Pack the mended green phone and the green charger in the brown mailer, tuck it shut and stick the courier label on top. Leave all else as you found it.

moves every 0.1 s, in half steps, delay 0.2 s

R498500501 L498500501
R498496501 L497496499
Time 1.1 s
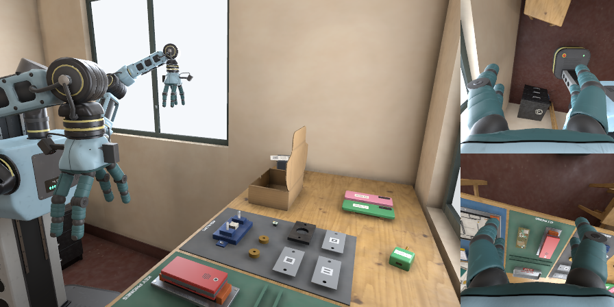C514 R439552362500600500521500598112t519434631i519566631m481566631r481434631e366518366 L437519568500600500479500402112t519566631i519434631m481434631r481566631e370502565

R498488501e503488501 L497488499e502488499
R497474499e503476501 L497474499e502476499
R497460499e500460500 L498460501e500460500
R497446499e503450501 L496446501e502450499
R498434501e503442503 L498434501e505442496
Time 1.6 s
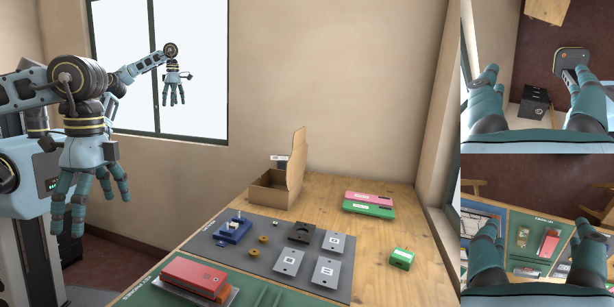C514 R439550362500600500521500598112t519434631i519566631m481566631r481434631e366517366 L437518568500600500479500402112t519566631i519434631m481434631r481566631e370500565

R498430501e504440505 L498430501e507438495
R498434501e503440503 L498434501e505438496
R498436501e503440503 L497436499e502438495
R498438501e503442501 L497438499e503440497
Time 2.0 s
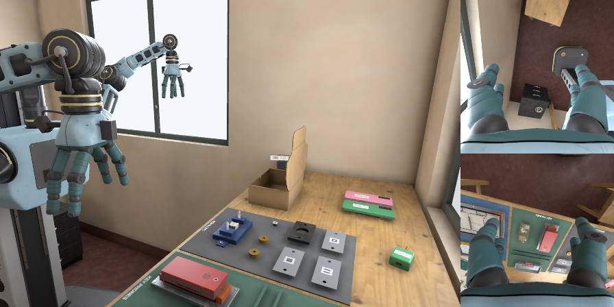C514 R439541362500600500521500598112t519434631i519566631m481566631r481434631e366508366 L437508568500600500479500402112t519566631i519434631m481434631r481566631e370492565

R497440499e503442501 L497442499e502442499
R497442499e502444499 L498442501e503444501
R497442499e500442500 L498442501e503444501
R498442501e501442502 L498440501e502442499
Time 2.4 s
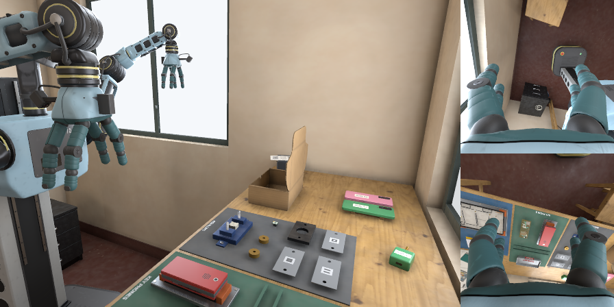C514 R439531362500600500521500598112t519434631i519566631m481566631r481434631e366499367 L437499568500600500479500402112t519566631i519434631m481434631r481566631e371482565

R498442501e501442502 L497442499e502442499
R498442501e503444501 L497442499e502442499
R498442501e503444501 L497442499e502442499
R497442499e502444499 L498442501e502442499
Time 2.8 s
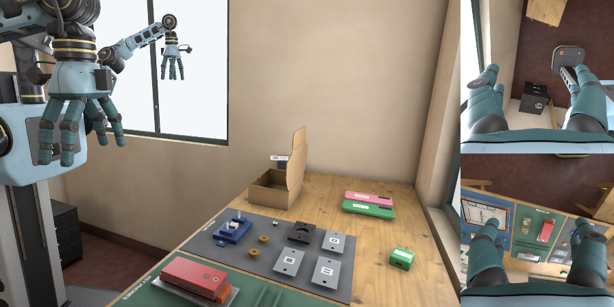C514 R439522362500600500521500598112t519434631i519566631m481566631r481434631e366489366 L437489568500600500479500402112t519566631i519434631m481434631r481566631e371473565

R496442500e500442500 L496442501e500442500
R496442500e500442500 L496442501e500442500
R496444501e500442500 L496446500e501444502
R498452501e499446498 L497452499e498446505
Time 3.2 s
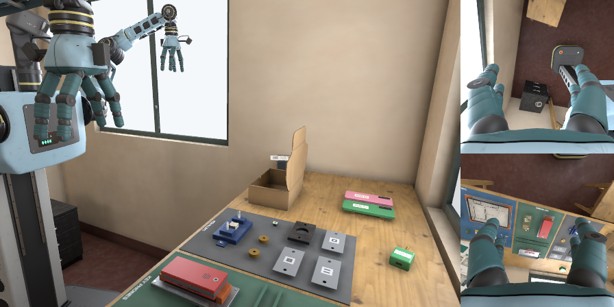C514 R439513362500600500521500598112t519434631i519566631m481566631r481434631e366480366 L437480568500600500479500402112t519566631i519434631m481434631r481566631e371464565

R498464501e499456498 L497464499e498456505
L498478501e497472503
hold
hold
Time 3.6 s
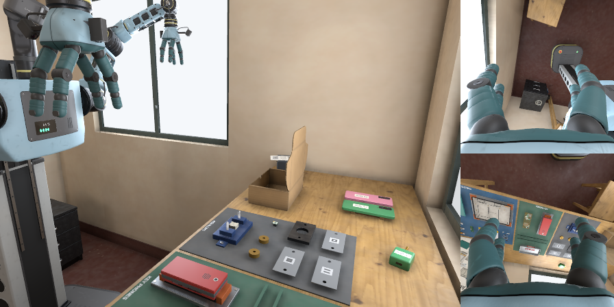C514 R439505362500600500521500598112t519434631i519566631m481566631r481434631e366471366 L437473568500600500479500402112t519566631i519434631m481434631r481566631e370455565

hold
hold
L500502500497500499500
L506510500493500494500
L518524497485502489500
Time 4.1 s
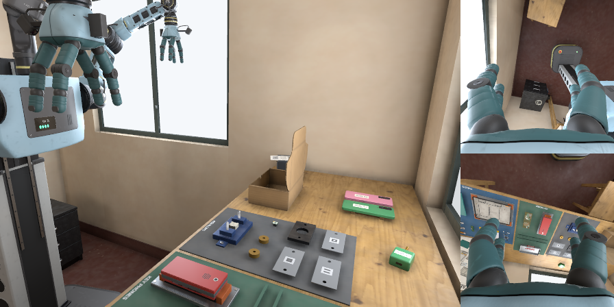C514 R439504362500600500521500598112t519434631i519566631m481566631r481434631e365470366 L437471568500600500479500402112t519566631i519434631m481434631r481566631e370454566

L533540492476502481500e492522531
L549556481462502474500e489532543
L563568468449500468500e485544555
L574574446434498461500e485558566
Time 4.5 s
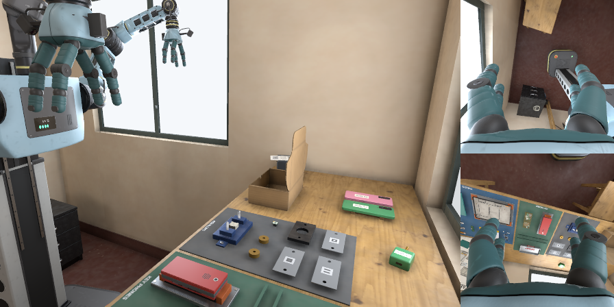C514 R439504362500600500521500598112t519434631i519566631m481566631r481434631e365470366 L440476567506599491478493403112t519566631i519434631m481434631r481566631e369456568

L581572422420494458500e485574574
L583560393405488459500e491590578
L584542367391484462500e498604580
L577518344379480469500e510618576
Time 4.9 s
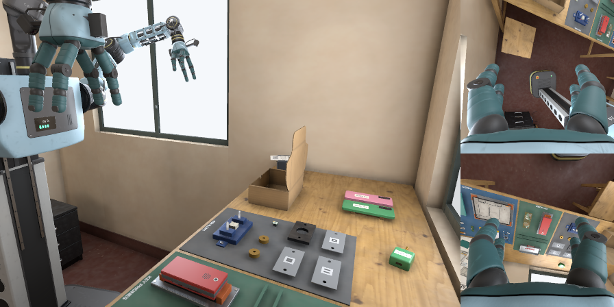C514 R439504362500600500521500598112t519434631i519566631m481566631r481434631e366470366 L453487558525587458475464410112t519566631i519434631m481434631r481566631e367463578

L565492328368476480500e521628567
L552470324360472498500
L542458330356470516500
L542466347357468542500
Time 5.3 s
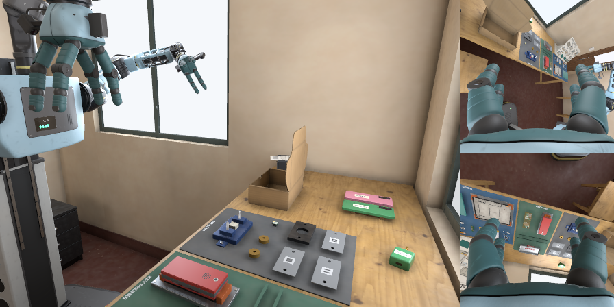C514 R439504362500600500521500598112t519434631i519566631m481566631r481434631e366470366 L466490533543541419474420446112t519566631i519434631m481434631r481566631e368480589

L550498367363464567500
L567552384376462597500
L579622393396460621500
L572688387422464639500
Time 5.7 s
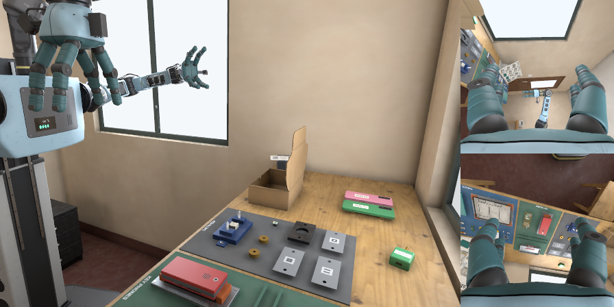C514 R439504362500600500521500598112t519434631i519566631m481566631r481434631e365470366 L474484510556487418499401516112t519566631i519434631m481434631r481566631e377501595

L542734375452468645500e611600432
L497750368484476639500e602582425
L450736374513486624500e590562423
L415702389535496602500e581538426
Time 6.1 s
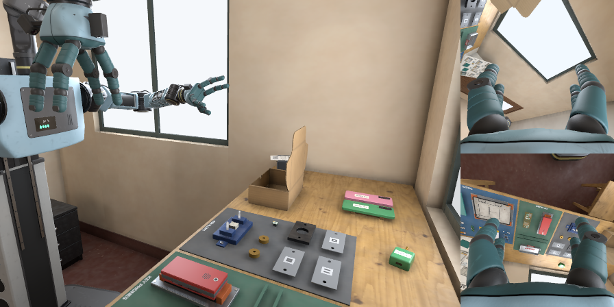C514 R439504362500600500521500598112t519434631i519566631m481566631r481434631e365470366 L486512493576504436553438559112t519566631i519434631m481434631r481566631e394520588

L398660413546504581500
L397622437552510564500
L405592459553512548500
L419566478548514535500
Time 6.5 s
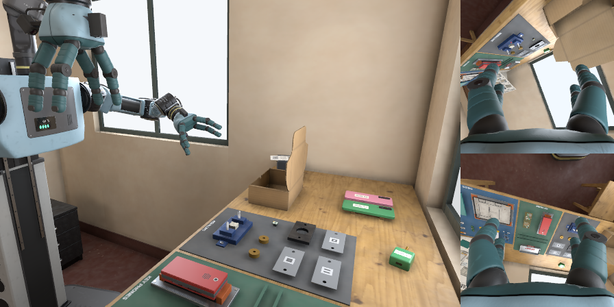C514 R439504362500600500521500598112t519434631i519566631m481566631r481434631e365470366 L475545476563553443577466554112t519566631i519434631m481434631r481566631e407528577

L436546488538514526500e533494462
L454528496528510517500e523488476
L472514500517506511500e515492484
L485506501
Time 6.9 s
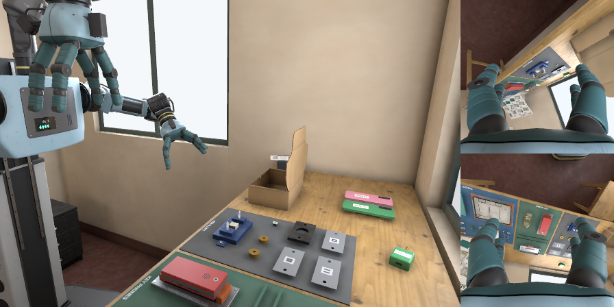C514 R439504362500600500521500598112t519434631i519566631m481566631r481434631e365470366 L462557472546576455587471540112t519566631i519434631m481434631r481566631e414529569

hold
hold
hold
hold
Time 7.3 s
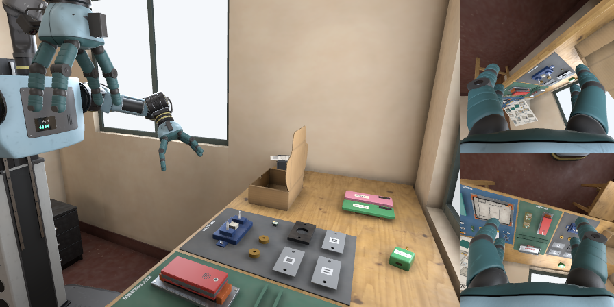C514 R439504362500600500521500598112t519434631i519566631m481566631r481434631e365470366 L459558472543580459589472537112t519566631i519434631m481434631r481566631e415528567

hold
hold
L496498501
hold
hold
L499498503
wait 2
L498498501
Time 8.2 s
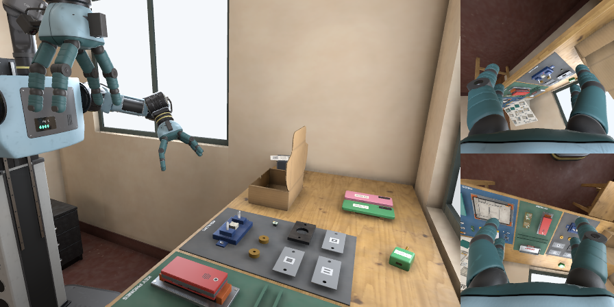C514 R439504362500600500521500598112t519434631i519566631m481566631r481434631e365470366 L459558472543580459589472537112t519566631i519434631m481434631r481566631e415528567

R502508506499506498500t500512500i500488500m500488500r500512500 Lt500488500i500512500m500512500r500488500
R509524514499514496500e507514491
R525552527498530494500t500511500i500489500m500489500r500511500e514526486 Lt500489500i500511500m500511500r500489500
R541586540497548493500t500509499i500490499m500490499r500510499e522538485 Lt500489499i500510499m500510499r500490499
R554612552496564489500t500503501i500495501m500495501r500505501e531546486 Lt500489500i500511500m500511500r500489500
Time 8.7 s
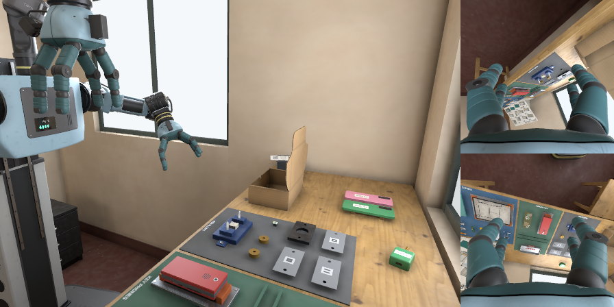C514 R440505362501600500524500597098t519443632i519558632m481558632r481442632e365470365 L459558472543580459589472537099t519557632i519442632m481442632r481558632e415528567

R561626560497572486500t500514501i500479501m500479501r500521501e538546492 Lt500489500i500511500m500511500r500489500
R565630565498574484500t500503500i500496500m500496500r500504500e543544501 Lt500488500i500512500m500512500r500488500
R565632565500576483500t500514499i500480499m500480499r500520499e550548507 Lt500488500i500511500m500511500r500489500
R564634566501576480500t500496499i500506499m500506499r500494499 Lt500488500i500511500m500511500r500489500
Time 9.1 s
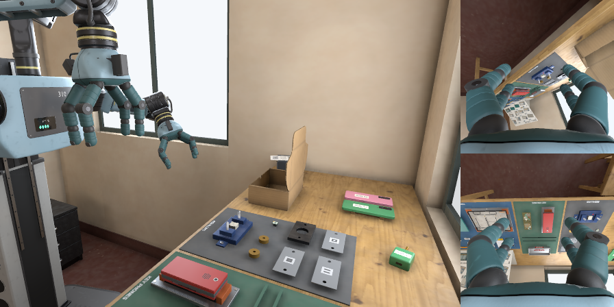C514 R448521369504600496551501586080t519451632i519548632m481548632r481452632e370477363 L459558472543580459589472537075t519544631i519454631m481454631r481546631e415528567

R564634566503576480500i500507499m500507499r500493499 Lt500488500i500512500m500512500r500488500
R557622560504568481500 Lt500488500i500512500m500512500r500488500
R546598549502554484500 Lt500493500i500512500m500512500r500488500
R532568533502538489500 Lt500494500i500507500m500507500r500493500
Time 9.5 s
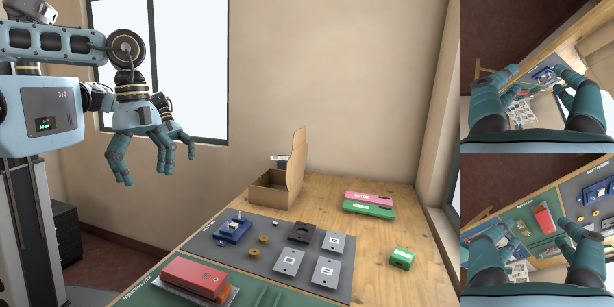C514 R459542379511599493582495558070t519456631i519542632m481542632r481458632e378483365 L459558472543580459589472537048t519530631i519466631m481466631r481534631e415528567

R516536520 Li500506500m500506500r500494500
R505516509 Lt500496499i500505499m500505499r500495499
Lt500491497i500513496m500513496r500487496
Lt500499500i500502500m500502500r500498500
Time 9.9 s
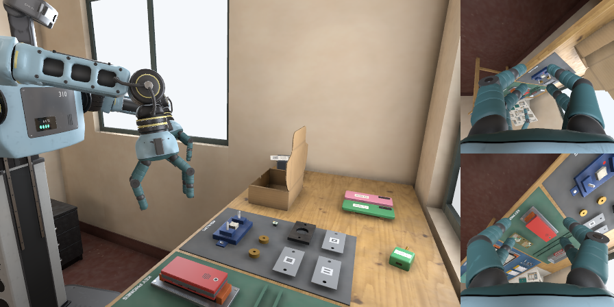C514 R465555385515598490593489536078t519453631i519547631m481547631r481453631e384488369 L459558472543580459589472537028t519521631i519477631m481477631r481523631e415528567

Lt500502501
hold
hold
hold
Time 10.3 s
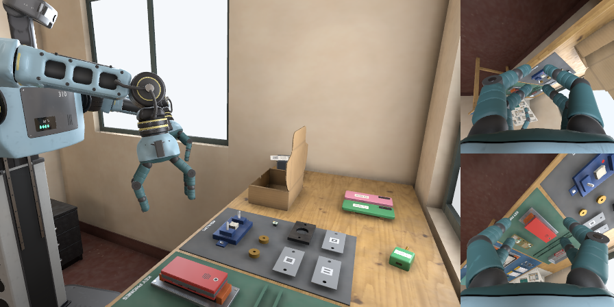C514 R466555385516598490593488534078t519453631i519547631m481547631r481453631e384488369 L459558472543580459589472537019t519518631i519482630m481482630r481518630e415528568

R496496500
hold
hold
hold
hold
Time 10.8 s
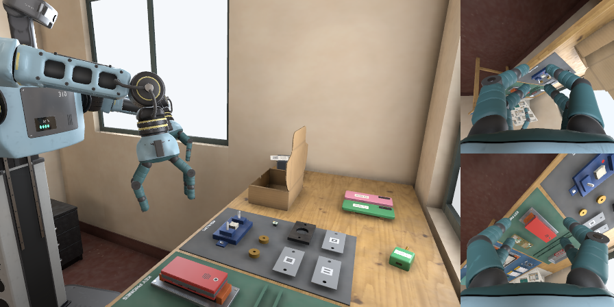C514 R465555385516598490593488534078t519453631i519547631m481547631r481453631e384488369 L459558472543580459589472537023t519520631i519480631m481480631r481520631e415528568

B501499501
B506496506
B513492512
B520487519
B526483525
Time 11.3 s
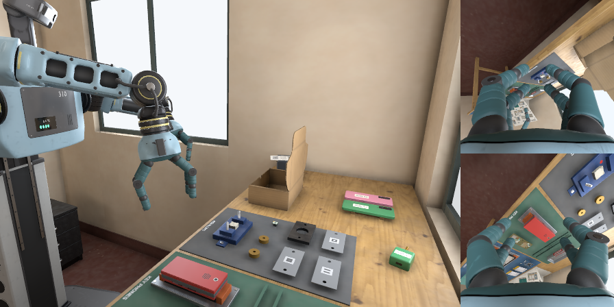C514 R467555386517598490593488536078t519453631i519547631m481547631r481453631e385488368 L460558473544580459588471538023t519520631i519480631m481480631r481520631e416528567

B532479532
B538476537
B544473542
B548471546
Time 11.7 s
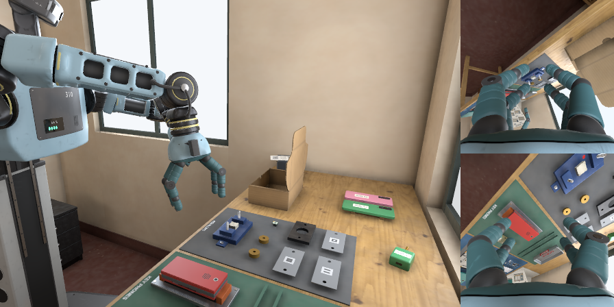C514 R484555387517598492590488543078t519453631i519547631m481547631r481453631e402488364 L470558473546580463585472545023t519520631i519480631m481480631r481520631e418528564

B552469550
B555467554
B558465556
B560464557
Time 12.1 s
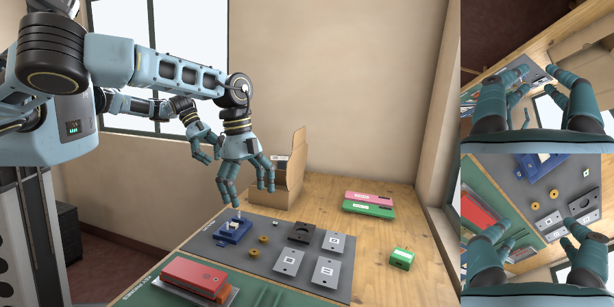C514 R513555392518598494583488555078t519453631i519547631m481547631r481453631e433488358 L487558476551580469578472556023t519520631i519480631m481480631r481520631e422528559

B561463558
B561463559
B560464558
B558465556
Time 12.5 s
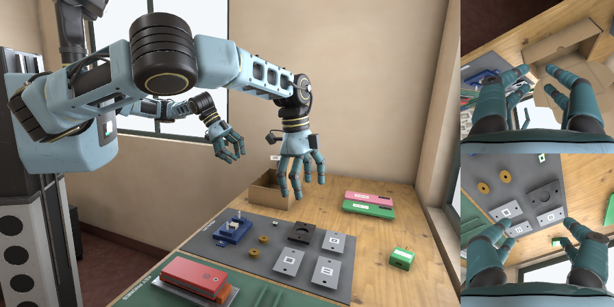C514 R546555405519598497572488568078t519453631i519547631m481547631r481453631e473488357 L507558482556580479567472568023t519520631i519480631m481480631r481520631e429528554

B556467553
B553468551
B549470547
B544473543
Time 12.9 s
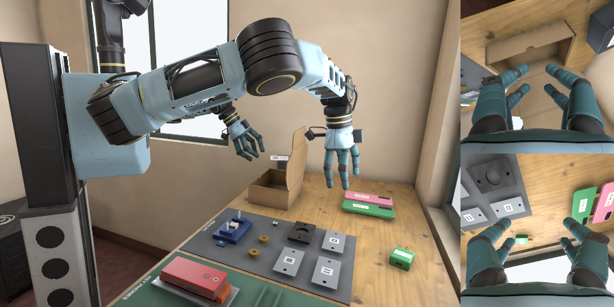C514 R576555421519598500560488579078t519453631i519547631m481547631r481453631e512488363 L525558492558580488555472578023t519520631i519480631m481480631r481520631e436528550

B539476538
B533479532
B527483526
B520487520
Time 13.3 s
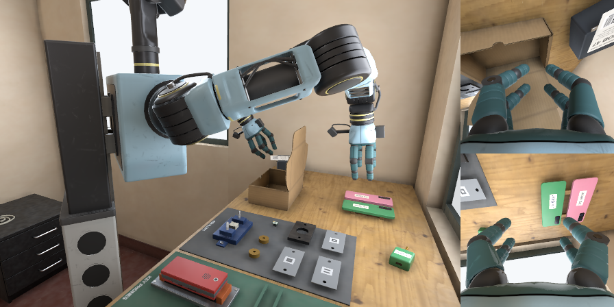C514 R597555437518598503550488586078t519453631i519547631m481547631r481453631e541488372 L537558501559580495545472585023t519520631i519480631m481480631r481520631e442528547

B514491514
B507495507
hold
hold
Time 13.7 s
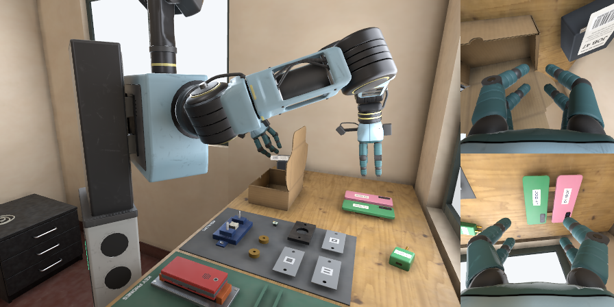C514 R605555445518598504546488588078t519453631i519547631m481547631r481453631e555488377 L542558505560580498541472587023t519520631i519480631m481480631r481520631e445528546

hold
hold
hold
hold
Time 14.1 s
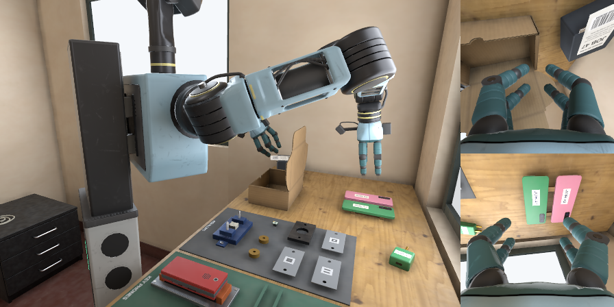C514 R604555445519598504545488588078t519453631i519547631m481547631r481453631e556488378 L541558505560580498541472587023t519520631i519480631m481480631r481520631e445528546

hold
R497500499 L497500499
R500510500499500503500 L503506501498500505500
R501524504498500505500 L508516503494500511500
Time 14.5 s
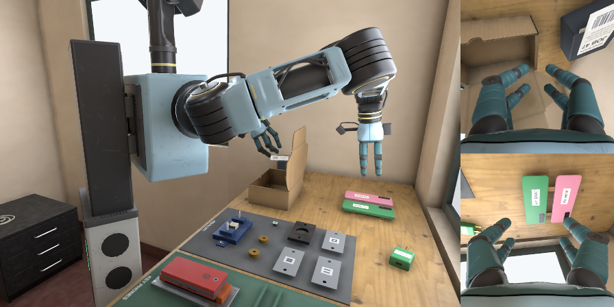C514 R605555445518598504545488588078t519453631i519547631m481547631r481453631e556488378 L541558505560580498541472587023t519520631i519480631m481480631r481520631e445528546

R504540505495500508500 L518532508487500522500
R507554508494500511500 L528548513482502531500
R510562509492500512500 L534560515478502538500
R510564509492500514500 L535566514478502538500
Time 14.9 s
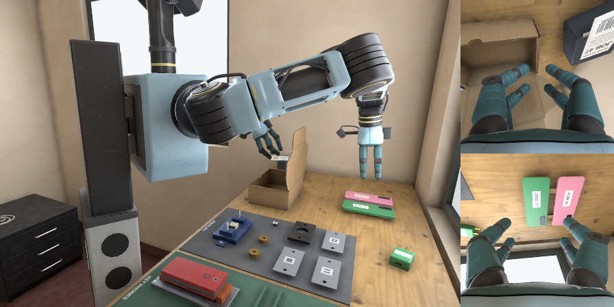C514 R605559446515599502546491588078t519453631i519547631m481547631r481453631e556490380 L543561506554584495543478588023t519520631i519480631m481480631r481520631e447528546

R507556508494500511500 L533564509482500531500
R504546505495500508500 L527562503488500520500
R501528504498500505500 L522558496
L518554491
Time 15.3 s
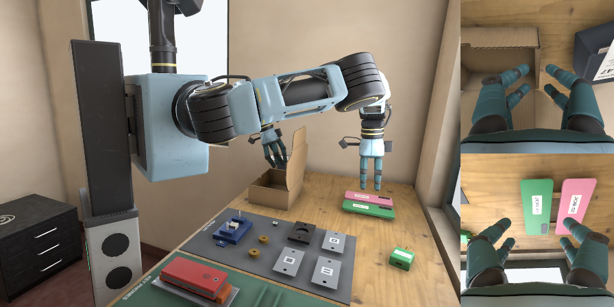C514 R607569447508600498546498589078t519453631i519547631m481547631r481453631e558497387 L549572508536592484546497589023t519520631i519480631m481480631r481520631e456531542

L514544491
L510534492
L507520495
hold
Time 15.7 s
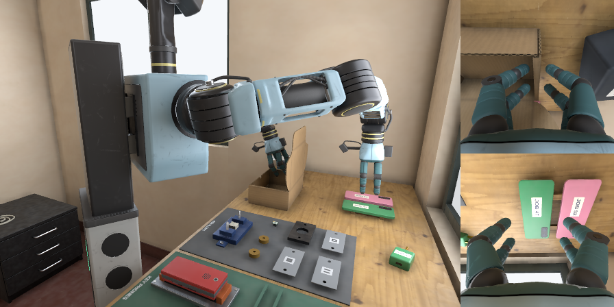C514 R607572448506600497546500589078t519453631i519547631m481547631r481453631e558500390 L552580507533593483546500589023t519520631i519480631m481480631r481520631e460534539

hold
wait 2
Lt500495500i500505500m500505500r500495500
hold
Lt500495500i500505500m500506500r500495500
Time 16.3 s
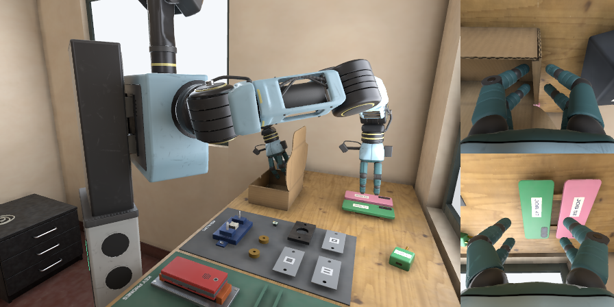C514 R607572448506600497546500589078t519453631i519547631m481547631r481453631e558500390 L553582507534593483546500589023t519520631i519480631m481480631r481520631e461535538

Lt500494500i500506500m500506500r500495500
Lt500495500i500505500m500505500r500495500
Lt500494500i500505500m500506500r500495500
Li500506500m500506500r500495500
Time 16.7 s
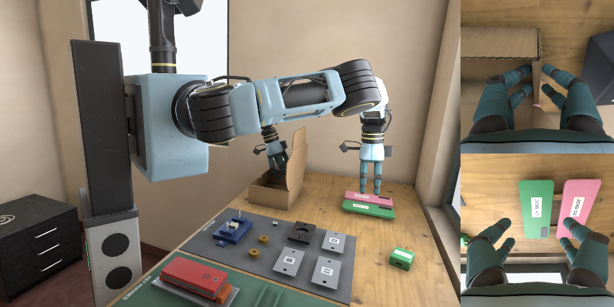C514 R607572448506600497546500589078t519453631i519547631m481547631r481453631e558500390 L553582507534593483546500589012t519514631i519486631m481486631r481515631e461535538

Lt500498499i500503499m500503499r500498499
Lt500494497i500509496m500509496r500492496
Lt500490495i500514493m500514493r500486493
Lt500488494i500517491m500517491r500483492
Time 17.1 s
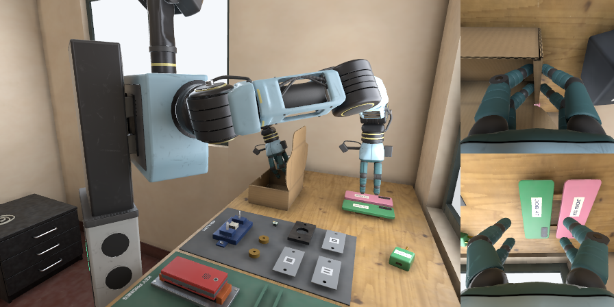C514 R607572448506600497546500589078t519453631i519547631m481547631r481453631e558500390 L553582507534593483546500589006t519511631i519489632m481489632r481511631e461535538

Lt500489495i500516492
R497504497 L496498500500498500500m500516492
R499512496 L491498499500494500500
R499530496 L484498502500486500500
R499550498e499522515 L474498504500478500500
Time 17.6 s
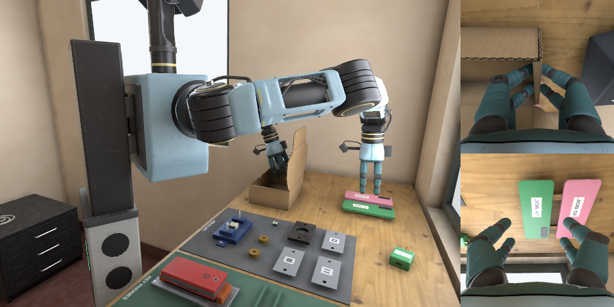C514 R607572448506600497546500589078t519453631i519547631m481547631r481453631e558500390 L553582507534593483546500589004t519510631i519490631m481490631r481510631e461535538

R497562499 L464498507500470500500
R497562499 L460498507500466500500
R499558496 L457498506500464500500
R499552496 L458498503500464500500
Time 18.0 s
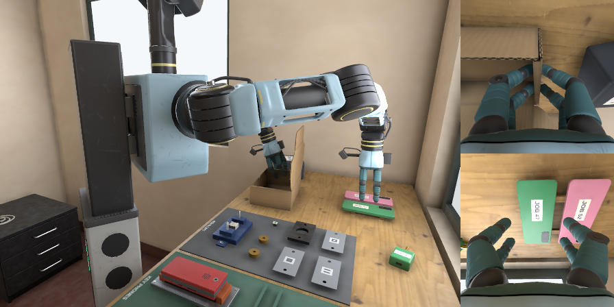C514 R607579448506600497546500589078t519453631i519547631m481547631r481453631e558502391 L549582507535593486537500593004t519510631i519490631m481490631r481510631e457535540

R499544496 L458498501500464500500
R499532498 L460498502500464500500
R499522498 L464498501498468501500
L470500501498474501500
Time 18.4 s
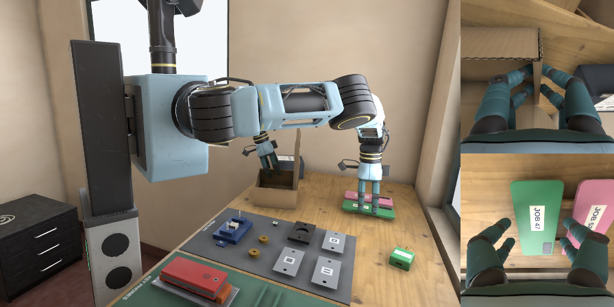C514 R607587447506600497546500589078t519453631i519547631m481547631r481453631e558507393 L543582508538592494518499598004t519510631i519490631m481490631r481510631e452536542

L478500500
L489500500500492500500
hold
L497498497
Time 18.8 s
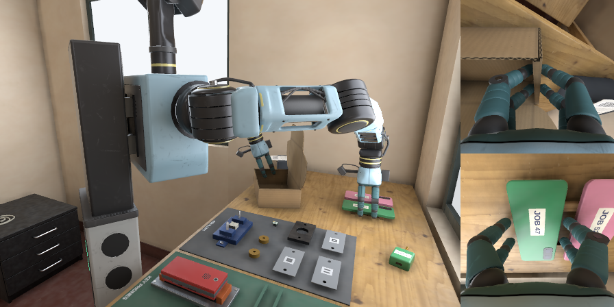C514 R608590447506600497546500589078t519453631i519547631m481547631r481453631e558509393 L538582509538592499502500600004t519510631i519490631m481490631r481510631e448536543

hold
hold
hold
Ri500501500
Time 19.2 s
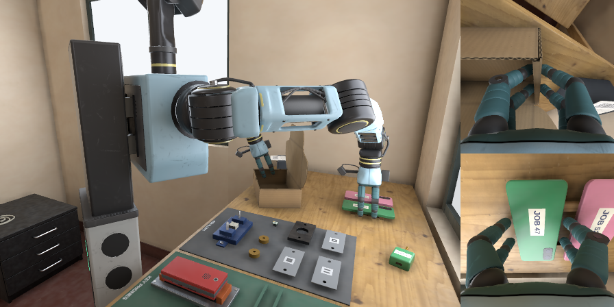C514 R608590447506600497546500589078t519453631i519547631m481547631r481453631e558509393 L538582509538592500501500600004t519510631i519490631m481490631r481510631e448536543

Rt500505500i500495500m500495500r500505500 Lt500492497i500512495m500512495r500488495
Rt500502500i500497500m500497500r500503500 Lt500497499i500504498m500504498r500496498
Rt500508500i500488500m500488500r500512500 Lt500501500i500499500m500499500r500501500
Rt500515499i500477498m500477498r500523498 Lt500503500i500497500m500497500r500503500
Rt500504500i500497500m500497500r500503500 Lt500505500i500495500m500495500r500505500
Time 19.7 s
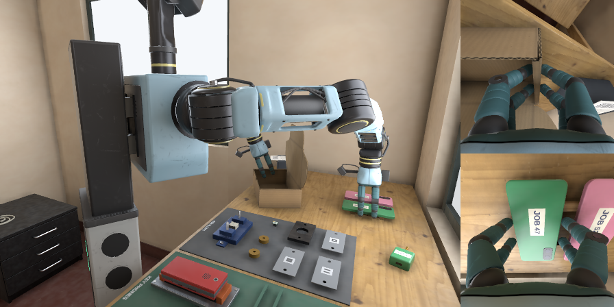C514 R608590447506600497546500589073t519455631i519544631m481544631r481456631e558509393 L537582509538593500501500600005t519510631i519489631m481489631r481511631e448536543

Rt500503500i500495500m500495500r500506500 Lt500511500i500490500m500490500r500510500
Rt500510499i500484498m500483498r500517498 Lt500508500i500492500m500492500r500508500
Rt500517498i500472495m500472495r500528495
Rt500518497i500471494m500471494r500529494 Li500498500
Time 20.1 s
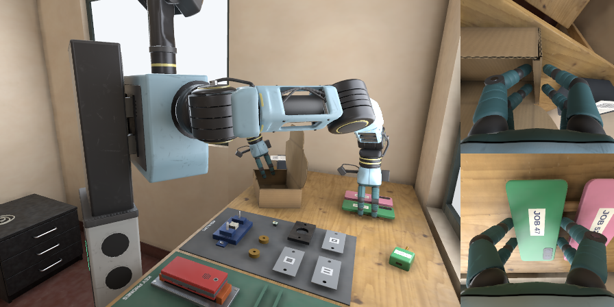C514 R608590447506600497546500589066t519459631i519541631m481541631r481459631e558509393 L537582509538593500501500600020t519518631i519482631m481482631r481517631e448536543

R497498499
R497496499r500528495
R497488499t500517498i500473495m500473495r500527495 L498490501
R497476499t500516498r500526495 L498478501
R497454499i500474496m500474496r500526496 L498456501
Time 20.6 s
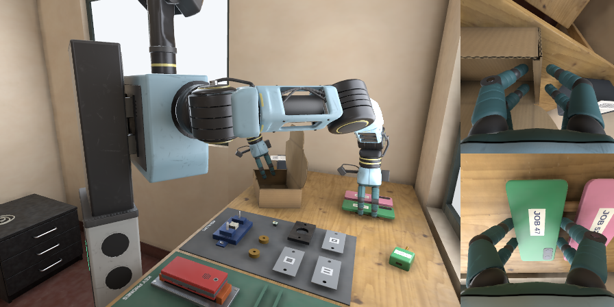C514 R608590447506600497546500589064t519460631i519540631m481540631r481460631e558509393 L537582509538593500501500600026t519521631i519479631m481479631r481521631e448536543

R495434498t500515499i500475496m500475496r500525496 L497438499500498500500e511472506
R490418491500502500500 L499430503494490500500
R481414479500506500500e500448468 L499432509487478501500
R458422456500514500500i500474496m500474496e500444434 L500442517477466502500
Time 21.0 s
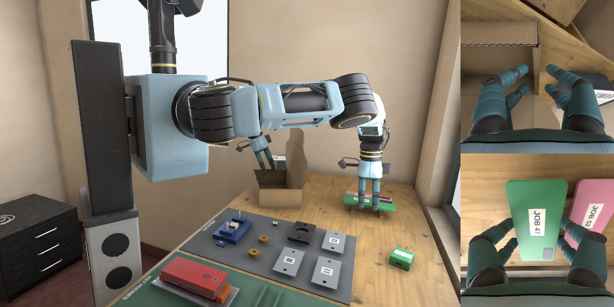C514 R607584448506600497546500589064t519460631i519540631m481540631r481460631e558506392 L537575509538593500500500600026t519521631i519479631m481479631r481521631e448534544

R436432434500522500500e497448403 L500454523471456503500
R416442414501528502500t500516498i500473495m500473495r500526495 L500460528467448502500
R405448403501532502500 L500464528466444500500
R399452399499534503500 L500464528464444501500
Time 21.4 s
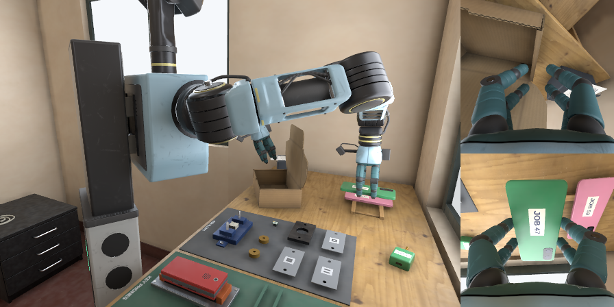C514 R601572441507600497553499585064t519460631i519540631m481540631r481460631e558497382 L538567512537593495482512598026t519521631i519479631m481479631r481521631e449530545

R397454398499534503500e468496371 L500466528464444501500
R395456405499534503500 L501466530464444501500
R392458415501534502500 L501466530464444501500
R387466434499536503500 L501466530463444499500
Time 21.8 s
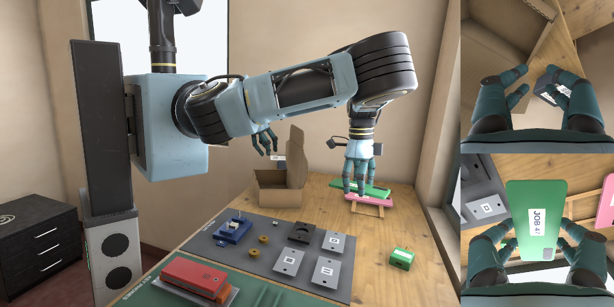C514 R586564425506600496567499574064t519460631i519540631m481540631r481460631e555492361 L538561516539591489454530583026t519521631i519479631m481479631r481521631e446530545

R381474458499536503500 L500466528463444499500
R374484488499536503500 L499466530466444500500
R368492512499536503500e496484501 L501466530464444501500
R362498531499538503500e509472529 L501466530464444501500
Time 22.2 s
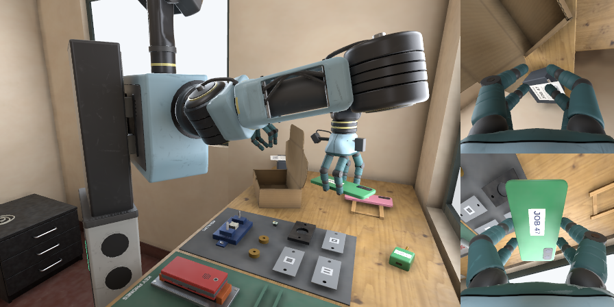C514 R568559415505600496580499560064t519460631i519540631m481540631r481460631e548494345 L539556521543589484431544558026t519521631i519479631m481479631r481521631e443529546

R360502543499538503500e516460554 L501466530464444501500
R370504552499536503500 L499466530464444501500
R384506559499534503500 L498466529464444501500
R410510573501532502500 L500466528465444498500
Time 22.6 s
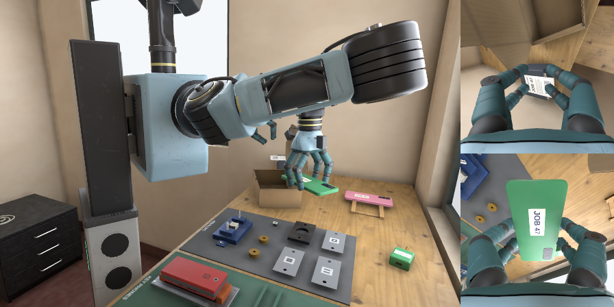C514 R548559420504600495590499543064t519460631i519540631m481540631r481460631e549491347 L539550525548586481418552524026t519521631i519479631m481479631r481521631e441528547

R434514585501528502500 L500466528463444499500
R463516600501524504500 L500466528464444501500
R484520609501520504500i500474496m500474496r500525496e513490624 L500466528464444501500
R501520615501520502500 L499466526464444501500
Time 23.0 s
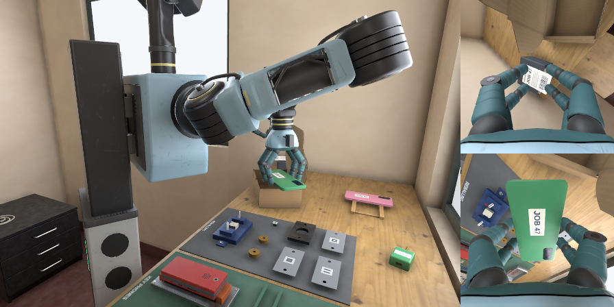C514 R534560432503600493596499527064t519460631i519540631m481540631r481460631e552485363 L539545530554582480416553488026t519521631i519479631m481479631r481521631e439528547

R507522619503518501500 L499466526466444500500
R512522622502518499500 L500470522468450500500
R512522622502518499500 L500474517474458499500
R512522622502518499500 L500482511483472500500
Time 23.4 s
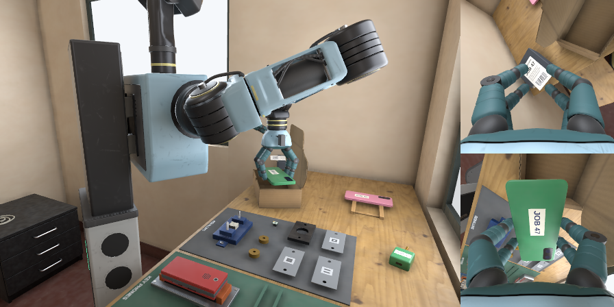C514 R534564450501600492599500516064t519460631i519540631m481540631r481460631e554484382 L540540535560578482425546453026t519521631i519479631m481479631r481521631e437527547

R514522621502518499500
R513520613502516499500e472530601
R510518599504514499500
R508514576504510499500
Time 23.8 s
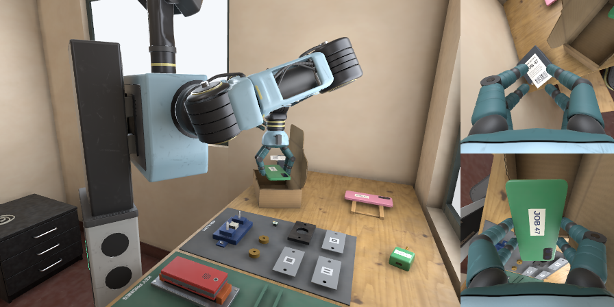C514 R537567469501600492600500507064t519460631i519540631m481540631r481460631e552488400 L540537537562577484433541438026t519521631i519479631m481479631r481521631e436526548

R505510552504508499500
R503504529
hold
hold
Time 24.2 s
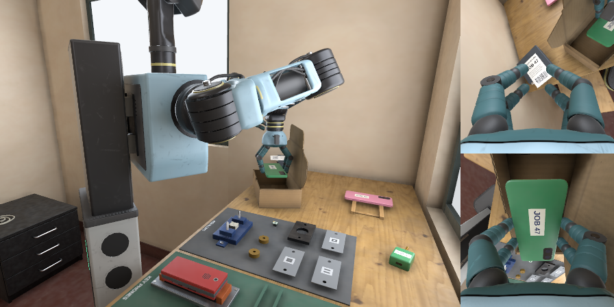C514 R538569481500600492600500501064t519460631i519540631m481540631r481460631e548492412 L540537537562577484433541437026t519521631i519479631m481479631r481521631e436526548

hold
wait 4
R501498497 L500498494
hold
hold
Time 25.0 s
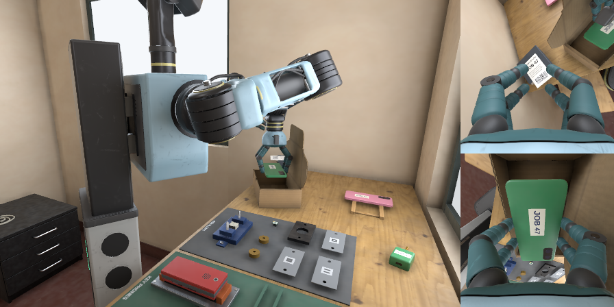C514 R538570483501600493600499500064t519460631i519540631m481540631r481460631e548493413 L540537537562577484433541438026t519521631i519479631m481479631r481521631e436526548

hold
hold
R500508496
R500522496
R504544494
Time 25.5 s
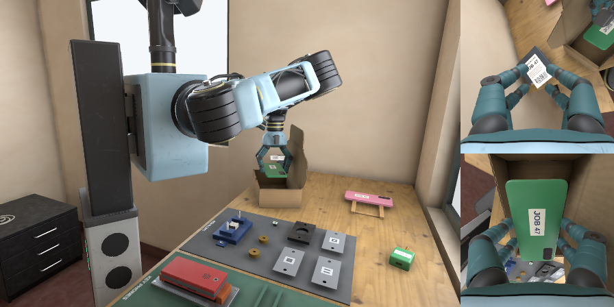C514 R538570483501600493600499500064t519460631i519540631m481540631r481460631e548493413 L540537537562577484433541438026t519521631i519479631m481479631r481521631e436526548

R507564495
R507572495
R507570495e501538513
R503562497e497530514
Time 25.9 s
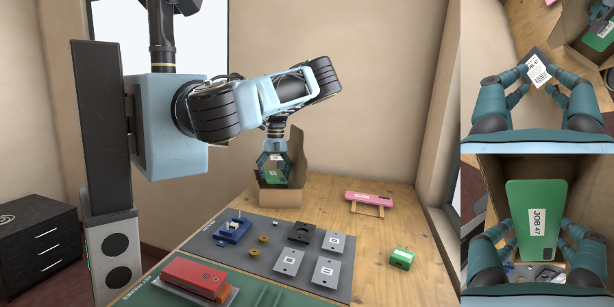C514 R539577482501600493600499500064t519460631i519540631m481540631r481460631e548496414 L540537537562577484433541438026t519521631i519479631m481479631r481521631e436526548

R503556497500500500500
R501544497
R501532497
R501518497
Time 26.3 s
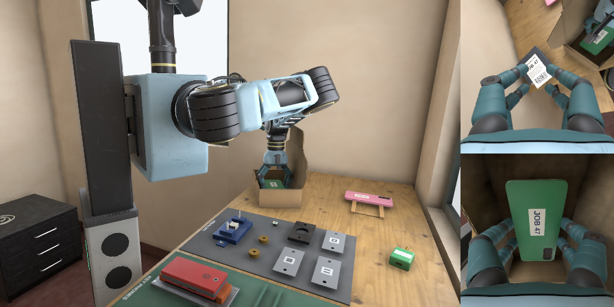C514 R540587482500600493600500500064t519460631i519540631m481540631r481460631e548501416 L540537537562577484433541438026t519521631i519479631m481479631r481521631e436526548

hold
R499502496
hold
hold
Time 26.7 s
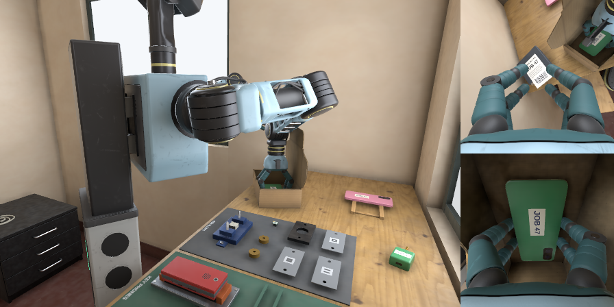C514 R540591482500600493600500500064t519460631i519540631m481540631r481460631e548504417 L540537537562577484433541438026t519521631i519479631m481479631r481521631e436526548

Rt500508500i500487499m500487499r500513499
Rt500499500i500501500m500500499r500501500
Rt500498500i500502500m500502500r500498500
Rt500496500i500504500m500504500r500496500
Rr500496500
hold
R499500498
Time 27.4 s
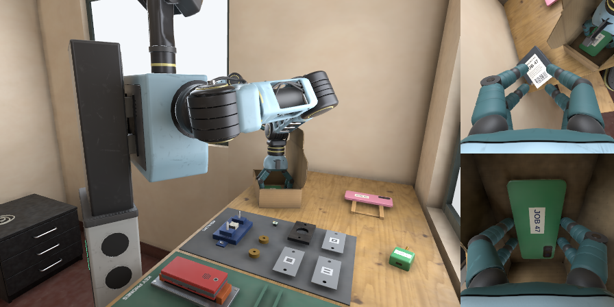C514 R540591482500600493600500500070t519457631i519543631m481543631r481457631e548504417 L540537537562577484433541438026t519521631i519479631m481479631r481521631e436526548

Rt500499500
R499492498
R499476498
R497452497
R495426498
R488408492500498500500e502452482
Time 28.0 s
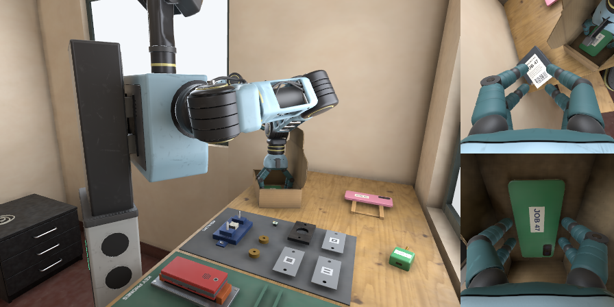C514 R540589482500600493600500500073t519455631i519545631m481545631r481455631e548503416 L540537537562577484433541438026t519521631i519479631m481479631r481521631e436526548

R485400482500494500500e501442476
R480410458500482500500
R477430423500464500500
R474452388500448500500
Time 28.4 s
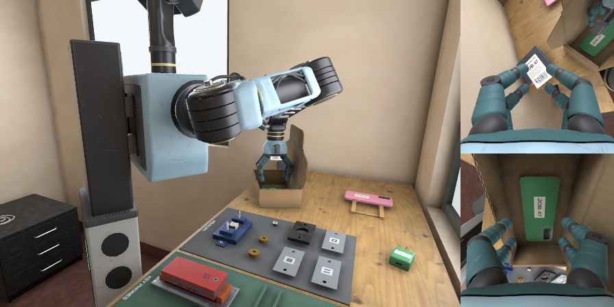C514 R539575481501600493600499502073t519455631i519545631m481545631r481455631e548496414 L540537537562577484433541438026t519521631i519479631m481479631r481521631e436526548

R473468363500436500500
R473476352500430500500e526468372
R476480348500428500500
R486482351499428498500
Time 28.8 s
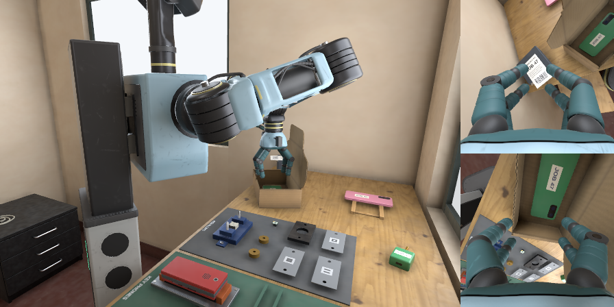C514 R535567465503600495596498529073t519455631i519545631m481545631r481455631e552488400 L540537537562576483433541438026t519521631i519479631m481479631r481521631e436526548

R499486357499428498500
R519490364497426497500
R539492374497426497500e483522350
R555494381495426498500e473532350
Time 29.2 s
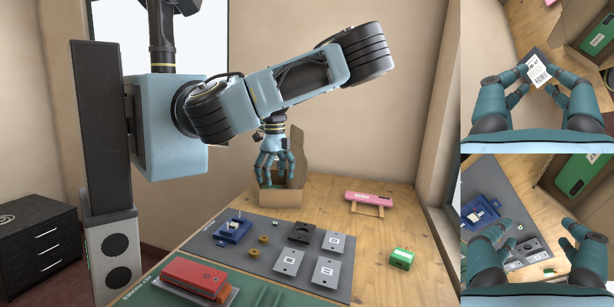C514 R534565442506600498577496563073t519455631i519545631m481545631r481455631e555485378 L540537537562576483433541438026t519521631i519479631m481479631r481521631e436526548

R565496385494426496500e460544350
R570498387494426496500e449558355
R576498390495428493500e437574363
R580500395495428493500e431584381
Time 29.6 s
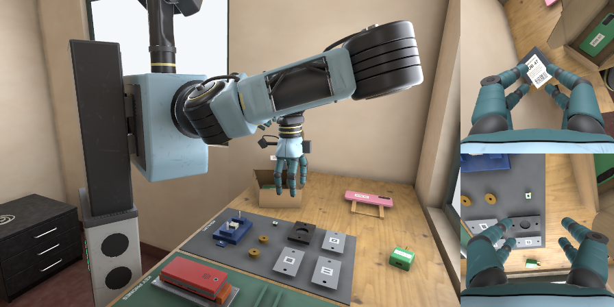C514 R542563423509600500546496589073t519455631i519545631m481545631r481455631e551490353 L540537536562577484433541438026t519521631i519479631m481479631r481521631e436526548

R582504400493428494500 Le498496501
R586508407493430492500
R593512417493432492500
R596518427493432492500
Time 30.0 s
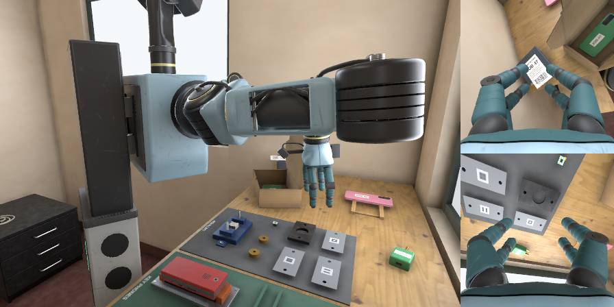C514 R555563407512599502508497600074t519455631i519545631m481545631r481455631e541502332 L540537536562577484433541438026t519521631i519479631m481479631r481521631e436526548

R602522435490434491500
R604524441490434491500
R605526445492434490500
R605526445492434490500
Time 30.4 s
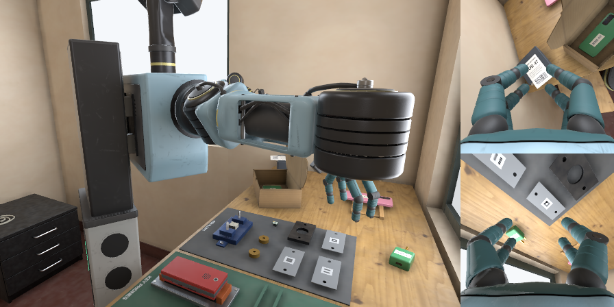C514 R571566396514599504472500596074t519455631i519545631m481545631r481455631e532510324 L540537536562577484433541438026t519521631i519479631m481479631r481521631e436526548

R604524447492436490500
R591522452492444490500
R570516465495458491500
R546512476496472495500
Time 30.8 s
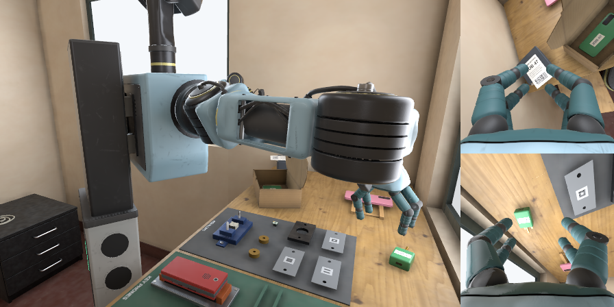C514 R587570388516598506440505580074t519455631i519545631m481545631r481455631e532511324 L540537536562577484433541438026t519521631i519479631m481479631r481521631e436526548

hold
hold
R501500497499498498500
hold
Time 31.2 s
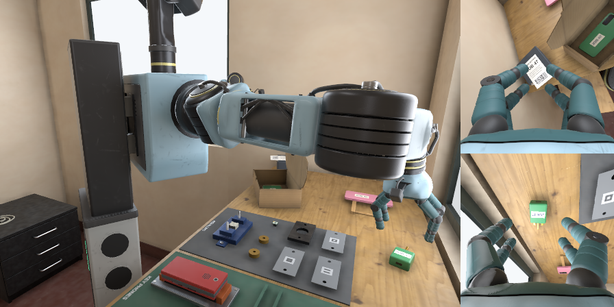C514 R595572385518598507429508569074t519455631i519545631m481545631r481455631e533510325 L540537536562577484433541438026t519521631i519479631m481479631r481521631e436526548

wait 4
R496498501
hold
hold
hold
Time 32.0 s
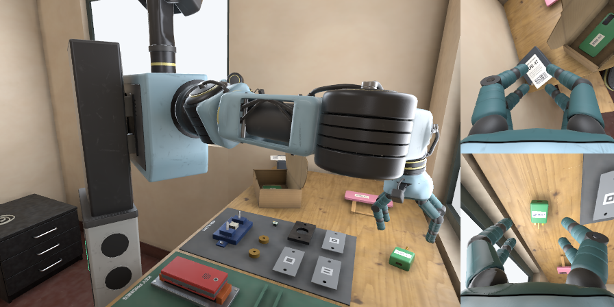C514 R595572385518598507428509569074t519455631i519545631m481545631r481455631e533510325 L540537536562577484433541438026t519521631i519479631m481479631r481521631e436526548

R497508499t500506500i500495500m500495500r500505500
R497522499
R498542501500502500500m500495500r500505500
R498558501500504500500t500505500i500495500m500495500r500505500
R499562503i500495500m500495500r500505500
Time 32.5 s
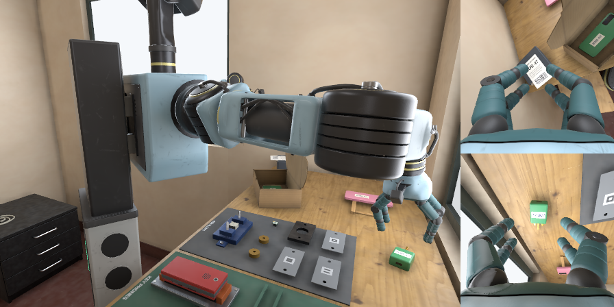C514 R595573385518598506428509569067t519459631i519542631m481542631r481458631e533510325 L540537536562577484433541438026t519521631i519479631m481479631r481521631e436526548

R499562503t500505500i500493500m500493500r500507500
R501556502t500501500i500498500m500498500r500503500
R503548501r500501500
R502538499
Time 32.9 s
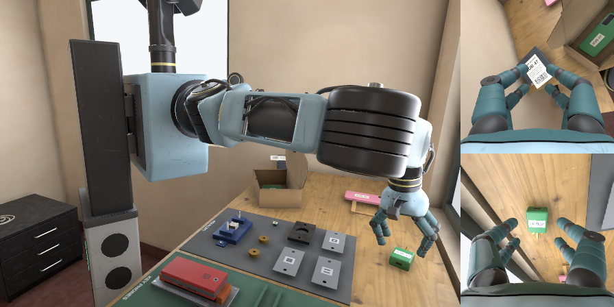C514 R595582385518598506429509570057t519464631i519537631m481537631r481463631e535510326 L540537536562577484433541438026t519521631i519479631m481479631r481521631e436526548

R500528500
hold
hold
hold
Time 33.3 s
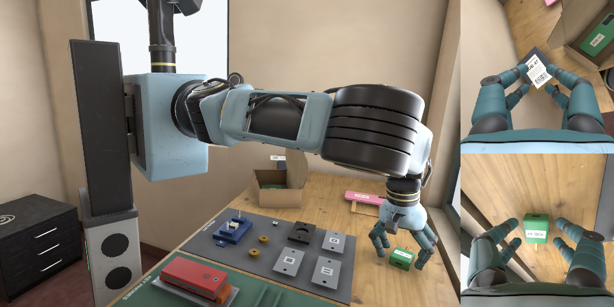C514 R596589385518598506429509570056t519464631i519536631m481536631r481464631e537510328 L540537536562577484433541438026t519521631i519479631m481479631r481521631e436526548

R498500501
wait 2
Rt500512500i500488500m500488500r500512500
hold
Rt500508500i500492500m500492500r500508500
Rt500505499i500491498m500491498r500509498
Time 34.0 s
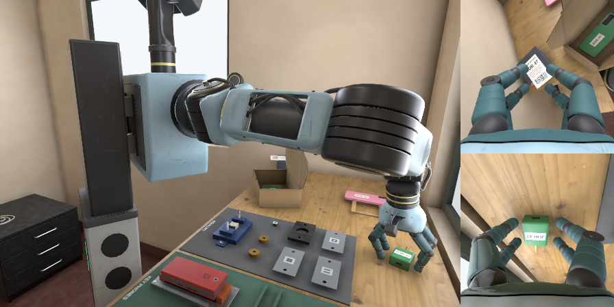C514 R595590385518598506429509570053t519466631i519535631m481534631r481466631e537511328 L540537536562577484433541438026t519521631i519479631m481479631r481521631e436526548

Rt500510497i500483495m500484495r500517495
Rt500515495i500476492m500476492r500524492
R497494499
R497484499i500477492m500477492r500523492
R497466499t500514496i500476492m500476492
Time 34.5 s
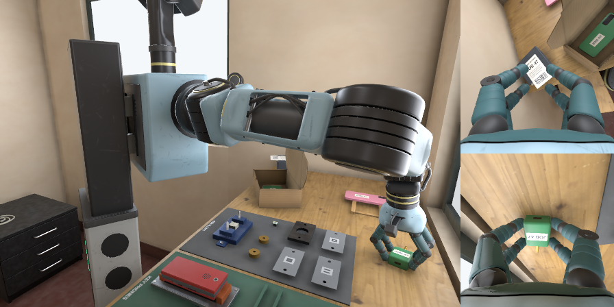C514 R596590385518598506429509570035t519475630i519526631m481526631r481475631e537511328 L540537536562577484433541438026t519521631i519479631m481479631r481521631e436526548

R497444499r500524492
R496424501i500475491m500475491r500524491
R493410505t500515496r500525491
R476412516i500474491
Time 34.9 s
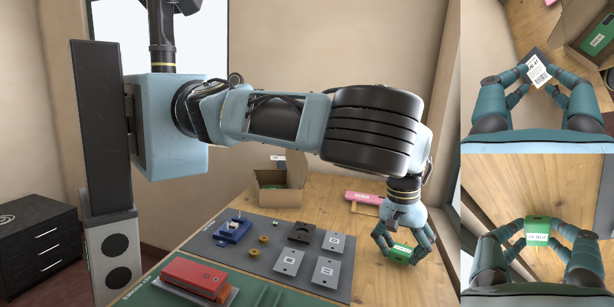C514 R595586385518598506429509570034t519475630i519526631m481525631r481475631e536511327 L540537536562577484433541438026t519521631i519479631m481479631r481521631e436526548

R447424535
R414440556
R390450572
R376458584
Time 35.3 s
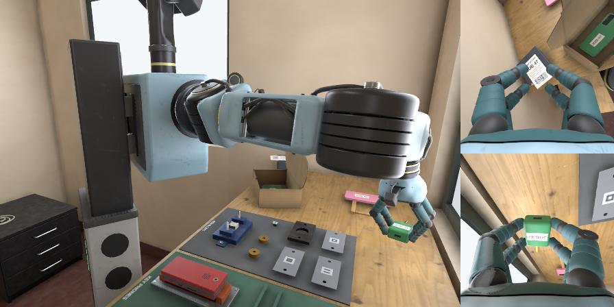C514 R593573387518598506429509570034t519475630i519526631m481525631r481475631e534510325 L540537536562577484433541438026t519521631i519479631m481479631r481521631e436526548

R369464589
R367468594
R370474597
R372480602501500502500e567448579
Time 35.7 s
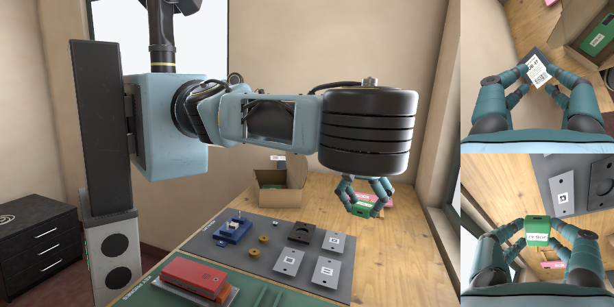C514 R575566400519598506430510570034t519475630i519526631m481525631r481475631e535509326 L540537536562577484433541438026t519521631i519479631m481479631r481521631e436526548

R377488609e577442606
R381494614e579436628
R386498616e573440652
R396502619e561448665
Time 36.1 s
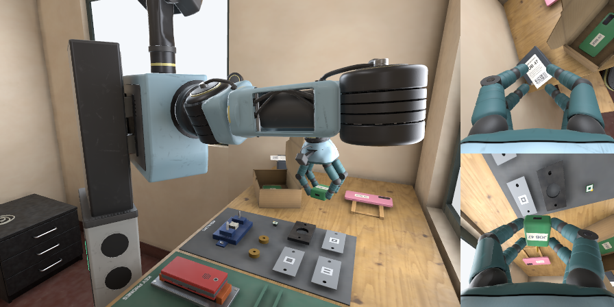C514 R555562416519598506430510571034t519475630i519526631m481525631r481475631e544502336 L540537536562577484433541438026t519521631i519479631m481479631r481521631e436526548

R411504620e545460669
R433506622e529472660
R459508623
R483512624
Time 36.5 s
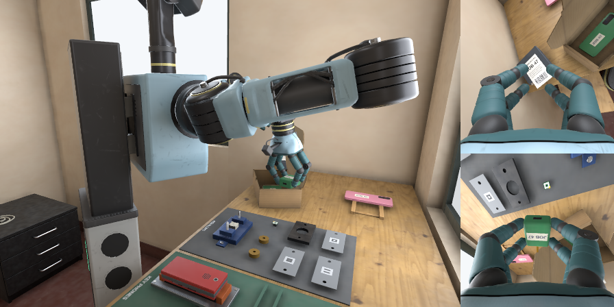C514 R540562434520598505430510571034t519475630i519526631m481525631r481475631e555493361 L540537536562577484433541438026t519521631i519479631m481479631r481521631e436526548

R500512624
R509514625
R516514625
R516514620
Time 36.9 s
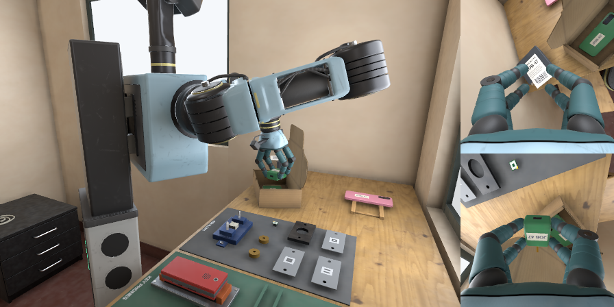C514 R536563454519598505430510571034t519475630i519526631m481525631r481475631e557492384 L540537537562577484433541438026t519521631i519479631m481479631r481521631e436526548

R516512609e477516590
R513510589
R509506567
R505504541
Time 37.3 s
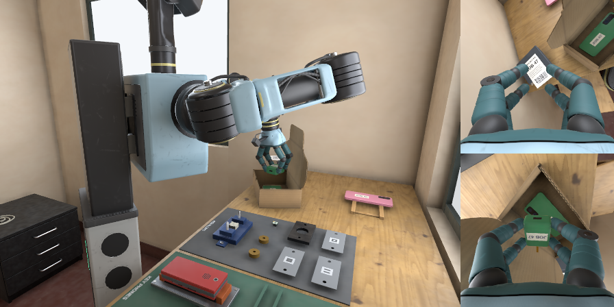C514 R538565473518598505430510571034t519475630i519526631m481525631r481475631e554495400 L540537537562577484433541438026t519521631i519479631m481479631r481521631e436526548

hold
R501502508
hold
hold
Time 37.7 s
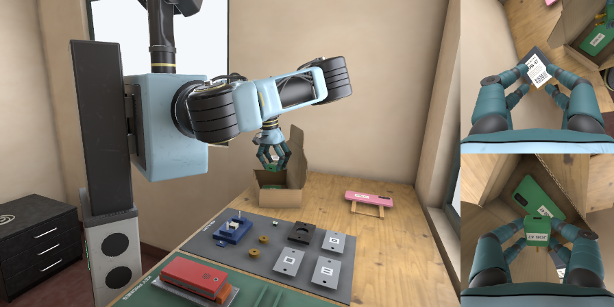C514 R539566482518598505430509571034t519475630i519526631m481525631r481475631e552496407 L540537537562577484433541438026t519521631i519479631m481479631r481521631e436526548

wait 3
R500498496
hold
R500498496
R500498496
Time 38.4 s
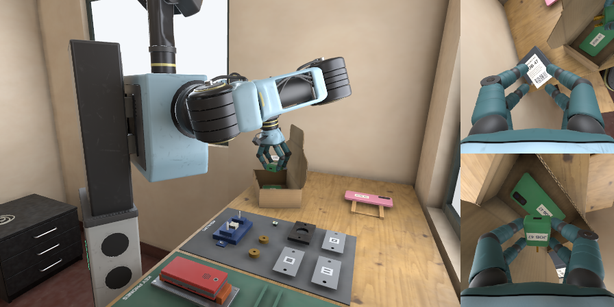C514 R540566482518598506430509570034t519475630i519526631m481525631r481475631e552496407 L540537537562577484433541438026t519521631i519479631m481479631r481521631e436526548

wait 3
R501510497
R504522499
R506546498
R510564498
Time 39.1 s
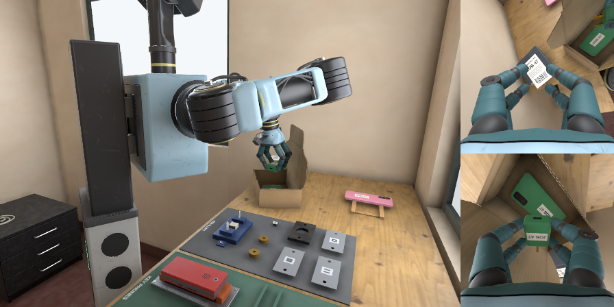C514 R540567482518598506430509570034t519475630i519526631m481525631r481475631e552496407 L540537537562577484433541438026t519521631i519479631m481479631r481521631e436526548

R510572498
R508570499
R506562498e499526509
R503556497
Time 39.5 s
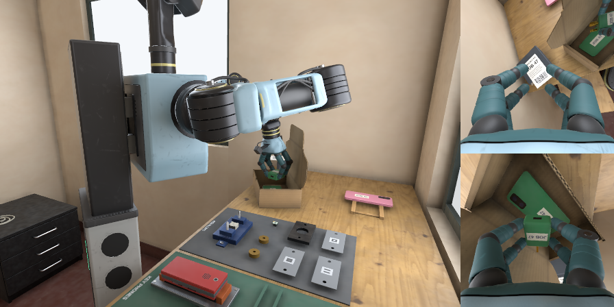C514 R541575482518598506430509571034t519475630i519526631m481525631r481475631e552501408 L540537537562577484433541438026t519521631i519479631m481479631r481521631e436526548

R503544497
R500534496
R499520496
R499510498
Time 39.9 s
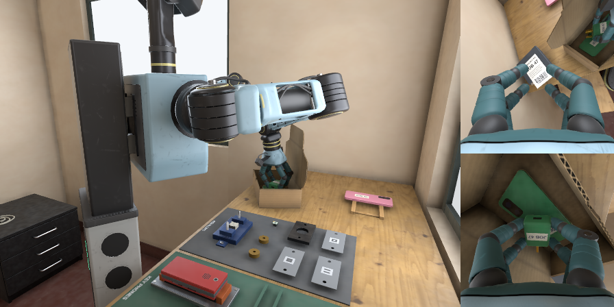C514 R542585482518598506430509570034t519475630i519526631m481525631r481475631e552505410 L540537537562577484433541438026t519521631i519479631m481479631r481521631e436526548

hold
hold
hold
Rt500508498i500487496m500487496r500513496
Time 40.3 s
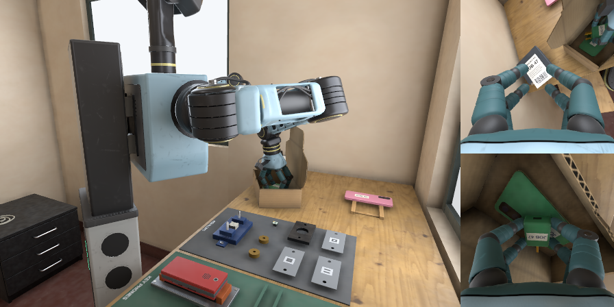C514 R542587482518598506430509570034t519475630i519526631m481525631r481475631e552506410 L540537537562577484433541438026t519521631i519479631m481479631r481521631e436526548

Rt500501500i500501500m500501500r500501500
Rt500498500i500502500m500502500r500498500
Rt500496500i500504500m500504500r500496500
Rt500495500i500504500m500504500r500496500
hold
Rt500498500i500504500r500498500
Ri500504500
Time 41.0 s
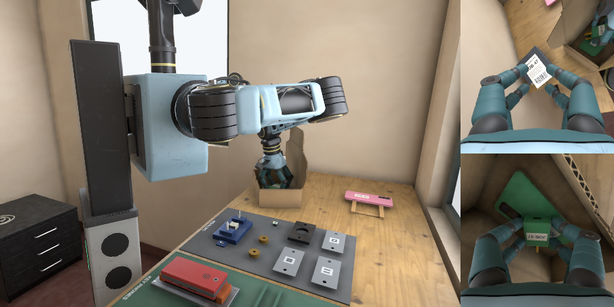C514 R542587482518598506430509570041t519471630i519528630m481529631r481471631e552506410 L540537537562577484433541438026t519521631i519479631m481479631r481521631e436526548

R499492498
R499478498i500504501
R497454497i500502501r500499500
R495428498t500499500i500500501m500501500
R491408493501496497500i500499500
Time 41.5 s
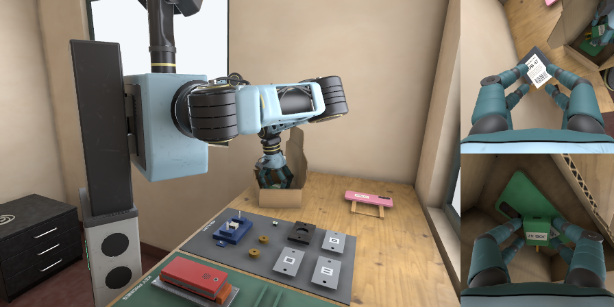C514 R542587482518598506430509570047t519469630i519532631m481531631r481470631e552506410 L540537537562577484433541438026t519521631i519479631m481479631r481521631e436526548

R486398486501494497500r500499500e500444478
R483400468502484493500
R483410444502472489500
R484422418502458482500
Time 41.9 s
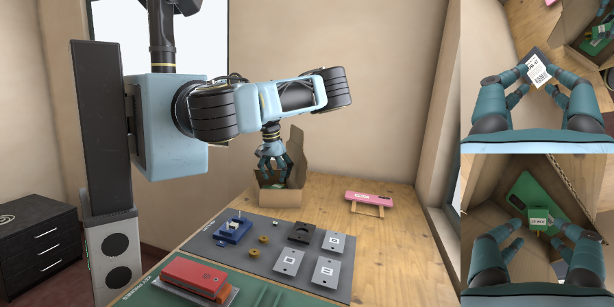C514 R541574482519598507429509570047t519469630i519533631m481531631r481469631e553500407 L540537537562577484433541438026t519521631i519479631m481479631r481521631e436526548

R483430399502450478500
R484436391503446475500
R484442391503446475500
R487452404502452478500
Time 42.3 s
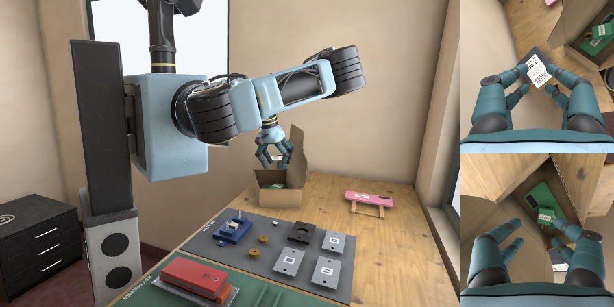C514 R539561472525596513418514555047t519469630i519532631m481532631r481469631e554491396 L540537537562576483433541438026t519521631i519479631m481479631r481521631e436526548

R489464427502462482500
R492476452500474489500
hold
R498494488
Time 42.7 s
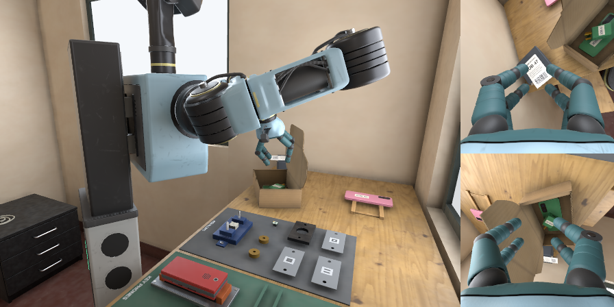C514 R537552457533592523408524532047t519469630i519532631m481532631r481469631e555486378 L540537536562576484433541438026t519521631i519479631m481479631r481521631e436526548

hold
hold
hold
B497502497
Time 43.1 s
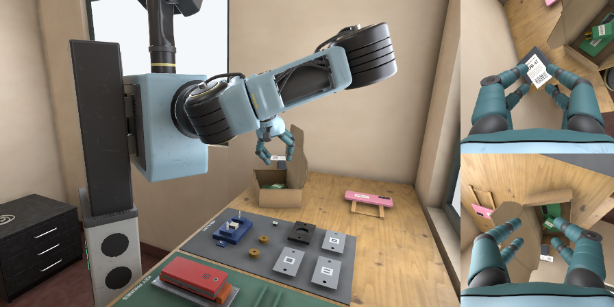C514 R536551454533591525407526526047t519469630i519532631m481532631r481469631e555486375 L540537537562577484433541438026t519521631i519479631m481479631r481521631e436526548

B490509488
B480520474
B470530461
B462538452
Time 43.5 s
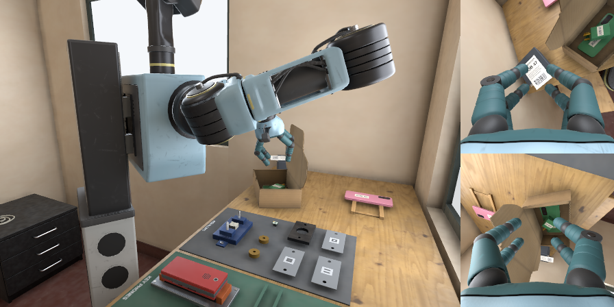C514 R535551452533591524408526529047t519469630i519532631m481532631r481469631e552486373 L540537535561577482432541439026t519521631i519479631m481479631r481521631e435526548

B458542447
B457544444
B458542446
B462538452
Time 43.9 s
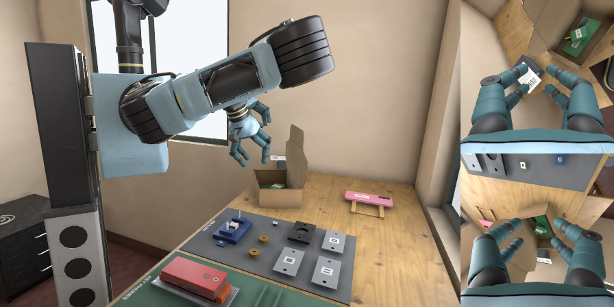C514 R515550446537591519413527541047t519469630i519532631m481532631r481469631e525486366 L532537527559576474424541449026t519521631i519479631m481479631r481521631e432526555

B470530461
B479521472
B489510486
hold
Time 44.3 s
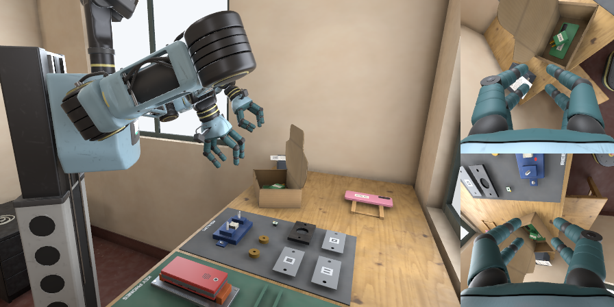C514 R497550443539591514419527552047t519469630i519532631m481532631r481469631e495486362 L525537521555576466418541460026t519521631i519479631m481479631r481521631e430526561

hold
hold
hold
hold
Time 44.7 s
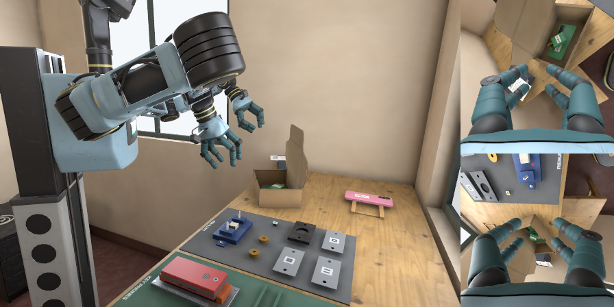C514 R497551442539591513420526554047t519469630i519532631m481532631r481469631e489486361 L526537519554577465417541461026t519521631i519479631m481479631r481521631e430526562

hold
hold
hold
R513498499499496498500t500508500i500492500m500492500r500508500 L510502498500502500500
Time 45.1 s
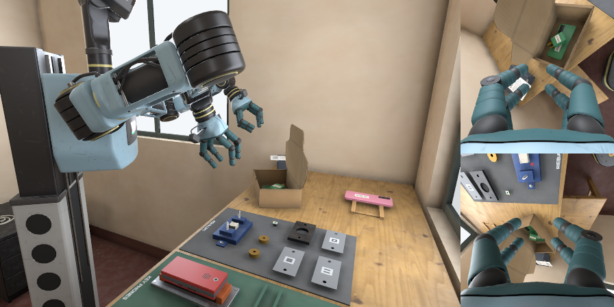C514 R496551442539591513420527554047t519469630i519532631m481532631r481469631e490486361 L525537520554576465417541461026t519521631i519479631m481479631r481521631e429526563

R528494500500492496500t500502500i500496500m500497500r500503500 L524508501500506500500
R561490502500486494500t500507499i500488498m500488498r500512498 L555518503500512500500
R594486505500478489500t500504500i500495500m500495500r500505500 L583530505500518500500
R625482508499472487500i500495500 L603536506500522500500
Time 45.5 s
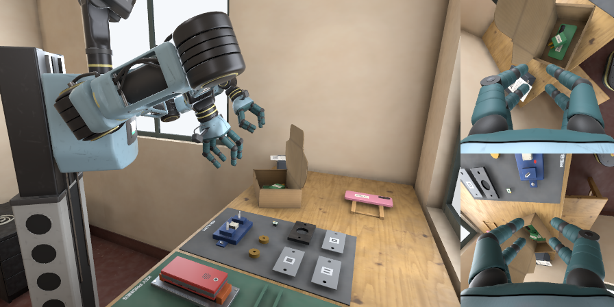C514 R499550442540591514419527552039t519473631i519528631m481528631r481473631e489486361 L527538520553577464417541462026t519521631i519479631m481479631r481521631e431526562

R645478509498466484500t500503501i500497501m500498501r500502501e500518483 L607540506500524500500
R655476507499464481500t500502500i500495499m500495499r500505499e501514491 L589534504502520499500
R657476506499464481500t500509497i500485495m500485495r500516495 L565522501501514497500
R648476506499466481500t500503499i500496499m500496499r500504499 L534512500
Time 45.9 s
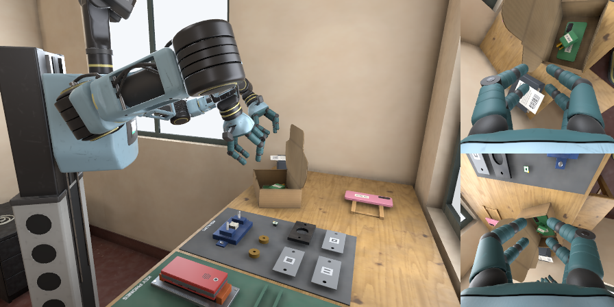C514 R518548444542588520414533539028t519477631i519522631m481522631r481478631e489489358 L543543521548577457412540472026t519521631i519479631m481479631r481521631e443528555

R635478506500468483500t500507498i500490497m500491497r500510497 L515504499
R607482504501474485500t500496502i500507503m500507503r500492503
R576486503500482489500
R543492501
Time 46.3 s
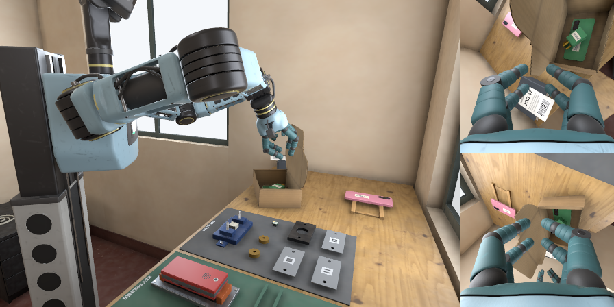C514 R541544446545585527411540522013t519484629i519513628m481513628r481488628e490491358 L549546521547577456412540477026t519521631i519479631m481479631r481521631e450527549

hold
R504498500i500502500
hold
hold
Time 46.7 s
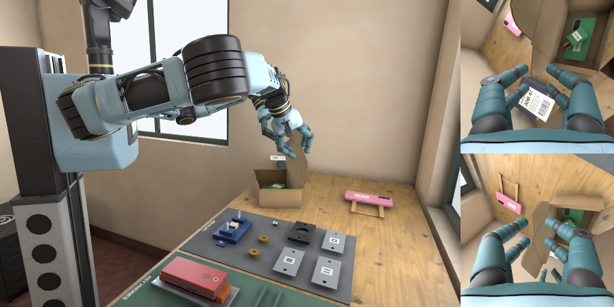C514 R549543446546583530411543517025t519479631i519520631m481520631r481480631e491493360 L549546521547576456412541477026t519521631i519479631m481479631r481521631e450527549

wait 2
R505508502 L504506494
R510518505 L510516488
R521532509 L520530480
R526542512e511512524 L525540475
R527546515 L527542475
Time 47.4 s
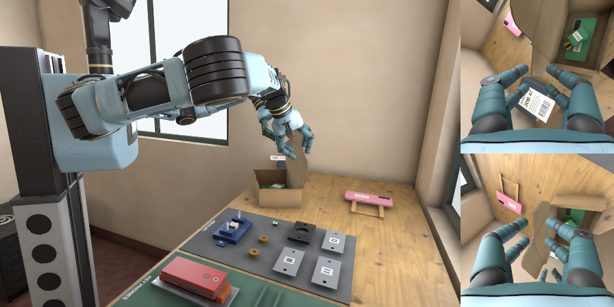C514 R550544446547583530412544517026t519479631i519521631m481520631r481479631e492494360 L550547521547576456412541477026t519521631i519479631m481479631r481521631e451527549

R525544514499498498500 L524542474
R518534513 L517532478
R512526508 L513524484
R506514504
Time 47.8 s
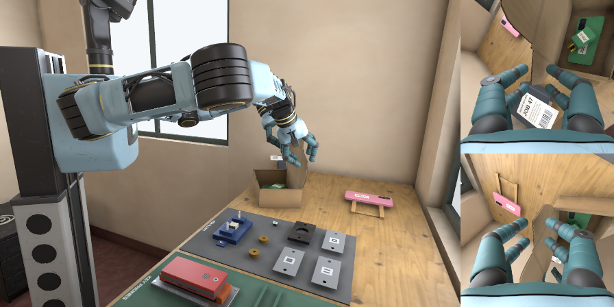C514 R554551449546583530411543516026t519479631i519521631m481520631r481479631e494496364 L555553517547577456412540477026t519521631i519479631m481479631r481521631e454529545

hold
hold
hold
Rt500505500i500495500m500495500r500506500 Lt500495500i500506500m500506500r500495500
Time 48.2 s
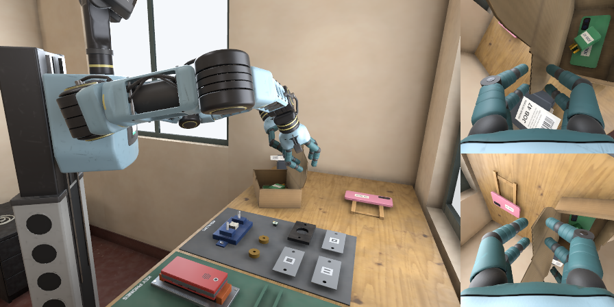C514 R556554450547583530412544516026t519479631i519521631m481520631r481479631e495497366 L556556515547576456412541477026t519521631i519479631m481479631r481521631e455530543

hold
Rm500495500 Lt500495500i500506500m500506500r500495500
Rt500505500i500495500m500495500r500506500 Lt500495500i500506500m500506500r500495500
Rt500505500i500495500m500495500r500506500 Lt500495500i500506500m500506500r500495500
Ri500495500m500495500r500506500 Lt500495500i500506500m500506500r500495500
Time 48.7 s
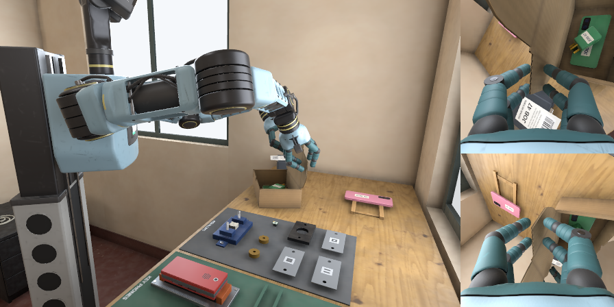C514 R556555450547583530412544516017t519483631i519517631m481516631r481484631e495498366 L557557515547576456412541477016t519516631i519484631m481484631r481517631e455530543

Rt500505500i500495500m500495500r500506500 Lt500495500i500506500m500506500r500495500
Rt500505500i500495500m500495500r500506500 Lt500495500i500506500m500506500r500495500
Rt500505500i500495500m500495500r500506500 Lt500500499i500506500m500506500r500495500
Rt500503500i500499500m500499500r500501499 Lt500498499i500503499m500503499r500498499
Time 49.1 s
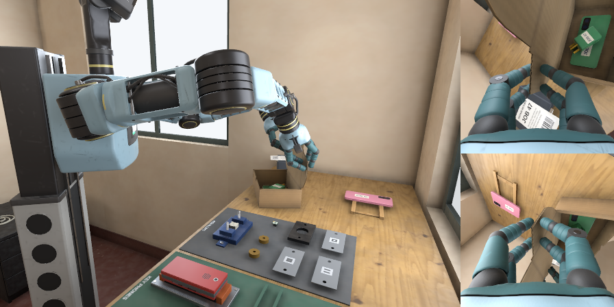C514 R556554450547583530412544516007t519488631i519511631m481511631r481490631e495498366 L556557515547576456412541477004t519511631i519490631m481490631r481512631e455530543

Rt500503498i500494497m500493497r500508496 Lt500494498i500508496m500508496r500493497
Rt500507496i500488494m500487493r500514493 Lt500490496i500514492m500514492r500487493
Rt500510495i500483492m500482491r500518491 Lt500489495i500516491m500516491r500483492
R494498500501502504500 L495498498501500504500r500484492
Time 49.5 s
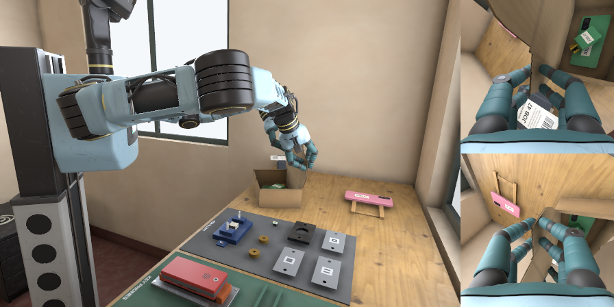C514 R556554450547583530412544516002t519492631i519509631m481509632r481492632e495498366 L556557515547576456412541477001t519509631i519493632m481493632r481510631e455530543

R489498500501502508500t500509496i500485493m500485492 L489498498500500506500
R485498499503506514500 L484498498500500511500
R480498499502508516500i500486493 L480498499497498514500t500491496
R478500500505514519500 L478500498496494517500
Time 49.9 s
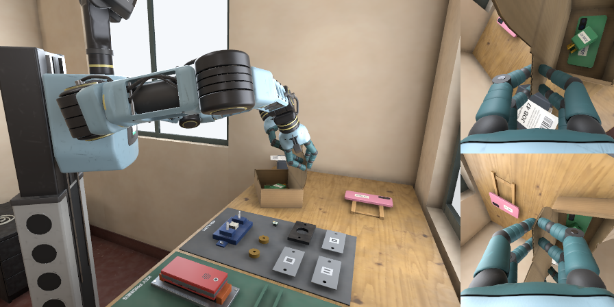C514 R556555450545584530411541517000t519492630i519508630m481508631r481493631e495498366 L556557515545578456411539477000t519508630i519494631m481494631r481509630e456530543

R477502500506518521500 L476500499495490519500
R474502499510522520500 L473502497492484518500
R473502502513526518500 L473502495489480515500
R471504503516530513500 L470504494486474509500
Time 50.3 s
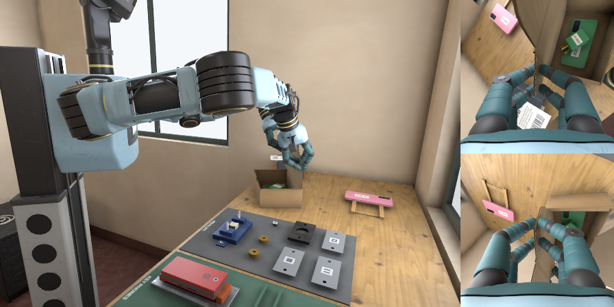C514 R552555450538588529408531525000t519493630i519508630m481509631r481494631e495498367 L553557515539580455408530473000t519509630i519494630m481494630r481509630e456529543

R469506503517536506500m500483492r500514493 L470506494484468504500
R470508505516540498500 L471508492484462498500e452526536
R471510507514544492500 L472510489485456493500
R473510508515546490500 L472510489486454490500i500512494m500513494
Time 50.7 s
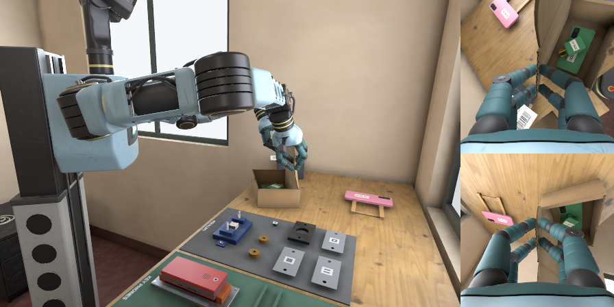C514 R548556450537588530412523542000t519493630i519507630m481509631r481495630e495498365 L549558515542579456412523458000t519509630i519495630m481494630r481508630e452531546

R474510510515548490500e502494512 L473510487485452489500
R478510510515548490500e505496518 L477510485483452489500
R482508513516548492500e506494528 L481508484484452491500
R486508514517548494500e508500533 L485508482483454494500
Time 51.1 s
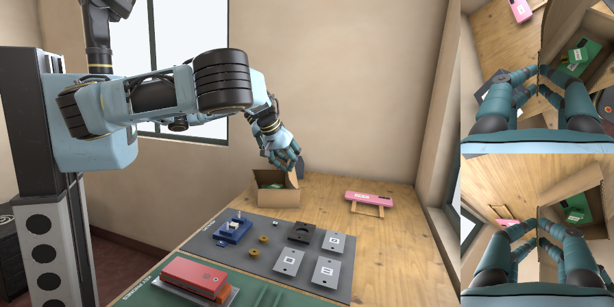C514 R544557452549583526427523564000t519493630i519507630m481509631r481495630e494497365 L545559514556574463427523436000t519509630i519495630m481494630r481508630e443536552

R488506513518548495500 L487506482483454496500
R490504514518548497500 L490506480482454498500
R493504515517548500500 L493504481482452498500
R495504515517548500500 L495504481483452500500
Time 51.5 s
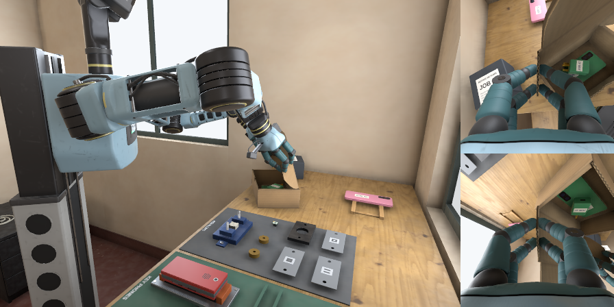C514 R542558453557580519447518583000t519494629i519508630m481509631r481495630e495497369 L542560512567569473447519417000t519509630i519494630m481494630r481508630e437538555

R496504517516548498500 L495504481482452498500
R496504517518548495500t500506497i500486493m500483491 L494504479481452496500
R496504517518548495500 L494504479483452494500
R493504515519548493500 L494504479483452494500
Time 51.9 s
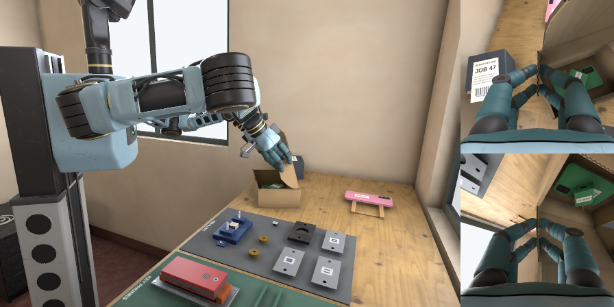C514 R541558455561579510471510595000t519494629i519508630m481508631r481494631e497498375 L541560510573567485471510405000t519508630i519494630m481495630r481508630e436542553

R493506515518546491500 L494506479482452492500e511528472
R489508515518544487500 L492508479482456487500e505532474
R486512514516538481500e502512544 L488514481484462480500
R478520510515532471500e501514547 L484520485487470471500
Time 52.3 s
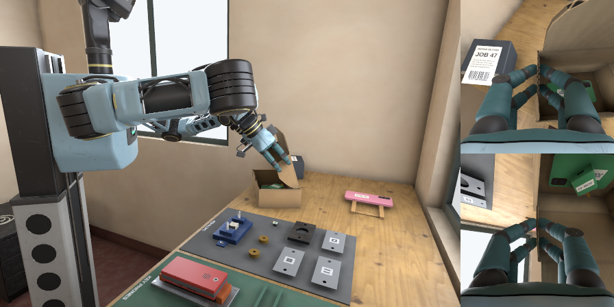C514 R540559457565576501497501600000t519493629i519507630m481508631r481494631e498500382 L540561507577563498497501400000t519508630i519494630m481495630r481508630e437546550

R476526509512522463500 L479526489490476463500
R470532505507512457500 L476532492494488455500
R471536503503502452500 L474536495497496454500e419560484
R472536500497494454500 L478536498504506455500e414558477
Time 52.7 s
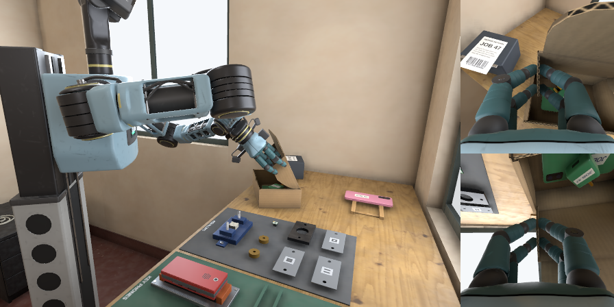C514 R537561459575565495513493599000t519493629i519507630m481508631r481494631e498502388 L538563506586551508513493401000t519508630i519494630m481495630r481508630e434552547

R478532498493490460500 L481532501509510462500e421554472
R484522498 L485524501510508475500
R490512497495494487500 L491514499
L495506498504502494500
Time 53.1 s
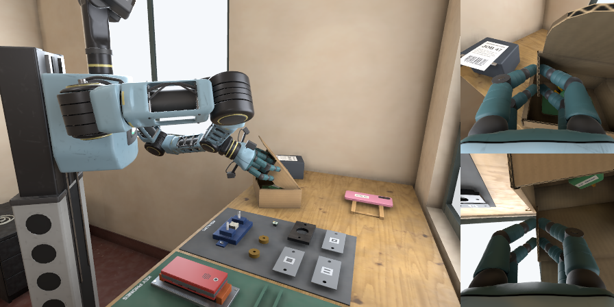C514 R534566459589546496510491599000t518493629i519507630m481508631r481494631e498505394 L535568506595530506509491401000t519508630i519494630m481495630r481508630e421561545

hold
hold
hold
Rt500504499i500489495m500487493r500511495
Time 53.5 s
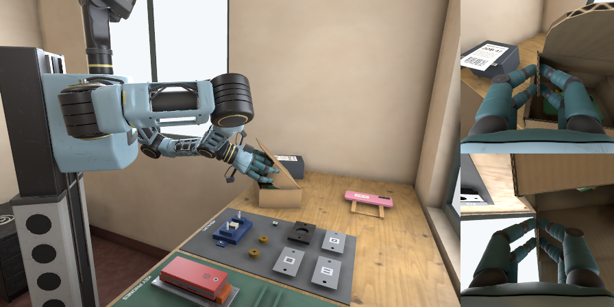C514 R533567459590543496508492599000t518493629i519507630m481508631r481494631e498506396 L534569506596526506508492401000t519508630i519494630m481495630r481509630e417563543

Rt500501499i500496498m500495498r500504498 Lt500490496m500512495r500484492
Rt500499500i500501500m500501500r500499500
Rt500497500i500503500m500503500r500497500
Rt500495500i500505500m500505500r500495500
Rt500481501i500518501m500518500r500480500
Rt500469501i500528501m500528500r500466499
Rt500457497i500531500m500531500r500467499
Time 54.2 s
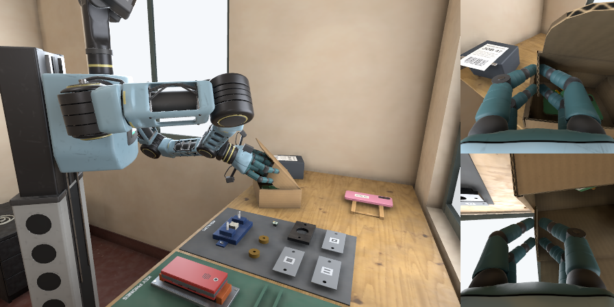C514 R533567459590543497507492599007t518488630i519511630m481512631r481490631e498506396 L534569506596526505508492401000t519508631i519494630m481494630r481508630e417563543

Rt500477499r500478499
Rt500493500i500513499r500490500
Rt500505501m500507499
Rt500504501m500505499
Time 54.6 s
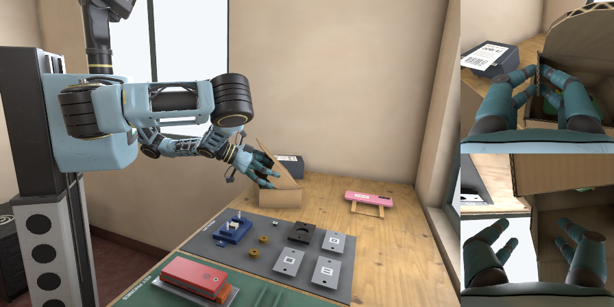C514 R533567459590543497507492599075t518450629i519541631m481541631r481457631e498506396 L534569506596526505508493401000t519508631i519494630m481494630r481508630e417563543

Rm500505499
R497498499m500504500
R495496498
R485492499
R474488499
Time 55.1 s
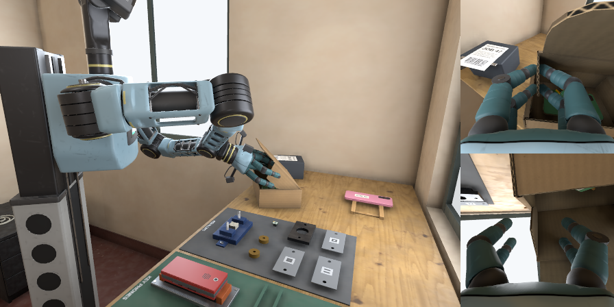C514 R533567459590543497507493599074t518455631i519544631m481546631r481455631e498506396 L534569506596526505508493401000t519508631i519494630m481494630r481508630e417563543

R461482498m500499500
R452478493m500498500
R458480469502504499500
R470486439504506499500m500498500e504486460
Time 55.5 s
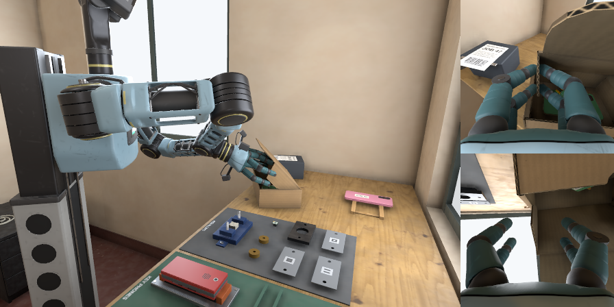C514 R529565459590543497507492599074t518455631i519544631m481547631r481455631e498506396 L534569506596526505508493401000t519508631i519494630m481494630r481508630e417563543

R484492412506510498500e505484440
R488490402506510500500e503480428
R486468420503504514500
R479438446498498533500
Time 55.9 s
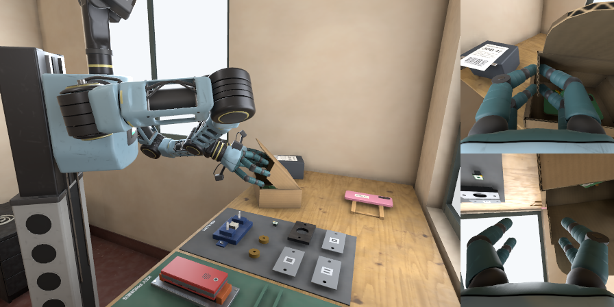C514 R524563450590542495510490599074t518455631i519544631m481546631r481455631e498504391 L534569506596526505508493401000t519508631i519494630m481494630r481508630e417563543

R472406478494490552500
R468386500492486563500
R466378517494482569500
R468382529497484572500e478450465
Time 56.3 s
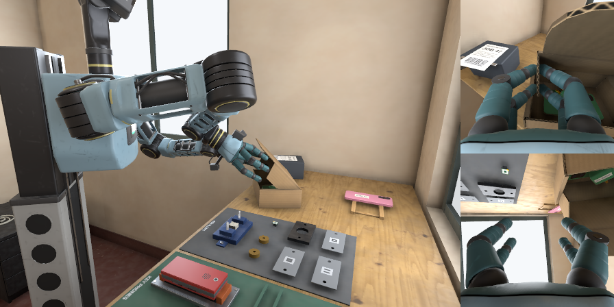C514 R521554442582558495510493599074t518455631i519544631m481545631r481455631e497497377 L534569506596526505508493401000t519508631i519494630m481494630r481508630e417563543

R475410552510490571500e490470497
R485444579522502569500
R496478602534514566500
R504504618539524562500
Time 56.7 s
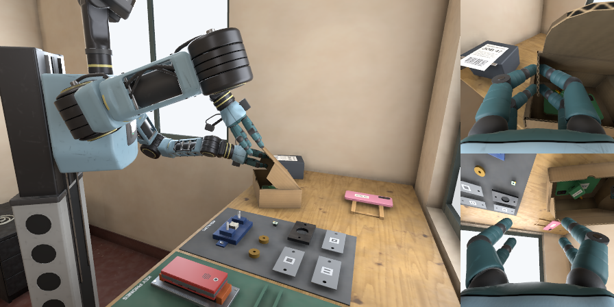C514 R516538447555584500505496600074t518455631i519544631m481545631r481455631e494489371 L534569506596526506508493401000t519508631i519494630m481494630r481508630e417563543

R507518626543528561500
R509526625544530558500
R511534607538528550500 Lt500490495i500512495
R511542584532522539500
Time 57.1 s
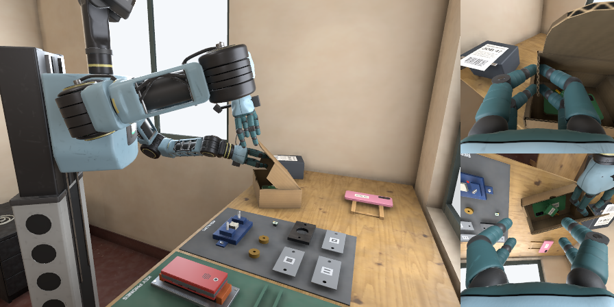C514 R516539466524596513521482596074t518455631i519544631m481545631r481455631e496493381 L534569506596526506508493401000t519508631i519494630m481494630r481508630e417563543

R511550551522514524500e505540524
R507556525
R497554508505500502500
R485550499502494499500
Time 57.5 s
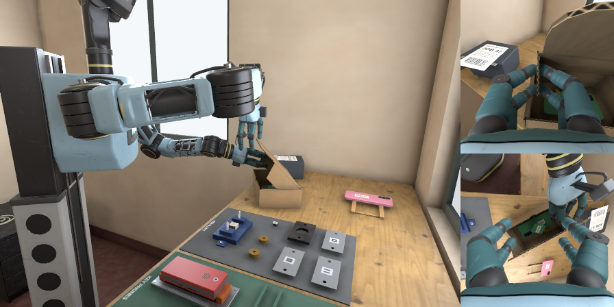C514 R517545479506596527537473589074t518455631i519545631m481545631r481455631e498501390 L534569506596526505508493401000t519508630i519494630m481494630r481508630e417563543

R478546498
R478544498499494498500
R480542499m500497501
R484538498
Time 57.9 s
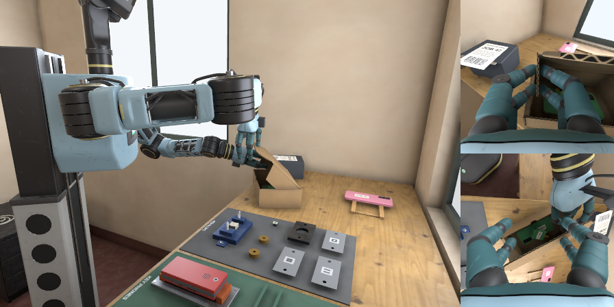C514 R516553479505596528535472589074t518455631i519545631m481547630r481455631e498505389 L534570506596526506508493401000t518508630i519494630m481493631r481508630e417563543

R489528498498498501500m500496501 Lm500515493r500485492
R493516498m500495501
R497504499m500494501
R500494500
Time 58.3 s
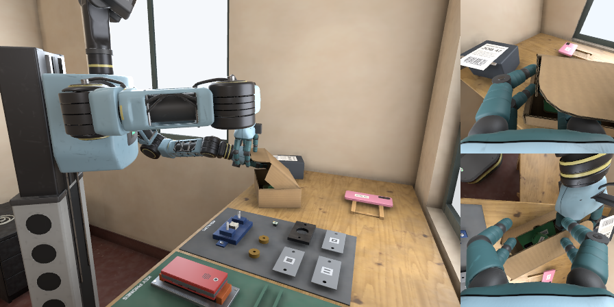C514 R514557480506596529534471589074t518455631i519545631m481548631r481455631e499507388 L534570506596526506508493401000t518507630i519494631m481493631r481507630e417563543

R504484499m500493501
R507476497499500503500m500493501
R507474497m500493501
R507478497499502503500m500493501 L499498498
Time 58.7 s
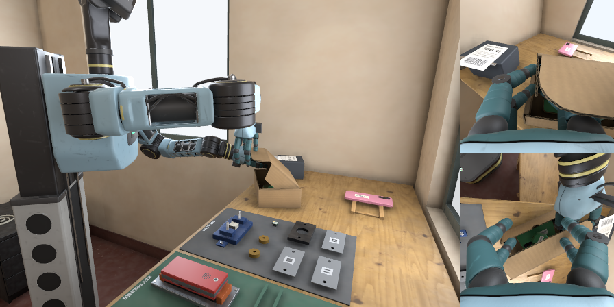C514 R514556480506596529534471590074t518455631i519545631m481547631r481455631e499507388 L534570506596526506508493401000t518508630i519494631m481493631r481507630e417563543

R506486498
hold
R499496498
hold
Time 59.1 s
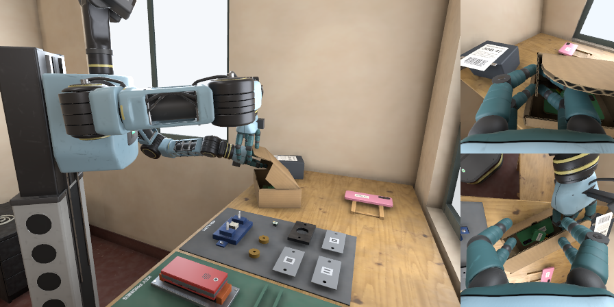C514 R516553480505596528535472589074t518455631i519545631m481544632r481455631e498506389 L534569506596526506508493401000t518508630i519494631m481493631r481507630e417563543

Rm500497500
hold
Rm500498500 Lt500493497i500509496m500512494r500490495
Lt500497499i500503499m500504498r500496498
Rm500499500 L497498497t500501500i500499500m500499500r500501500e495508491
Lt500503500i500497500m500497500r500503500
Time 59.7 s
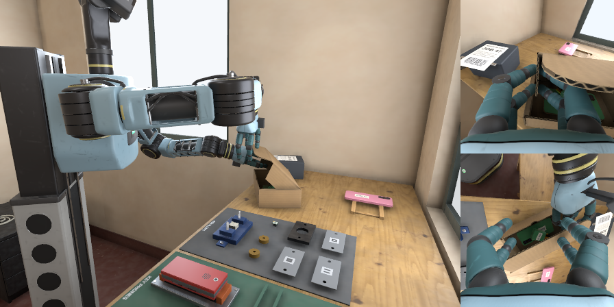C514 R516553480505596528535472589074t518455631i519545631m481543632r481455631e498506389 L534569506596526506508493401000t518508630i519494631m481493631r481507630e417563543

Lt500505500i500495500m500495500r500505500
Rm500500499 Lt500518500i500481500m500481499r500517501
L497498499t500527500i500471500m500467497r500528501
Lt500531500i500467500m500462496r500533501
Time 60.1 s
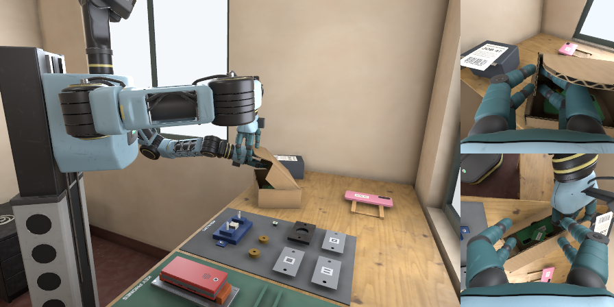C514 R516553480505596528535472589074t518455631i519545631m481543632r481455631e498506389 L534569506596526505508493401006t518512631i519490631m481487632r481511630e416564542

Lm500476499
Rm500501500 Lm500490500
Lm500499501
Lt500502500
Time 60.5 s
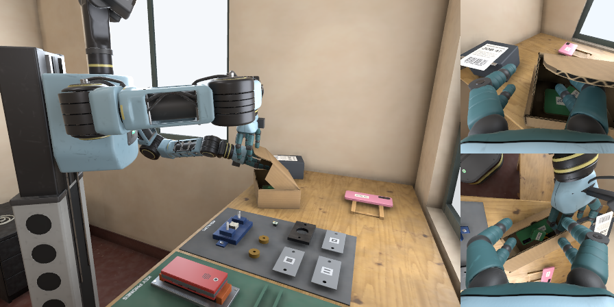C514 R516553480505596528535472589074t518455631i519545631m481544631r481455631e498506389 L534569506596526505508493401069t518544631i519458631m481453630r481542632e416564542

Lt500502500
Rm500501501
L495498498e495508491
L486494497
L473492495
L457488495t500499500
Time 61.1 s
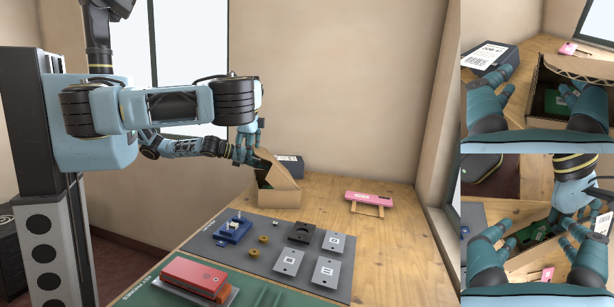C514 R516553480505596528535472589074t518455631i519545631m481545631r481455631e498506389 L534569506596526505508493401076t518546631i519455631m481453631r481545631e416564542

L446486499e457502506
Rm500501500 L450484519502494499500e454506498
L460488541504486500500
L475490569507476502500
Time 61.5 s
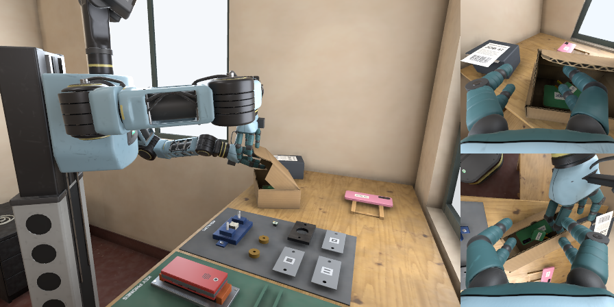C514 R516553480505596528535472589074t518455631i519545631m481545631r481455631e498506389 L529568505596526505507493401075t518546631i519455631m481453631r481545631e411565542

L488494586508470503500
L500492594508468503500e500494506
L515490590507472506500
L553480572499490513500
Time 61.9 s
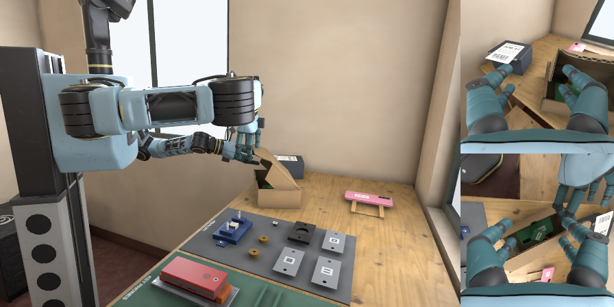C514 R516553480505596528535472589074t518455631i519545631m481545631r481455631e498506389 L524566514595527515517496402075t518546631i519454631m481453631r481546631e406565543

L591472547491508523500
R499500498m500501499 L620464527487524527500e618448530
L629460513483532528500e627436524
L619468487479536529500
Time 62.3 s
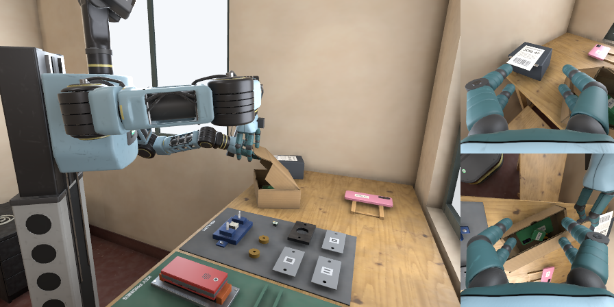C514 R516553480505596528535472589074t518455631i519545631m481545631r481455631e498506389 L530565527592533524526498403075t518546631i519454631m481453631r481546631e412563545

L603478456477538530500
L581494420478540532500
Rm500500501 L566508391478542532500
L556518372478542532500
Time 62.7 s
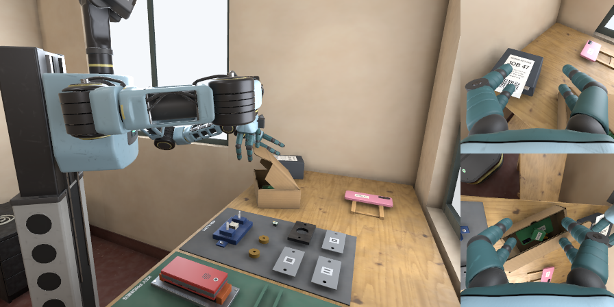C514 R516553480505596528535472589074t518455631i519545631m481546630r481455631e498505389 L550561527587549504510491401075t518546631i519454631m481453631r481546631e431554547

Rm500499501 L553526364476542533500
L552528362477540535500
L550528363479540534500
L546530367480538531500
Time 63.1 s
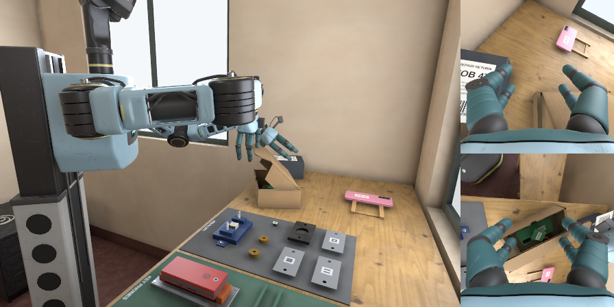C514 R516553480505596528535472589074t518455631i519545631m481546631r481455631e498505389 L560564509575562480491479403075t518546631i519454631m481453631r481546631e447549539

L538532376482536526500
L522536400486526518500
L504542428492516512500
Rm500498500 L491548450
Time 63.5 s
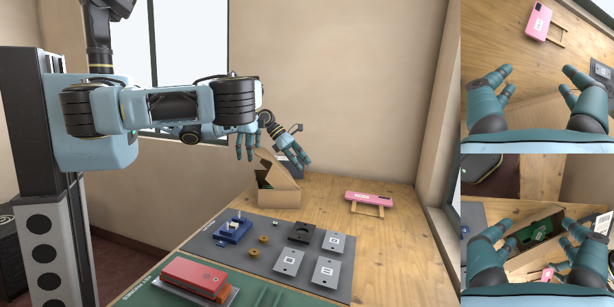C514 R516553480505596528535472589074t518455631i519545631m481546631r481455631e498505389 L568569488557571458476465409075t518546631i519454631m481453631r481546631e461542524

L486550463
L486546469
L486536475
L490524485
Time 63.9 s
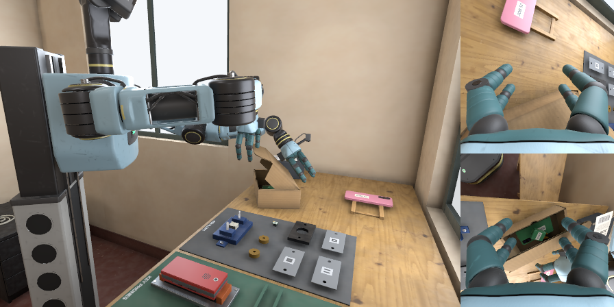C514 R516553479505596528535472589074t518455631i519545631m481546631r481455631e498505389 L568576478550572452472460412075t518546631i519454631m481453631r481546631e464541516

Rm500498500
hold
hold
hold
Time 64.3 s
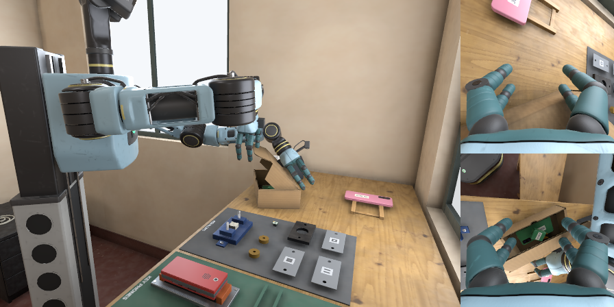C514 R516553479505596528535472589074t518455631i519545631m481546631r481455631e498505389 L567581475550572452472460412075t518546631i519454631m481453631r481546631e463544515

Rm500498500 Lm500501500
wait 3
R499506498499490496500
R501512497498484494500 Lm500500501
R499522496498482494500
R497530497499486496500m500498500
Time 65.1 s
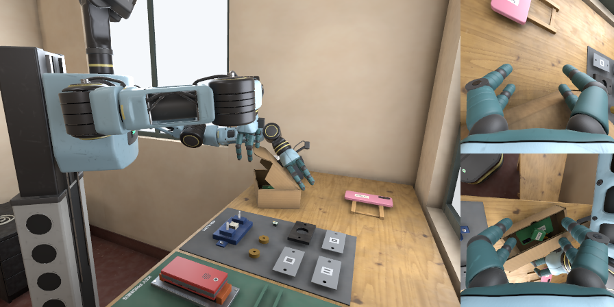C514 R516553479505596528534472590074t518455631i519545631m481545631r481455631e498506389 L567581475550572452472461412075t518546631i519454631m481454631r481546631e463544515

R495536498499490498500
R497538497499492498500 Lm500501500
R499540498497494499500e500514500
R502542499497494499500m500499501e500514506
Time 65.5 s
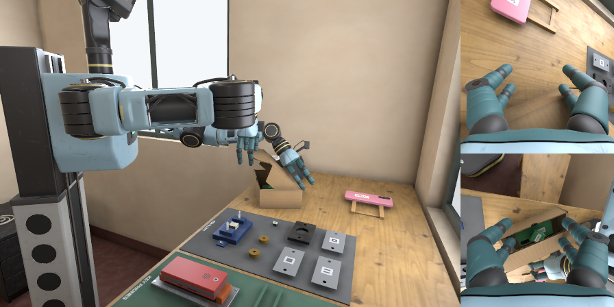C514 R515556479505596528526471592074t518455631i519545631m481544631r481454631e499507388 L567581475550572452472461413075t518546631i519454631m481453632r481546631e463544515

R506542500496492500500r500503499e500512511
R511544500 Lr500502499
R515544501494494500500m500500502r500505500 L498502501499500496500
R518540502 L497500503497500493500r500503499
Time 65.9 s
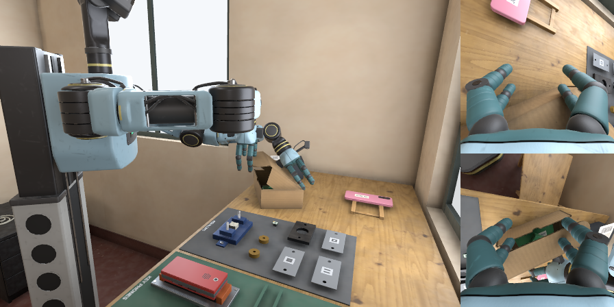C514 R515562479506595530523470592074t518455631i519545631m481544630r481452631e499509387 L567581475550572452472461413075t518546631i519454631m481454631r481544632e464543515

R522534500r500504500 L497498503496502484500m500501499e484518519
R523530500r500501500 L498496505494504479500
R525524499498500501500m500503500r500499500 L498496507493506471500r500502500
R522520500m500503500 L499496509492508467500m500499500
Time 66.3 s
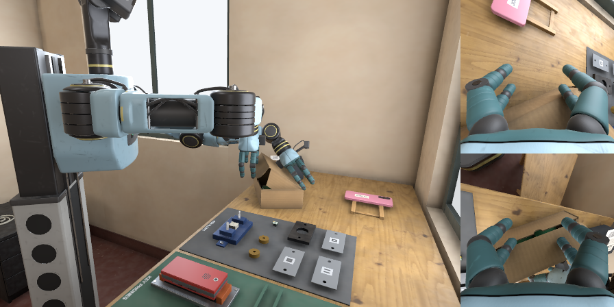C514 R517568479505596528520471594074t518455631i519545631m481542632r481456631e499512388 L567581475552570451470461413075t518546631i519454631m481455631r481546631e463545516

R515518499m500503500 L499496509489508461500
R506520500 L500494511489510459500
R500524500 L498494511490510457500m500499500
R496528500m500501500 L499494513491510459500m500499500r500499500
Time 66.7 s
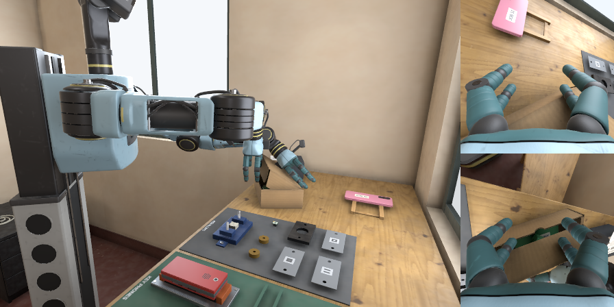C514 R520571479505596528520471594074t518455631i519545631m481545632r481456631e499514389 L567580476560559446461463416075t518546631i519454631m481455631r481548631e459549519

R494528500 L498494511493508460500
R492528501 L497496510495508464500r500498500
R489522500 L496496506495506465500m500499500
R489516500m500500499 L495496504496504467500r500498500
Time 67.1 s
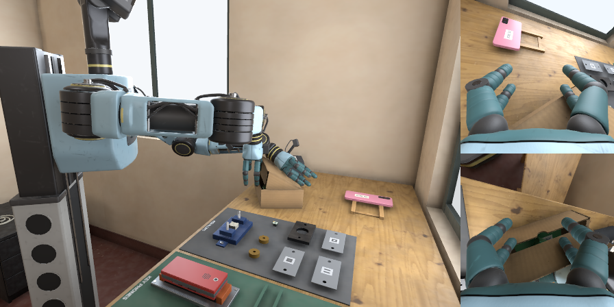C514 R520575479505596528520472594074t518455631i519545631m481546632r481456631e498516390 L568577477568543441449469419075t518546631i519454631m481454631r481548631e454554520

R489508500m500499499 L494498502497502471500
R489502500 L495498504496502474500r500498501
R491500499 L493500503496500478500r500498501
R492500501 L493500505497500480500
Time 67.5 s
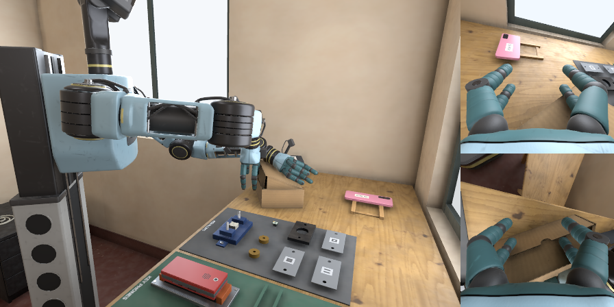C514 R518578479505596528520472594074t518455631i519545631m481545631r481456631e498517390 L568576477573532439443478421075t518546631i519454631m481454631r481547631e452558519

R494500500 L494500502r500498500
hold
L496502501497502493500m500501500
Lr500498500
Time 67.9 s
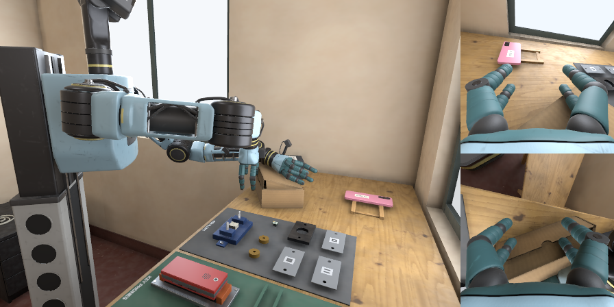C514 R517578479505596528520472594074t518455631i519545631m481545631r481456631e498517389 L568575478576525439442482420075t518546631i519454631m481454631r481547631e450560518

hold
hold
Lr500499500
hold
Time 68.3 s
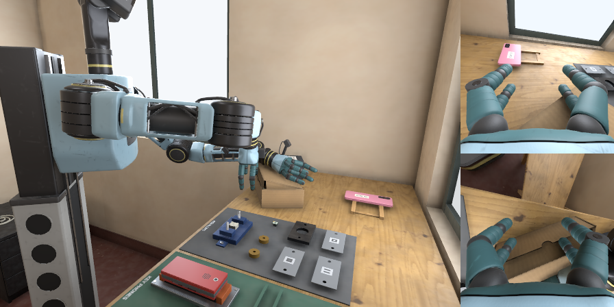C514 R516578479505596528520472594074t518455631i519545631m481545631r481456631e498517389 L568575478576524439442483420075t518546631i519454631m481454631r481545631e449560518

R501500502
R500500504
Lm500499500
R499500503 Lr500500501
Lr500501500
hold
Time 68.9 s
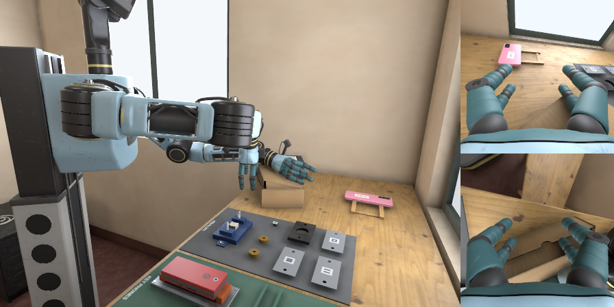C514 R517578479505596528520472594074t518455631i519545631m481545631r481456631e498517390 L568575478576524439442483420075t518546631i519454631m481454631r481545631e449560518

hold
R489496500t500513500i500488500m500487500r500512500 Lt500488500i500512500m500512500r500489500
R480490499499498498500
R478478493492496495500t500512500i500488500m500487500r500512500 Lt500488500i500512500m500512500r500489500
R484466487486492490500t500512500i500488500m500488500r500512500e502468510 Lt500488500i500512500m500512500r500489500
R495452481477486485500t500512500i500488500m500488500r500512500e502454516 Lt500488500i500512500m500512500r500488500
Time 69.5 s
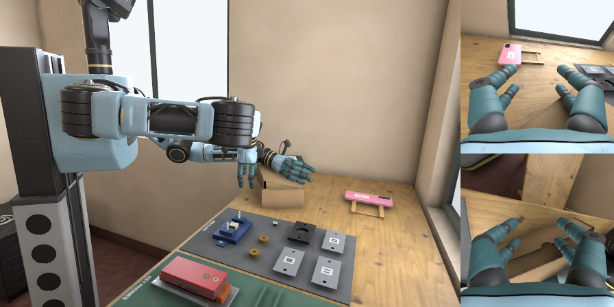C514 R515577479505596527520472594054t518465631i519536631m481536631r481464631e498517389 L568575478576524439442483420056t518536631i519463631m481463631r481539631e449560518

R504446477470482484500t500512500i500488500m500488500r500512500e498446522 Lt500488500i500512500m500512500r500488500
R511440472467480481500t500502499i500496499m500496499r500504499 Lt500495500i500506500m500505500r500488500
R517440472466482479500t500505499i500490498m500491498r500510498 Lt500496500i500506500m500506500r500494500
R529448476470484477500t500501500i500498500m500499500r500502500 Lm500504500r500494500
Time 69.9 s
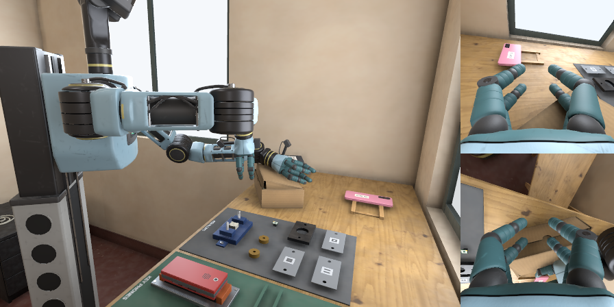C514 R514570476511598516511483598028t518479631i519523631m481523631r481477631e498511391 L568575478576524439442483420030t518522631i519476631m481475631r481528632e449560518

R546462480476488477500t500506500i500493499m500493499r500507499 Lt500496499i500506498m500506498r500495498
R570480488484492476500t500501501i500500501m500500501r500500501 Lt500492498i500511497m500511497r500488497
R588494494491496476500t500503499i500495499m500495499r500505499 Lt500501500i500499500m500501500r500497499
R583508498496498478500t500499500i500502501m500501501r500498501 Lt500502501i500497501
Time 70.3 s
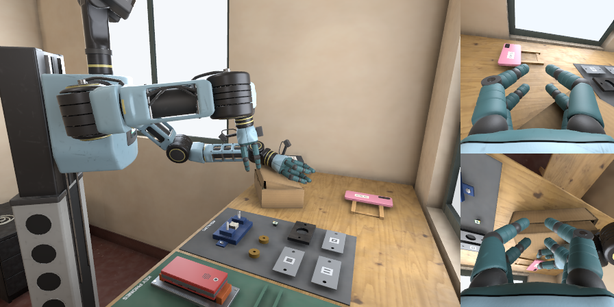C514 R520563472522597502501497600020t518482631i519518630m481518630r481482630e498503394 L568575478576524439442483421022t518519631i519481631m481480631r481521631e449560518

R566522500498500484500 L497502503t500504501m500495502r500503501
R539534500500500489500t500498501 L497492508
R519542499e501516508 L495480515m500497501r500502501
R504548500 L494456530499502496500m500499500r500502501
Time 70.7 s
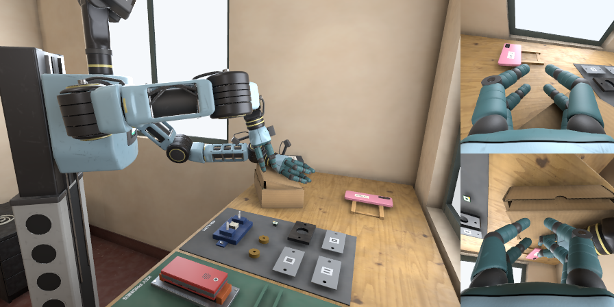C514 R532564471532595500500500600020t518482630i519518631m481518631r481482631e497503397 L568575478576524439442483420023t518519631i519481631m481481631r481519631e449560518

R497548499 L491434544504504494500r500501500
R493546498 L488430558517506487500m500501500
R495536498 L483440568530508478500
R496512495 L478460577545512468500
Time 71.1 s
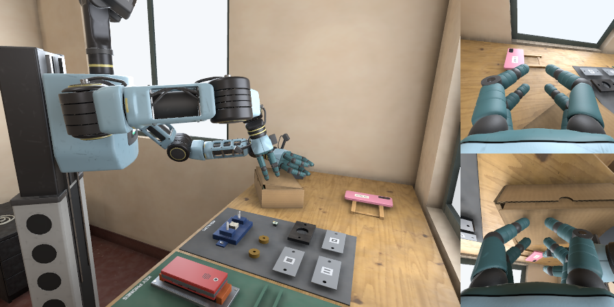C514 R534571471534594500500500600022t518481631i519519631m481518631r481481631e497506398 L567569483576523439440485421023t518520631i519480631m481479631r481520631e449560521

R498484488 L471474582558516461500
R501452474500496500500 L468484583565518458500
R507430461501488497500 L466486584569518456500e471488554
R515430445501472497500 L466488584568518455500e471488552
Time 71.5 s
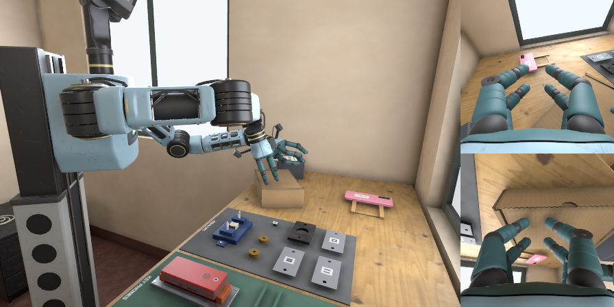C514 R534573470534594500500500600022t518481631i519519631m481518631r481481631e498508397 L564562495576525440435515425023t518520631i519480631m481480631r481520631e446558529

R526442432502456495500 L466488586570518454500
R535454424502444495500e497480396 L466488586570518454500
R540462419502438493500 L468488585570518454500
R541466418502436493500 L466490584570518454500
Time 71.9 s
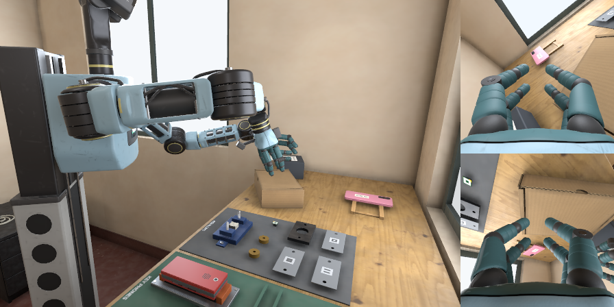C514 R536563462535593507484499599022t518481631i519519631m481518631r481481631e498503387 L559561509577528442438556445023t518520631i519480631m481480631r481520631e441556537

R540468420502436493500 L466490584568516455500
R534474431502446495500 L462494585567510457500
R527480447500458496500 L456496585563502459500
R515488466501474497500 L441508587555484464500
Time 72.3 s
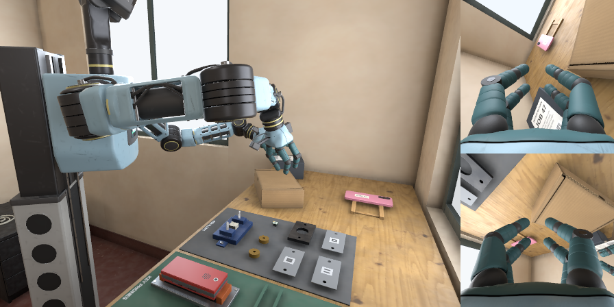C514 R543557450534592520451499587022t518481631i519519631m481518631r481481631e496502370 L554559523579530446453585477023t518520631i519480631m481480631r481520631e435555543

L428518587544466468500
R500496494 L421530579532452473500
L424538565521450477500
L444552543513460482500
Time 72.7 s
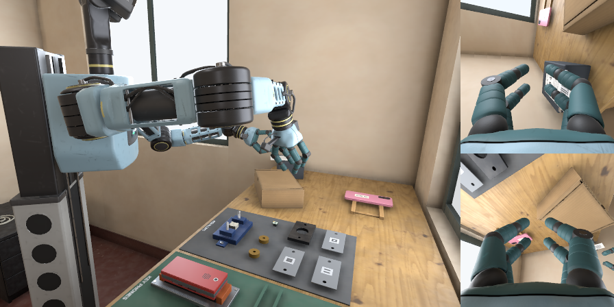C514 R546555445532591525439499579022t518481631i519519631m481518631r481481631e494503362 L545561538589528463471596501023t518520631i519480631m481480631r481520631e423556549

L468562523506476489500
L486560509502488495500
L497552503
L498534501
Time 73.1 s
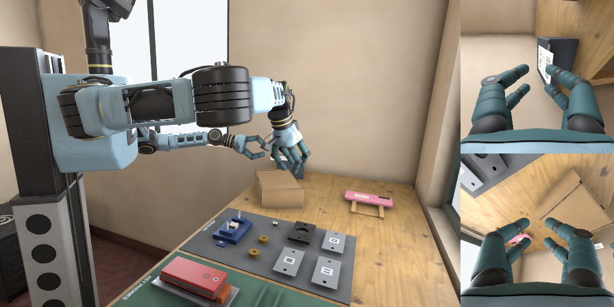C514 R546555445532591525439499579022t518481631i519519631m481518631r481481631e494503362 L537569545596521484479598503023t518520631i519480631m481480631r481520631e408560549

hold
hold
hold
hold
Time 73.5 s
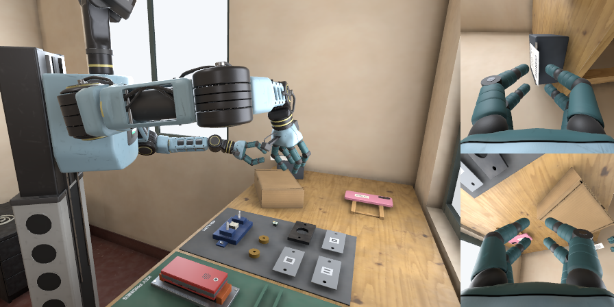C514 R546555445532591525439500579022t518481631i519519631m481518631r481481631e494503362 L537575546597521485480598503023t518520631i519480631m481480631r481520631e407561548

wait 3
L499498496
R497498497
hold
hold
L499496498
hold
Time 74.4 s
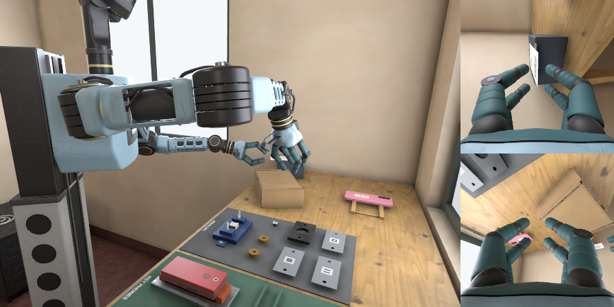C514 R546555445532591525439500579022t518481631i519519631m481518631r481481631e494503362 L537575546597521485479598503023t518520631i519480631m481480631r481520631e407561547

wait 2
L504500499
L511500496
L524502495
L534504493
L540506493
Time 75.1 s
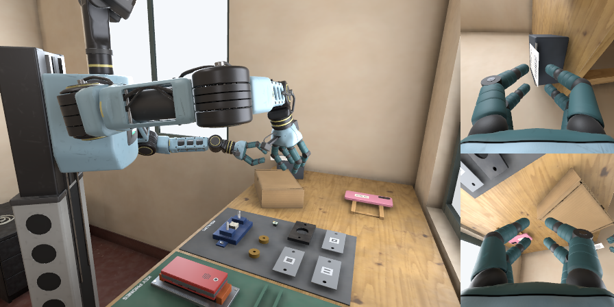C514 R546555445532591525439500579022t518481631i519519631m481518631r481481631e494503362 L538575546597521485479598503023t518520631i519480631m481480631r481520631e408561547

L540506493
L535504495
L526502496
L516500498
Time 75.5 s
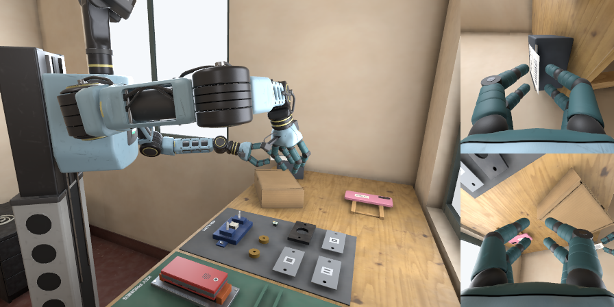C514 R546555445532591525439500579022t518481631i519519631m481518631r481481631e494503362 L544576545597521485479598503023t518520631i519480631m481480631r481520631e414562545

hold
hold
hold
hold
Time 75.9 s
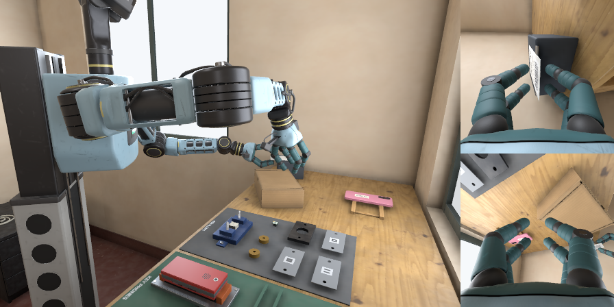C514 R546555445532591525439500579022t518481631i519519631m481518631r481481631e494503362 L547576545597521485479598503023t518520631i519480631m481480631r481520631e418562544

Lt500495500i500505500m500506500r500495500
hold
Lt500495500i500505500m500506500r500495500
Lt500495500i500505500m500506500r500495500
Lt500495500i500505500m500506500r500495500
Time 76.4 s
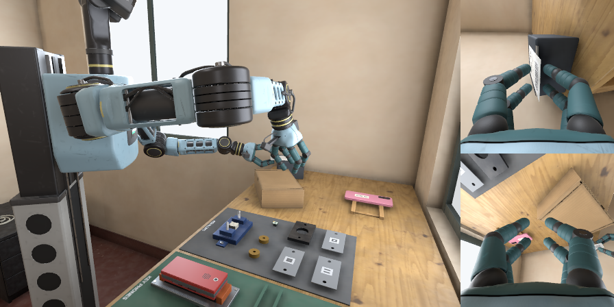C514 R546555445532591525439499579022t518481631i519519631m481518631r481481631e494503362 L548576545597521485479598503016t518516631i519484631m481484631r481517631e418562544

Lt500495500i500505500m500506500r500495500
Lt500495500i500505500m500506500r500495500
Lt500495500i500505500m500506500r500495500
Lt500495500i500505500r500495500
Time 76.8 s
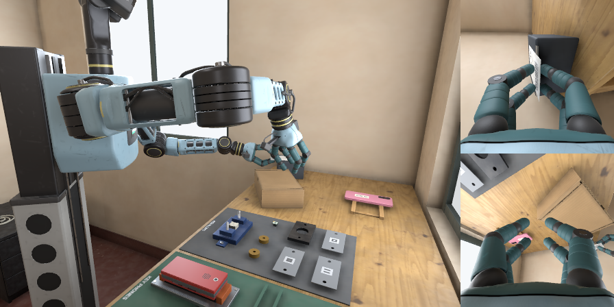C514 R546555445532591525439499579022t518481631i519519631m481518631r481481631e494503362 L548576545597521485479598503005t518510631i519489631m481491632r481512631e418562544

Li500505500m500502499r500495500
Lt500498499i500503499m500505498r500497499
Lt500495497i500509495m500512494r500492496
Lt500491495i500514492m500518491r500487493
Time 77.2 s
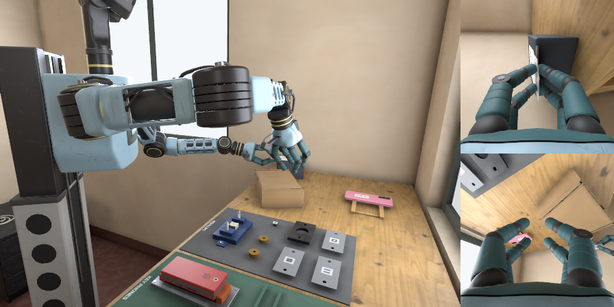C514 R546555445532591525439500579022t518481631i519519631m481518631r481481631e494503362 L547576545597521485479598503000t518506632i519492632m481493632r481508632e418562544

Lt500490495i500515492m500519490r500485492
L499494498
L501488497
L504476499m500517491
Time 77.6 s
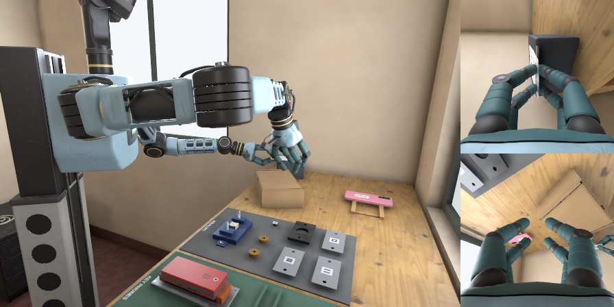C514 R546555445532591525439499579022t518481631i519519631m481518631r481481631e494503362 L548576545597521486479598503000t518506631i519494630m481494631r481507631e418562544

L509464496501500502500
L514454497
L516448496
L515446494501500502500
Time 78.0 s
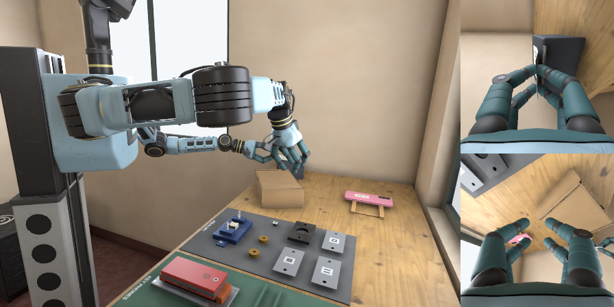C514 R546555445532591525439500579022t518481631i519519631m481518631r481481631e494503362 L548573544597521485479598503000t518505630i519494630m481495631r481506630e418562545

L512446491
L505448481501500502500
L498452462501498504500
L489456442500496504500
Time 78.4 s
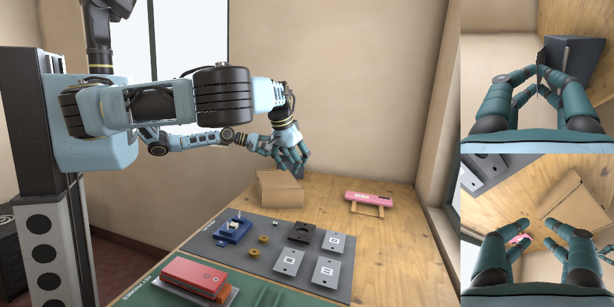C514 R546555445532591525439499579022t518481631i519519631m481518631r481481631e494503362 L551565544596522485478597504000t518505630i519494630m481495631r481506630e421560545

L482460425500496506500
L474470409501494508500
L469478396502492510500
L465486387500490511500
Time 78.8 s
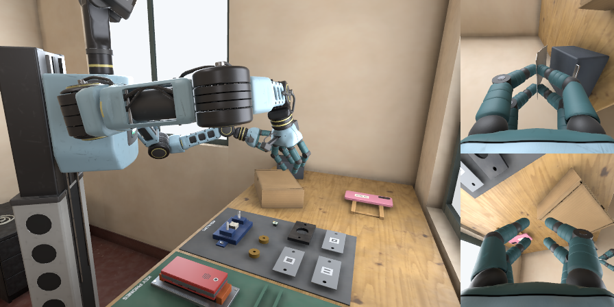C514 R546555445532591525439500579022t518481631i519519631m481518631r481481631e494503362 L550558535596525487475597503000t518505630i519494630m481495631r481506630e422563542

L465492381501490513500
L464494377501490513500
L463496375501490513500
L463496375501490513500
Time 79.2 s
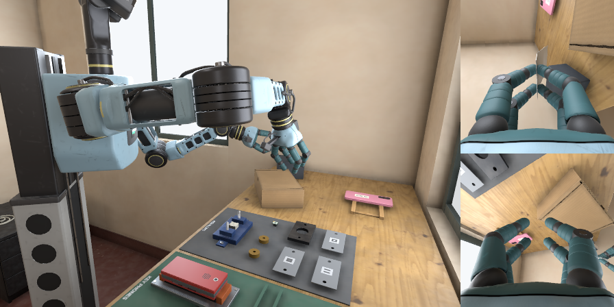C514 R546555445532591525439499579022t518481631i519519631m481518631r481481631e494503362 L545557517595532492468595503000t518505630i519494630m481495631r481506630e423570531

L463498375501490515500
L466498384501490513500
L469498396501492513500
L475496418501494508500
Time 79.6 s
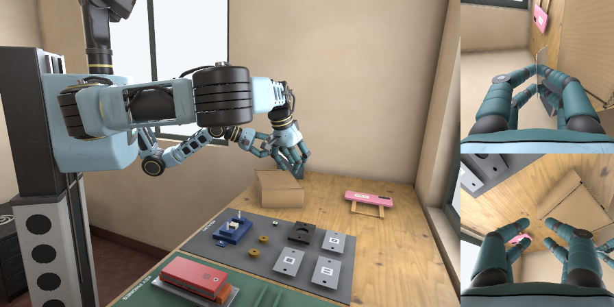C514 R546555445532591525439499579022t518481631i519519631m481518631r481481631e494503362 L539557497592539497461592501000t518505630i519494630m481495631r481506630e424574518

L482498441500496506500
L488498464
L493498481
hold
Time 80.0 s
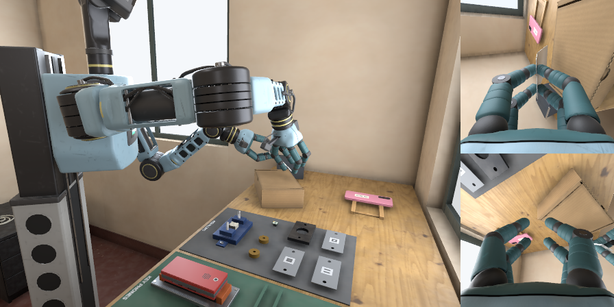C514 R546555444532591525439499579022t518481631i519519631m481518631r481481631e494503362 L535557484590543501457590500000t518505630i519494630m481495631r481506630e426576508

hold
hold
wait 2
L498500501
hold
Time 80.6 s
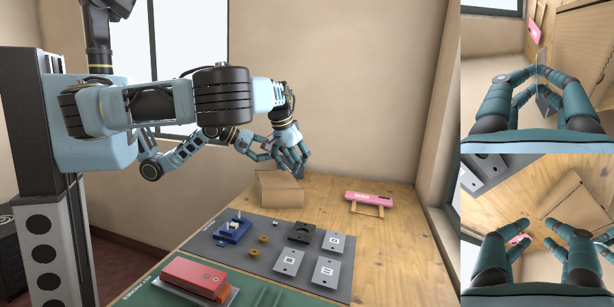C514 R546555445532591525439499579022t518481631i519519631m481518631r481481631e494503362 L535557483590543501457590500000t518505630i519494630m481495631r481506630e427576506

L497502503
hold
hold
L498498501
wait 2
R500500506 L500506500
R501502515 L504514500
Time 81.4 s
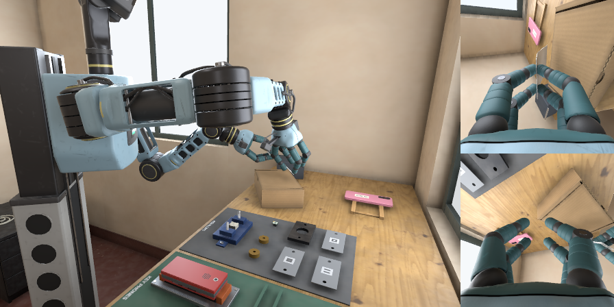C514 R546555445532591525439499579022t518481631i519519631m481518631r481481631e494503362 L535557483590543501457590500000t518505630i519494630m481495631r481506630e426576506

R505506530 L506526500
R507510547 L509532501
R512514564 L503536501
R515516578499498498500e517504579 L496538501
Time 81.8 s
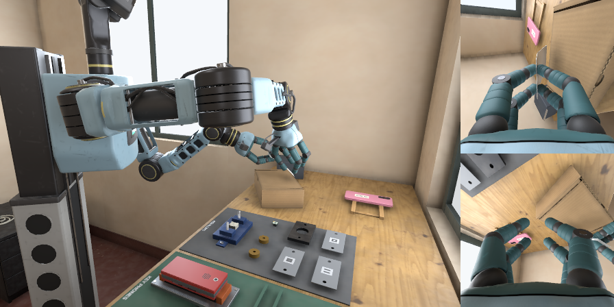C514 R546556447532591525439499579022t518481631i519519631m481518631r481481631e495503364 L536559483590543501457590500000t518505630i519494630m481495631r481506630e426576506

R516518586e514504587 L487538501
R516520592 L483536500
R516520592 L483532500
R516520592 L485526499
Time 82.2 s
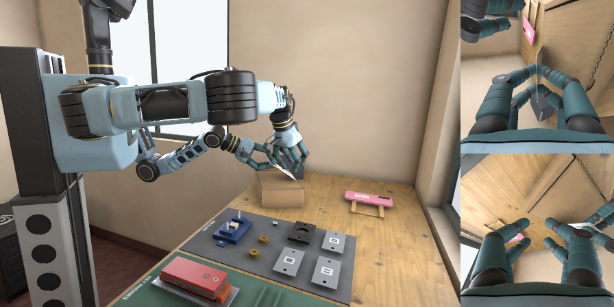C514 R549559459532591525438500578022t518481631i519519631m481518631r481481631e498504375 L535566483590544501456590500000t518505630i519494630m481495631r481506630e423577507

R516520592
R515522589
R511526575 L496502500
R507530557502498499500
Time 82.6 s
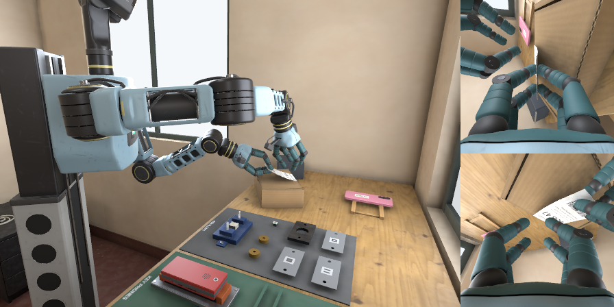C514 R552562474531592525438500578022t518481631i519519631m481518631r481481631e498506391 L534569483590543501457590500000t518505630i519494630m481495631r481506630e419578507

R504536537
R500540523
R499542515
R498542511
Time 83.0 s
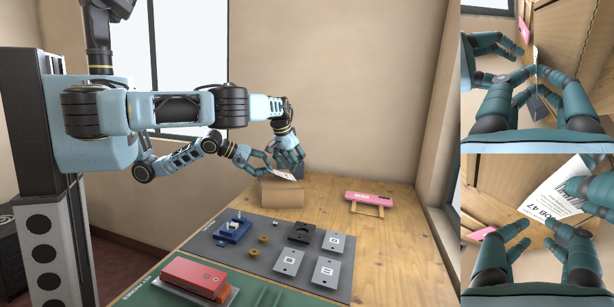C514 R554567483531592526437500578022t518481631i519519631m481518631r481481631e496510403 L533570483590543501457590500000t518505630i519494630m481495631r481506630e419578507

R497536510
R498526505
R497516503
hold
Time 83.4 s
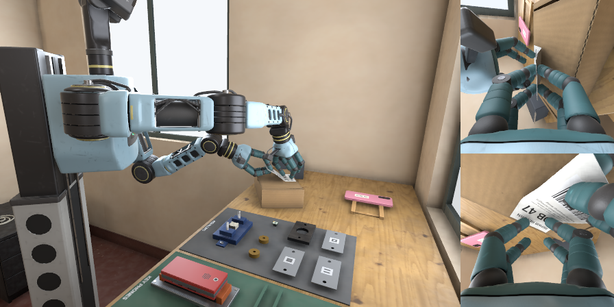C514 R554573485531591526437500578022t518481631i519519631m481518631r481481631e495514407 L533570483590544501456590500000t518505630i519494630m481495631r481506630e419578507

Lm500518491r500487494
hold
hold
Lt500496498i500507497m500509496r500493497
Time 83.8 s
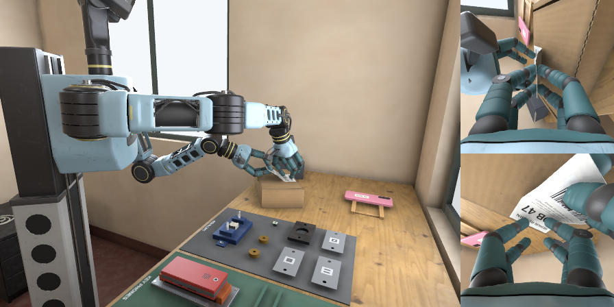C514 R554573485532591525437500578022t518481631i519519631m481518631r481481631e495515408 L533570483590543501457590500000t518505630i519494630m481495631r481506630e419578507

Rt501501501 Lt500499500i500499500m500499500r500499500
Lt500502500i500498500m500498500r500502500
Lt500504500i500496500m500496500r500504500
Lt500511500i500489500m500488499r500511500
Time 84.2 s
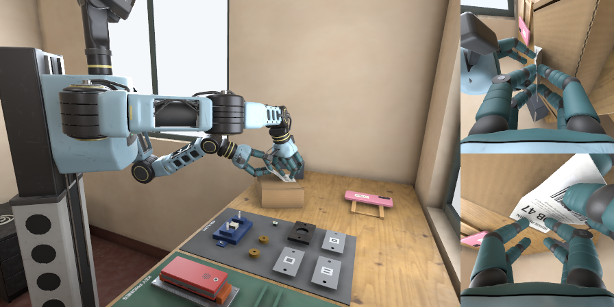C514 R554573485532591525437500578022t518481631i519519631m481518631r481481631e495515408 L533570483590543501457590500000t518506631i519493631m481494632r481507631e419578507

Lt500519499i500484500m500482499r500520499
Ri500501501 Lt500520499m500485499r500521499
Lt500516499m500491500r500518499
Lt500510499m500492501r500512499
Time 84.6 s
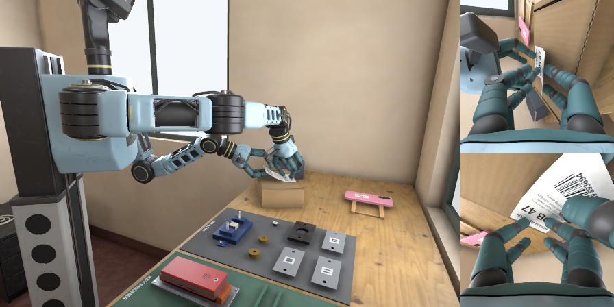C514 R554573485532591525437501578022t518481631i519519631m481518631r481481631e495515408 L533570483590543501457590500022t518520631i519482631m481483631r481520631e419578507

Lt500504500i500503500m500498501r500503500
L500500500501500502500t500488498i500517495m500511497r500481496
Rt501500501 L498500501t500475495i500531487m500525490r500464489
Lt500470490i500537478m500536479r500457481
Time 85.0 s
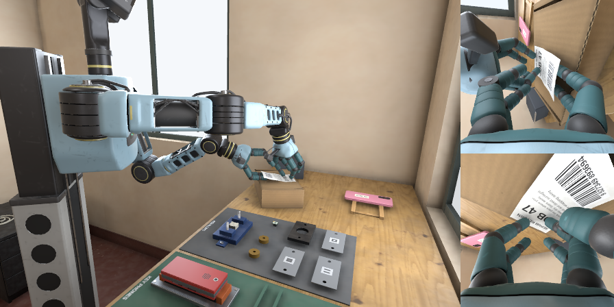C514 R554573485531592525437500578021t518481631i519519631m481518631r481481631e495515408 L533570483590543501457590500038t518532630i519478631m481481630r481532630e419578507

Lt500483494i500522487m500524486r500473488
Rt501498501 Lt500492498i500508497m500512495r500486495
Lt500498501i500501502m500504500r500494500
Rt501497501i500499500 Lt500501503i500497504m500500502r500499502
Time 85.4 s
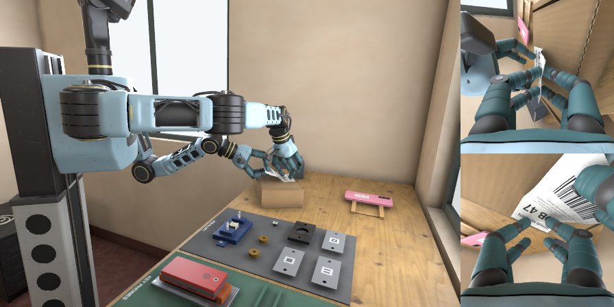C514 R554573485531592525437500578020t519483631i519520632m481518631r481481631e495515408 L533570483590544501456590500000t518512626i519500622m481499624r481510626e419578507

Lt500504502i500495504m500497502r500502502
Rt501496501 Lt500505502i500494503m500496502r500505502
Lt500505501i500492503m500495502r500506501
Lt500504501i500493503m500494503r500506502
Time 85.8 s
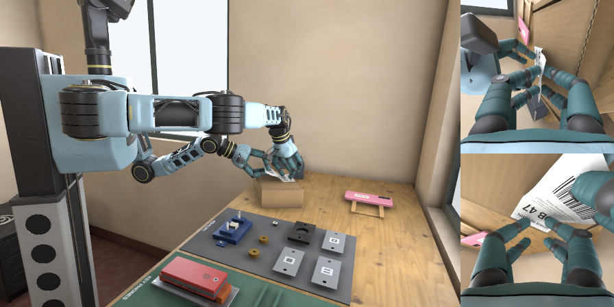C514 R553573485532591525437500578021t519482631i519519631m481518631r481481631e495515408 L533570483590544501456590500001t518514629i519497626m481497627r481511629e419578507

Rt500496502 Lt500503501i500494503m500494503r500505502
L502500499i500496502m500495502r500504501
L504500499t500502500i500497501m500496501
Li500497500r500503500
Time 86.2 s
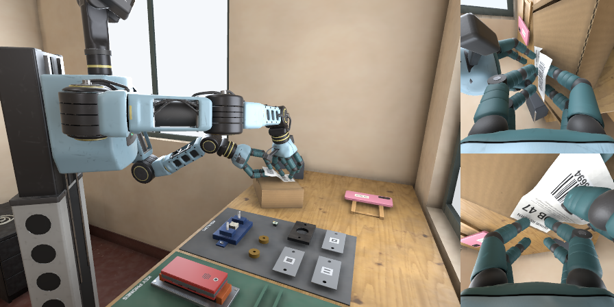C514 R553574486532591525437500578021t519482631i519519631m481518631r481481631e495515408 L533570483590544501456590500013t518519630i519489630m481491630r481517630e419578507

L504502499
Rt501495502i500500499 Li500498500m500498500
Lt500501501
hold
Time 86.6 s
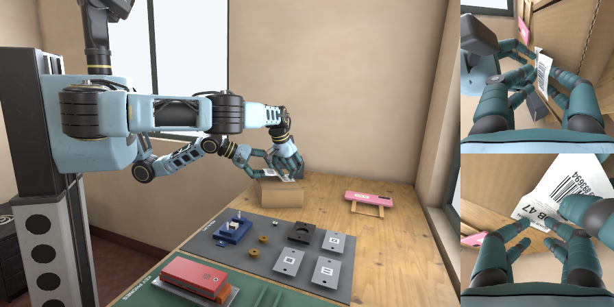C514 R553573485532591525437500578021t519482631i519519631m481518631r481481631e495515408 L533570483590544501456590500017t518520630i519487630m481488630r481520630e419578507

Lm500499501
Rt500494502i500501500 L500500500
Ri500501501 L498500501
L496500500
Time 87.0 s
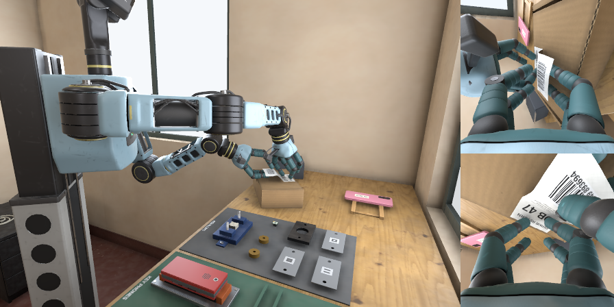C514 R553573486532591525437500578020t519482631i519519630m481518631r481481631e495515408 L533570483590544501456590500019t518521631i519486630m481487630r481520630e419578507

L494500500
L491500499
Rt501494503 L491500499
hold
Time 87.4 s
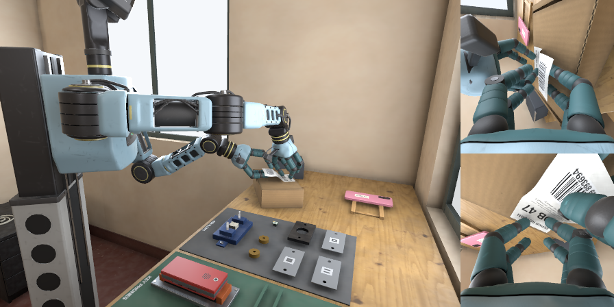C514 R553574486532592525437500578021t518482631i519519631m481518631r481481631e495515408 L533570483590544501456590500019t518521631i519486630m481486631r481520630e419578507

Rt501493503 L494500500
L494500500
L492500501
L491498499
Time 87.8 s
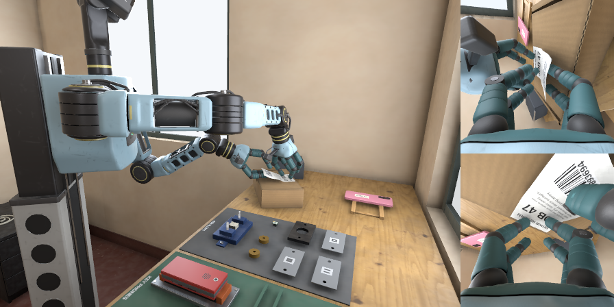C514 R553573485532592525437500578021t519482631i519520631m481518631r481481631e495515408 L532570483590544501456590500019t518522631i519486630m481486631r481521631e418578507

Rt500492502 L491498499
L489498500m500501500r500499500
L490498497t501502499i500490501m500490500r500503501
L490498497
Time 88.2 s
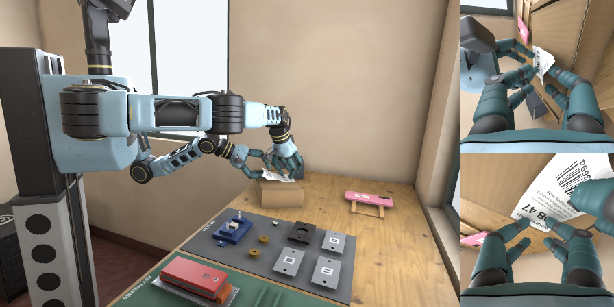C514 R553573486532592525437500578022t519482631i519520631m481518631r481481631e495515408 L531570483590544501456590500020t518522632i519486630m481486631r481521630e417579507

L491500499
L496502500m500495500r500502500
Rt501493502 L496502500
L496500500
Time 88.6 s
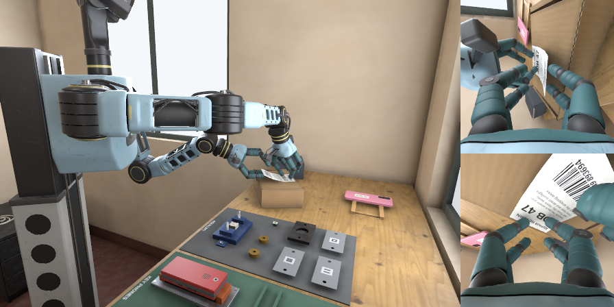C514 R553573486532591525437500578022t518481631i519520631m481518631r481481631e495515408 L529570483590544501456590500031t519524631i519477631m481477631r481523631e416579507

L493500498
L493500498
hold
hold
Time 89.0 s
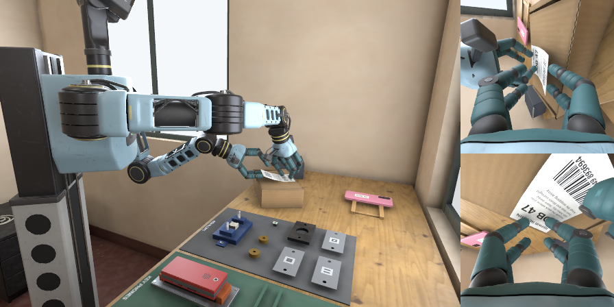C514 R553573486532591525437500578022t518481631i519520631m481518631r481481631e495515408 L528570483590544501456590500032t519524631i519476631m481476631r481524631e415579508

hold
L498498518
R501512497502504499500 L498494539
R497500497506522493500e506486487 L501488575500496500500
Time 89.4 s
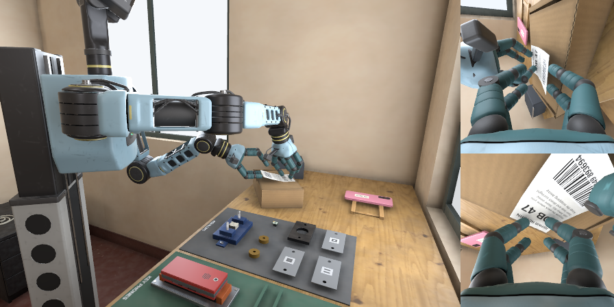C514 R553573486532591525437500578022t518481631i519520631m481518631r481481631e495515408 L528570483590544501456590500032t519524631i519476631m481476631r481524631e415579508

R490488495510542486500 L504482601500492500500
R469486492512558480500 L516472620500484500500
R452488486514562480500 L524464626500474500500
R453500488511548485500t500503499 L533458620500468500500
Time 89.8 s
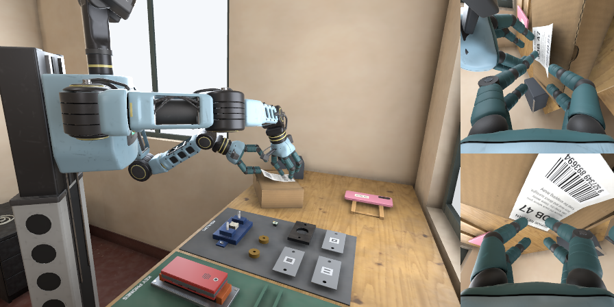C514 R553573486539589522448501585027t519477633i519520631m481518631r481481631e495513407 L528568495590544503456590499032t519524631i519476631m481476631r481524631e414578513

R469514492t500506498 L536458610500464500500
R488518496 L534466588502470499500
R495512498500504500500 L526476563502476499500
R493498498t500503500 L514486535
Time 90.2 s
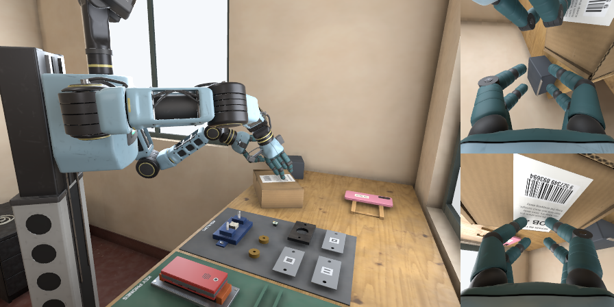C514 R547573484551585516470500596025t519478632i519520631m481518631r481481631e496509404 L534562514588544517456590492032t519524631i519476631m481476631r481524631e419576517

R487486501
R468484501t500502500
R454488498e502482489
R458506497
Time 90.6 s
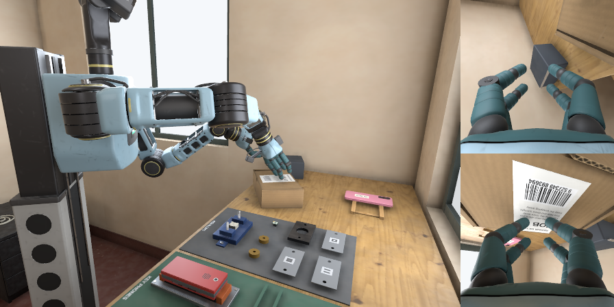C514 R546573484551585515471500596022t519481631i519520631m481518631r481481631e496509404 L536560521586544524457590489032t519524631i519476631m481476631r481524631e424575517

R473520497t500499500
R489522498
hold
R495496498
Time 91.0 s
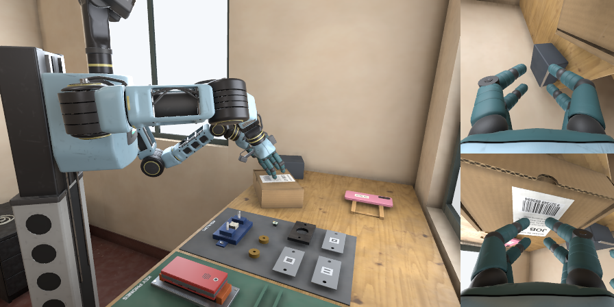C514 R541573484551585516471500596022t518481631i519520631m481518631r481481631e496508403 L536560521586544524457590489032t519524631i519476631m481476631r481524631e423575517

R489484498
R471484498
R456490497
R458506497
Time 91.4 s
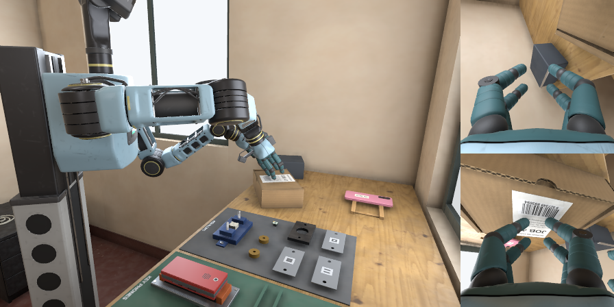C514 R540573484550585515471500596022t518481631i519520631m481518631r481481631e496508403 L536560521586544524457590489032t519524631i519476631m481476631r481524631e423575517

R473518497
R489520498
hold
R496500495
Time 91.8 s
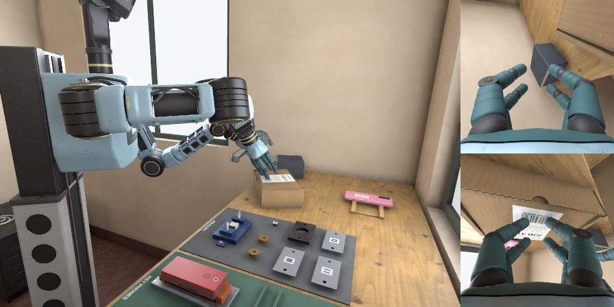C514 R534573484551585516471500596023t518481631i519520631m481518631r481481631e497507402 L536560521586544524457590489032t519524631i519476631m481476631r481524631e423575517

R496486489
R494460479t501500500i500499500e503470480
R492434467
R483420449
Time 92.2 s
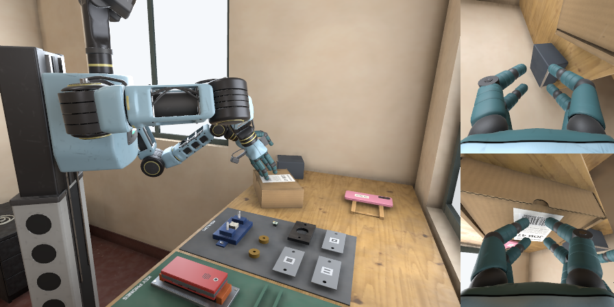C514 R534573483550585515471500596023t518481631i519520631m481518631r481481631e497507401 L536560521586544524457590489032t519524631i519476631m481476631r481524631e423575517

R476416432
R470420415
R465424404
R465432404
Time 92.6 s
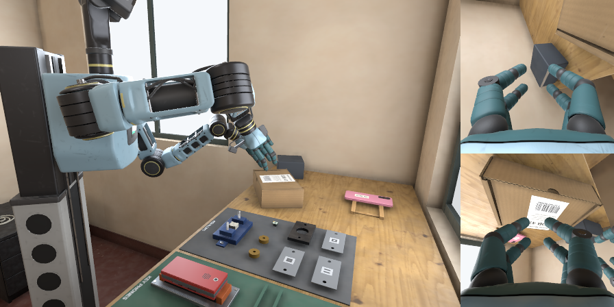C514 R531561475551585516471499596022t519481631i519519631m481518631r481481631e497500394 L536560521586544524458590489032t519524631i519476631m481476631r481524631e423575517

R466440412
R474454431
R479466450
hold
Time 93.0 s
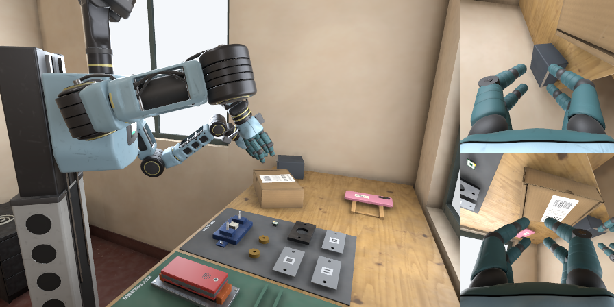C514 R526551461551585516471499596021t519481631i519519631m481518631r481481631e496494378 L536560520586544524457590489032t519524631i519476631m481476631r481524631e423575517

hold
R498496494
hold
hold
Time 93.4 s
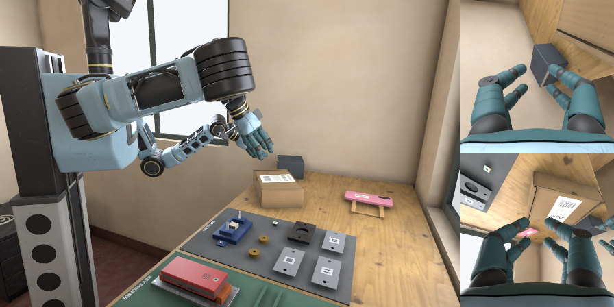C514 R524548456551585516471499596021t519481631i519519631m481518631r481481631e495492372 L536560521586544524457590489032t519524631i519476631m481476631r481524631e424575517

hold
R497500499
hold
L496498500
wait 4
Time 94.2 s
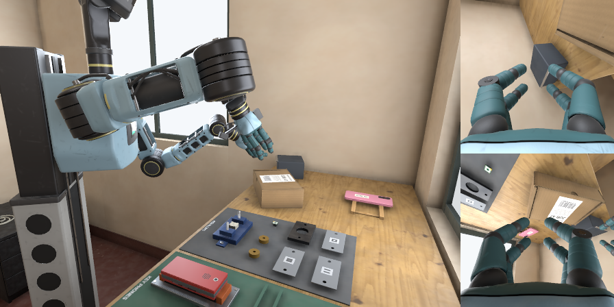C514 R524548456550585516471500596021t519481631i519519631m481518631r481481631e495492372 L536560521586544524457590489032t519524631i519476631m481476631r481524631e423575517

R496492491t500488500i500512500m500512500r500488500e495490493 L496490501t500512500i500488500m500488500r500512500
R494484479t500484500i500517500m500517500r500484500 L493480505t500514500i500486500m500486500r500514500
R492474462r500485500 L489462511
R491466448 L485446516
R490460440 L483432522e524486523
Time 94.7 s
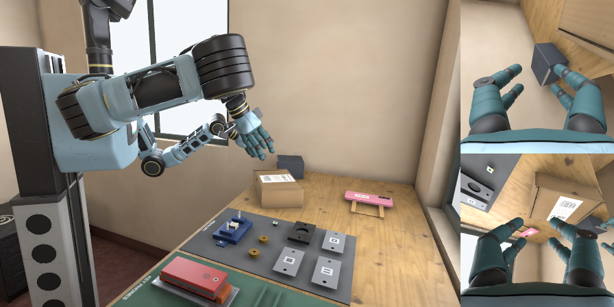C514 R524546455550585516471500596044t519469631i519529632m481529631r481471631e494491371 L535558521586544524457590489052t519535631i519467631m481466631r481534631e424575517

R489458438 L481426524e527482526
R491464448 L481426524
R492472458 L481430524
R494482474 L484442519
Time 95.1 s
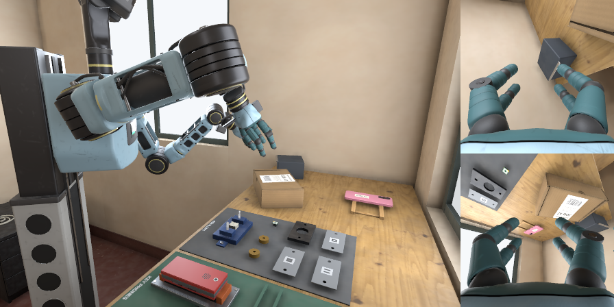C514 R523540445551585516471499596054t519465631i519535631m481535631r481465631e491490362 L533548524586544524457590489059t519538631i519463631m481462631r481538631e427573520

L489456515
R496496495
hold
L496494501
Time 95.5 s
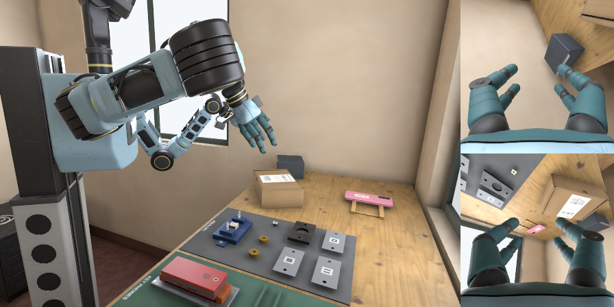C514 R522538441551585516471499596054t519465631i519535631m481535631r481465631e489489356 L531539527586544524457590489059t519538631i519463631m481462631r481538631e431570523

hold
hold
hold
hold
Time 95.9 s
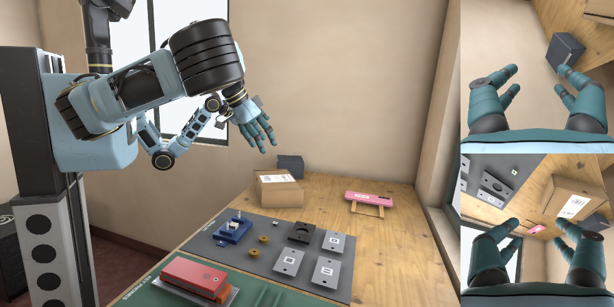C514 R522538441550585516471500596054t519465631i519535631m481535631r481465631e489489356 L531538528586544524457590489059t519538631i519463631m481462631r481538631e431570523

hold
hold
hold
hold
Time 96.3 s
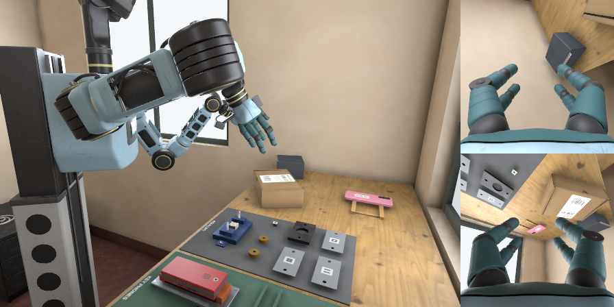C514 R522538441550585516471500596054t519465631i519535631m481535631r481465631e489489356 L531538528586544524457590489059t519538631i519463631m481462631r481538631e431570523

hold
hold
hold
hold
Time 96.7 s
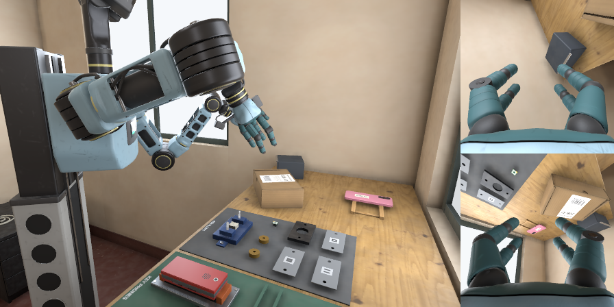C514 R522538441550585516471500596054t519465631i519535631m481535631r481465631e489489356 L531538528586544524457590489059t519538631i519463631m481462631r481538631e431570523

done
